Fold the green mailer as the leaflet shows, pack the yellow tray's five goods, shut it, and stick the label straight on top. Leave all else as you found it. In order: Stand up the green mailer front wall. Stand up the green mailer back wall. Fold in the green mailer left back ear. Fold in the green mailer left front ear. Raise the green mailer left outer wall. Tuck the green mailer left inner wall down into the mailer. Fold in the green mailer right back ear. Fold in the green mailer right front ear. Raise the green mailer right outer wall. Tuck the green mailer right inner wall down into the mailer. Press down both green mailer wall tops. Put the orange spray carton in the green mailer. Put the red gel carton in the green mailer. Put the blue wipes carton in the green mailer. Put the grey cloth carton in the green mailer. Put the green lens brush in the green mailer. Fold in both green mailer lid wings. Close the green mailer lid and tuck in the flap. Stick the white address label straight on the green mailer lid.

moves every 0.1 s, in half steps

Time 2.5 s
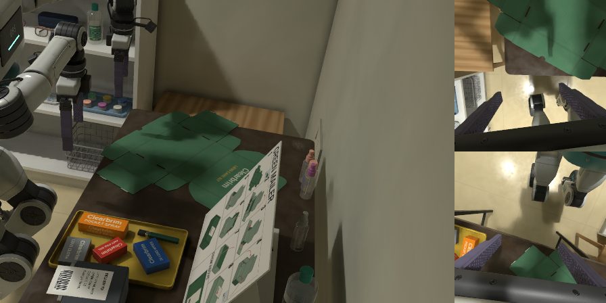C533 R422701555500600500496500600128e408645482 L440704635500600500503500400128e409648703

hold
R500494500 L500494500
R500480500e500482500 L500480500e500482500
R500464500e500464500 L500464500e500464500
R500456500e500456500 L500454500e500456500
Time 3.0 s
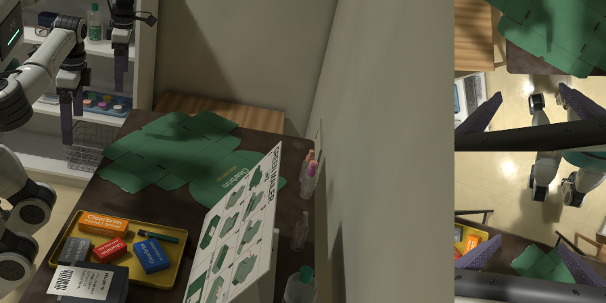C533 R422695555500600500496500600128e408641482 L440698635500600500503500400128e409644703

R500456500e500458500 L500456500e500458500
R500464500e500462500 L500464500e500462500
R500480500e500474500 L500480500e500474500
hold
R500500500
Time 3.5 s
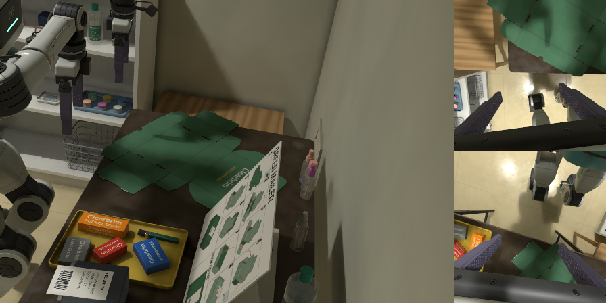C533 R422689555500600500496500600128e408633482 L440692635500600500503500400128e409636703

hold
hold
hold
B503500494
L500500500 B510500479
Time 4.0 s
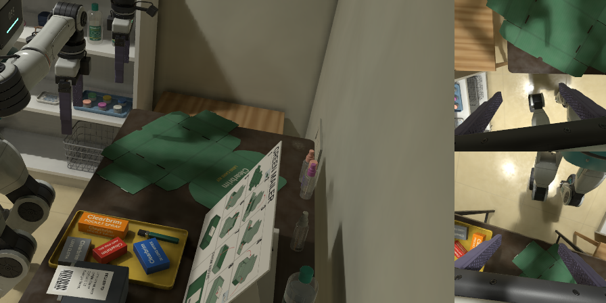C533 R422689554500600500498500600128e407633481 L441692634500600500502500400128e410636702

B518499461
L503502498 B524499451
R500502497 B524499451
B518499461
B509500479
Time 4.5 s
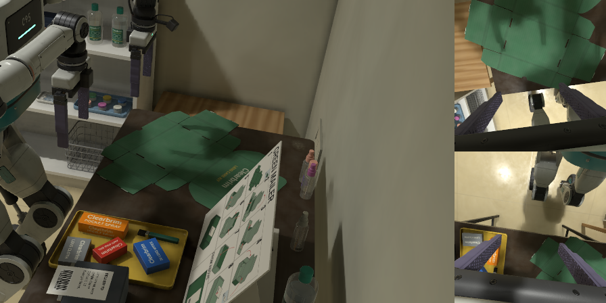C533 R426690540500600500514500599128e399633471 L458692616500600500486500401128e437636689

hold
R500498503
hold
L500500500
R500500500
hold
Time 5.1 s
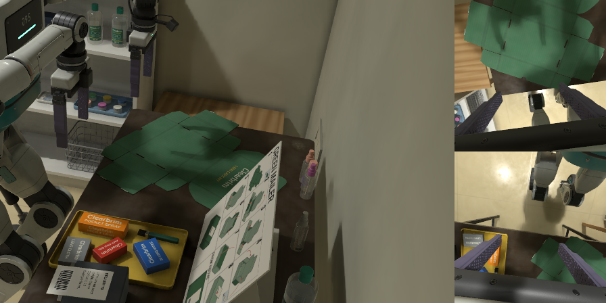C533 R425689540500600500514500599128e399633471 L457692616500600500486500401128e439636688

hold
R524510504502528496460 L536508507496484498460
R547520512504554492460 L572518515493470498460
R557524514504562492460 L587524518492464496460
R555524513504564492500 L586522517492464496500
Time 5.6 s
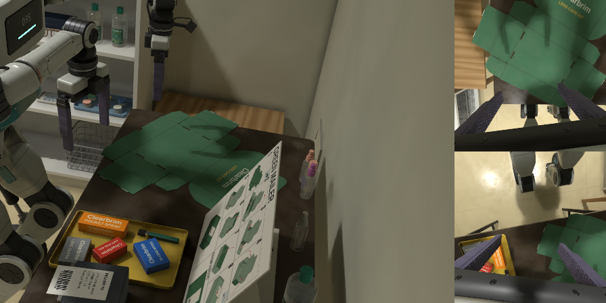C533 R435693543505600501550497587128e401634473 L472696619502600495508495400113e438639689

R554522511504564489500 L585520518491464495460
R554522511504564489500e518498517 L585520518492464493460
R554522511504564489500e520498520 L585520518494464495460
R556522510504562489460 L586520517492464496460
R553522510504562489460 L586522517491464495460
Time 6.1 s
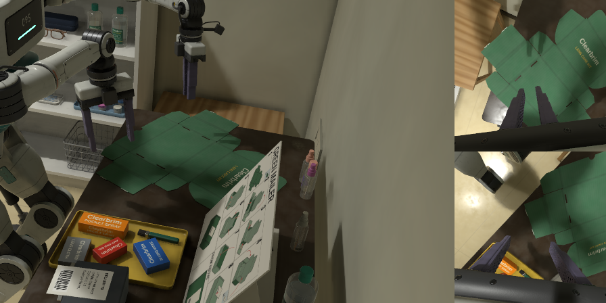C533 R450700546514599499590488542088e407635478 L496702624507599489541487409014e440642687

R553522510504564489460 L587522518492464493475
R554522511504564489460 L586520517492464493500
R553522510505564491460 L586520517492464493500
R553524510505564491460 L587520518491464495500
R553526510504562489460 L586522517491464495500
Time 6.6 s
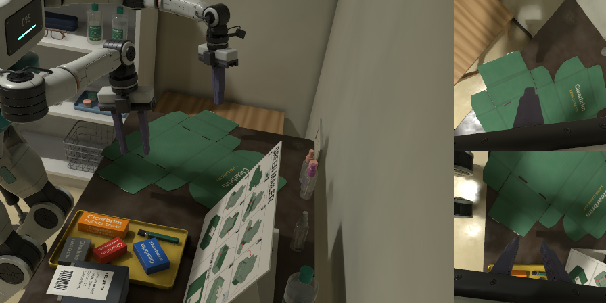C533 R465706548520598492596479483048e415638486 L519707629515598485568479430000e443646678

R555530508503562490460 L582532515494466495500
R550542506503560490460 L574544511494470495500
R541566504503546490469 L551560504496482495500
R527582502502528493500 L526570500499492496500
R513556500500512497500 L512548499
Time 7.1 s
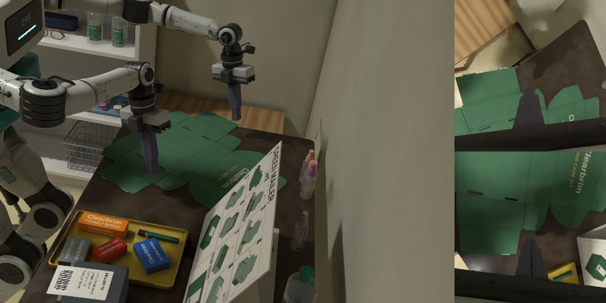C533 R475722549520597485579474445000e422646496 L532722632520597485579475444000e447652664

R504518499 L504518499
R500500500
hold
hold
hold
hold
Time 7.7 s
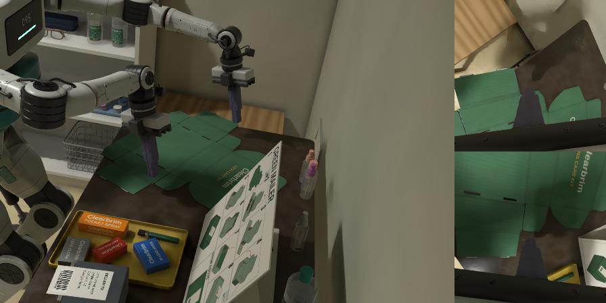C533 R475723550521597485579474445000e422647497 L533723631521597485579474444000e447653663

R500516500 L500516500
R502534499 L500532500500498500500
R502542499 L500540500
R503536500502498499500 L501538502
R500528500 L498530501
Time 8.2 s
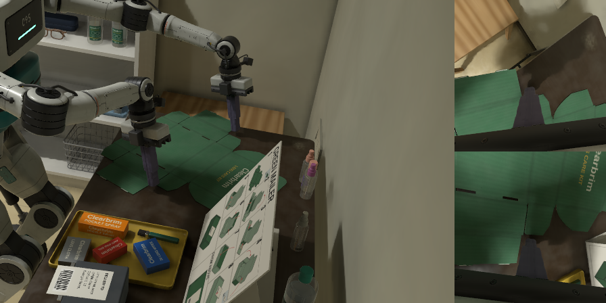C533 R476731549521597485580474445000e422651497 L533732632521597485579474445000e447657661

R500520500 L500518500
R500514500e501498502 L500514500
R498514501 L497514500
R495508506 L492508503
R489506509 L485506507
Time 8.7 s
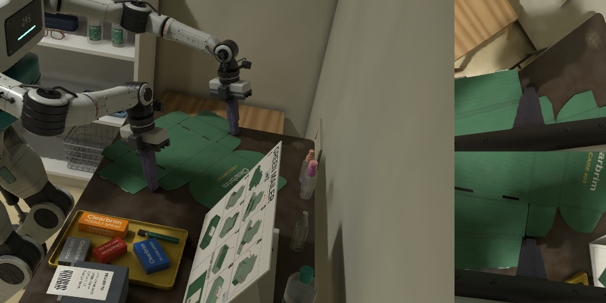C533 R476734549522596485579473445000e422652497 L532734632522596485579473445000e446659662

R487506503501496502500 L472506506501494502500
R488506494501492502500 L458506505500488503500
R491506485500490503500 L452508504500488503500e485494559
R493506478500490503500 L451506502501488502500
R494506476500490503500 L450508501500488503500
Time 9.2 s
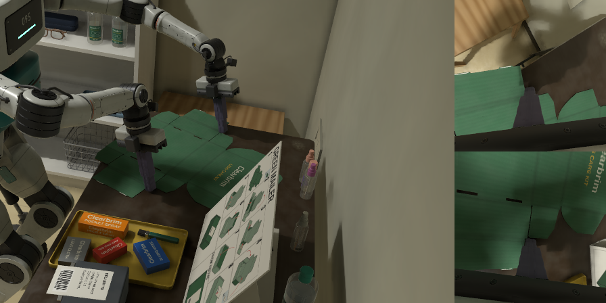C533 R474734548523597488584474452000e421651494 L522734633524596488584473453000e443657678

R496506475498490501500 L452508499500486503500
R498506474498490501500 L452508499501488504500
R498506474498490501500 L450508498499488506500
R498506474498490501500 L451508495499488506500
R498506474498488501500 L451506495500488503500
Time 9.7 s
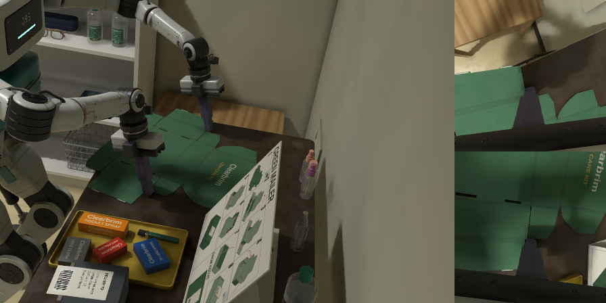C533 R473734543524597490588474460000e417650489 L511734633526596490589473464000e438656687

R497506477497488500500 L451506495500488503500
R497506477497488500500 L451506495501490504500
R497506477498488501500 L451506492500490503500
R497506477498486501500 L451506492498488504500
R497506477498486501500 L451506492498488504500
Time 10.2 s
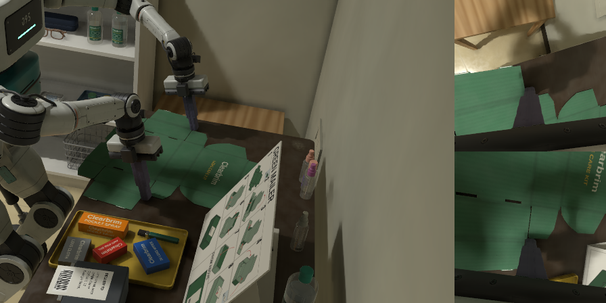C533 R472734539525597493592474470000e414650484 L500734632526596493593473474000e435656694

R497506477497486500500 L451506492500488503500
R497506477497486500500 L453506491500490503500
R496506478498486501500 L453506491501490504500
R496506478498486501500 L454506493501488504500
R496506478498488501500 L455506494500490503500
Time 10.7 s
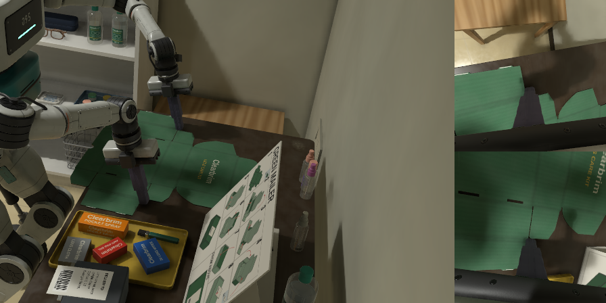C533 R471734534526597496595474484000e410649480 L487734630527596496595472485000e433656697

R497506482498492501500 L470506498500494503500
hold
hold
hold
R513476490508500501500 L505480504
R524450489522498503500 L504456502501500504540
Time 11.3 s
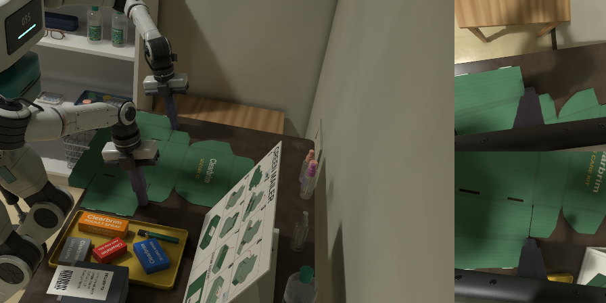C533 R472732532525597499596475486000e408649477 L485733630526596497596474487000e432656698

R531452494539496505500 L476460476501500507540
R528474496549494508500 L437484445501500512540e522488470
R528486494553492507500 L421494430503500513540
R528486494555492506500 L418494430502500516540
R528486494555494506500 L418496430502500516540
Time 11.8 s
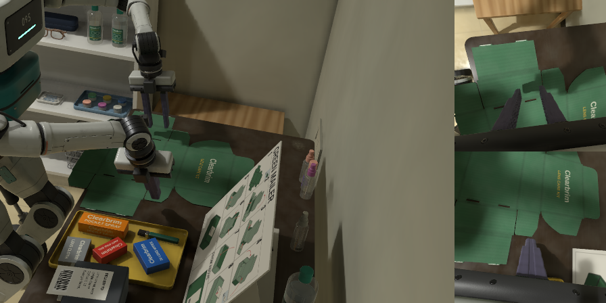C533 R480724531518589543598488483000e400653471 L470726617516599498598484486048e438653690

R526486495555494506500 L417496428502500516540
R526486495555492506500 L417496428501500514540
R525484493549494505500 L419500431501500514540
R516490498531496501500 L428516439501500514500
L441532450501500512500
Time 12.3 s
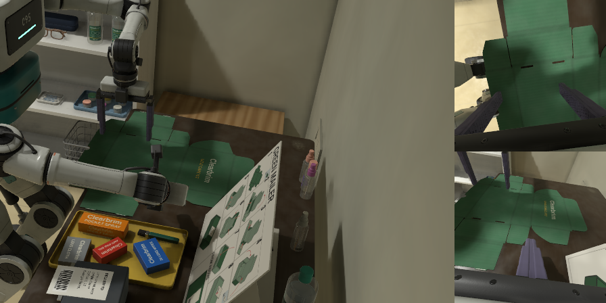C533 R486720529511562578599500486000e405664478 L448727598503600500599497486128e444656673

R500500500 L466524473
L490508490
hold
hold
L500512500
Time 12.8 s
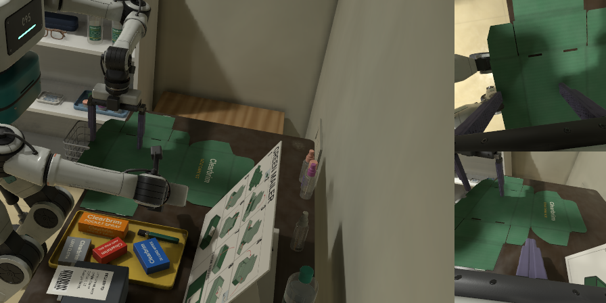C533 R486720529511562578599500486000e405665478 L444730594500600500599500487128e445659669

L498522501
L498516501499500488500
L500504500497500477500
L499498498495500474500
L498500501495500474500
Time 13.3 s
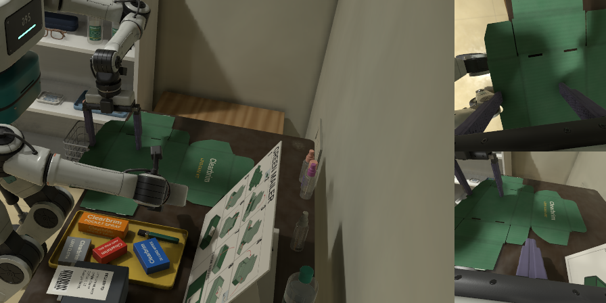C533 R486720529511562578599500486000e405665478 L443733594514599498598486487128e444660670

L498500501496500472500
R500502503 L498498501498500474500
R501506512 L497498500498500474500
R504512525 L499498498498500474500
R507520538 L500500500498500484500
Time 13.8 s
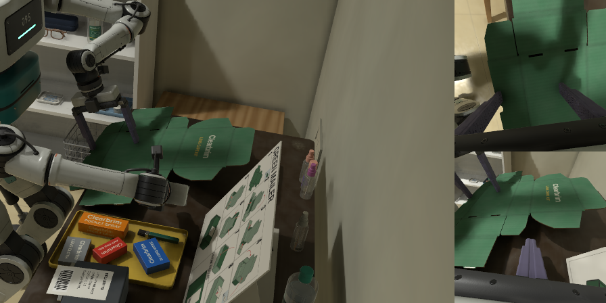C533 R487721532511562578599500486000e405665479 L443732594538592495591461487128e445661667

R507526548
R506530554
R508530552
R509524554
R508518557
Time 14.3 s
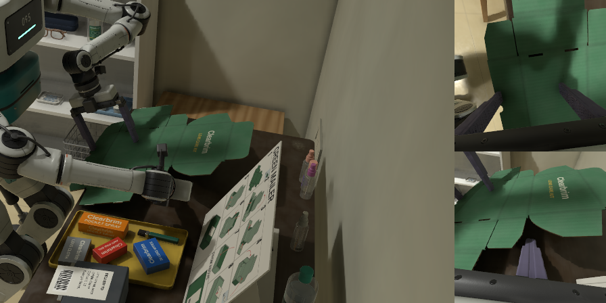C533 R489729546511562578599500487000e409670484 L443732594540591494591459488128e445661667

R507516558
R508514552 L500502500501500502500
R504508532 L503504500503500513500
R501502512 L503506500504500525500
L503506500505500529500
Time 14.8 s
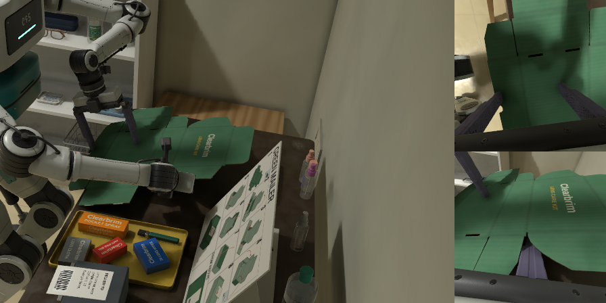C533 R490732556511562578599500486000e411672489 L443733595531595496594469487128e445661668

L502506499503500530500
L504506499504500532500
L504508499504500532500
L503514500504500532500
R498494501 L503518500504500532500
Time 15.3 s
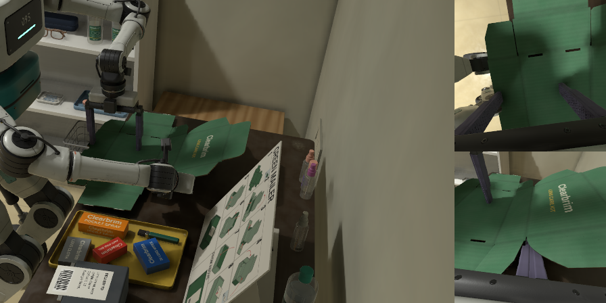C533 R490732556511562578599500486000e411672489 L443733594503600500599497487127e444660670

R486488505 L500516500503500520500
R475480510
R465480510e482482466
R462484509e480482467 L497514500501502507500
R459490509e477490470 L497514500
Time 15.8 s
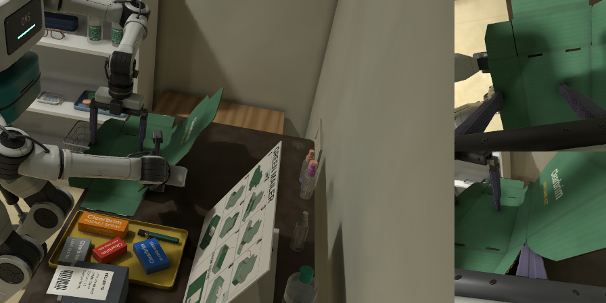C533 R485728557512562578599499486000e407669482 L444733594496600501599504487127e445660669

R457496510e474498472
R455504510e473500475 Le500502497
R457508510
R471510508500498503500
hold
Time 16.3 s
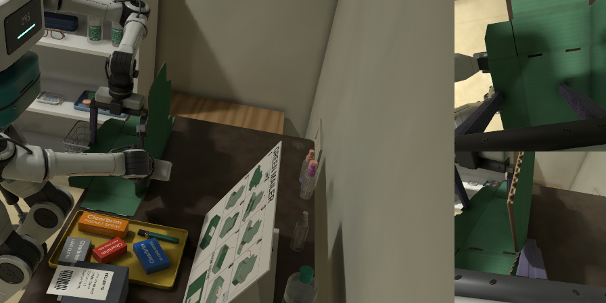C533 R475726559512561578599499486000e401668476 L444733594496600501599504487127e445659669

R492508503
hold
hold
Re494518502
Re488536507
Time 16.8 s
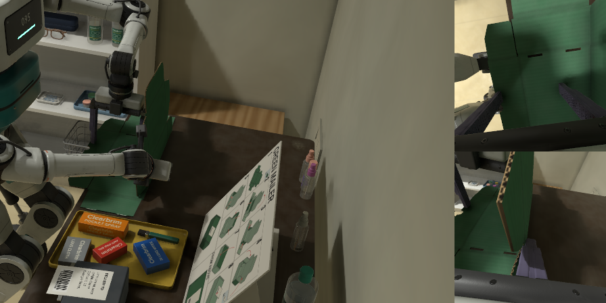C533 R475726559512561578599499486000e400669476 L444733594496600501599504487127e445660669

Re486544511
Re488546514
Re488548517
Re487548520
Re488548524
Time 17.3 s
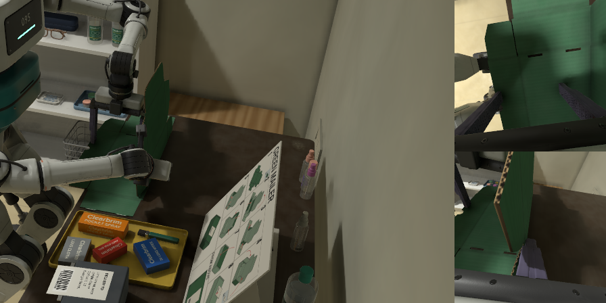C533 R475726559511562578599499486000e397681480 L444733594496600501599504487127e445660669

Re488548527
Re490546530
Re491546535
Re492546539
Re493544543
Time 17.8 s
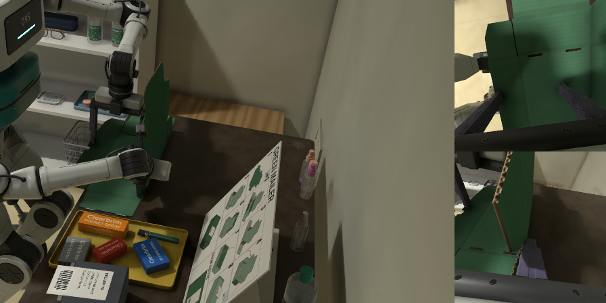C533 R475726559511562578599499486000e395692488 L444733594496600500599504487127e445660669

R498506501e497538542
R519498475e515512529
R541488445
R541474425
R523464419
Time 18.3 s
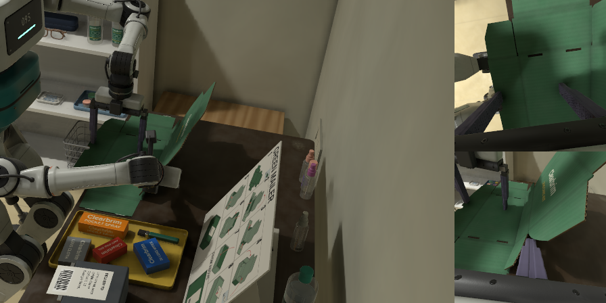C533 R481723549510561578599500487000e400692493 L444733594496600500599504487127e445660669

R511458413
R502460418
R472480451498504494500
R435504487496508485500
R411516506497510482500e373552457
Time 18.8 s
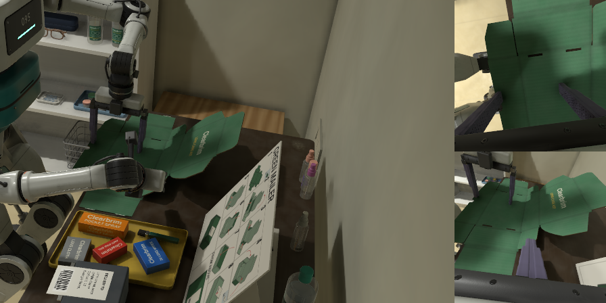C533 R472716533518562576598492483000e391690482 L444733594496600500599504487127e445660669

R403514509498508481500e366540464
R403514509498508481500e363524467
R403514512498508481500e362516478
R405512511498508481500e362512495
R408512508498508481500e362502505
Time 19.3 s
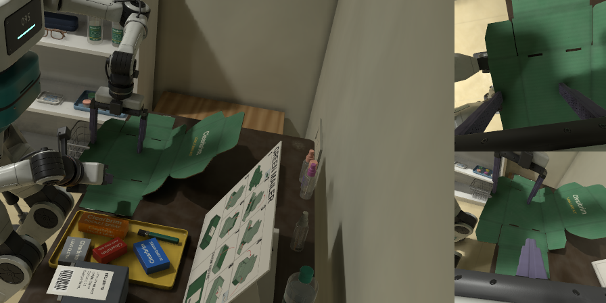C533 R448719535535560572594475475000e353697475 L444733594496600500599504487127e445660669

R408514508497508482500e362494518
R407514511497508482500e361492536
R411520516498508484500
R416534525499506488500
R424548539499504493500
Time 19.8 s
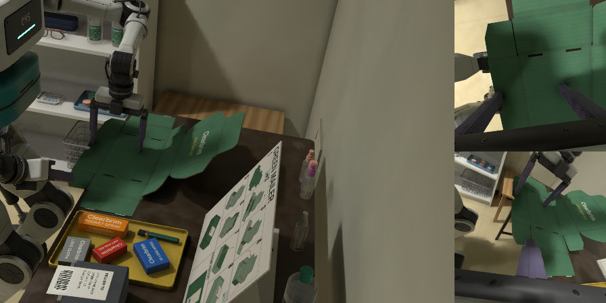C533 R421725541551555567586459468000e316695487 L444733594496600500599504487127e445660669

R436560552
R454566561500500500500
R469566572
R491560580500498500500
R512552584
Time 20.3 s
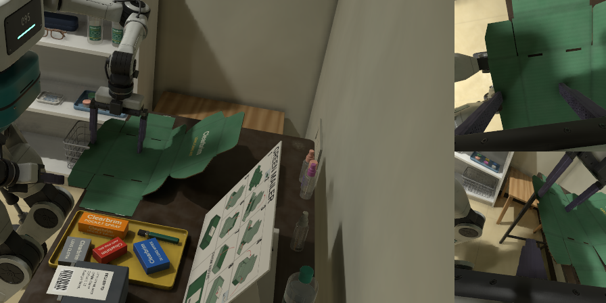C533 R413742560552554567585457468000e304696503 L444733594496600500599504487127e445660669

R537540580
R558528569
R555516548
R529506521
hold
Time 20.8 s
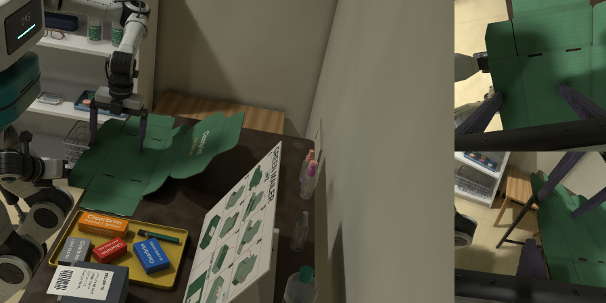C533 R423747573551554567585458469000e315709514 L444733594496600500599504487127e445660669

hold
hold
hold
hold
hold
R502502499
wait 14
L497512502502502506460
L497496502500502503460
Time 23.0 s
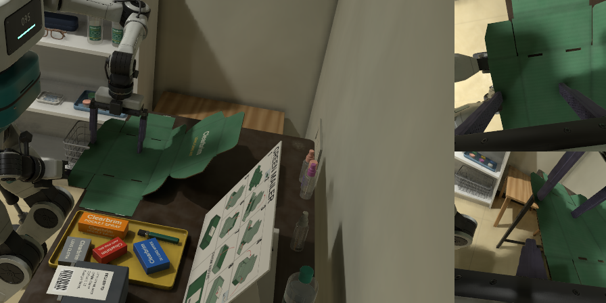C533 R423747573551554567585458469000e315709513 L444733594496600501599504487128e445659669

L498480501500504500460
L512478499498524494460
L523490497497548490460
R500502500 L529500498497558490460
L529500498495558491460
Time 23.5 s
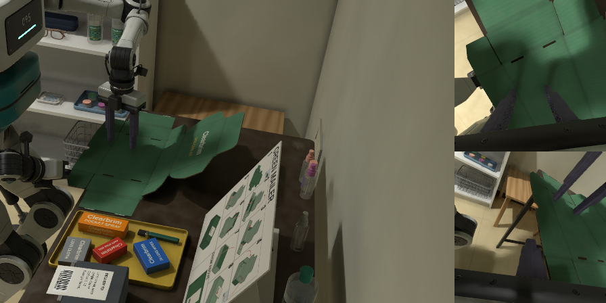C533 R423747573551554567585458468000e315709513 L449730594503600498588496453053e445657670

L529498495495558491460
L528498496497558490460
L529500495496558488475
L528500496496560488500
L528498496496560488500
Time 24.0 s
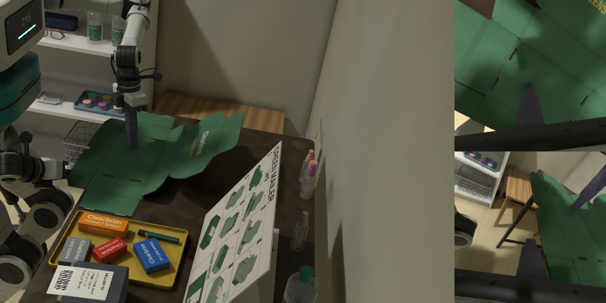C533 R423747573551554567585458469000e315709513 L456730593510599490549486414000e444655673

L528498496496558488500
L528500496497558490500
L526500495497558490500
L526498495496558488500
L525500496494554489500
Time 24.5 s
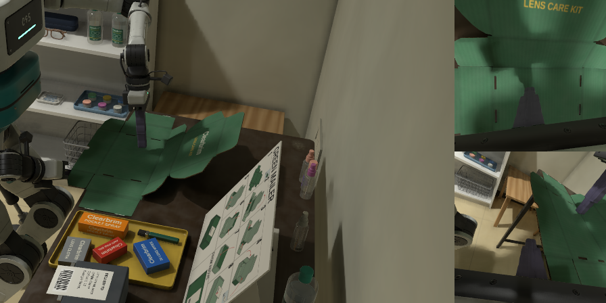C533 R423747573551554567585458469000e315709513 L464729592513597480495481402000e443653678

L516510498498534494500
L504520499
L499524498
L500524500
L500524500
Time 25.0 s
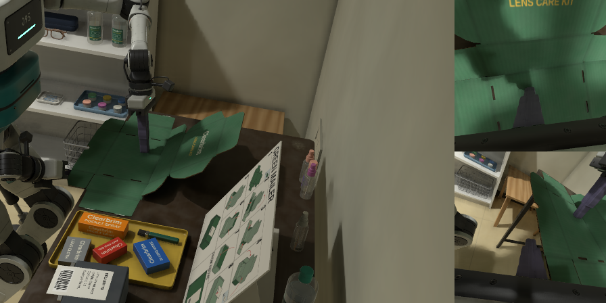C533 R423747573551554567585458469000e315709513 L465733591512597478485480403000e443655679

L500530500500500500500
L498532501
hold
hold
R500480500500502500500
R500458500
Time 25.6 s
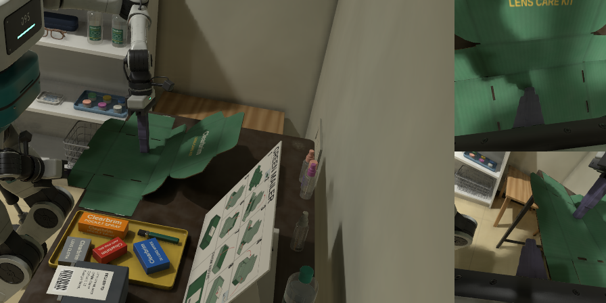C533 R423745573552554566585458468000e314709514 L465733591513597478485480403000e442656679

R500452500
R506450501
R517452499
R528454496500500503500
R535460496495498506500
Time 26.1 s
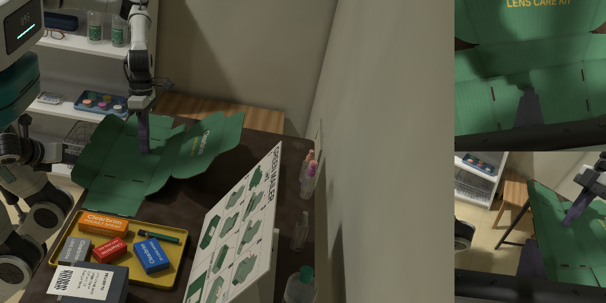C533 R424733572551555566585459468000e318711513 L465733591513597478485480403000e442656679

R537466499490498513500
R536470505485498519500
R536472510483496523500e639538509
R537476512480494526500
R539482511478494527500e663506498
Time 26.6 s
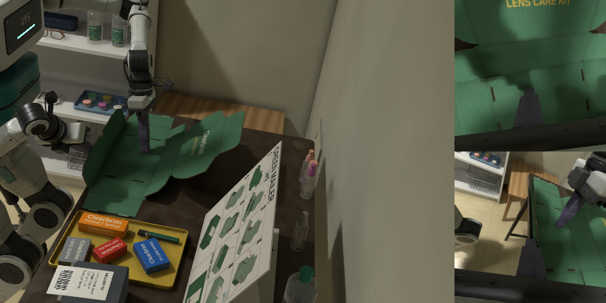C533 R432725573538572558592470476000e349720513 L465733591513597478485480403000e442656679

R543490510478496527500e658484482
R543500507480496526500e643466476
R544512504483496523500e611462477
R541520501486496518500e578466483
R527516499e540480489
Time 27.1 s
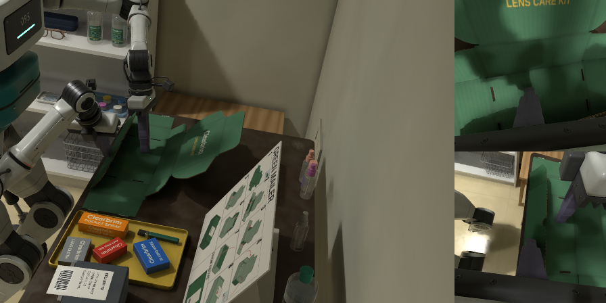C533 R441726574518588544598488483000e383712509 L465733591513597477485480403000e442656679

R514508502498500501500
hold
hold
hold
R492464493503500498530e516478468
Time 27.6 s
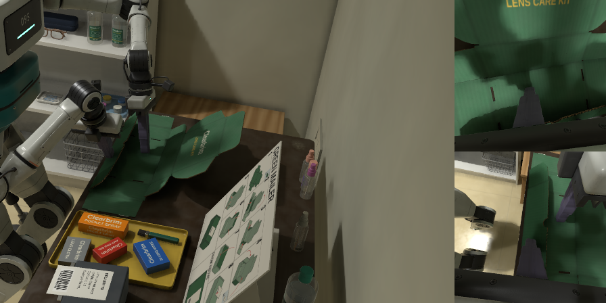C533 R442727574515589542598491484000e385711508 L465733591513596477485479403000e442656679

R480426480e531454436
R489424456510500500500e517440408
R507442434521498504500e488440396
R527462421528496506500e463458413
R541478415532496506500
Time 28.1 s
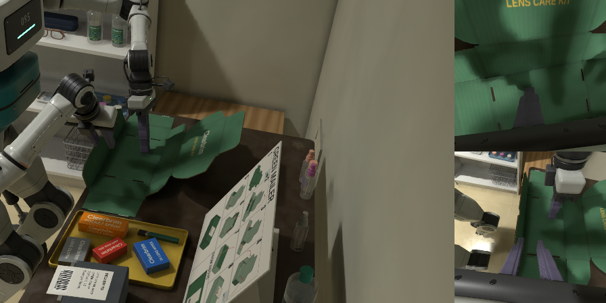C533 R442710561514583554599494484030e385698486 L465733591513596477485479403000e442656679

R544486413532496506500
R546492416528496504540
R560508431521498501540
R575526447514500499539
R583536456510500500500
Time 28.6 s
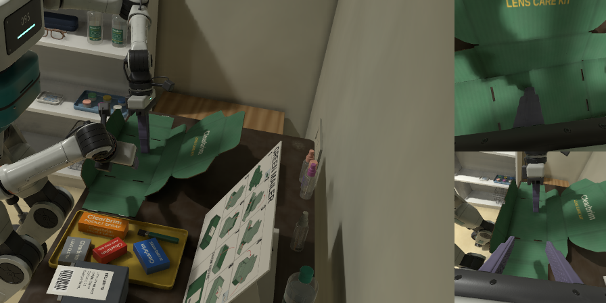C533 R456710540510568573599500486070e382695482 L465733591513596477485479403000e442656679

R583540461509500498500e548496526
R582550475509502498500
R573558489507502499500
R546542497
hold
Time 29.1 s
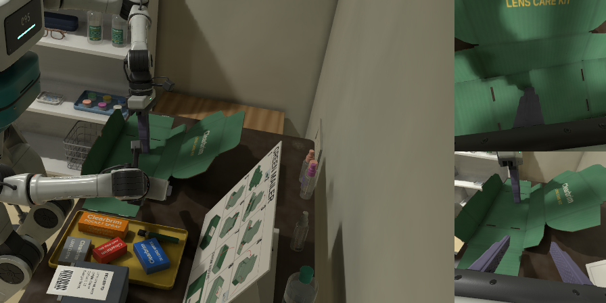C533 R475721534510561579599501486090e394693489 L465733591513597477485479403000e442656679

hold
hold
hold
R503504500500500500500
R506510511
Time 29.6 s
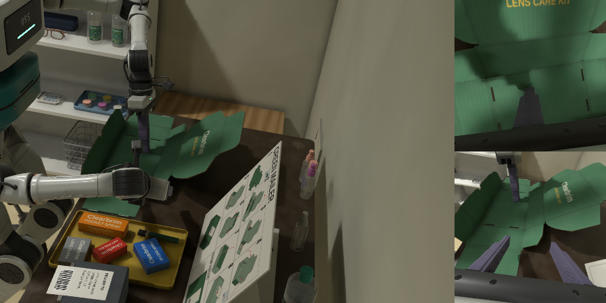C533 R475722534511562578599500486090e394694489 L465733591513596477485479403000e442656679

R512520531500498500500
R515528546
R518530549500498500500
R515526552500498500500
R512520554500498500500
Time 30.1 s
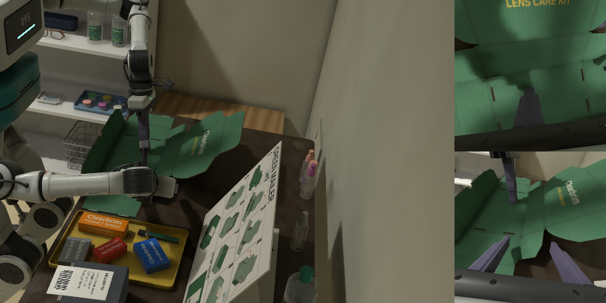C533 R478727545510562578599500488090e398696495 L465733591513597477485479403000e442656679

R508516557
R507512558
R503510546498500501482
R498504527496500501500e501508514
R494500512494500499464
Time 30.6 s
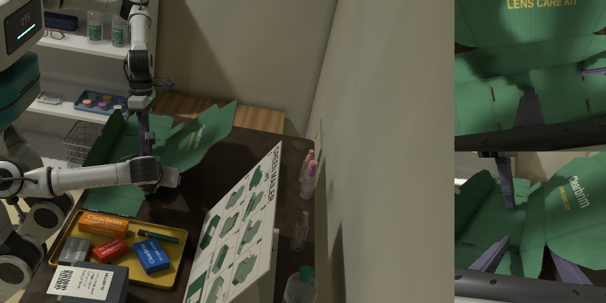C533 R479730558509563577599500488080e399698500 L465733591513597477485479403000e442656679

R492500509494500499500
R493500508493500501478
R492500509494498502500
R489504509494498502482
R490502510494498502500
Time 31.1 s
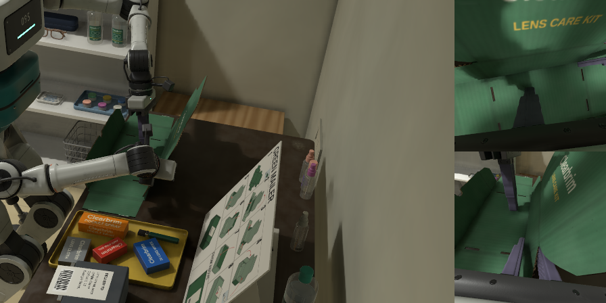C533 R476729561509567574599500488019e398699500 L465733591513597477485479403000e442656679

R492504509491500502481
R492502509493500501500
R501502507
hold
hold
hold
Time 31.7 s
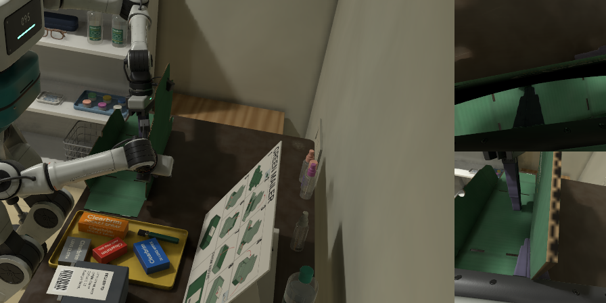C533 R475729561508570571599500489003e397699499 L466733591513597478485480403000e442656679

R501504507
R501510507497502502500
R501518507
R501524507
R501526507
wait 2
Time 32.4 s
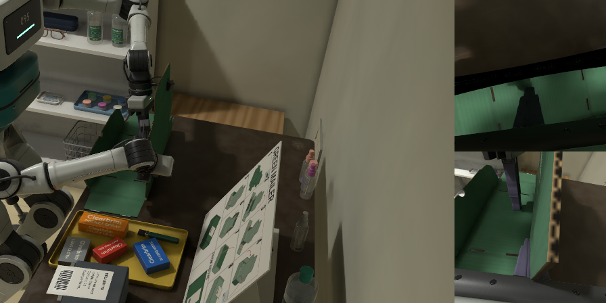C533 R475730561508570571599500489003e398699499 L466733591514596478485480403000e442656679

R501522507 L502502522499490511500
R501518507 L510476543495480519540
R499512506 L519472554491468525540
R500508503497500500500 L516478551486458528540e478490547
R512506499497500500500 L514490550484454532540
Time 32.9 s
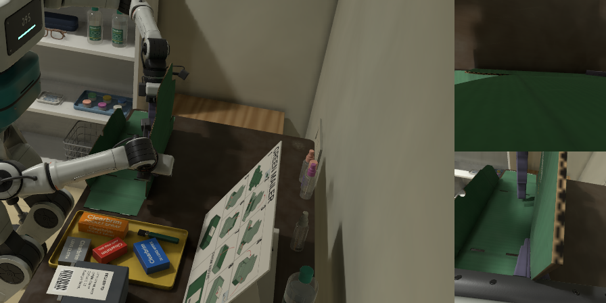C533 R475730562508570571599500489003e398699499 L469728602501596471516472405021e438654688

R526506495497502500500 L516490551484454532540
R532506493 L518492549484454532528
R532506493 L517492548484454532500
R534506492496504498500 L517492548484454532500
R532508493 L517490548484454532500
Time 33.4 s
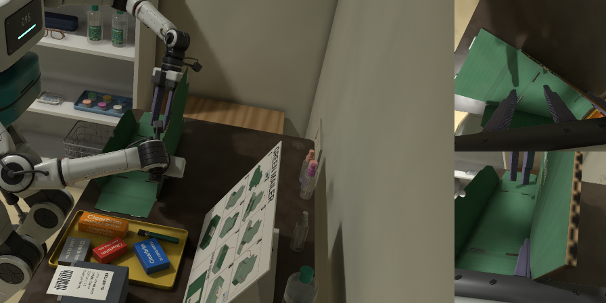C533 R483730561509570571599501487003e404695502 L473725616489588455563471428060e431656700

R521514494 L517492548484454532500
R509518495 L519492548486454531500
R504520495 L519492548487454533500
R504520495497502500500 L522490548486454534500
L527492548484454532500
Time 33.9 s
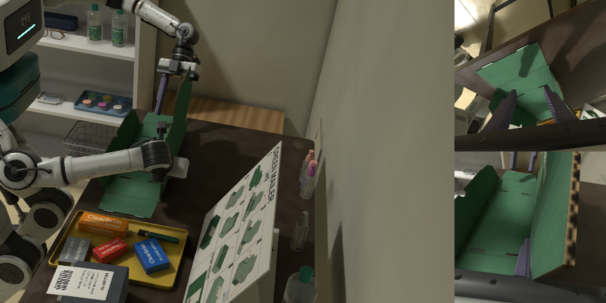C533 R484730561509570571599501487003e405694503 L479722629487577437594488467060e423658707

L537494542485458529500
L561500524490470520500
L578504503496484511500
L555506493498494504500
L522504496
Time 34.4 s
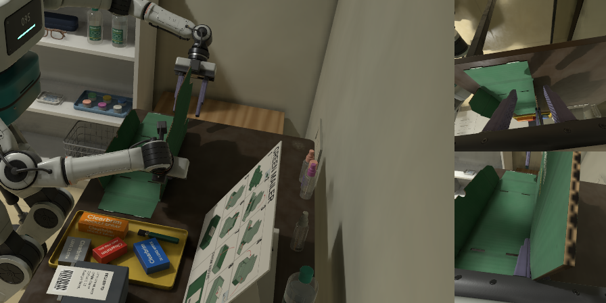C533 R484730561509570571599501487003e405694503 L492722633490570430599500486060e428661702

hold
L502502499
L500506497
L497518482
L489532466e504506495
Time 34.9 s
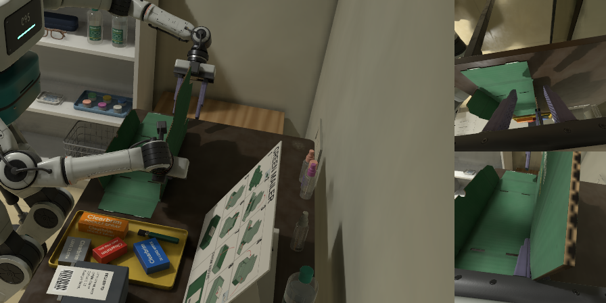C533 R484730561509570571599501487003e405694503 L491724631490571430599499486060e428661701

L485540458
L483538462
L466526476
L449510489
L441504490
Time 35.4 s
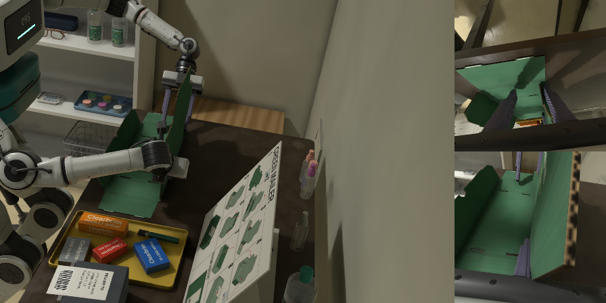C533 R484730561509570571599501487003e405694503 L482730624491571430599499486060e425663704

L443502476
L451502459500500503500
L459502451
L475500448499500496500
L491498449497502487500
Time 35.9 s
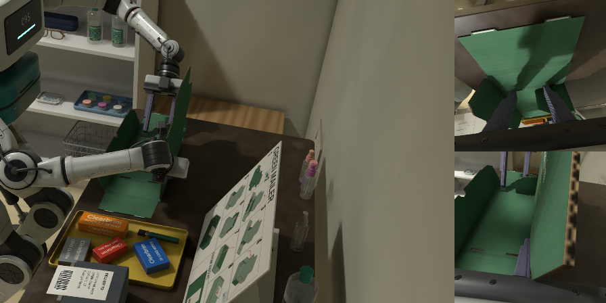C533 R484730561509570571599501487003e405694503 L471730612493571430599497487060e422663708

L507496454497502477500
L519492460497500470500
R502520496 L534490466494500466500
L539492475494500472500e505498496
L510500497498500497500e503496498
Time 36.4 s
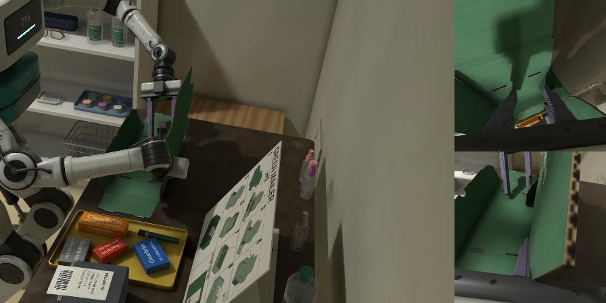C533 R485730561509570571599501486003e405694503 L477728603510568427595472487060e422663707

L480506526503500520460
L472510559506500531460
L482506577503500530460
L487504588502500526500
L483504589503500520500
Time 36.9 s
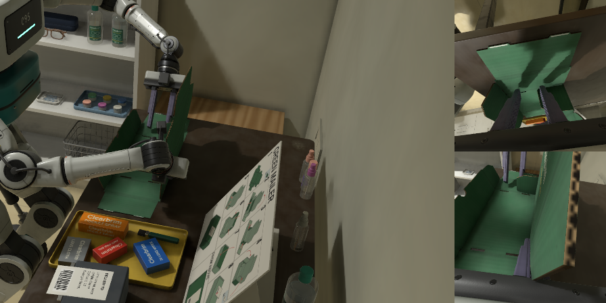C533 R485730561509570571599501486003e405694503 L471729622493570429599496487032e418661711

L471502583501500512460
L455502575501500504478
L438502560
L427502543
L418504528
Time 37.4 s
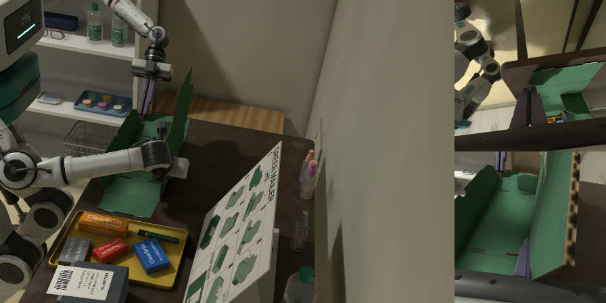C533 R485730561509570571599501486003e405694503 L455730639491571430599499487000e403656722

L417506511
L447506470
L485504435
L522500443
L546492472e544514479
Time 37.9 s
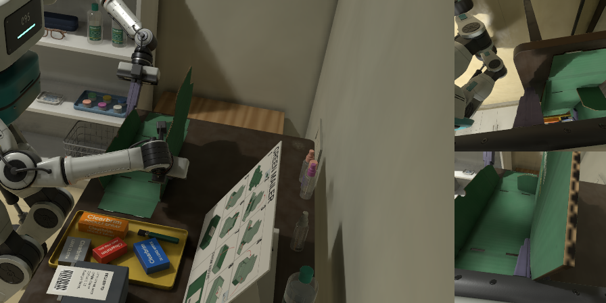C533 R485730561509570571599501486003e405694503 L449730629491571430599500487000e400656723

L557488486e544504479
L556486484e543506477
L550484474e542508475
L545482463500500500500e539510475
L537484456
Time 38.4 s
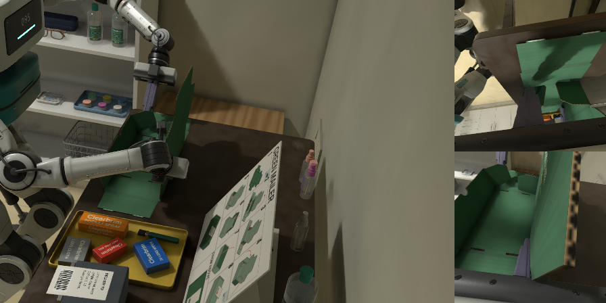C533 R485730561510570571599501486003e405694503 L462725623490571430599500486000e412658717

L533490452
L529496450
L523502452
L513504467
L506502488
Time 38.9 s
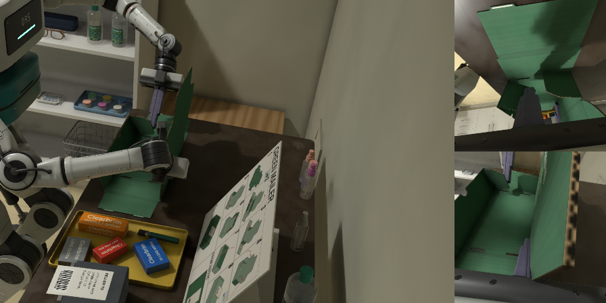C533 R485730561510570571599501486003e405694503 L467725612490571430599500486000e421660709

hold
hold
hold
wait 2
L503504500
hold
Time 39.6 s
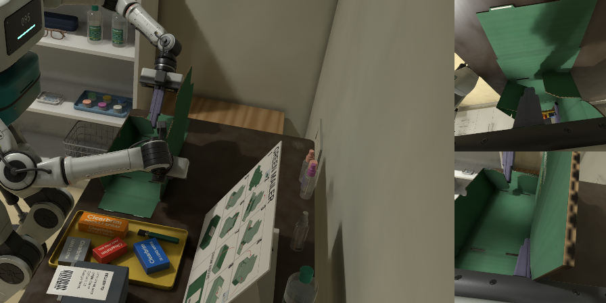C533 R485730561510570571599500486003e405694503 L467725612491571430599500486000e421660709

hold
hold
L487508480
L472516464
L459522466
L459522483
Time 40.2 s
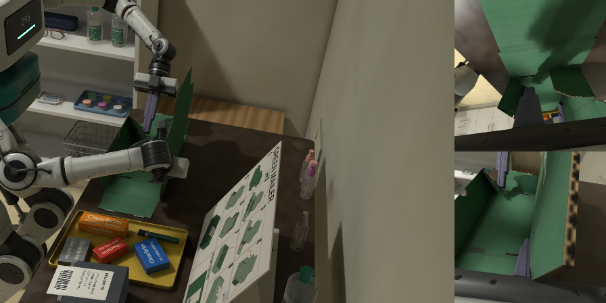C533 R485730561510570571599500486003e405694503 L463727607491571430599500486000e421661709

L496510521
L534498557
L534492583
L512490594498500501540
L500488598494500502540
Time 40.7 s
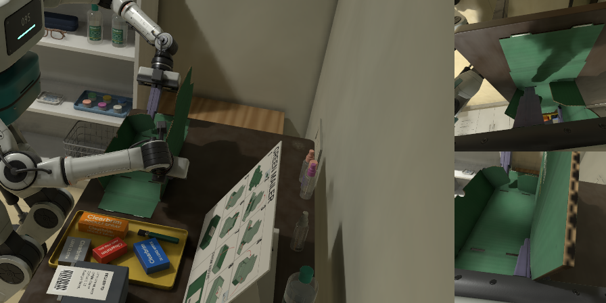C533 R485730561510570571599500486003e405694503 L464727622491570430599500487000e414660715

L492486597491500502540
R500512497 L489484597491500502540
R499504496499500498500 L488484595491502502540
R501494494506500498500 L489484597491502502540
R499488493516500498500 L488484590491500502525
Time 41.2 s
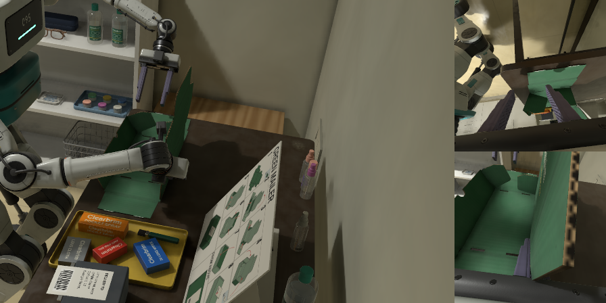C533 R485729561510569572599500486003e405695502 L462722649490564424599500486079e401655723

R499482493524500494500 L492490555493500501500
R499484493522500496500 L498498517
R499490496513500497500 L500502500
R500496500506500498500 L499504496501500502500
L497520480e508498497
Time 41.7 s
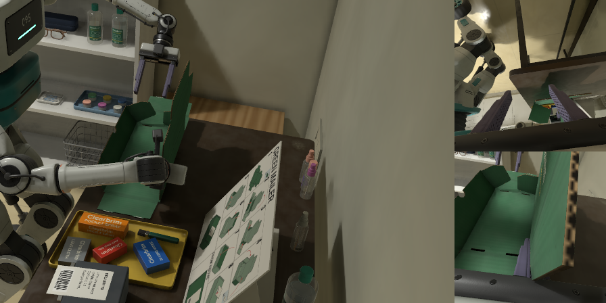C533 R484726559511558581599500486003e402696501 L461721656489561422599500486084e398654724

L494538459
L493538445
L492532441
L492518438
L491506436
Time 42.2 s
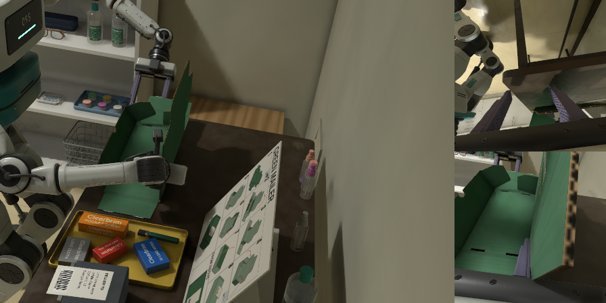C533 R484726559511558581599500486002e402696501 L459729644489561422599500486084e403657722

L490496435
R500502500500500500500 L492490438
R501508502493500501500e505502509 L496486455
R502514506483500501500 L496484472
R501518507476500501500 L497484482
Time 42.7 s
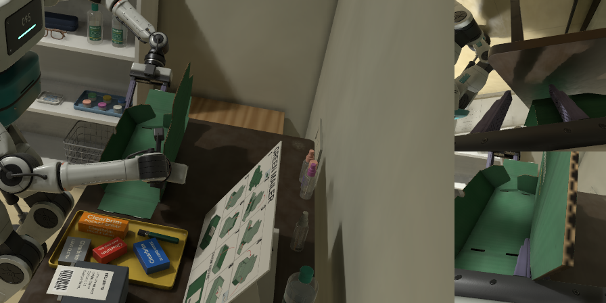C533 R485727560510562577599501486003e403696503 L457727628489562422599500487084e406659720

R501522504477500503500 L497482482
R501530502482500499500 L500482480
R500524500 L498484481
R500520500 L499492488
hold
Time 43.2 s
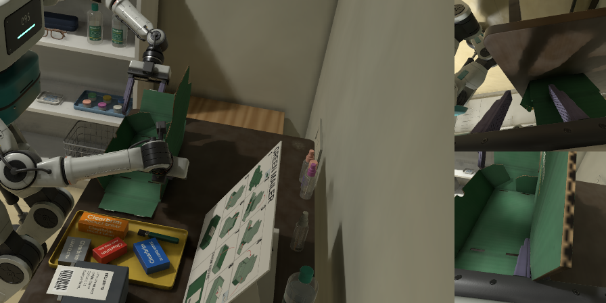C533 R485730561509570571599500487003e405694503 L456723624490562422599500487084e406658720

hold
hold
L499488488516500485500
L497472480531498468500
L496466475535496460500
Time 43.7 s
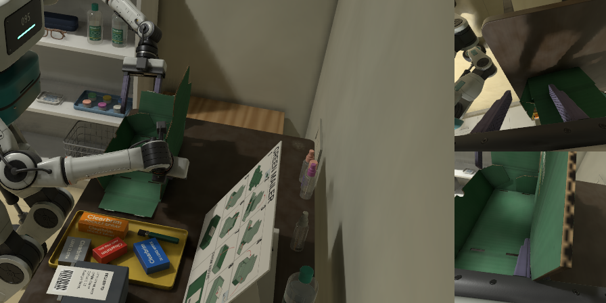C533 R485730561509570571599500487003e405694503 L455719621501574432598487487084e405655721

R502520499 L497470480533494462500
L497474482535490463500
L497478482536488465500
L498484478538486471500
L500490474540482477500e604502425
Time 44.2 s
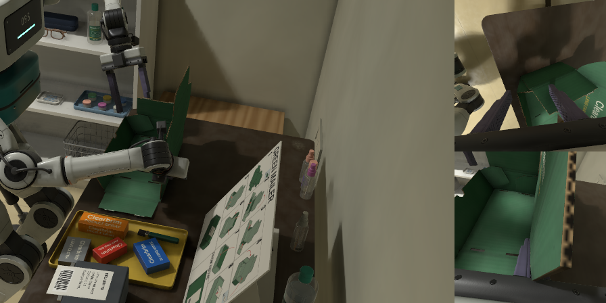C533 R485730561509570571599500487003e405694503 L453713616533587462591460488084e413652717

L498498468541480478500e625500391
L496506465540480479500e623506362
L496520462530484480500
L503530462520488480500
L526526472
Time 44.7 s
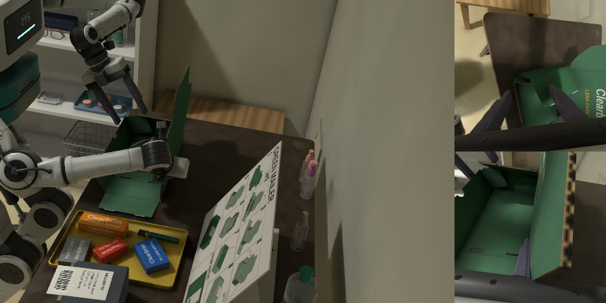C533 R485730561509570571599500487003e405694503 L453716606554584492583446489084e440655685

L552516482505500504500
L555512490505500516500
L547516492504500528500
L531520491505500539500
R497520500 L517528492505500546500
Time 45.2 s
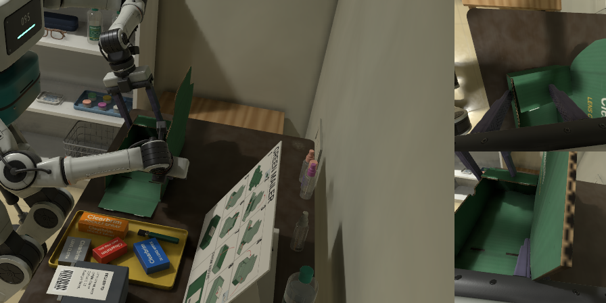C533 R485730561510570571599500486003e405694503 L464719604533594496593466487084e441654682

L508540494505500542500
L503548500504504532500
L491542515506520518500
L476532528508536507500
L476516534507546502500
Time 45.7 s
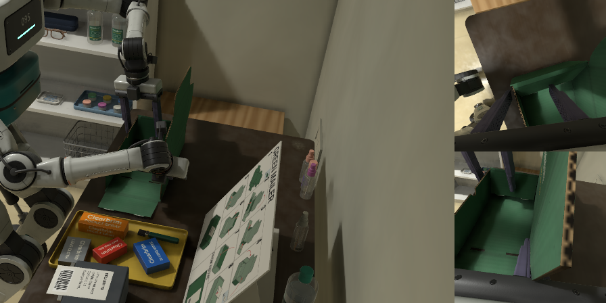C533 R485730561510570570599500486003e405695503 L461727606514599498594486468084e442656681

L485508529507550499500
L492506526508552501500
L498506524508550501500
L507504522508550501500
L512504519510552500500
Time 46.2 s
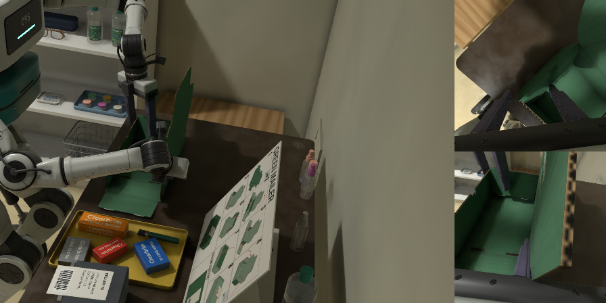C533 R485730561510570570599500486003e405695503 L461727612514599497567488426084e439654687

L516504518510550500500
L519504515510550500500
L524502512508550501500
L525502506508550501500
L528504504509550498500e505484494
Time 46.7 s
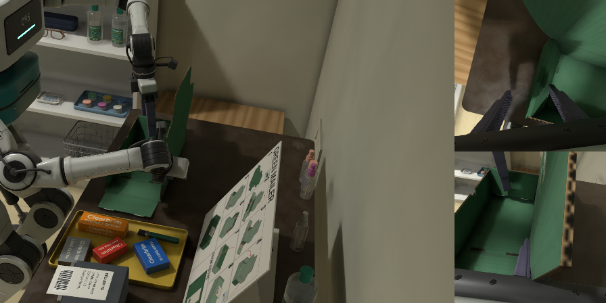C533 R485730561510570570599500486003e405695503 L466727615513599498524494403084e438652689

L528504501509550498500e507484489
L530502500509550498500e505494491
L527502499507548499460e506498488
L522502498504530499460
L515504496502510499460
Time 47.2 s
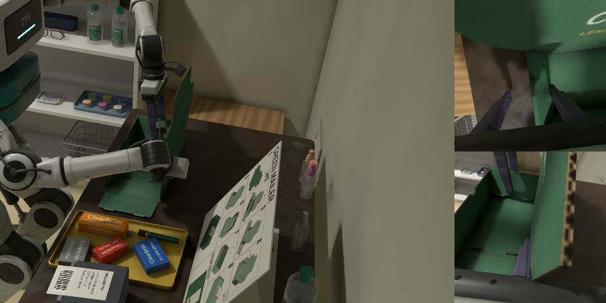C533 R485730561510570570599500486003e405694503 L473727614514599498486500401084e440649687

L507508492
L502512493502498499460
L501512494502498499460
L500514497500500500460
L500516497501500502460
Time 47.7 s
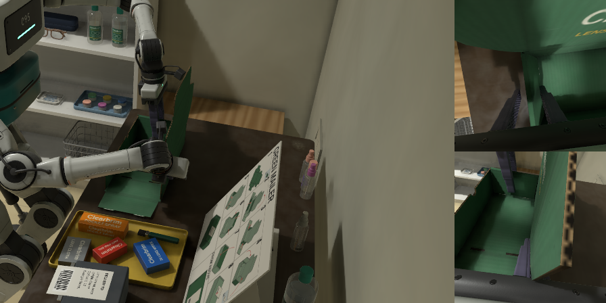C533 R485730561511570571599500486003e405694503 L473729612514599497486499401032e441650685

L501514502501500502460
L500520510503498500475
L501524507
hold
L499524498
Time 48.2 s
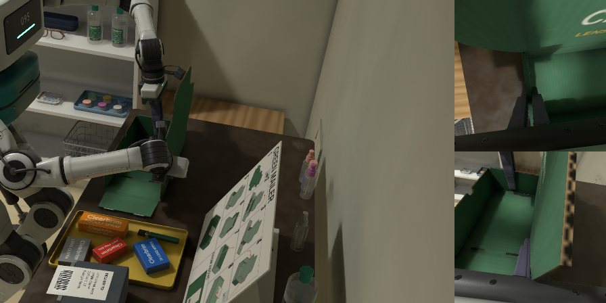C533 R485730561511570570599499485003e405695503 L473729613515599498486500401009e440651685

hold
hold
L498528497
L499530496500498503500
L499534496
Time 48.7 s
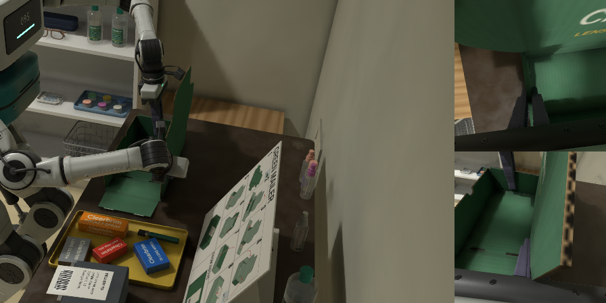C533 R485730561511570570599499485003e405695503 L473729613515599498485500401009e441651684

L498538497
L498542497
L498546497
L498548497
L498548497
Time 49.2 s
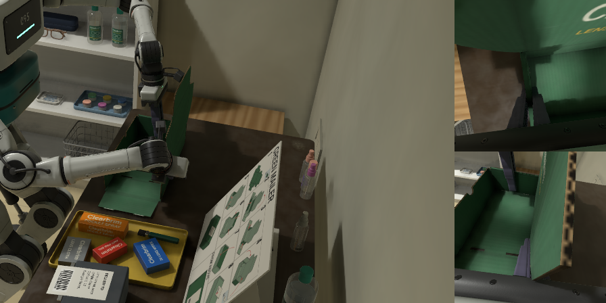C533 R485730561511570570599499485003e405695503 L473731613516599498484501401010e441651684

L498546497
hold
hold
hold
hold
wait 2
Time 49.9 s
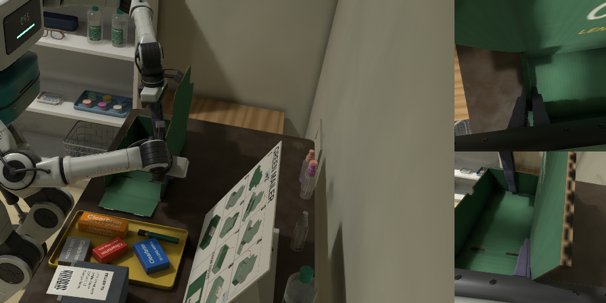C533 R485730561511570570599499485003e405695503 L474732613516599498485501401009e441652684

R496512495
R496504495498498504540
R498502497498498504540 L495536496
R498502497498498501540
R500502497498498501540
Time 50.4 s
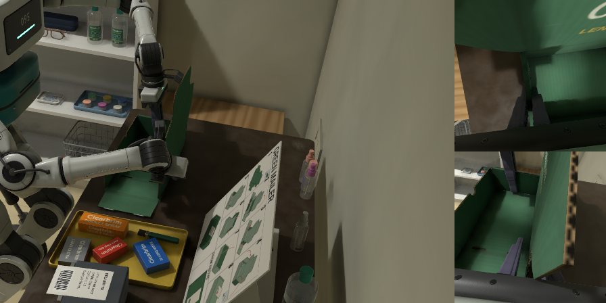C533 R484729561511570570599499486033e404695503 L474732613516599498485501401009e441652684

R502504499498498501528
hold
hold
hold
R502502496
R495504474
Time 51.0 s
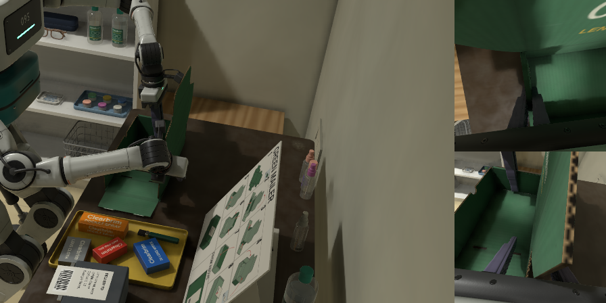C533 R484729560510571570599499487061e405694503 L474732613516599498485501401009e441652684

R486504450
R482506438501500502500
R482506438
R481506439 L495528496
R484504444 L495522496
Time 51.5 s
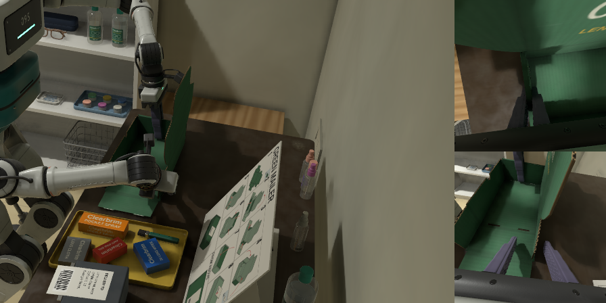C533 R479730544510571570599500486061e399694494 L474732613516599498485501401009e441652684

R490504465 L495520496
hold
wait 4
R503504500
hold
hold
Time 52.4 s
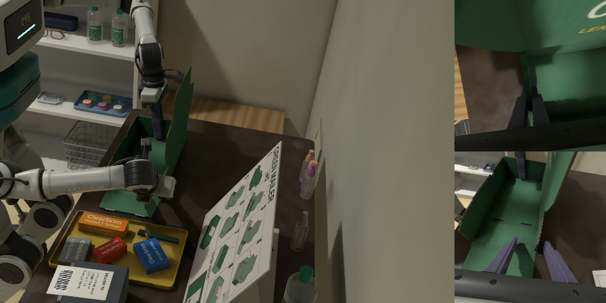C533 R478730541509571570599500487061e397694492 L474732613515599498486501401009e441652684

hold
R506504501500502500500
R503504500
R478506507500502500500e476518498
R454504515e455530491
R448504530
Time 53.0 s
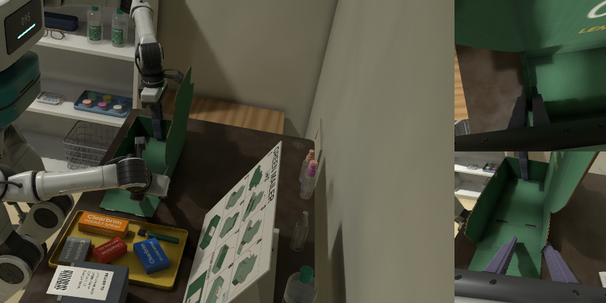C533 R473731542511571570599499485061e392697491 L474732613515599498486501401009e441652684

R455502543
R465502553
R477502558
R490500559499498496500
R503498553499498488500
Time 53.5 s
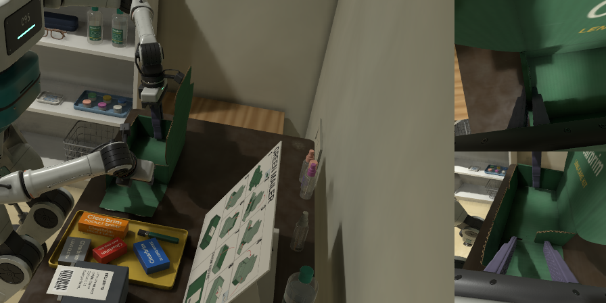C533 R465731555511571569599499485061e386702492 L474732613515599498486501401009e441652684

R519496541498500478500
R530494532497500470500
R543492523496500465500e492514516
R544492514495500471500
R513500500499500496500
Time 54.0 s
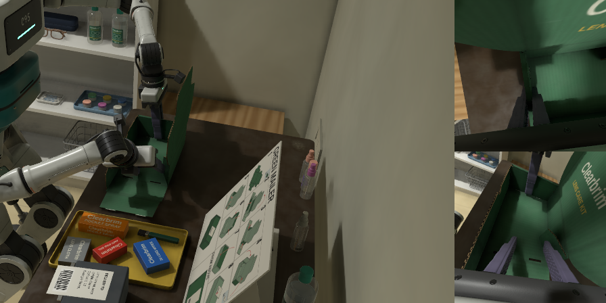C533 R473729564530568566595472486060e385705496 L474732612515599498486500401009e441652684

R475506484505500519460
R461508459506500528460
R462508438504500528460
R467504427504500525460
R467502424504500522476e487484470
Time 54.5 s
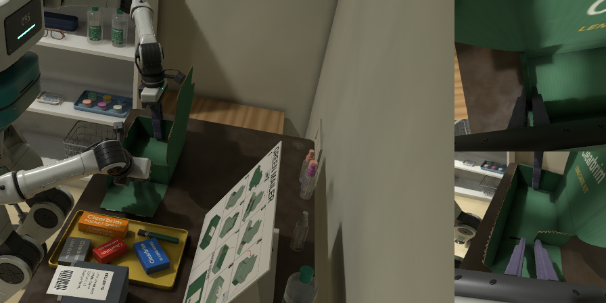C533 R465730554517571569598491485020e383702489 L474732612515599498486500401009e441652684

R456502430501498514500e471490469
R444504440501498507500
R434504450
R429504461
R424504483
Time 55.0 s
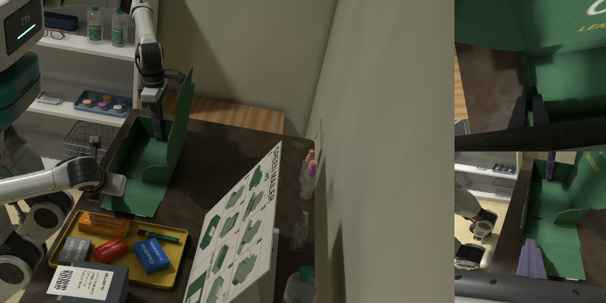C533 R450730537511571570599500485000e368699480 L474732612515599498486500401009e441652684

R426504509
R463506544e473512508
R506506566e520524530
R539502551
R555500518
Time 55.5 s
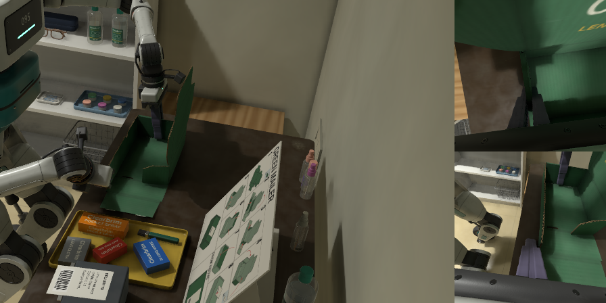C533 R440731546511571570599500485000e365702482 L474732612515599498486500401009e441652684

R557500509
R556500517
R550500529
R547500537
R543500540
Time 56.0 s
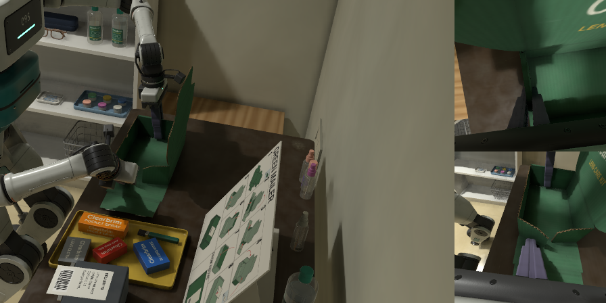C533 R455730551510571570599500486000e379702488 L474732612515599498486500401009e441652684

R539500543
R521502547
R501504547e507514525
R496502531
hold
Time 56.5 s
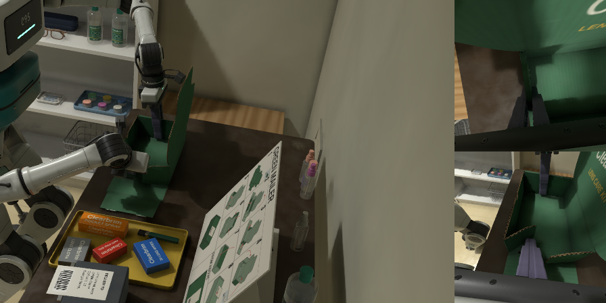C533 R460730563510571570599500486000e385704494 L474732612515599498486500401009e441652684

hold
R500502500
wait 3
R500502500
hold
hold
R481502515
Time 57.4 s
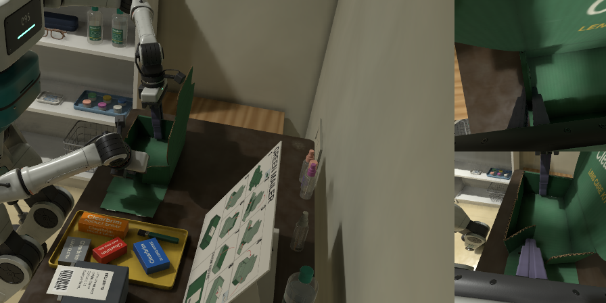C533 R460730564511571570599500485000e384704494 L474732612515599498486500401009e441652684

R467502523
R486496485
R512488437
R508484413
R489484407503500500540e471482459
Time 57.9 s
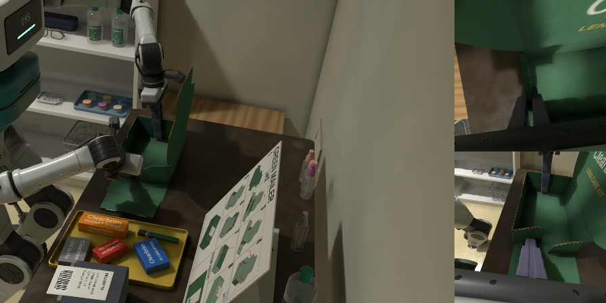C533 R457728555511571570599500485000e381702489 L474732612515599498486500401009e441652684

R478484406506500501540e458486459
R473484407507500499540e457484460
R472484408509500498540 L494512499
R472484408510500500540 L494504499498500504500
R472484408510498500540 L496502501489500506500
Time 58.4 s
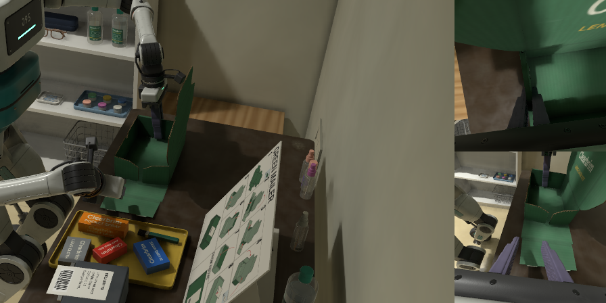C533 R450723529512565575599500484059e369697478 L474732612515599498486500401009e441652684

R472484415509498498525 L496502501479500506500
R484490449 L497502502474500505500
R493498485501500502500 L497502502475498507500
L498502501485498507500
R501506504
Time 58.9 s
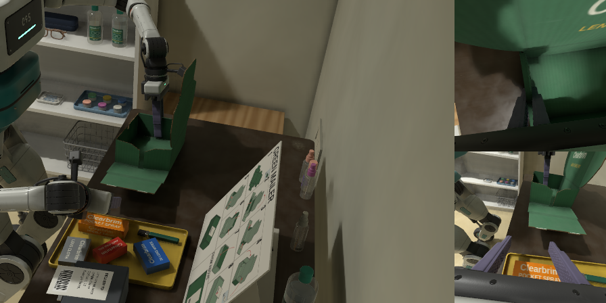C533 R446721518512562578599500485084e365694474 L473732613512597479486481403009e435654695

R505522519
R508538539
R509538554e504528528
R508530559
R509518564
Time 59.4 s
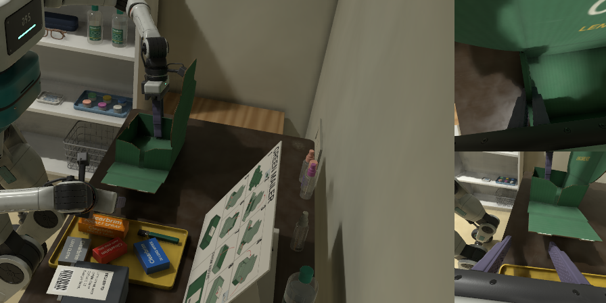C533 R447728528511562578599500485084e366699479 L473732613511597479486480403009e435654695

R510508565
R510496565
R510490563 L500504500501500502500
R507486545 L499504498510500500500
R505484526 L499504498522500498500
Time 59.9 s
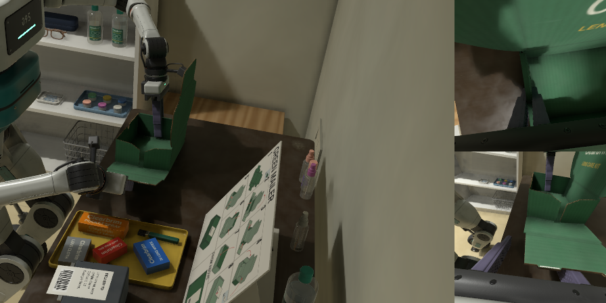C533 R450728545512562578599500485084e369702484 L473732613512597481486483402009e435654694

R503484518 L498504497529500498500
R502484516 L499504498526500498500
R502482519 L498512501519500498500
R505484519 L500520503
R503492513e506506511 L497520502
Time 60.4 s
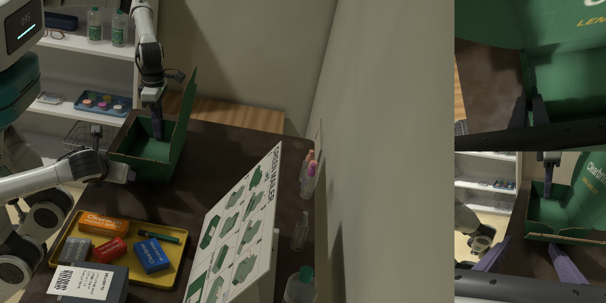C533 R450723549512562578599500485084e372702484 L473732612515599497486499401009e440652685

Re501506507
hold
hold
R503488510483500488500
R504474522464502477500
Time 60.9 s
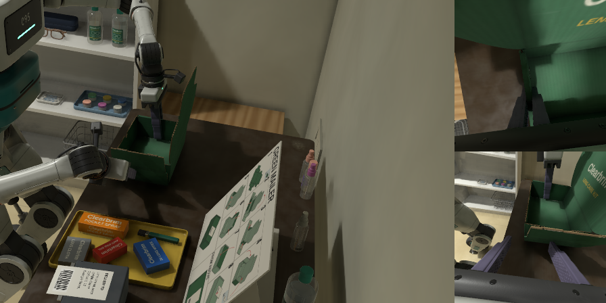C533 R451722551514565574599496485084e372702485 L473732612515599497486499401009e440652685

R504468525456504476500
R503472520456508476500
R501474517458508475500
R501476517459510476500e545496519
R503484520458512482500
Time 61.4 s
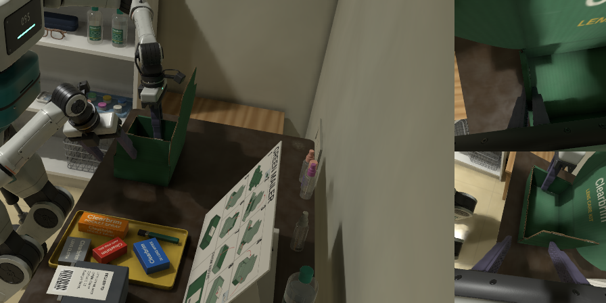C533 R451714556537584541593466485084e381699485 L473732612515599497486500401009e441652684

R502490526456516489500e592484547
R503496530455518491500e608464555
R504502535457518493500e609454562
R505516539463516491500e589456563
R508528539473512488500e565462551
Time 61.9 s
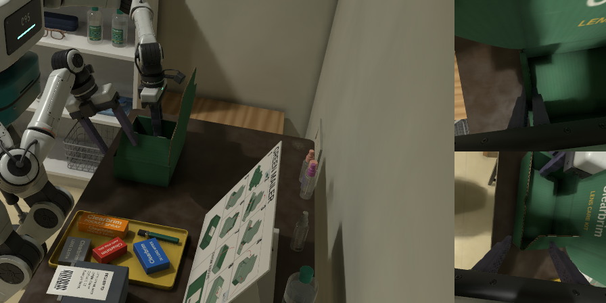C533 R451713563549587502587452486084e407690500 L473732612515599498486500401009e441652684

R526526523485506494500e544458521
R546518507496500505500e532450493
R544514499504498522500e527444482
R530516500507500535500e527444489
R521520504507500545500e527446499
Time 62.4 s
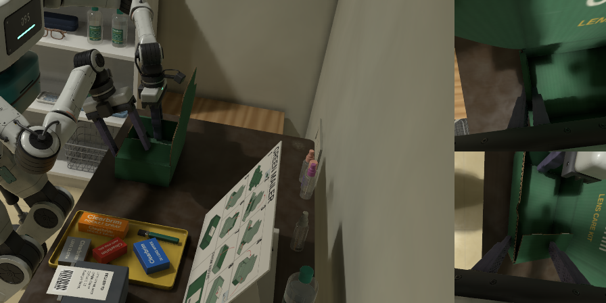C533 R459718567541591493590459487084e417677501 L473732612515599498487500401009e441652684

R515528506508500547500e524452504 L497520502
R507540499507498535500
R499548493504492522500
R483540485499476511500
R468522482495460504500
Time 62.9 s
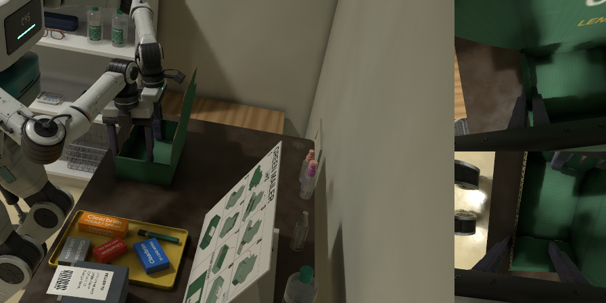C533 R459726567514599498599486494084e419672501 L473732612515599498487500401009e441652684

R470508478493452501500
R482506476492448503500
R490504477492448503500
R496502478492450503500
R503504480492450503500
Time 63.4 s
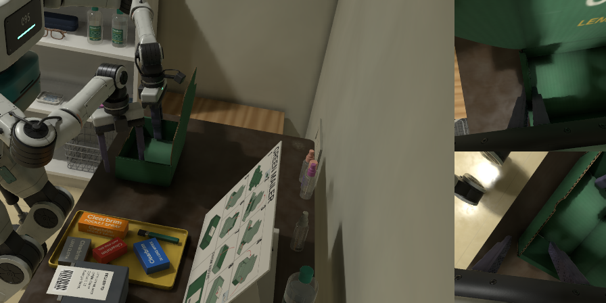C533 R454727562514599498591488541084e416669494 L473732612515599498487500401009e441652684

R510502480492450503500
R513502480491450502500
R514502482491450502500
R518502484491452502500
R523504487491452502500
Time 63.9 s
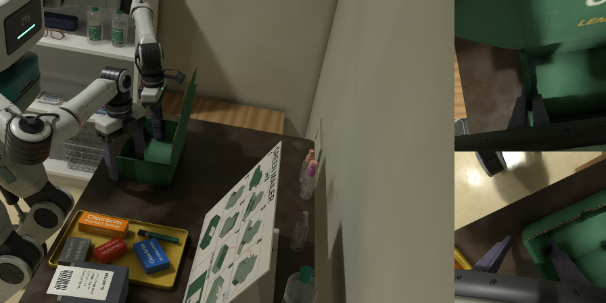C533 R457727557514599498565492576084e415665491 L473732612515599498487500401009e441652684

R525504490491450502500
R527502492491450502500
R527502492493452501500
R526502495494454502460
R520502497496472501460
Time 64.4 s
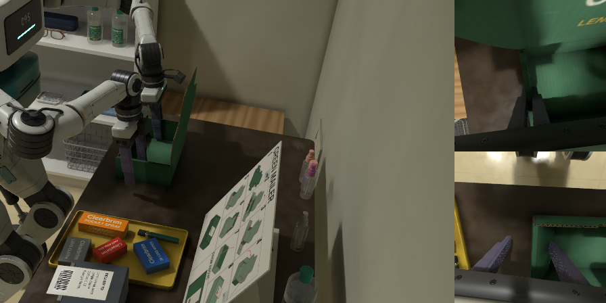C533 R464727555514599498519499598084e417661491 L473732612515599498487500401009e441652684

R514504502497492500460
R508508504
R505512506500500500460
R504512505500500500460
R502512503498500501460
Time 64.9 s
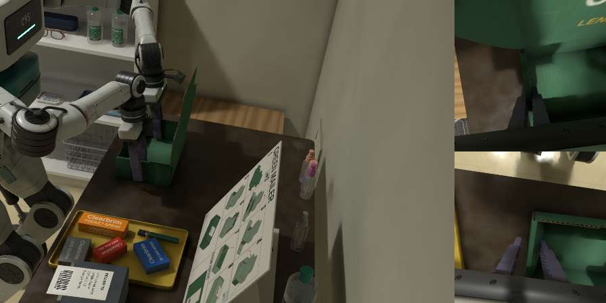C533 R466728557514599499514499599030e418662493 L473732612515599498487500401009e441652684

R501516494497502502470
R501520492
R501526494
R502530496
R501530502
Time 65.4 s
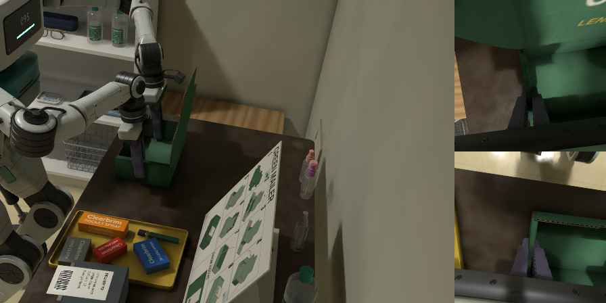C533 R466728556514599499514499599009e418662493 L473732612515599498487500401009e441652684

R502528503498502501500
hold
hold
hold
R502530503
R502532503
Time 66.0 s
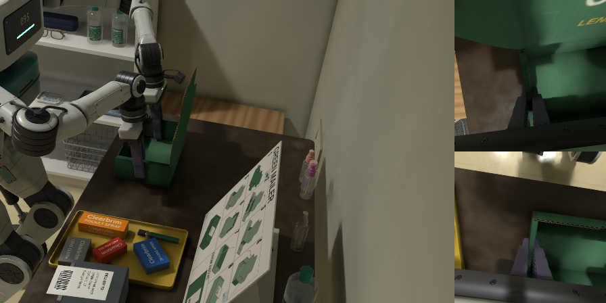C533 R466729556514599498513501599009e418661494 L473732612515599498487500401009e441652684

R502534503
R502536503
R501540504
R501544504
R501548504
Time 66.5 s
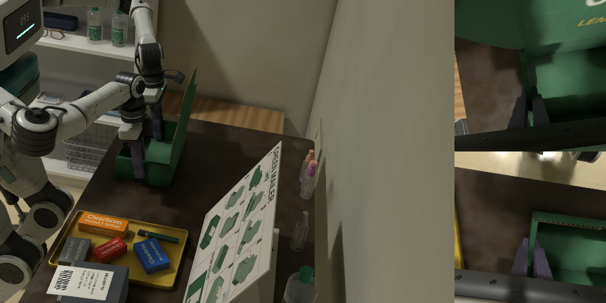C533 R466729556515599497513501599010e418662494 L473732612515599498487500401009e441652684

R501550504
hold
hold
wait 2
R498536504
R498522504 L496514505
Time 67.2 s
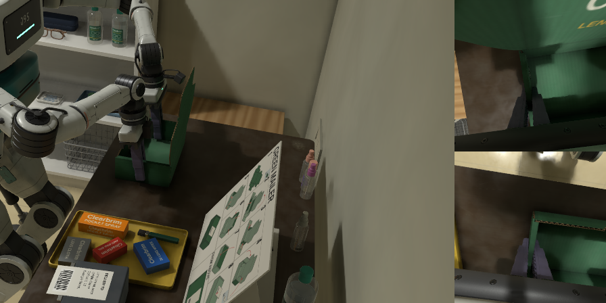C533 R467731556515599497513501599009e418662494 L473732612515599498487500401009e441652684

R498508504502504503521 L496508505501502504521
R498506504 L496506505
hold
hold
R500500503
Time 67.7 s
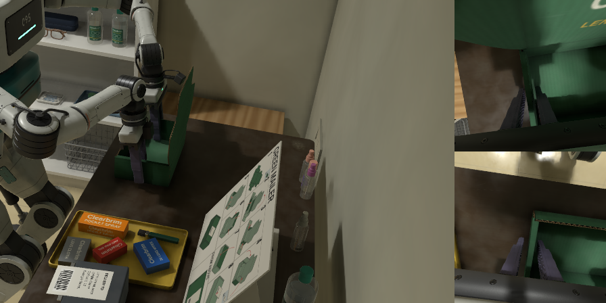C533 R466731557514599498515500599030e418663494 L473733613514599498486500401030e441652684

L500500500500500500500
hold
hold
R502472499 L503470498
R502440499500498500500 L506438498
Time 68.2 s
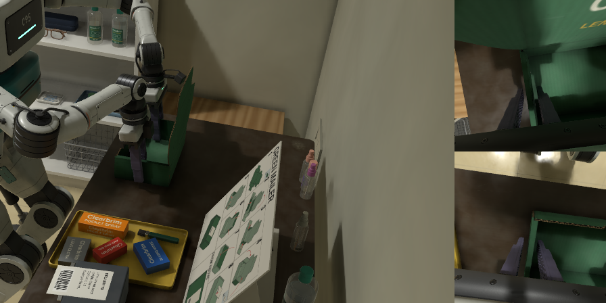C533 R467729557514599498515500599030e418661493 L473730612514599498486500401030e441651684

R502428499 L508424497
R502436496 L507430502
R501462482 L508458517
R498490471 L506488528
R498512478 L506510521
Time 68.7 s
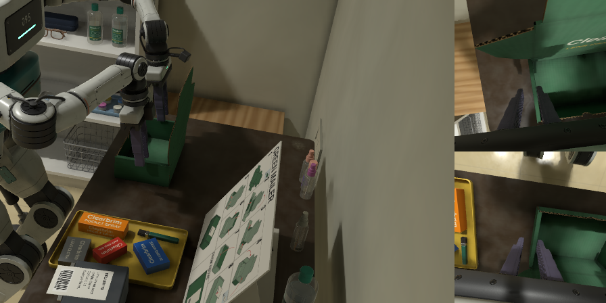C533 R467716553514599498514500599030e418655491 L475716615514599498486500401030e440645687

R498522491 L503520508
R499526498498498501500 L501528504
R499534498 L501536504
R498534497497500502500 L501536504
R499534496
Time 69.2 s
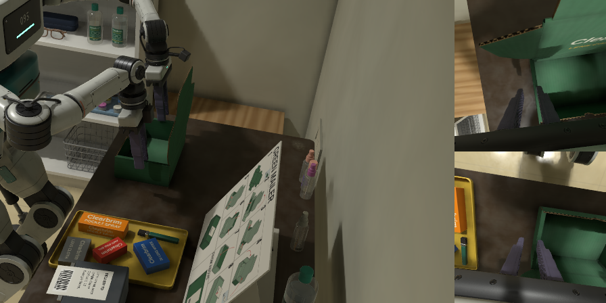C533 R467717552515599499513498599030e417656490 L475717616515599496486498401030e439646688

hold
hold
hold
R488498491 L503494513e501486502
R478466482495500504521e498496497 L502456526e494468512
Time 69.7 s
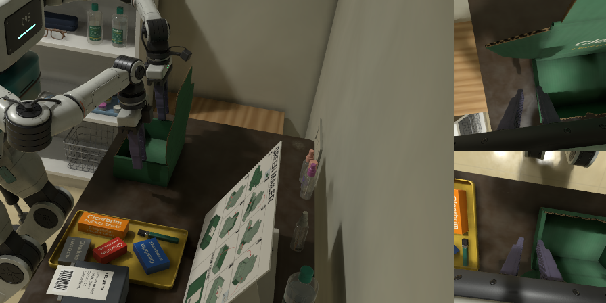C533 R466716552514599499513499599030e416656489 L475716617513599497486499401030e439645689

R473456452496500498500e475486464 L504430545
R468474426499500496500e452480438 L499428564
R470496412499502496500 L499438574
R473506412 L501448573
R473510412499500498500 L500470546
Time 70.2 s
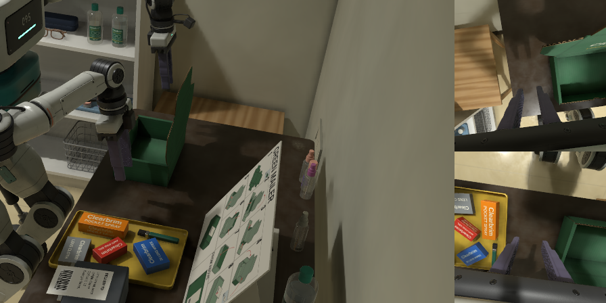C533 R457711531517599498514500599051e403653474 L476698635514599497486499401030e430638701

R472512411499500498500
R474520411498502497500
R478526413499502496500 L500502500
R484536417
R490542425499500498500
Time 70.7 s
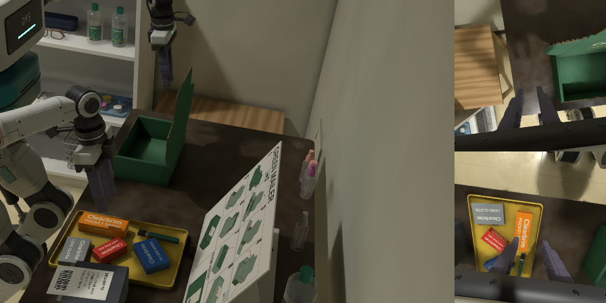C533 R452717509520598497515500599051e382653461 L476697635514599498486500401030e430637702

R495530454
R498512484
hold
hold
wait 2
R501498502 L500500500
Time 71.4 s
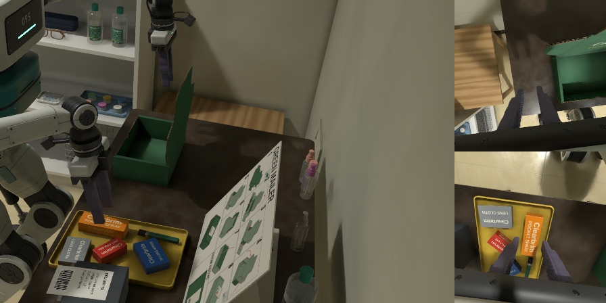C533 R451721503520598497515500599051e378654460 L476697635514599498486500401030e430637702

L500498500
hold
L500500500
hold
hold
R498516501
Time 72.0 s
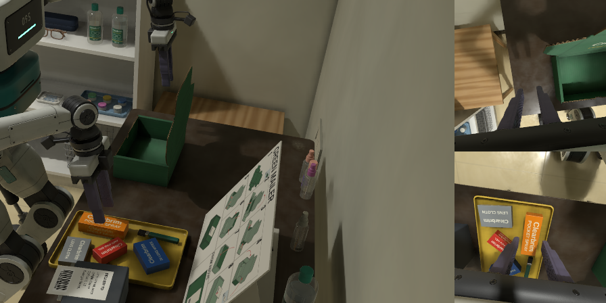C533 R451721503520598497515500599051e378654460 L476697635514599498486500401030e430637702

R497532500500502500500
R499542498
R500542500
R498534501
R498522501
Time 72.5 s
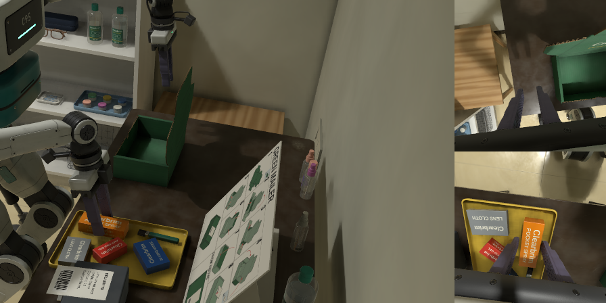C533 R451731503520598496516500599051e378657460 L476697635514599498486500401030e430637702

R500510500
hold
hold
R500500500500500500479
hold
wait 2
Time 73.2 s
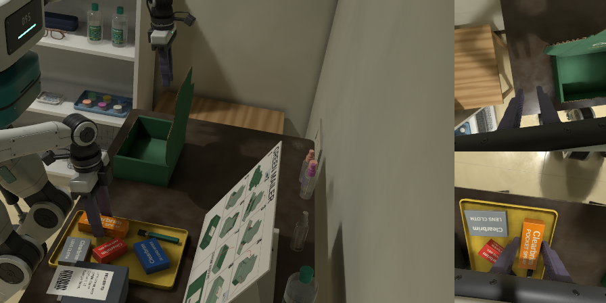C533 R451731503520598497516500599040e378657460 L476697635514599498486500401030e430637702

hold
hold
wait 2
R501458502
R502420509
R510418535
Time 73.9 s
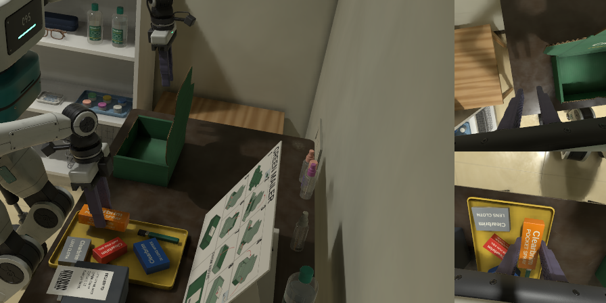C533 R451723504520598497516500599038e378655460 L476697635514599498486500401030e430637702

R517442565
R524462583e572496531
R525474592e579496540
R525480594
R525484594502498499500
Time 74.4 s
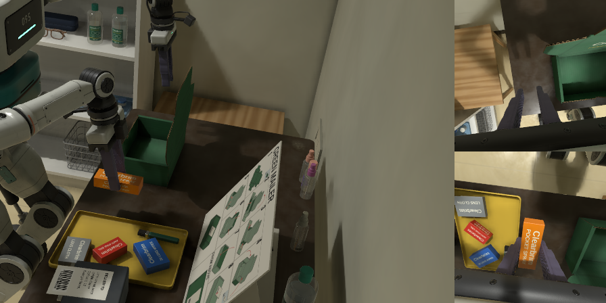C533 R457712526520598496516501599038e397654469 L476697635514599498486500401030e430637702

R526486596
R526490596
R526494596
R527496598
R527498598
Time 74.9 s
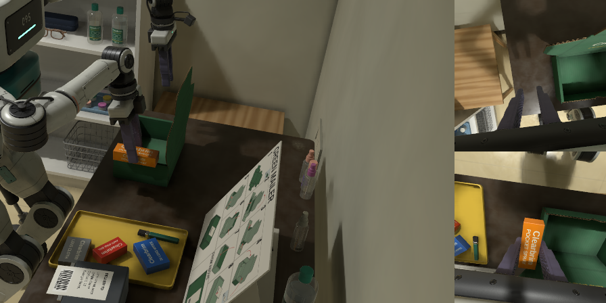C533 R464710553520598497515500599038e416654488 L476697635514599498486500401030e430637702

R528500595
R528500595
R525506592
R519536571
R513568546
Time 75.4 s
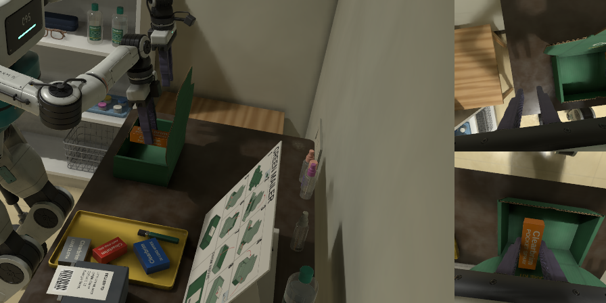C533 R471713577520598496515500599038e427654511 L476697635514599498486500401030e430637702

R507588522
R502592506
R500568500
R500538497500500500512
R500514497
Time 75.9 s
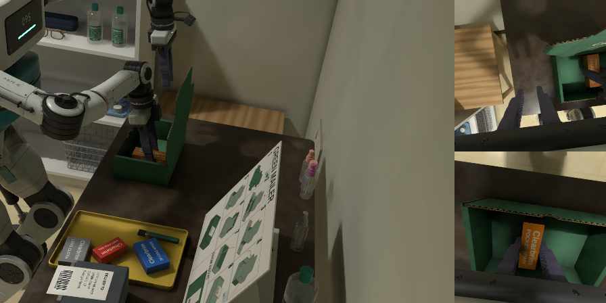C533 R472732580520598497515500599038e426663514 L476697635514599498486500401030e430637702

hold
hold
hold
hold
hold
R500500500
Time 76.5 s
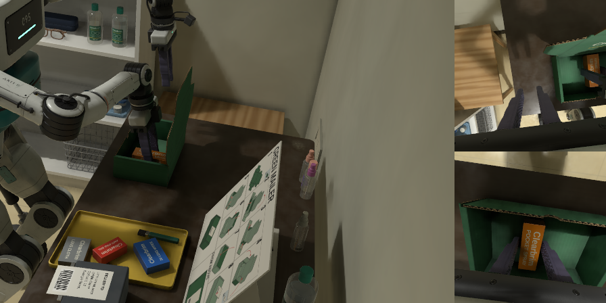C533 R472732580520598497515500599050e426664514 L476697635514599498486500401030e430637702

R497476500
R493434501
R489406496500504500500
R488404484500512500500
R487426460500526500508
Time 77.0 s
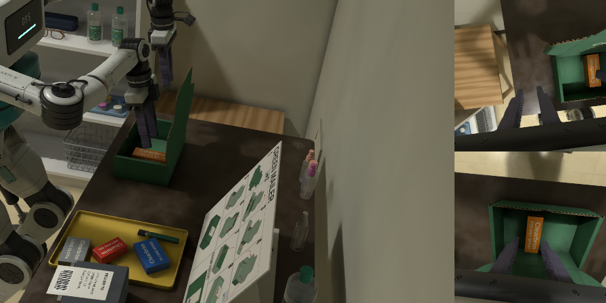C533 R469713577521598496522500598050e427655511 L476697635514599498486500401030e430637702

R488460429498546501500e487490457
R487486409498558501500e480506447
R487502404500562500500e476502443
R487504404500562500500e475482441
R488504403500562503500e473484445
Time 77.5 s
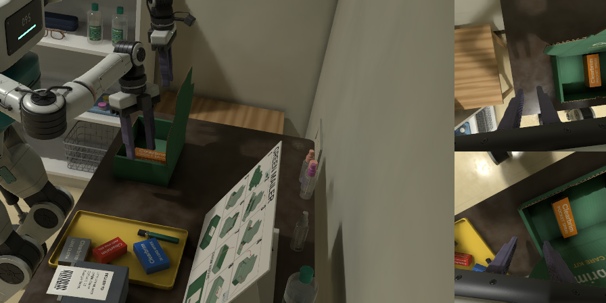C533 R466710552516598486570499572058e422653497 L476697635514599498486500401030e430638702

R487504404500562503500e471492449
R485506405498562501500e469486450
R487506404500562500500e465480448
R488504406500562500500e463494453
R486504407498562501500e467500460
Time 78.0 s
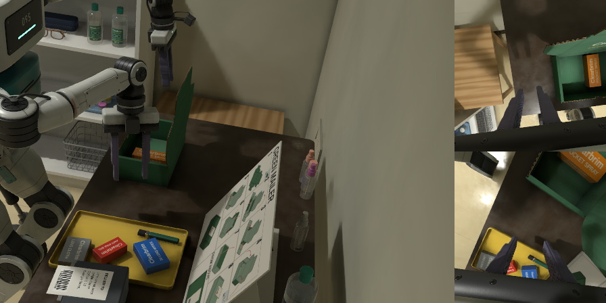C533 R462711526504598480598500520058e412650483 L476697635514599498486500401030e430637702

R486504407498562501500e464502460 Le500496500
R486506407500562500500
R488512406500562500500
R491520406498560501500
R495524408497560500500
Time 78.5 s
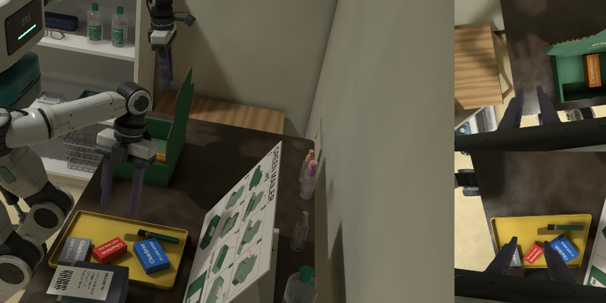C533 R459714503493598481595501468058e402651473 L476697635514599498486500401030e430637702

R495528408499562498500
R495530408500562500500
R496524430500546500500
R500512467499522498500
hold
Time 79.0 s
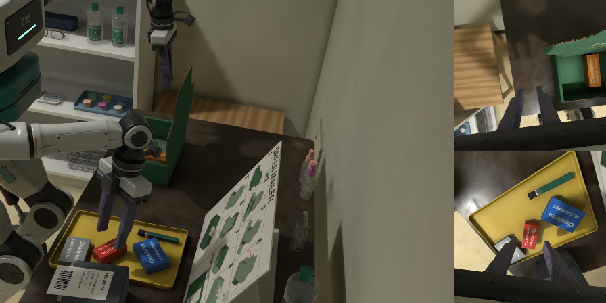C533 R458721483485598486570501429058e397653469 L476697635514599498486500401030e430637702

hold
R500500500
R500508500
R500522503500502500500
R500536503
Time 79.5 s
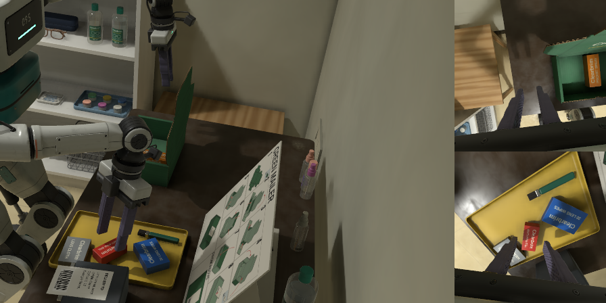C533 R458724484485598485570500428058e397654469 L476697635514599498486500401030e430637702

R501544502500502500500
R501538502
R500528500
R500516500
R500508500
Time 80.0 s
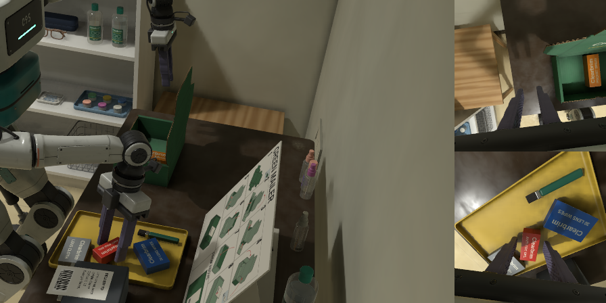C533 R458731484485598486569500428058e397657470 L476697635514599498486500401030e430637702

hold
hold
R500500500500500500468
hold
hold
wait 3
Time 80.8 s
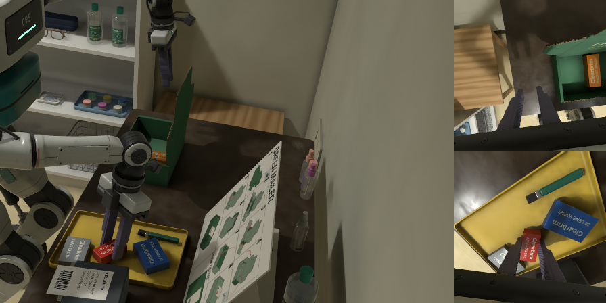C533 R458732484485598486569500428035e397657470 L476697635514599498486500401030e430637702

hold
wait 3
R500456503500496500490
R500416510500490500500
R500420530500472500500
R501450550498452501500
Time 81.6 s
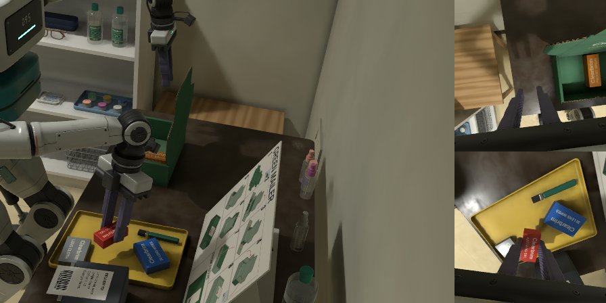C533 R458719487487598484577500436034e397653469 L476697635514599498486500401030e430637702

R501474560498440501500
R502486562501438502500
R502492562501438502500
R502492564501440502500
R503492566501440502500
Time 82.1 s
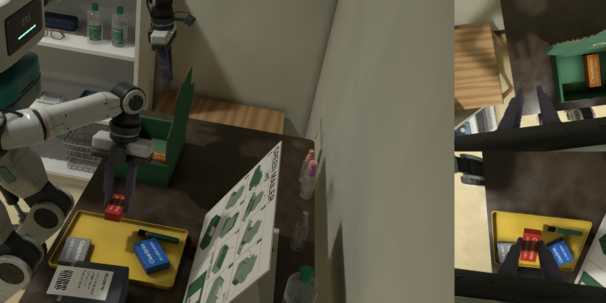C533 R459714504498598479599500489034e401651472 L476697635514599498486500401030e430637702

R503490563500438500500e518486514
R502492564500438500500e518486514
R500492566501440502500e515498513
R501492567501438502500e517502515
R503492566502438499500e518494517
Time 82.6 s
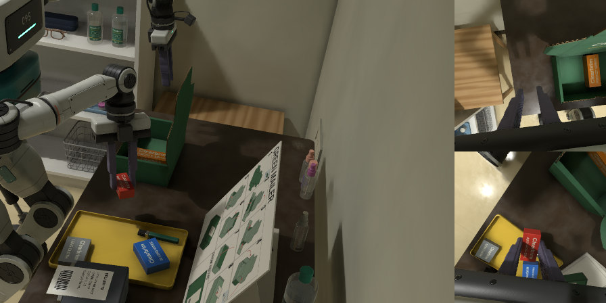C533 R459712522509598481589500546034e406650476 L476697635514599498486500401030e430636702

R503492569500440500500
R505492572501440502500
R509494584501444502500
R518494595500450500500
R524496600502458499500
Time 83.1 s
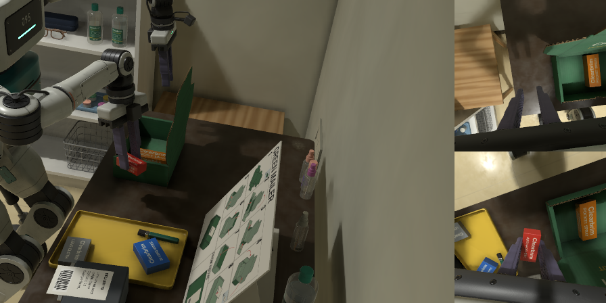C533 R462710544517598489552501586034e415648485 L476697635514599498486500401030e430637702

R527498600502466499500
R530500601502470499500
R530500601502470499500
R529508599502470499500
R525522592502472499500
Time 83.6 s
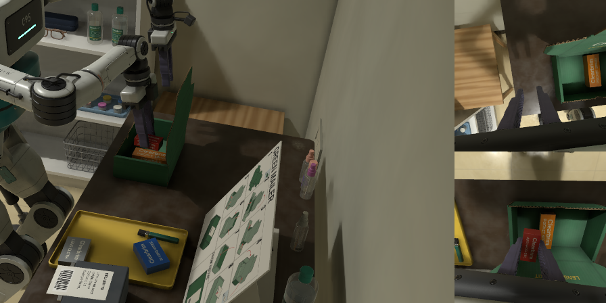C533 R469710571519598495523500597034e426648506 L476697635514599498486500401030e430637702

R516554561502482499500
R507580525500492497500
R504568505
R500538500500500500512
R499514498
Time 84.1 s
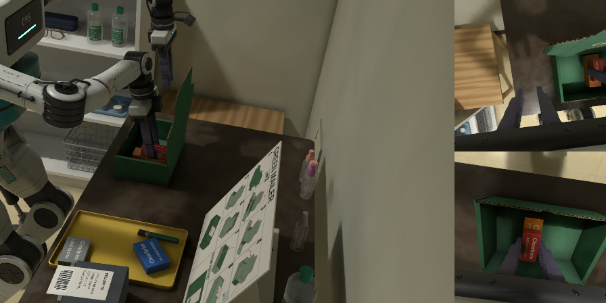C533 R472725580521598497515500599034e428655513 L476697635514599498486500401030e430637702

hold
hold
hold
hold
hold
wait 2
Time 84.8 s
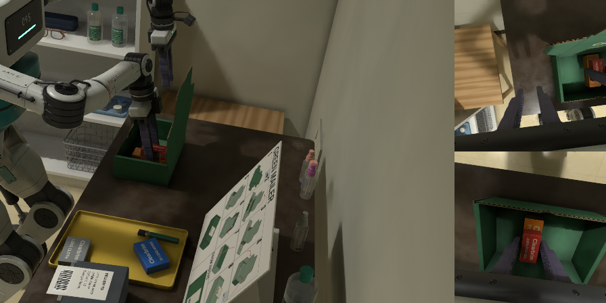C533 R472726579520598497515500599046e428656513 L476697635514599498486500401030e430637702

R494458499
R488418494500502500531
R492420466500510500500
R500448434500518500500
R507476411500524500500
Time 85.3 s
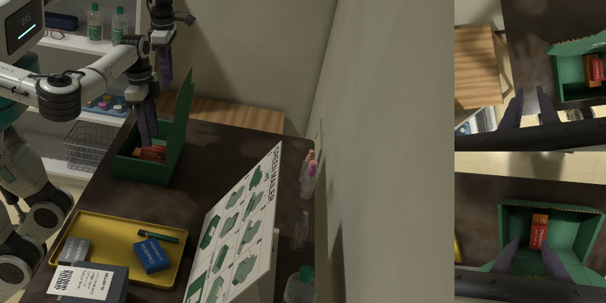C533 R470710572521598496522500598061e426648506 L476697635514599498486500401030e430637702

R509496400498528501500
R510504399498528501500
R510506399500528500500
R510506399500528500500
R510506399500528500500
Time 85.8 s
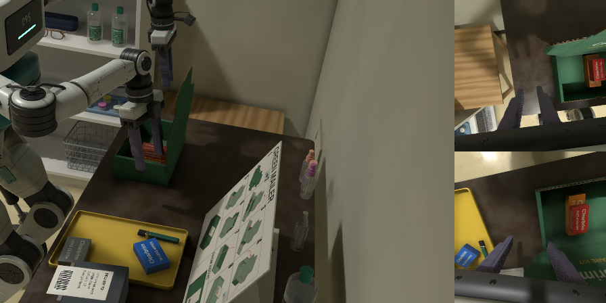C533 R473711545519598490547500589077e418648489 L476697635514599498486500401030e430637702

R510504399498528501500
R512504397498528501500
R512504397500528500500
R510506399500528500500
R511510400500526500500
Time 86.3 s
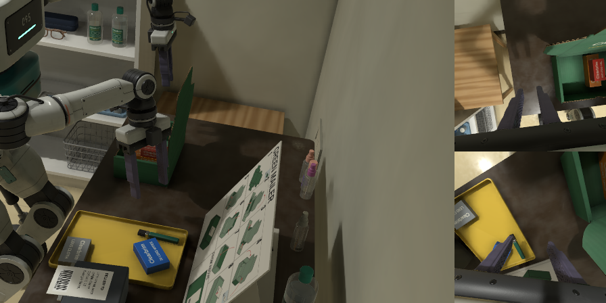C533 R476712519515598487566500575077e408648478 L476697635514599498486500401030e430637702

R514514401499526498500
R515522402497526500500
R517528404498526501500
R518530405500526500500
R518528413499524498500
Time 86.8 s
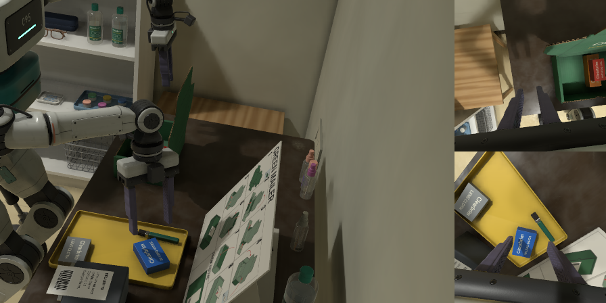C533 R480718490510598483584500554077e403651474 L476697635514599498486500401030e430637702

R511516446499514498500
R504506482
hold
hold
R500516503
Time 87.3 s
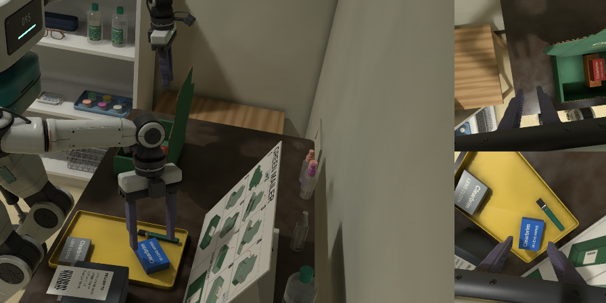C533 R482721483510598482587500549077e403651473 L476697635514599498486500401030e430637702

R498532501
R498540501
R500540500
R500534500
R501524502
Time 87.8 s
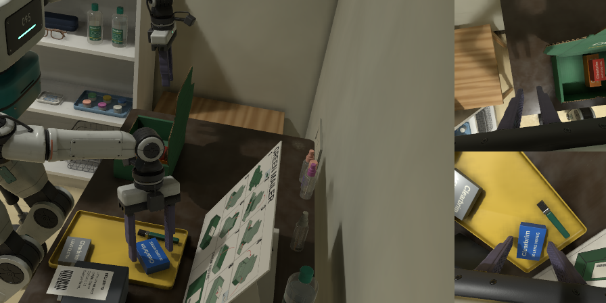C533 R481730483510598482587500549077e403655474 L476697635514599498486500401030e430637702

hold
R500502500
hold
R500500500500500500468
hold
hold
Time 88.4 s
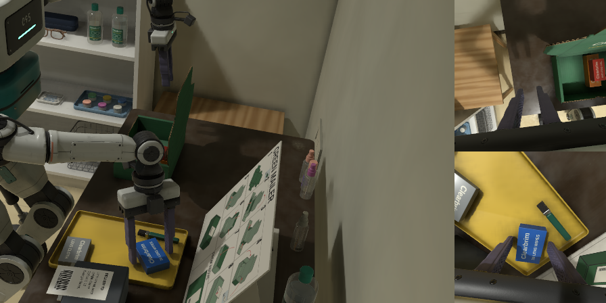C533 R481732483510598482587500549077e403656474 L476697635514599498486500401030e430637702

hold
hold
hold
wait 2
R500456503500500500490
R496416511500496500500
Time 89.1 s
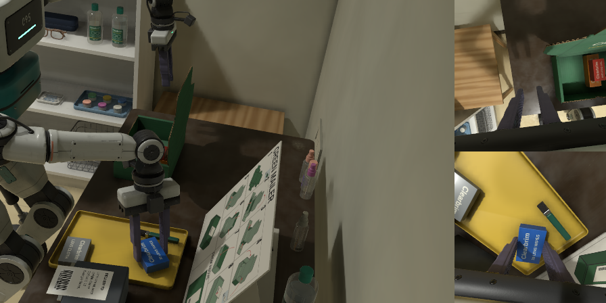C533 R482728483510598482587500549053e403654474 L476697635514599498486500401030e430637702

R483418541500484500500
R473448569500474500500
R466470587498468501500
R463482592500464503500
R462488598501462502500
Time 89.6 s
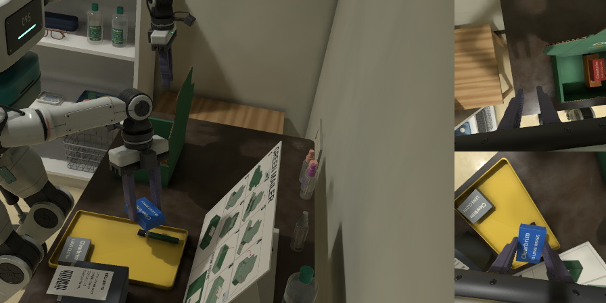C533 R474714502515598484573500569053e401649472 L476697635514599498486500401030e430637702

R462490598501462502500
R462490598501462502500
R463488599501462502500
R463488599501462502500
R469490600501466502500
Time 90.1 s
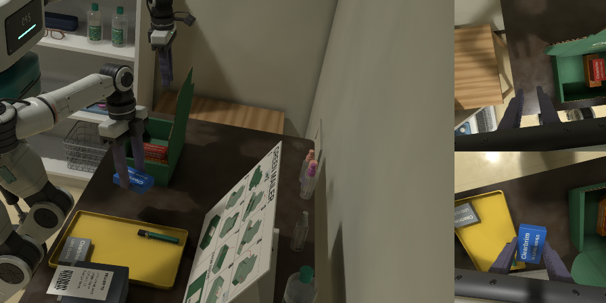C533 R464711529519598490544500590053e405649475 L476697635514599498486500401030e430637702

R486492599501474502500
R503494602501480502500
R515498605500486500500
R521500603502490499500
R524498600502490499500
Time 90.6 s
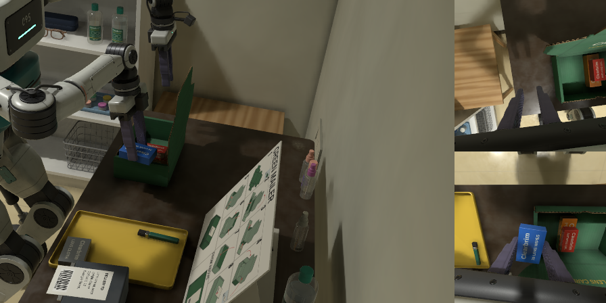C533 R465710557519598494527501596053e420649493 L476697635514599498486500401030e430637702

R524498600502490499500
R525500602502492499500
R525500602502492499500
R525500602500490497500
R525506597500490497500
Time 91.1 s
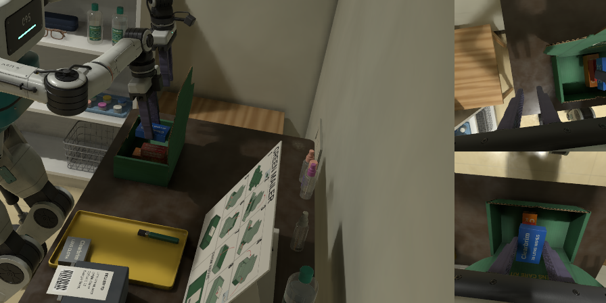C533 R471710584520598496518501598053e430648518 L476697635514599498486500401030e430637702

R520534578502492499500
R513566553
R508590527502498499500
R503594508
R500570500
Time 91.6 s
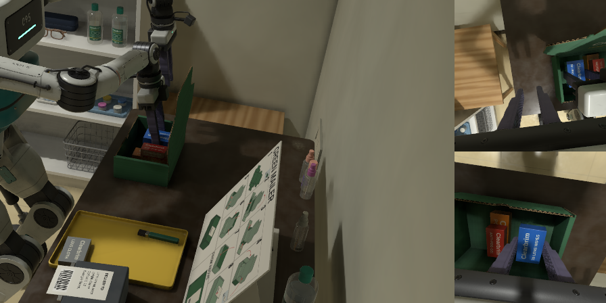C533 R474728597520598496515501599053e430656531 L476697635514599498486500401030e430637702

R499538498502500499512
R500514497
hold
hold
hold
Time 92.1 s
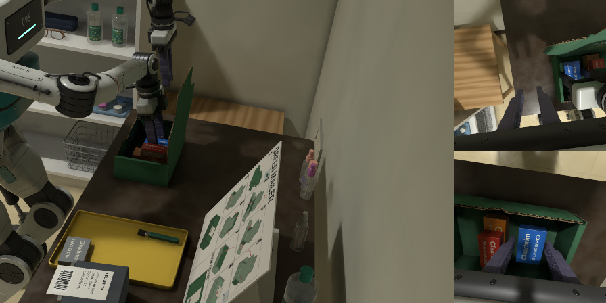C533 R474733597520598497515500599065e430659531 L476697635514599498486500401030e430637702

hold
hold
hold
R496454501
R490410500
R486396488499504498500
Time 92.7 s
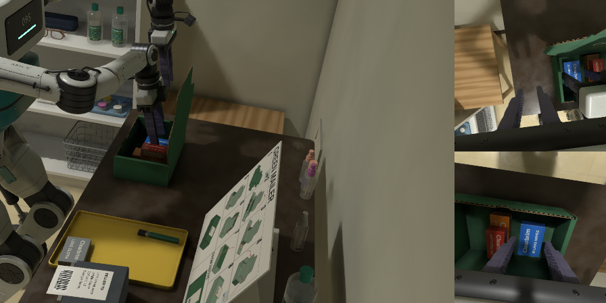C533 R473723597521598497515500599065e430654529 L476697635514599498486500401030e430637702

R481408469497512500500
R475442436497522500500
R472478408497532500500
R472498392496538498500
R470504389496538498500
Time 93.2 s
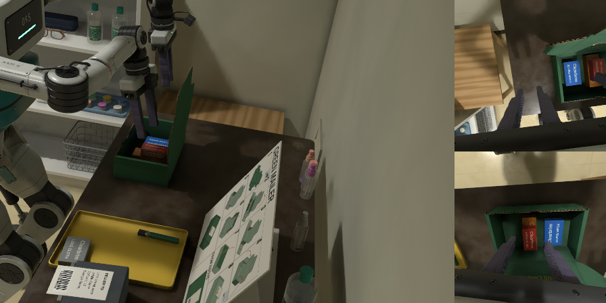C533 R467709578521597490537501593065e429647514 L476697635514599498486500401030e430637702

R468506390494538499500
R468508390494538499500
R468508390496538498500
R468506390496538498500
R470504392494538499500
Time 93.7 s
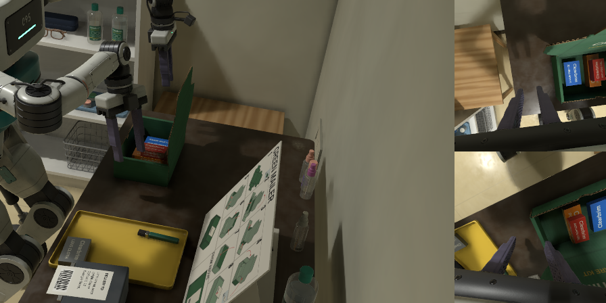C533 R458711549519596480567502574065e419647492 L476697635514599498486500401030e429637702

R468504393494538499500
R468504393494538499500e450490438
R467504392496538498500e444484437 Le500498500
R468504393495538496500e439490441
R468506393496538498500e436502446
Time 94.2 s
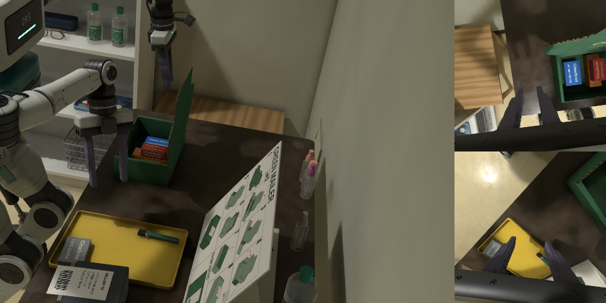C533 R449712519512595471589503546065e404646474 L476698635514599498486500401030e429637702

R471508394496538498500e436504453
R472516395496536498500e438500459
R475522396493536498500e439504464 Le502504499
R478524396495536496500
R476528397496536498500
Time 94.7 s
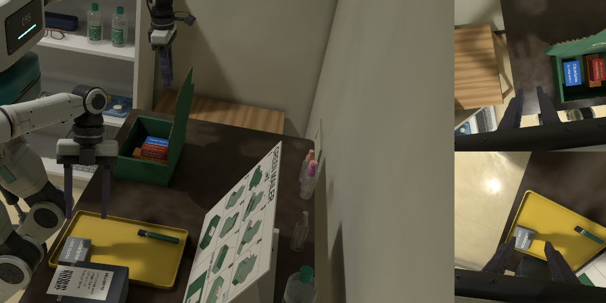C533 R443716493504593465599502516065e386647462 L476697635514599498486500401030e430637702

R477526404496534498500
R486514440496520498500
hold
R500500500
R501500502500500500500
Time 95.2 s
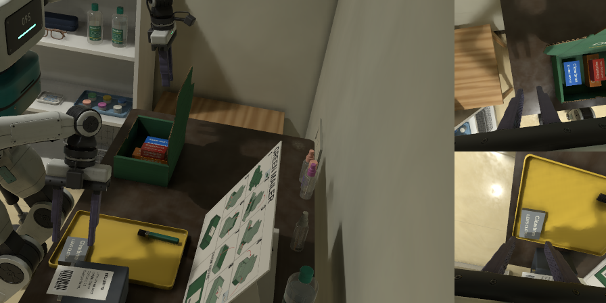C533 R439720477498593462600500496065e379648459 L476697635514599498486500401030e430637702

R500504500
R501516502
R498530501
R500540500
R500542500
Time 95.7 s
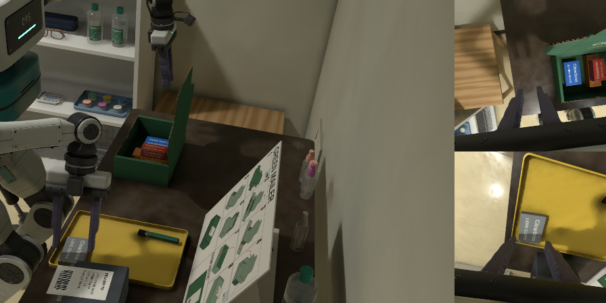C533 R439726477498593463600500496065e379650460 L476697635514599498486500401030e430637702

R500534500
R500522500
R500510500500502500500
hold
hold
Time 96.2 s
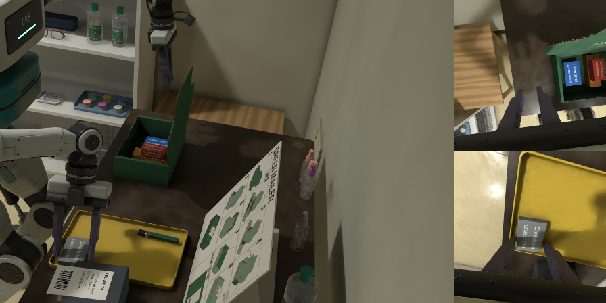C533 R439731477498593462600500495065e380651460 L476697635514599498486500401030e430637702

R500500500500500500480
hold
hold
hold
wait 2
R501456504500498500490
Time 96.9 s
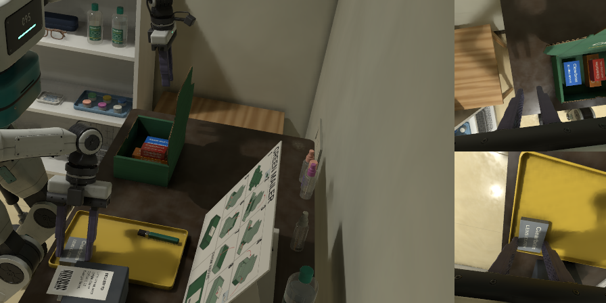C533 R439731477498593462600500495053e380652460 L476697635514599498486500401030e430637702

R504418512500492500500
R518422539500478500500
R531448567500462500500e534478512
R540470585498450501500
R542482594498444501500
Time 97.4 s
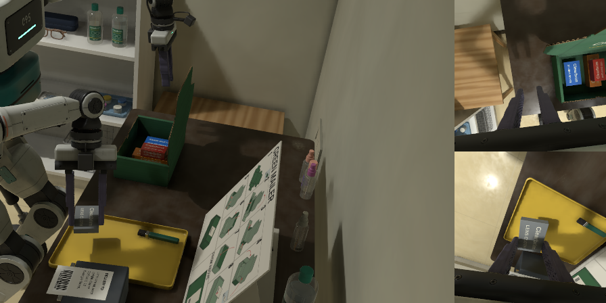C533 R445715490508593463598500522053e386646462 L476697635514599498486500401030e430637702

R543488598500444500500
R543490598503444500500
R544490600503444500500
R544488600502444499500
R541488599502444499500
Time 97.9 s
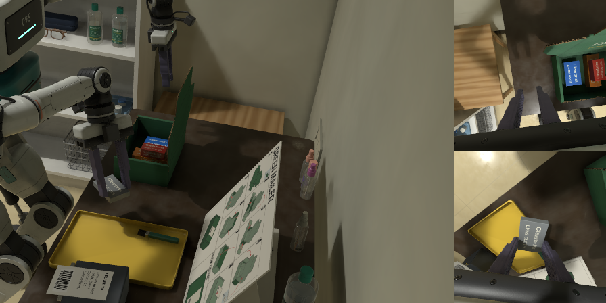C533 R457712517525593473572501569053e401646471 L476697635514599498486500401030e430637702

R541488599500446500500
R539490599500452500500
R535494602502460499500
R530496601502472499500
R525498602502482499500e554496570
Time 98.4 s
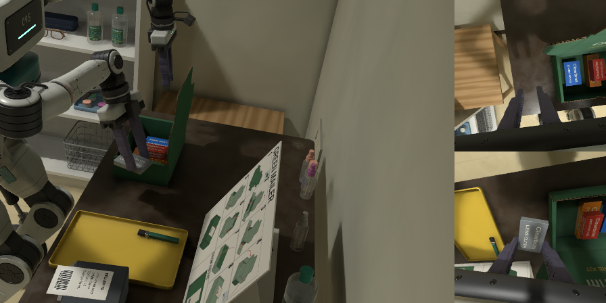C533 R467710545534593485539501592053e415645485 L476697635514599498486500401030e430637702

R524498603502486499500e550492578
R525498602500486500500
R524500600500484500500
R523500601502484499500
R523500601502486499500
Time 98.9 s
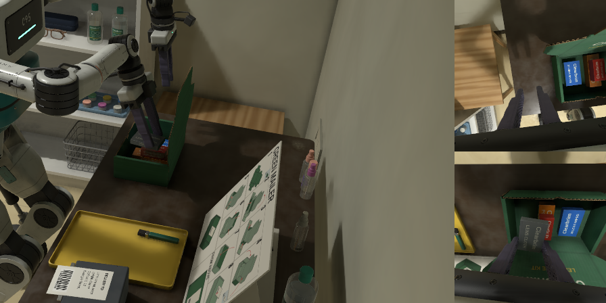C533 R473709573536593490526501597053e427644508 L476697635514599498486500401030e430637702

R524500600502486499500
R523512596502486499500
R520530585502488499500
R513562553502492499500
R506584521
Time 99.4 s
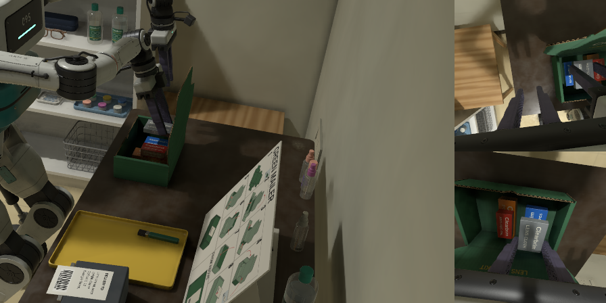C533 R479716596536593494515501599053e431648529 L476697635514599498486500401030e430637702

R502570503
R500538500502500499513
R499514498
hold
hold
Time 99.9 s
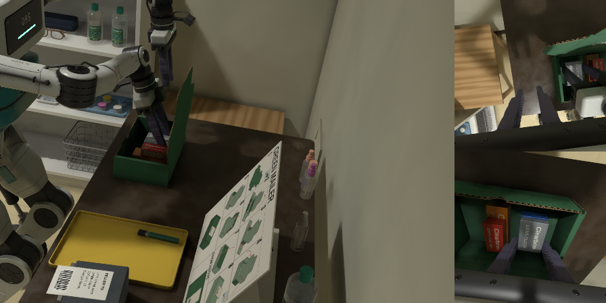C533 R479726597537593495515500599065e431653530 L476697635514599498486500401030e430637702

hold
hold
hold
hold
R496456501
R489416496500500500461
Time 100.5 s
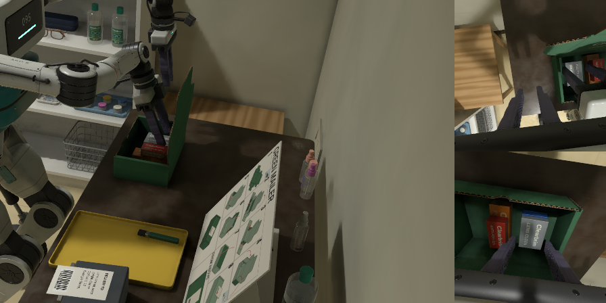C533 R479723596537593495515500599066e431651529 L476697635514599498486500401030e430637702

R490416470500500503500
R495440441
R501470416501502504500e490490425
R504494404501502507500
R505506398
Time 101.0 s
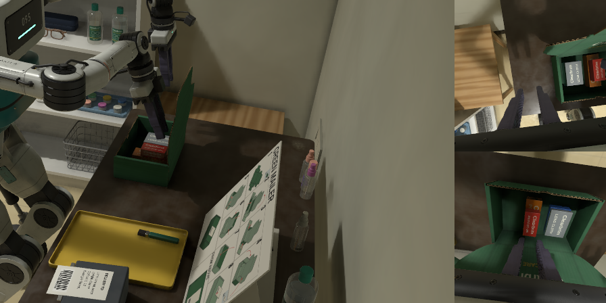C533 R478710577534594495515500599027e428644512 L476697635514599498486500401030e430637702

R505506398499502506500
R505506398501502507500
R506506400501502507500
R506506400499502506500
R506506400501502504500
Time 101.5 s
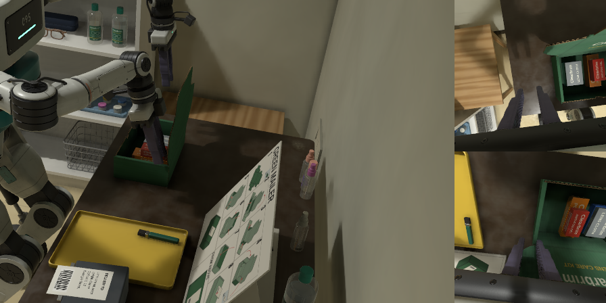C533 R479711549529596495517500599027e419645491 L476697635514599498486500401030e430637702

R505506398501502504500
R506506397499502506500
R507510398499502506500
R509514400499502506500
R510522401499502506500
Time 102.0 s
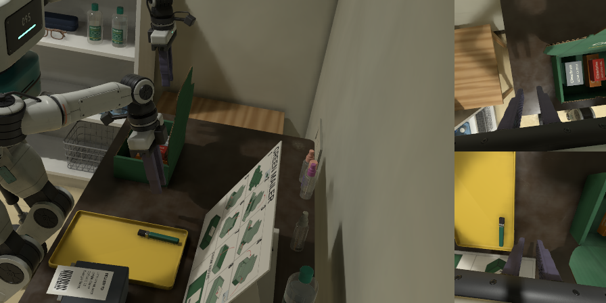C533 R481714521524597495518500598027e408646477 L476697635514599498486500401030e430637702

R514528403501502504500
R515532405501502504500
R513528409501502504500
R507518444
hold
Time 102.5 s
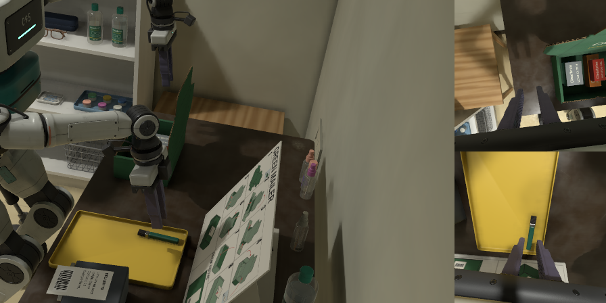C533 R484721500520598497519499598027e402649472 L476697635514599498486500401030e430637702

hold
hold
R501516502
R503532500
R502542499
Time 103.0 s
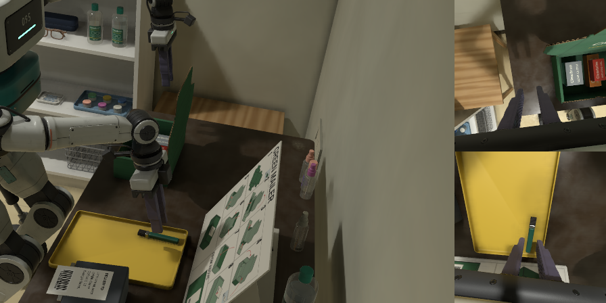C533 R484725501520598496519500598027e402650473 L476697635514599498486500401030e430637702

R500542500
R500534500
R500522500
R500510500500500500500
hold
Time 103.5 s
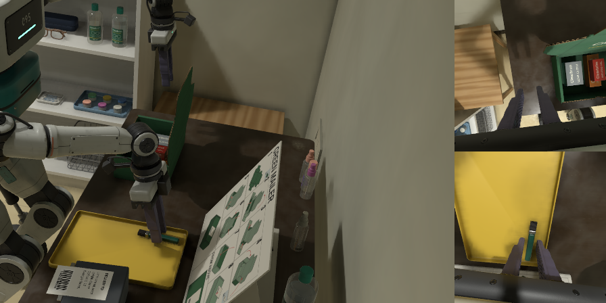C533 R484732501520598496519500598027e403654473 L476697635514599498486500401030e430637702

hold
R500500500500500500480
hold
hold
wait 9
R498456504
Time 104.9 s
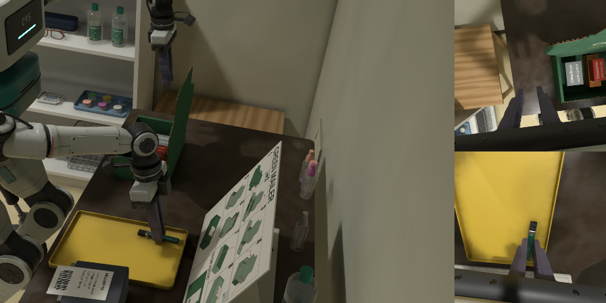C533 R484732501520598496519500598013e403654473 L476697635514599498486500401030e430637702

R493416511
R477416536
R459446562498498501500
R449468578498496501500
R445478586501496502500
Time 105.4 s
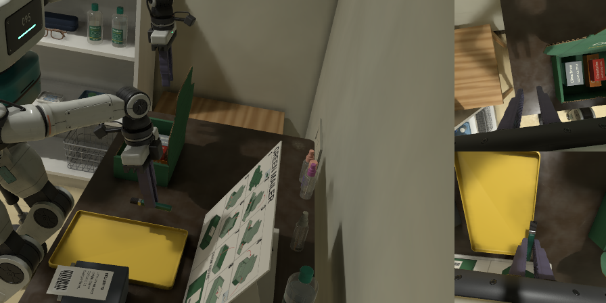C533 R478715510521598495519501598013e401647472 L476697635514599498486500401030e430637702

R443484587
R444484588501498502500e518486514
R451486591501496502500
R461488593
R487492598501498502500
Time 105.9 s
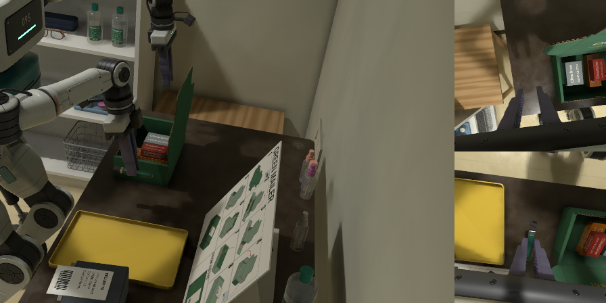C533 R463710537521598496516500599013e407645477 L476697635514599498486500401030e430637702

R513494601
R528498602
R532506597502498499500
R526534576
R519566554
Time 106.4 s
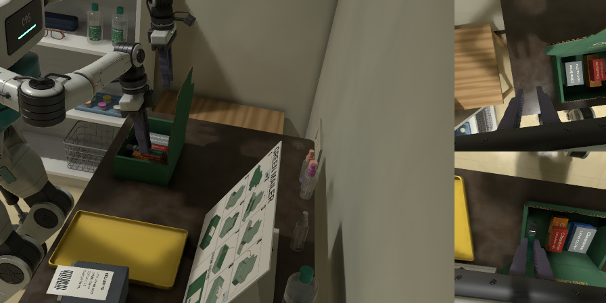C533 R469713563520598496515501599013e422646497 L476697635514599498486500401030e430637702

R511590527
R503596508
R499570498
R499538498500500500510
R500514497
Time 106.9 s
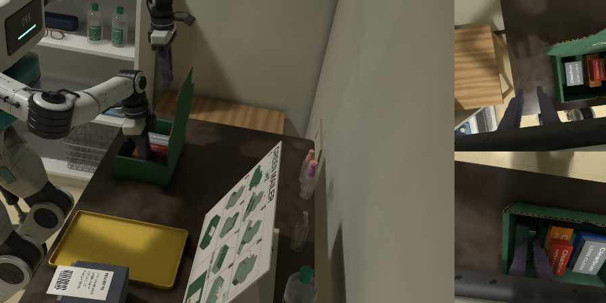C533 R470731566520598497515500599013e424656501 L476697635514599498486500401030e430637702

hold
hold
R500500500
hold
hold
R491456502 L503490498495478506510
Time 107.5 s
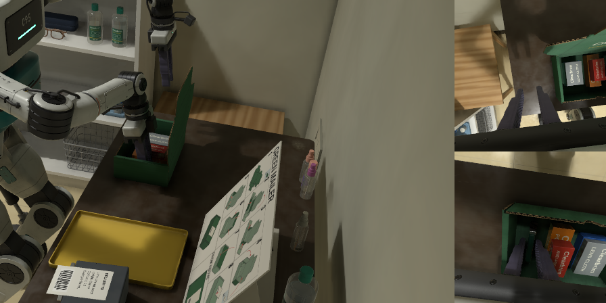C533 R469732566520598497515500599023e424656501 L476697635513599498488499401030e430637702

R484412502 L505480494490456513500
R484396492504510502500 L505474491488448517500
R485404481508522507500 L507476492488446517500
R491420469513538510500 L507476492488446517500
R497436457518552514517 L507474492488446517500
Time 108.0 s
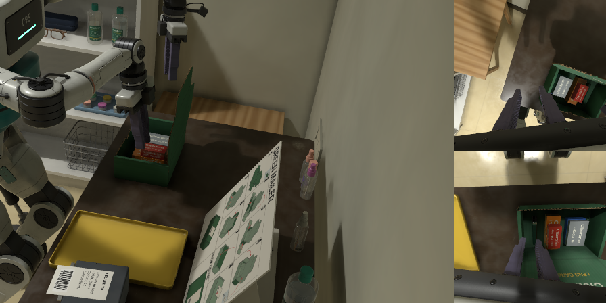C533 R466707561515599501536494593023e422645495 L477690633500599490539490408040e432636699

R499446450519558515500 L508474491487446515500
R499450450521558517500 L510476490488446514500e502490496
R502450453521558517500 L513478490489448516500e500490497
R502450453519558515500 L514480489488448517500e502494496
R502450453519556515500 L520482490487446515500
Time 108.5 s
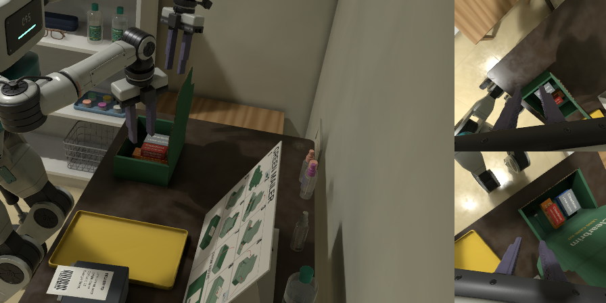C533 R466694549505599513577487562040e414642485 L480685631494597478577491436040e432634698

R503450452519556515500 L530484490487446515500
R509454455519558515500 L546490487488448517500
R519460460519558515500 L559504482489450516500
R544476469519556515500 L554532476491460512500
R564496481518554514500 L539554472493472508500
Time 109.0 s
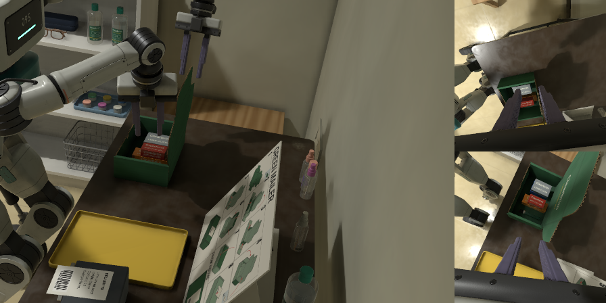C533 R473682537503595532600495505040e409640479 L493687625493593464598500481040e436636692

R563530499514544512500 L521542481497486502500
R553554512511532507500 L508516494
R530542512504516502500
R511516504
R501502502499500498500
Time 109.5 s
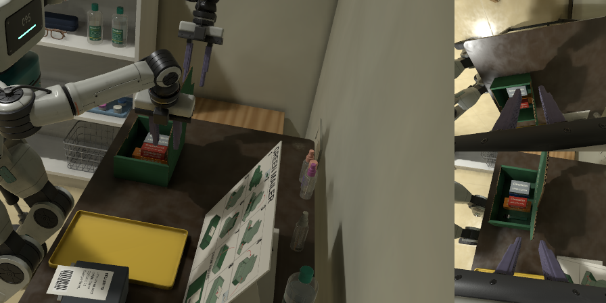C533 R482690539505593537599500485040e413644483 L495690624494593463599500485040e438638691

hold
R501504502 L499502498
R502522509e500502500 L498520491
R502540516 L498540484
R503550520 L497550480
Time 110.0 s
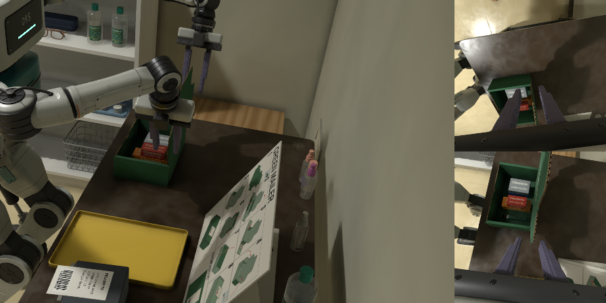C533 R483696541505593537599500485040e413645483 L495696621494593463599500485040e438640690

R503548520 L497546482
R501530512 L497528490
hold
hold
R500498500500500500460 L500498500500498500460
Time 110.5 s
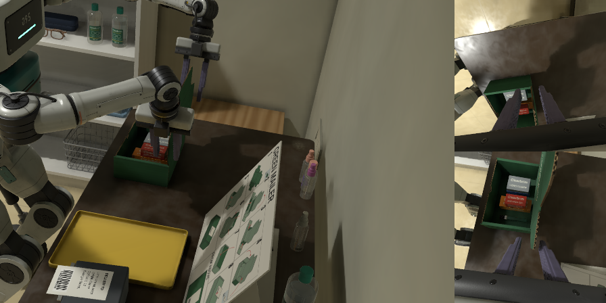C533 R483702544505593537599500485040e414648484 L494701619494593463599500485040e438643690

hold
hold
hold
hold
hold
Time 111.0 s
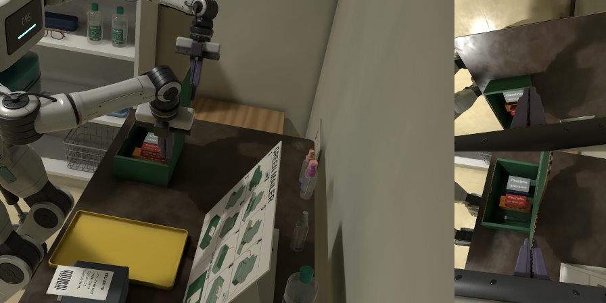C533 R483701544505593537599500485002e414648484 L494701619494593463599500486002e438643690

hold
L500500500
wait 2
R496500501502522499500 L494500499499478498500
R491500505502544499500 L489500499499458498500
R488500507500550497500 L486500498499450498500
R489500509502550499500 L486500495500448500500e479486529
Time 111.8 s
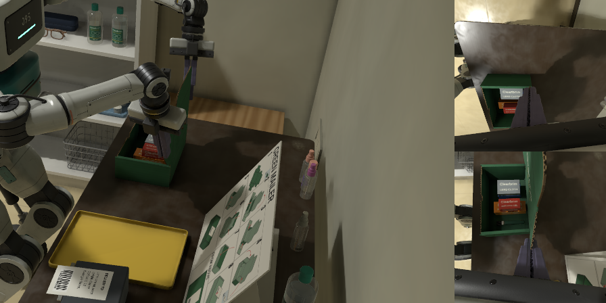C533 R481701544515593534592499461002e409648479 L492701619505593463599499511002e434642696

R490500510502552499500e485494484 L487500493498448501500e483484523
R493500513502552499500e490486490 L487502493498448501500
R494500515502550499500e499488498 L487502490500450500500
R492502516502550499500 L487502487500450500500
R495500516502552499500 L491502485498448501500
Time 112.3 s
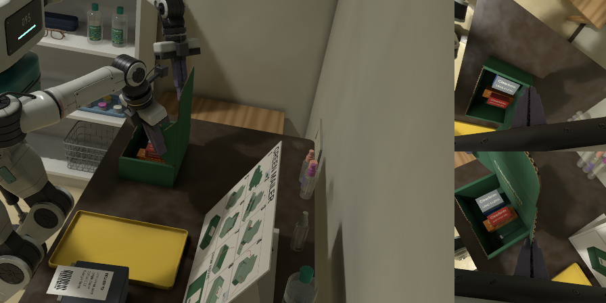C533 R479702547529592525567499426002e407646477 L489701617522592468585498552002e431639700

R499500518500552500500 L492502483498448501500
R500500520500550500500 L494502482498450501500
R500500520502550499500 L495502481500450500500
R502502519502550499500 L497502480499448498500
R506500521502550499500 L500502480499448498500e525486458
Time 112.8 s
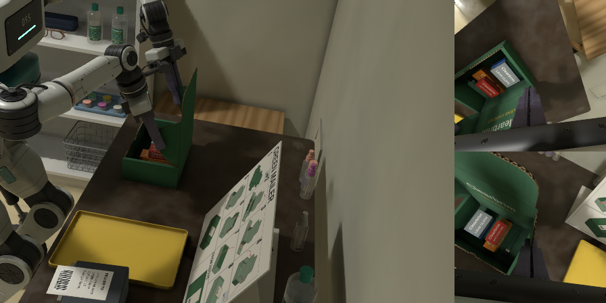C533 R479702553539592507519499402002e414645484 L487701612536592483546499589002e435637694

R507500522502550499500 L501502479497450500500e526484452
R507502519500548497500 L503504480498452497500
R501510514499534483500 L497510487495466484500
R495518506497518467500 L494518495494482469500
R490524503494506456500 L490526500493492458500
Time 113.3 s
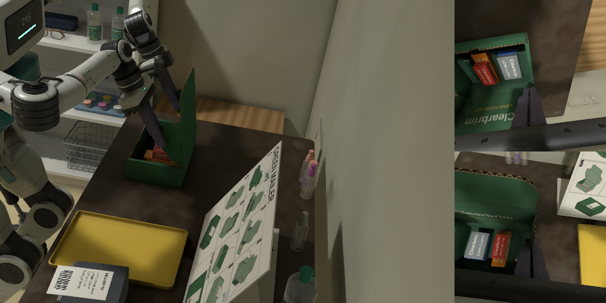C533 R479704557551585492483501401002e419646492 L486703608552585494512500599002e440636686

R490528500492502453500 L491530502493496452500
R493532501492500451500 L494534502493498452500
R496530501493500455500 L494532502493498455520
R498518501495500474500 L496520501496500472500e505534486
R500506500
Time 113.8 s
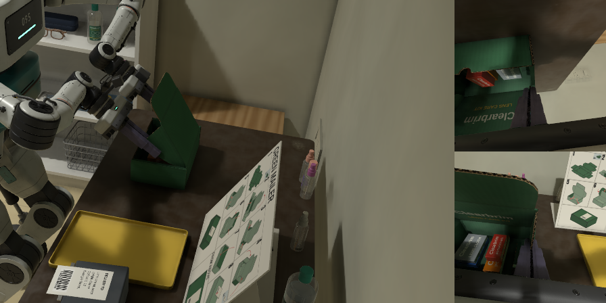C533 R477711557581557488484502401002e418657492 L484710608582557490511502599013e440648685

R502500499500502500500
hold
hold
L500500500
hold
hold
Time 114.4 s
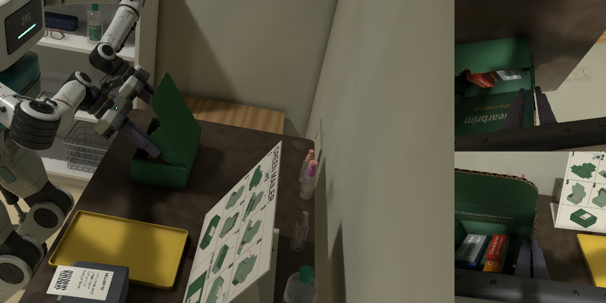C533 R477711557581558488484502401002e418657492 L484710608581557490511502599022e440648685

L458486505
L424474516
L449472549e477482548
L494474578504504502500
L521460573513518507500
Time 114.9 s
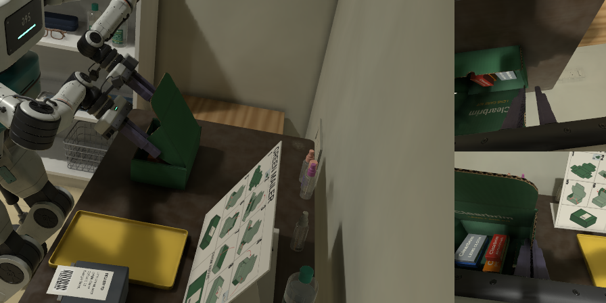C533 R477711557581558488484502401002e418657492 L475705618581558489513501599022e434644696

L529440548523532513500
L530426520529542515500
L529422505533546517500
L530422500533548517500e470436510
L529424498532548518534
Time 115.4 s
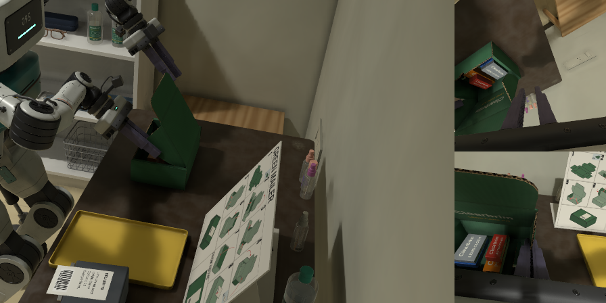C533 R477711557581558488483502401002e418657492 L483685624566572479550480584022e419627711

L525428496532548518500
L521434488533550517500
L516450472533550517500
L510468454533548517500
L504488436533548517500
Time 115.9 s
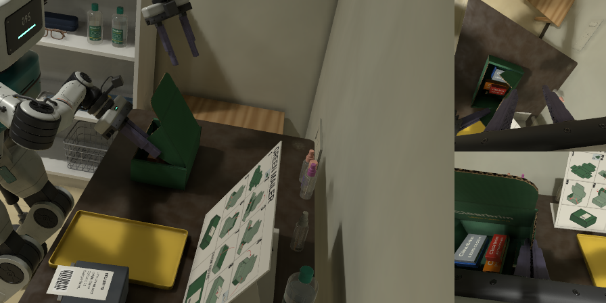C533 R477711557581558487483502401002e418657492 L489669619542588479584471545056e425615699

L503500425533548517500
L502504420533548517500
L500504419532548516500
L498510413527542512500e533490373
L495516408522532508500
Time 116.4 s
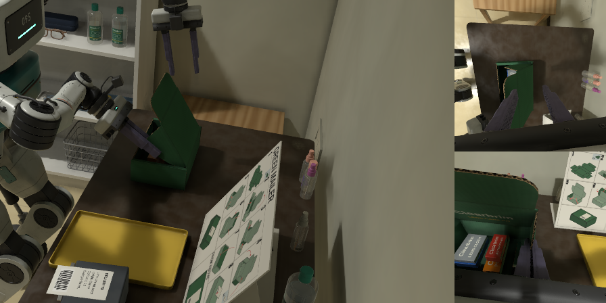C533 R477711557581558487483502401002e418657492 L488670596520598493598480496056e438610666

L489524407514518505500
L484528414504506502500
R500500500500500500500 L491520449
L499506483499500498500
hold
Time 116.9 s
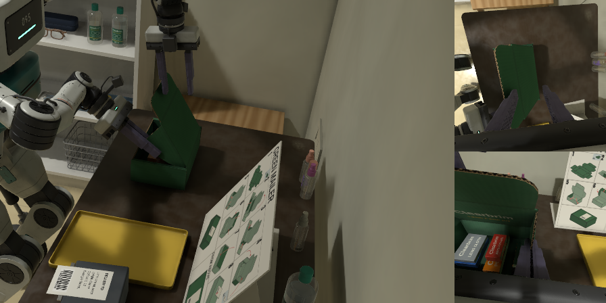C533 R477711557581558488484502401002e418657492 L486675579517599498598483487056e441612648

hold
L482510503
L468522504499500498500
L469530506499500496500
R501500502 L474540505499500496500
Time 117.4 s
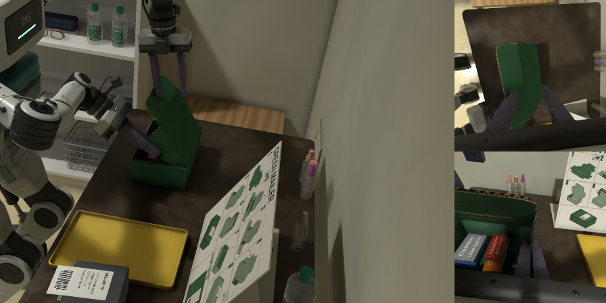C533 R477711557581557488484502401002e418657492 L482678580519598497597481487056e441612652

L482548503
L488554501
L496554501502500506500
L498550501503502510500
L510546500501502512500
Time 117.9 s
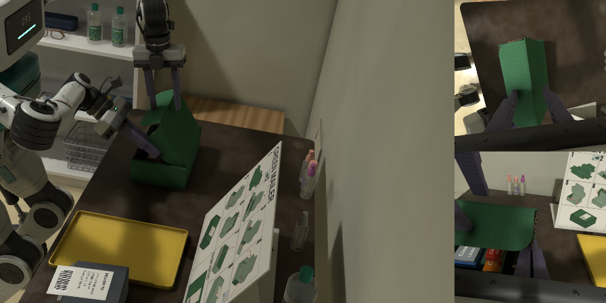C533 R477711557581557487483502401002e418657492 L479690580517599498598483486056e443616653

L524540499502500509482
L519528498502500506500
L506514501
L501504502
L496504501499500498497
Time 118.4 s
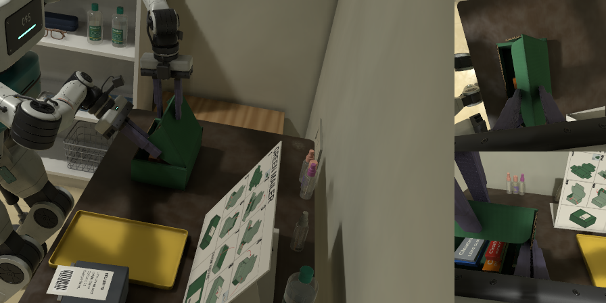C533 R478711557581558487483501401002e419657492 L481695580512599498598488486039e444621650

hold
R500500500500500500520
hold
hold
hold
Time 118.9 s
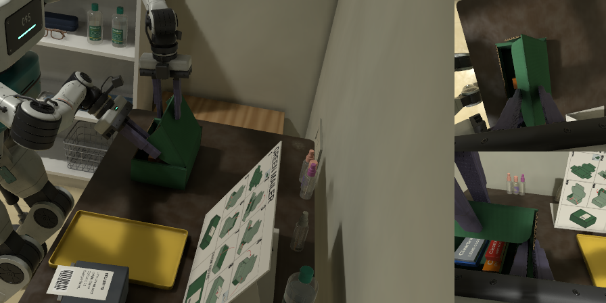C533 R477711557581557487483501401020e419657492 L481695580513599498598487486038e444620651

hold
hold
R497500500
R480494503e504488502
R461488505e508478507
R452484507e511470507
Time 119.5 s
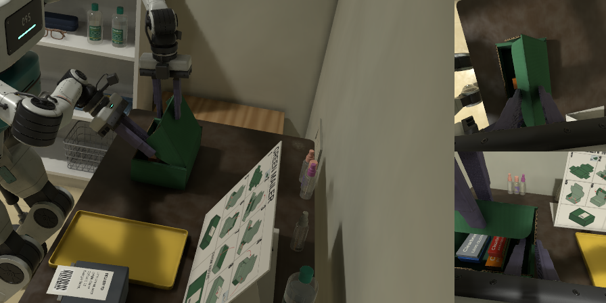C533 R474710558581557487483502401022e419655493 L481695580513599498598487486038e444620651

R454482500e509462505 L497506500500500500500
R470478465e488452471 L488514501499498486500
R491470426e455452429 L480524503496498472500e490472523
R513466412e436458413 L477530503497500467500
R535460407 L477536510499500466500
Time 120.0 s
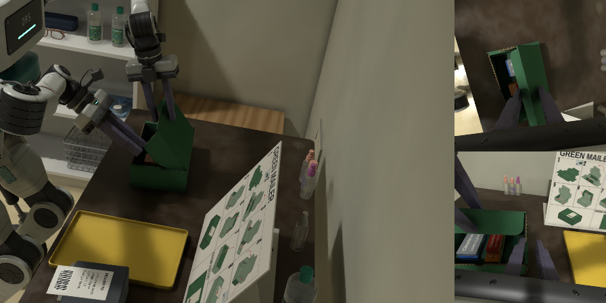C533 R467702546581558488484502401022e412643482 L478698580531595496594469487038e442615654

R549460419 L479538509497500467500
R551462432 L483538508497500467500
R533476462 L488530504496500475500
L495516504500500490500
hold
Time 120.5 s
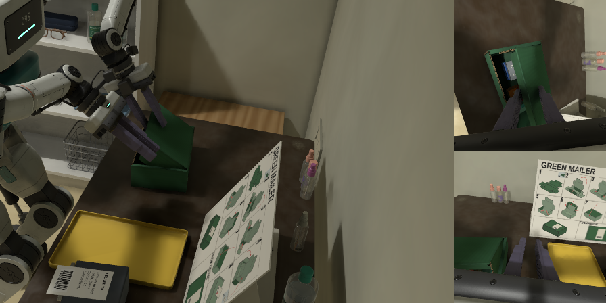C533 R477695532581558487483502401022e400638471 L474705581554584492583446489037e441613652

R500500500
hold
L500500500500500500500
hold
hold
hold
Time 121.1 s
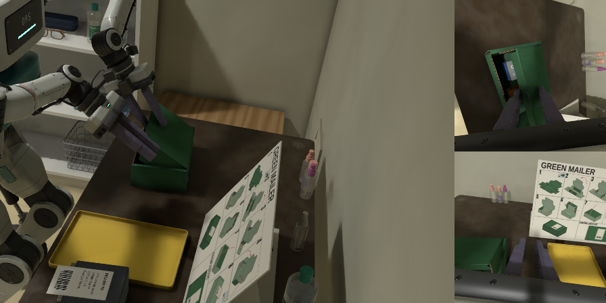C533 R477695532581558487483502401022e400638471 L474705581553584492583446489037e441613652

hold
L496506501500492497500
L490510500501486494500
L488516501501486492500
L488518501500490487500
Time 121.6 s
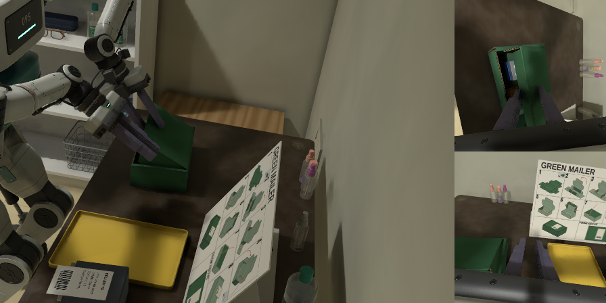C533 R477695532581558487483501401022e400638471 L472707581559581498581441496038e442614648

L491518502499496483500
L493520501499498483500
L493520501499500483500
L493520501500500487500
L494512502502500516500
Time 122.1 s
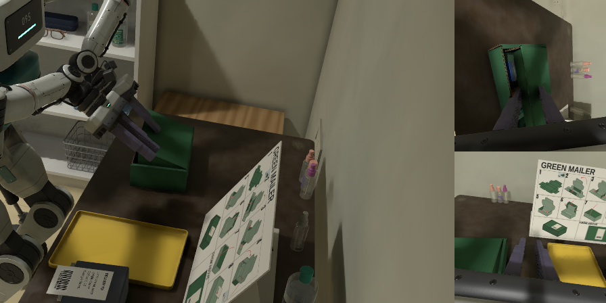C533 R477695532581558487483502401022e400638471 L470712581569572498572431497038e442617639

L494502502502500549524
R501500502 L493494501502500564500
L487494500500500566500
L482496499500500566500
L482498499501500563500
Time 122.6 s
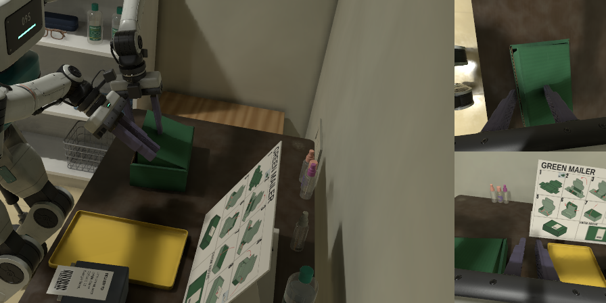C533 R477695533581558487483501401022e400638471 L467711582524597500597476497062e444620652

L483506498500500553500
L489520499501500540500
L493528501502500522500
L496532501501500507500
L497534500
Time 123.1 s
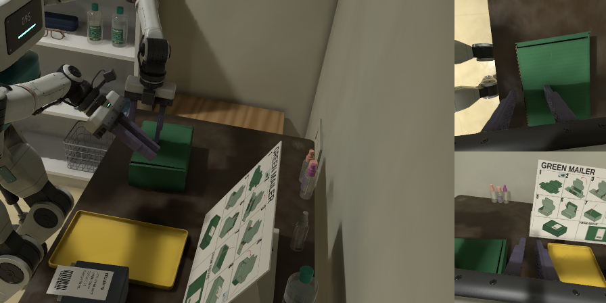C533 R477695533581558487483501401022e400638471 L464716581493600500600507497062e447630651

L498534501
L498524501
hold
hold
hold
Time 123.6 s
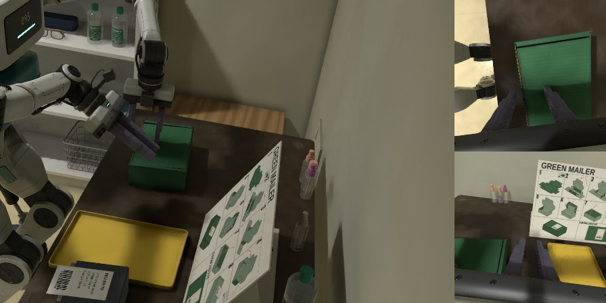C533 R476694533581557487483501401022e400638471 L465717581495600500600505497061e447630651

R484506459484486499516 L504486512501502504460
R465512426470476498500 L510454523501502504460
R465508436474478500500 L512452526501500502460
R479504463484486499500 L510474525500500500500
R489506476487490500500 L512492526
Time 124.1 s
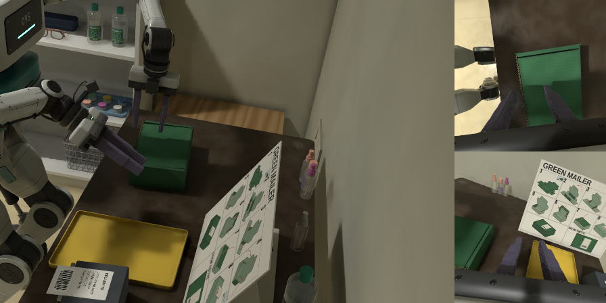C533 R470697519583554490499483401038e383640461 L467710587493600500600507496062e446627655

R489506476489492499500e465498487 L512492526e496488521
R488504474490492500500e462502487 L511492524500500497500
R487504480492492499500e452528484 L511492524500500497460e499492511
R488504479492492499500e442554484 L511494524502500499479e499496508
R490506480492492499500e446560489 L510496520e498500517
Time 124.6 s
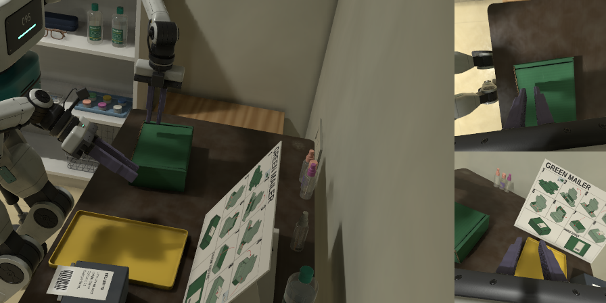C533 R467697514584553491506475403038e371646457 L470708593495600501600505496017e445625661

R491504482493494501500e452550494 L508496517499500498500e498500517
R491502479493496501500e458540497 L507498515
R491502482492496499500e460534498 L508496517
R492502483493494498500e463526501 L507496515
R492502483494494499500e463520501 L507498515
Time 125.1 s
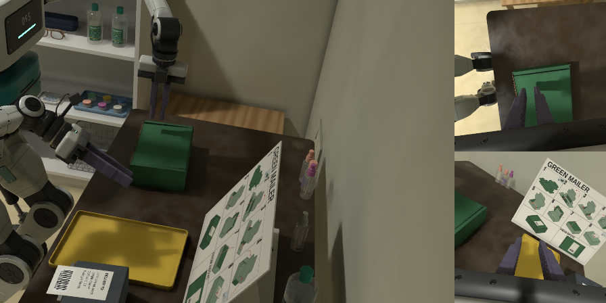C533 R465698509585552492511468406038e360657456 L472707598495600500600505496017e444625665

R492502483494496499500e467514500 L507498515
R492502483494496499500e470508500 L508496517
R492502483492494499500e470504500 L507496515500500497500
R492504483492494499500e474502502 L507496515
R493502485494496499500e472502499 L507496515
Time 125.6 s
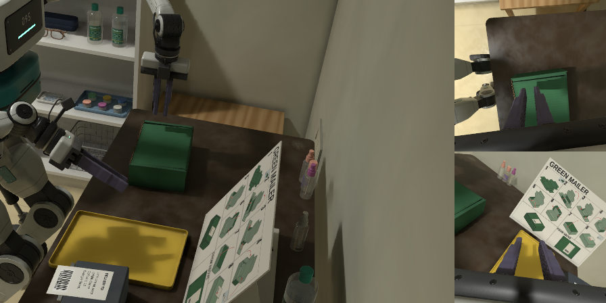C533 R462699504586551493516461409038e351658457 L474706602497600500600503496017e444624668

R492502483494496499500e473498501 L508496517
R490504480492494499500e468494502 L509496518
R490504480492492499500e467494503 L510496520
R490504480492492499500e465498504 L510496520
R490504480490494500500e468504504 L510494520500500497500
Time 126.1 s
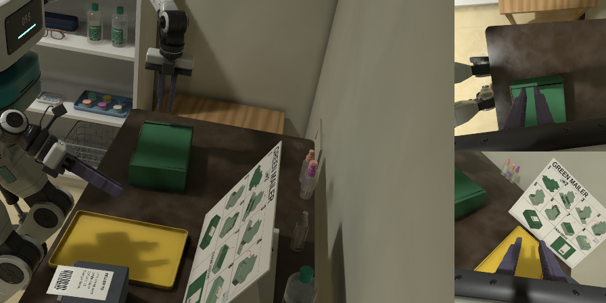C533 R460700499586550495522455414038e343657457 L476704607497600500600503496017e443624672

R488504479490494500500e465516510 L507494519
R488502479492494499500 L507496519
R489504476492494499500 L510496520
R488504474490492500500e458526517 L513494523
R477510454480484500500e434530529 L521488544500500497500
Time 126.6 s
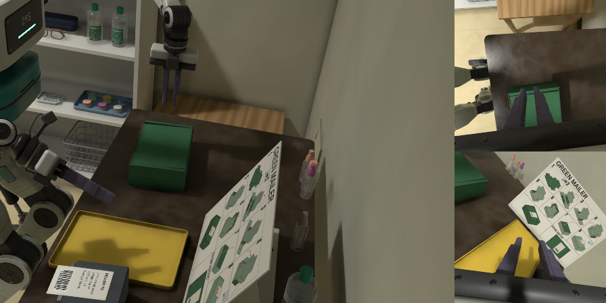C533 R456701492587550497528446420038e332663461 L480703614498600500600502496017e441623676

R465514431472476499500e414522539 L529484566
R460512425470474498500e423496534 L522488551500500497500
R466508433470476498500e443476521 L509496521
R470510438470478498500e459476516
R471510439473480498500e468490517
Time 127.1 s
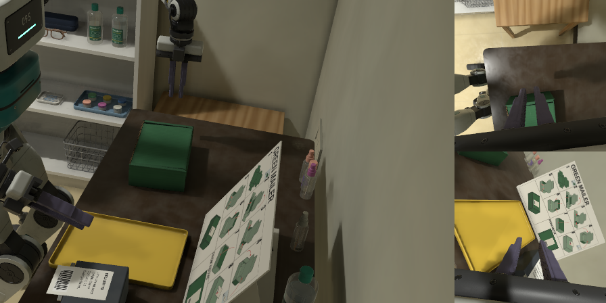C533 R447704473587548503542427446038e314662468 L483701622500600500600500496017e439623682

R470510442476482498500e472504519 L500500500
R473510445476482498500e477518520
R468510439473480498500e484544528
R463512430469476499500e490572536
R460514425466472498500e505586536
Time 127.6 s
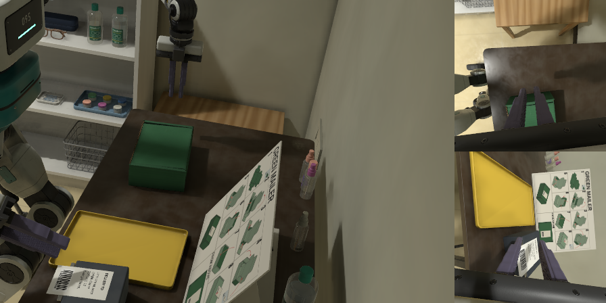C533 R439707457587548507548417471038e308671475 L483701622500600500600500496017e439623682

R458516419464468500500e522576526
R462512431469472499500
R479508463483486498500
hold
R500500500498500501500
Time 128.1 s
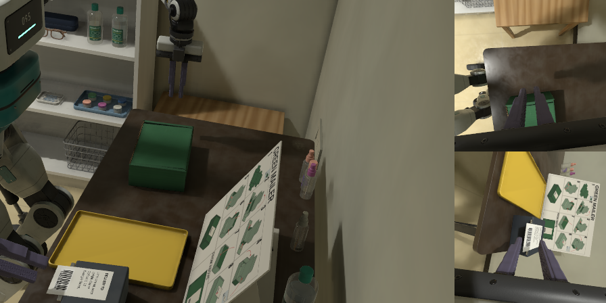C533 R431709444586549513550413497038e312682479 L483701622500600500600500496017e439623682

hold
hold
hold
R524512504
R546522507
R548524506
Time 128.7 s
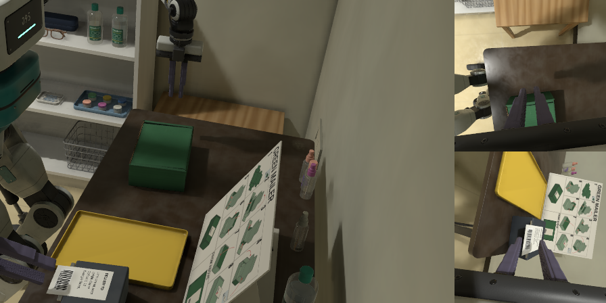C533 R436711445586549514550413497038e315681477 L483701622500600501600500496017e439623682

R534520504
R518510504
hold
hold
R497500500500500500462
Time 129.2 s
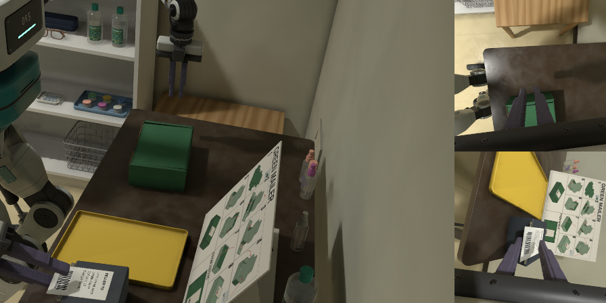C533 R441714446586549513550413497038e318682475 L483701622500600501600500496017e439623682

hold
R500500500
hold
hold
R504510499500502503500
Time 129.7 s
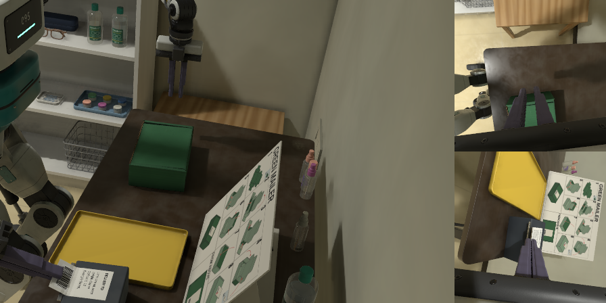C533 R440713446586548513549413497000e318682475 L483701622500600500600500496017e439623682

hold
hold
hold
Re509516505
Re515534513
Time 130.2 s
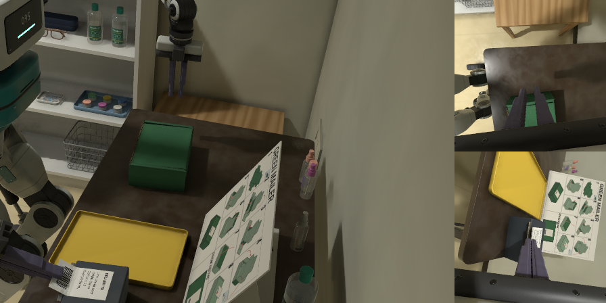C533 R440713446586549513549413497000e318683476 L483701622500600500600500496017e439623682

Re520544520
Re524546522
R507504499e523536517
R510492500
R512478499
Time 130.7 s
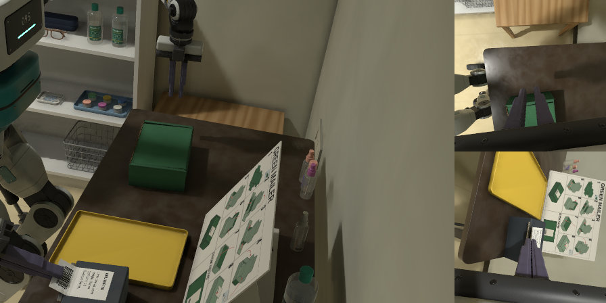C533 R441712445586550513550414497000e322692480 L483701622500600501600500496017e439623682

R513466500
R508456504
R505428509
R508418527
R516444563
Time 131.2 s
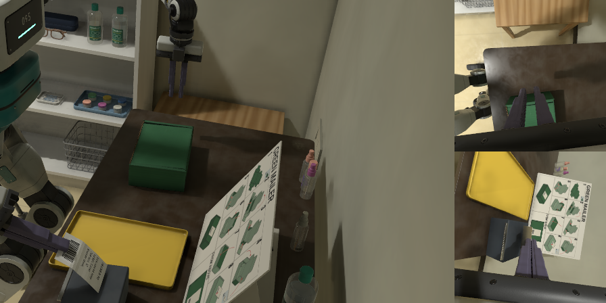C533 R443695450586550512550414497000e323687475 L483701622500600501600500496017e439623682

R524474593501498502500e501506504
R527490603e504510505
R528498605500500503500e504504499
R529500606
R529498606501498502500
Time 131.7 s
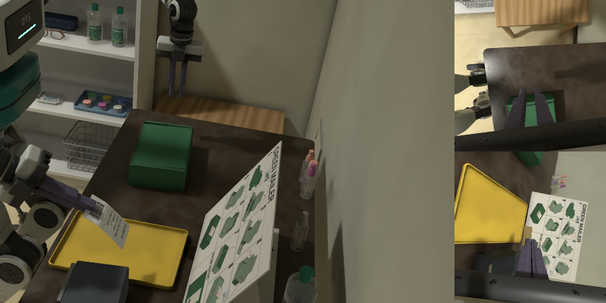C533 R450693476585552512552415498000e324687475 L483701622500600501600500496017e439623682

R528500605501498502500
R528502605
R526500606501498502500
R526500606502498503500
R528500605501500504500e588502480
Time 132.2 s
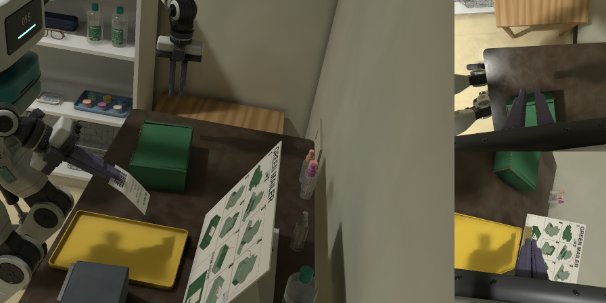C533 R459693507583554513554416498000e337685469 L483701622500600501600500496017e439623682

R527502603e601524500
R528502605501500502500e610544524
R528502605502498503500e615548540
R529500606e617546556
R528502608500498503500e613546574
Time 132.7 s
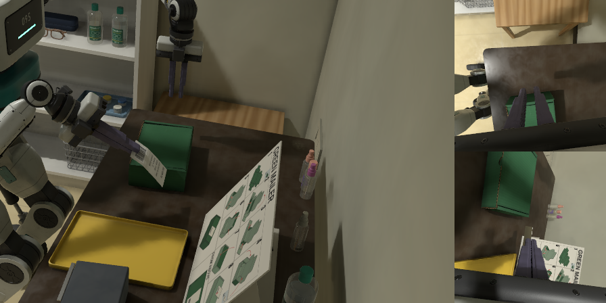C533 R466694536582555513556417497000e367696477 L483701622500600501600500496017e439623682

R528500608500498503500e604540586
R528500608502498503500e601512571
R526500609502498503500e611460533
R526500606500498503500e618424515
R527500603500498503500e609424530
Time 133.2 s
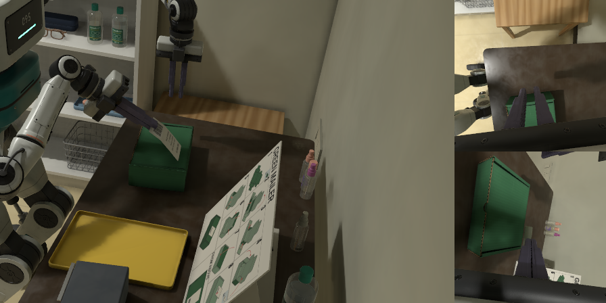C533 R474693565581557513558418498000e398693492 L483701622500600501600500496017e439623682

R522502587e580446542
R510502545e538474526
hold
R500500500
hold
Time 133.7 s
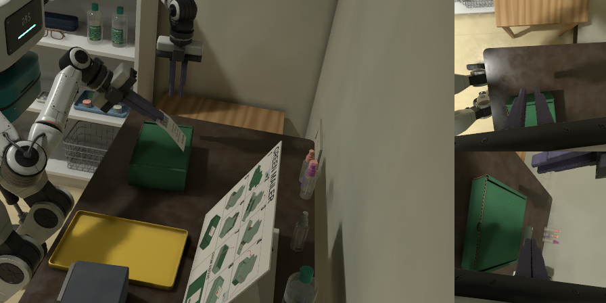C533 R476693574581558514558419498000e409686497 L483701622500600501600500496017e439623682

R496514501e500488490
R487542503e510450467
R478562502500500503500e514434459
R475560497502500509500e504462476
R474552500503500513500
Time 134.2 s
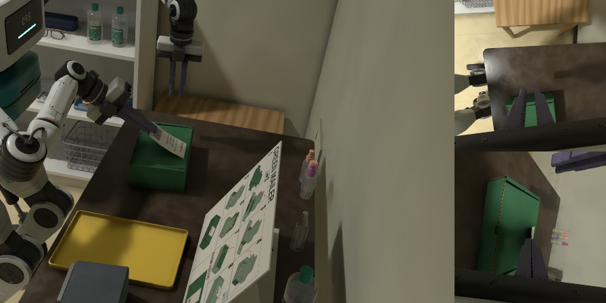C533 R472706574579560514561421497000e411676491 L483701622500600501600500496017e439623682

R476548501501500514500
R483542501500500513500
R493522501499500508500
R497506500
hold
hold
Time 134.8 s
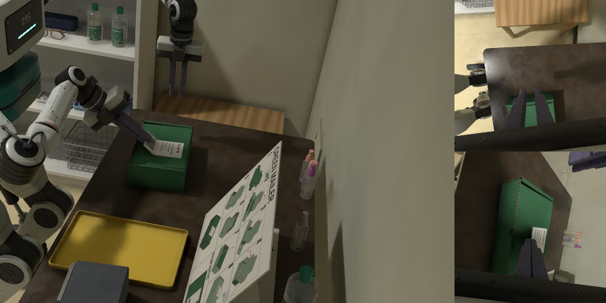C533 R469712575574566514567426497000e409679491 L483701622500600501600500496017e439623682

hold
L503506458
L505512415500502503500
L505514398
L504514401
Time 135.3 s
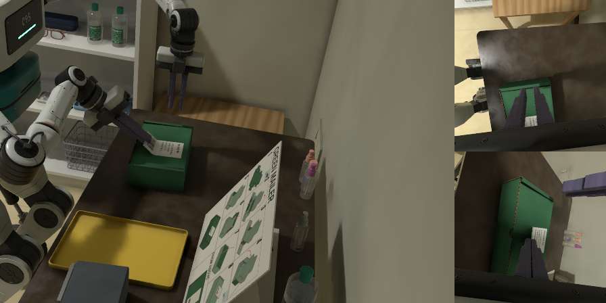C533 R469712575574566514567426497000e409679491 L484703605498600501600502495017e444625669

L504512401498500501500
L505512398
L506514400
L505518405500500500500
L504540424
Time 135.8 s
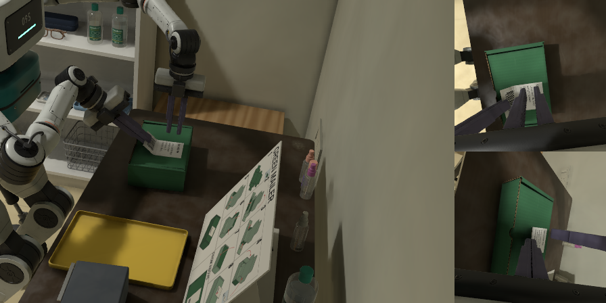C533 R469712575574566514567426497000e409679491 L485708578496600501600504495017e446631642

L502558448
L503550475
L502530493
L502522499
L501520502e502506499
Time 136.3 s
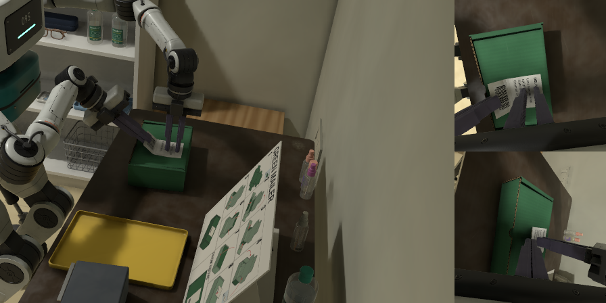C533 R469712575574566514567426497000e409678491 L485717573497600500600503495017e446637634

L501520502e500504497
Le500506500
L501522502500500487500
R500502500501500502514 L501522502499500476500
L500522503498502481500
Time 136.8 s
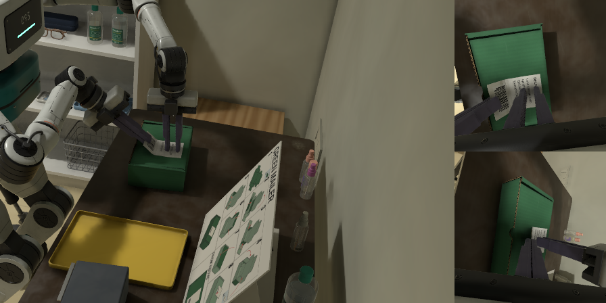C533 R469712575574566514567426497000e409678491 L486717573509600499599491495017e446633638

L498522501
hold
hold
hold
R493490478501500507500
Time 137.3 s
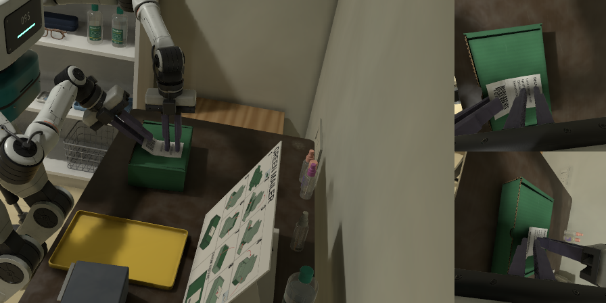C533 R468712574573567514568426497014e409678491 L486717573510599499599490495017e446633639

R487484457501500514500
R491484449501500517500
R495488451499500518500 L498520501
R498490451500500520500 L494500502501500504500
R502490448502500522500 L487480503501500512500
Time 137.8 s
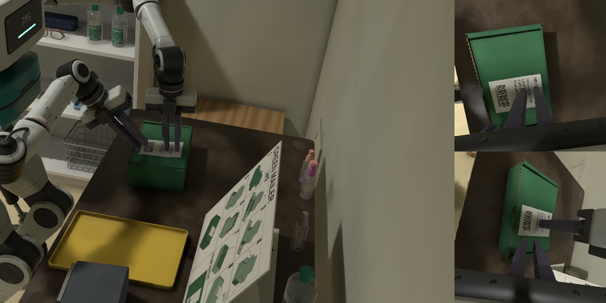C533 R466708561561578515579439497014e404671481 L485716574507600500600493495017e446633639

R505484431501500524500 L474466502501500514500
R505478415500500530500 L461464502500500513500
R505476405500500533500 L452478504500500510500
R505474405502500532500 L450494504502500509500
R503474406502500532500 L460516503
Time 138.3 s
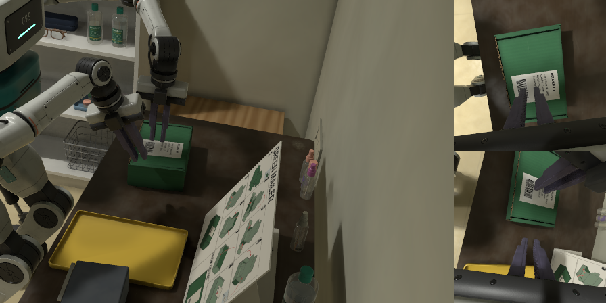C533 R467702537537591516593463496014e397660470 L474710574497600500600503495017e446629642

R503476412500500530500 L476534501500500503500
R501486446500500520500 L488536501500500503500
R501496482 L496528501
L500522500
L500522500
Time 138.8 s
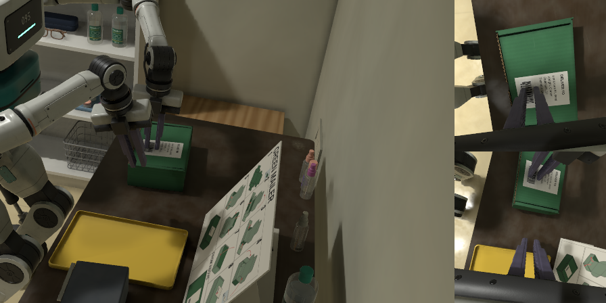C533 R467699527526595516597474496014e396656469 L471717575497600500600503495017e447633642

L500520500
L500520500502500499500e499502496
L500522500500500487500e496484505
L500522500499500476500e497478510
L500522500498502481500
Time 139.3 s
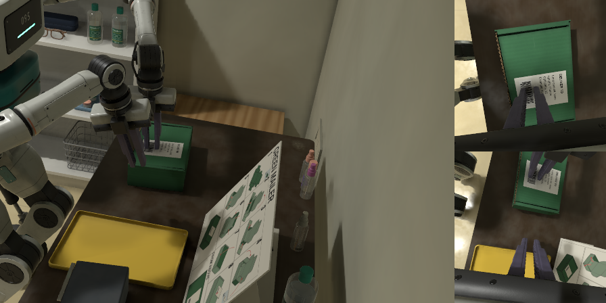C533 R467699527526595516597474496014e396656469 L471717574510600500599490495017e446628643

hold
hold
hold
L500522500500500500500
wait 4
R503502498
hold
hold
hold
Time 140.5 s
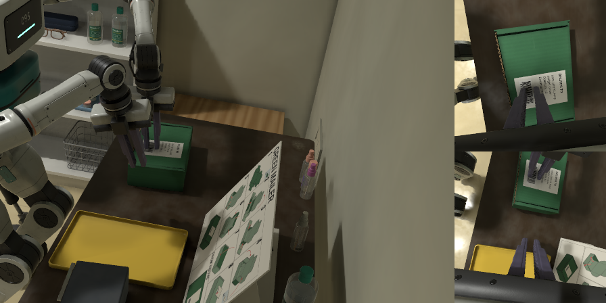C533 R468699527526595516597474496014e396656469 L471717574510599499599490495017e446628644

R502502499500500500540 L499482506501500504540
R502502499500500500540 L501446517501500507540
R500500500500500500540 L504430545498500504540
R500498500500500500540 L503446576500500503540
R501500502500500500540 L506460589500500503534
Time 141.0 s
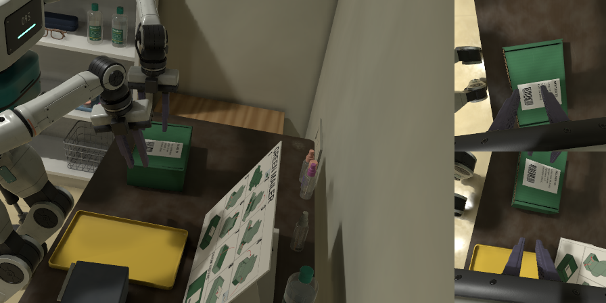C533 R468699527526595516597474496036e396656469 L472706584506600500600494495057e445622654

R501502502500500500535 L505468592
L505470595502500503500
L505470595502500503500e476484577
L505470595501500504500e472486575
L503472589
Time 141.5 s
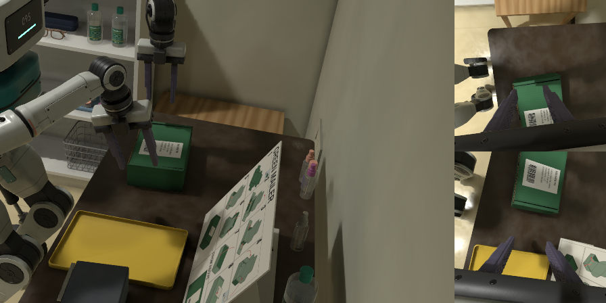C533 R468699527526595516597474496071e396657469 L473697610504600499600496495057e439618678

L502484554
L501496517
hold
hold
hold
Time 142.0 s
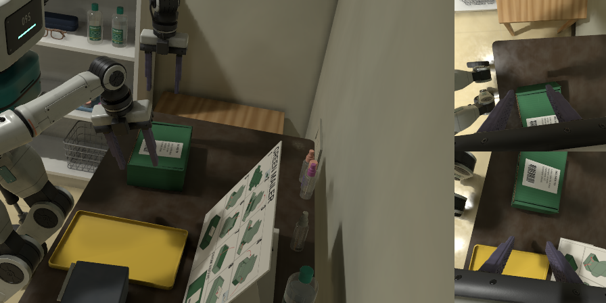C533 R468699527526595516597474496071e396657469 L473695617504600500600496495070e436617683

R500500500
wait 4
R497500500
hold
hold
hold
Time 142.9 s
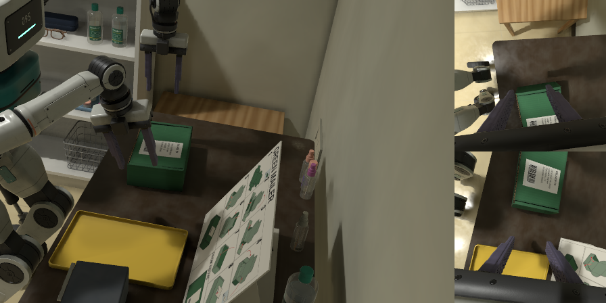C533 R467699527526595516597474496071e395657469 L473695617504600500600496495070e436617683

hold
hold
hold
hold
hold
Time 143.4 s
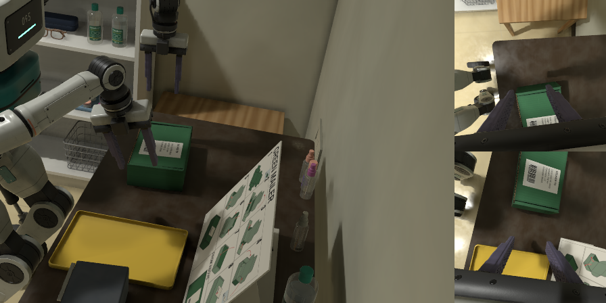C533 R467699527526595516597474496071e395657469 L473695617504600500600496495070e436617683

done
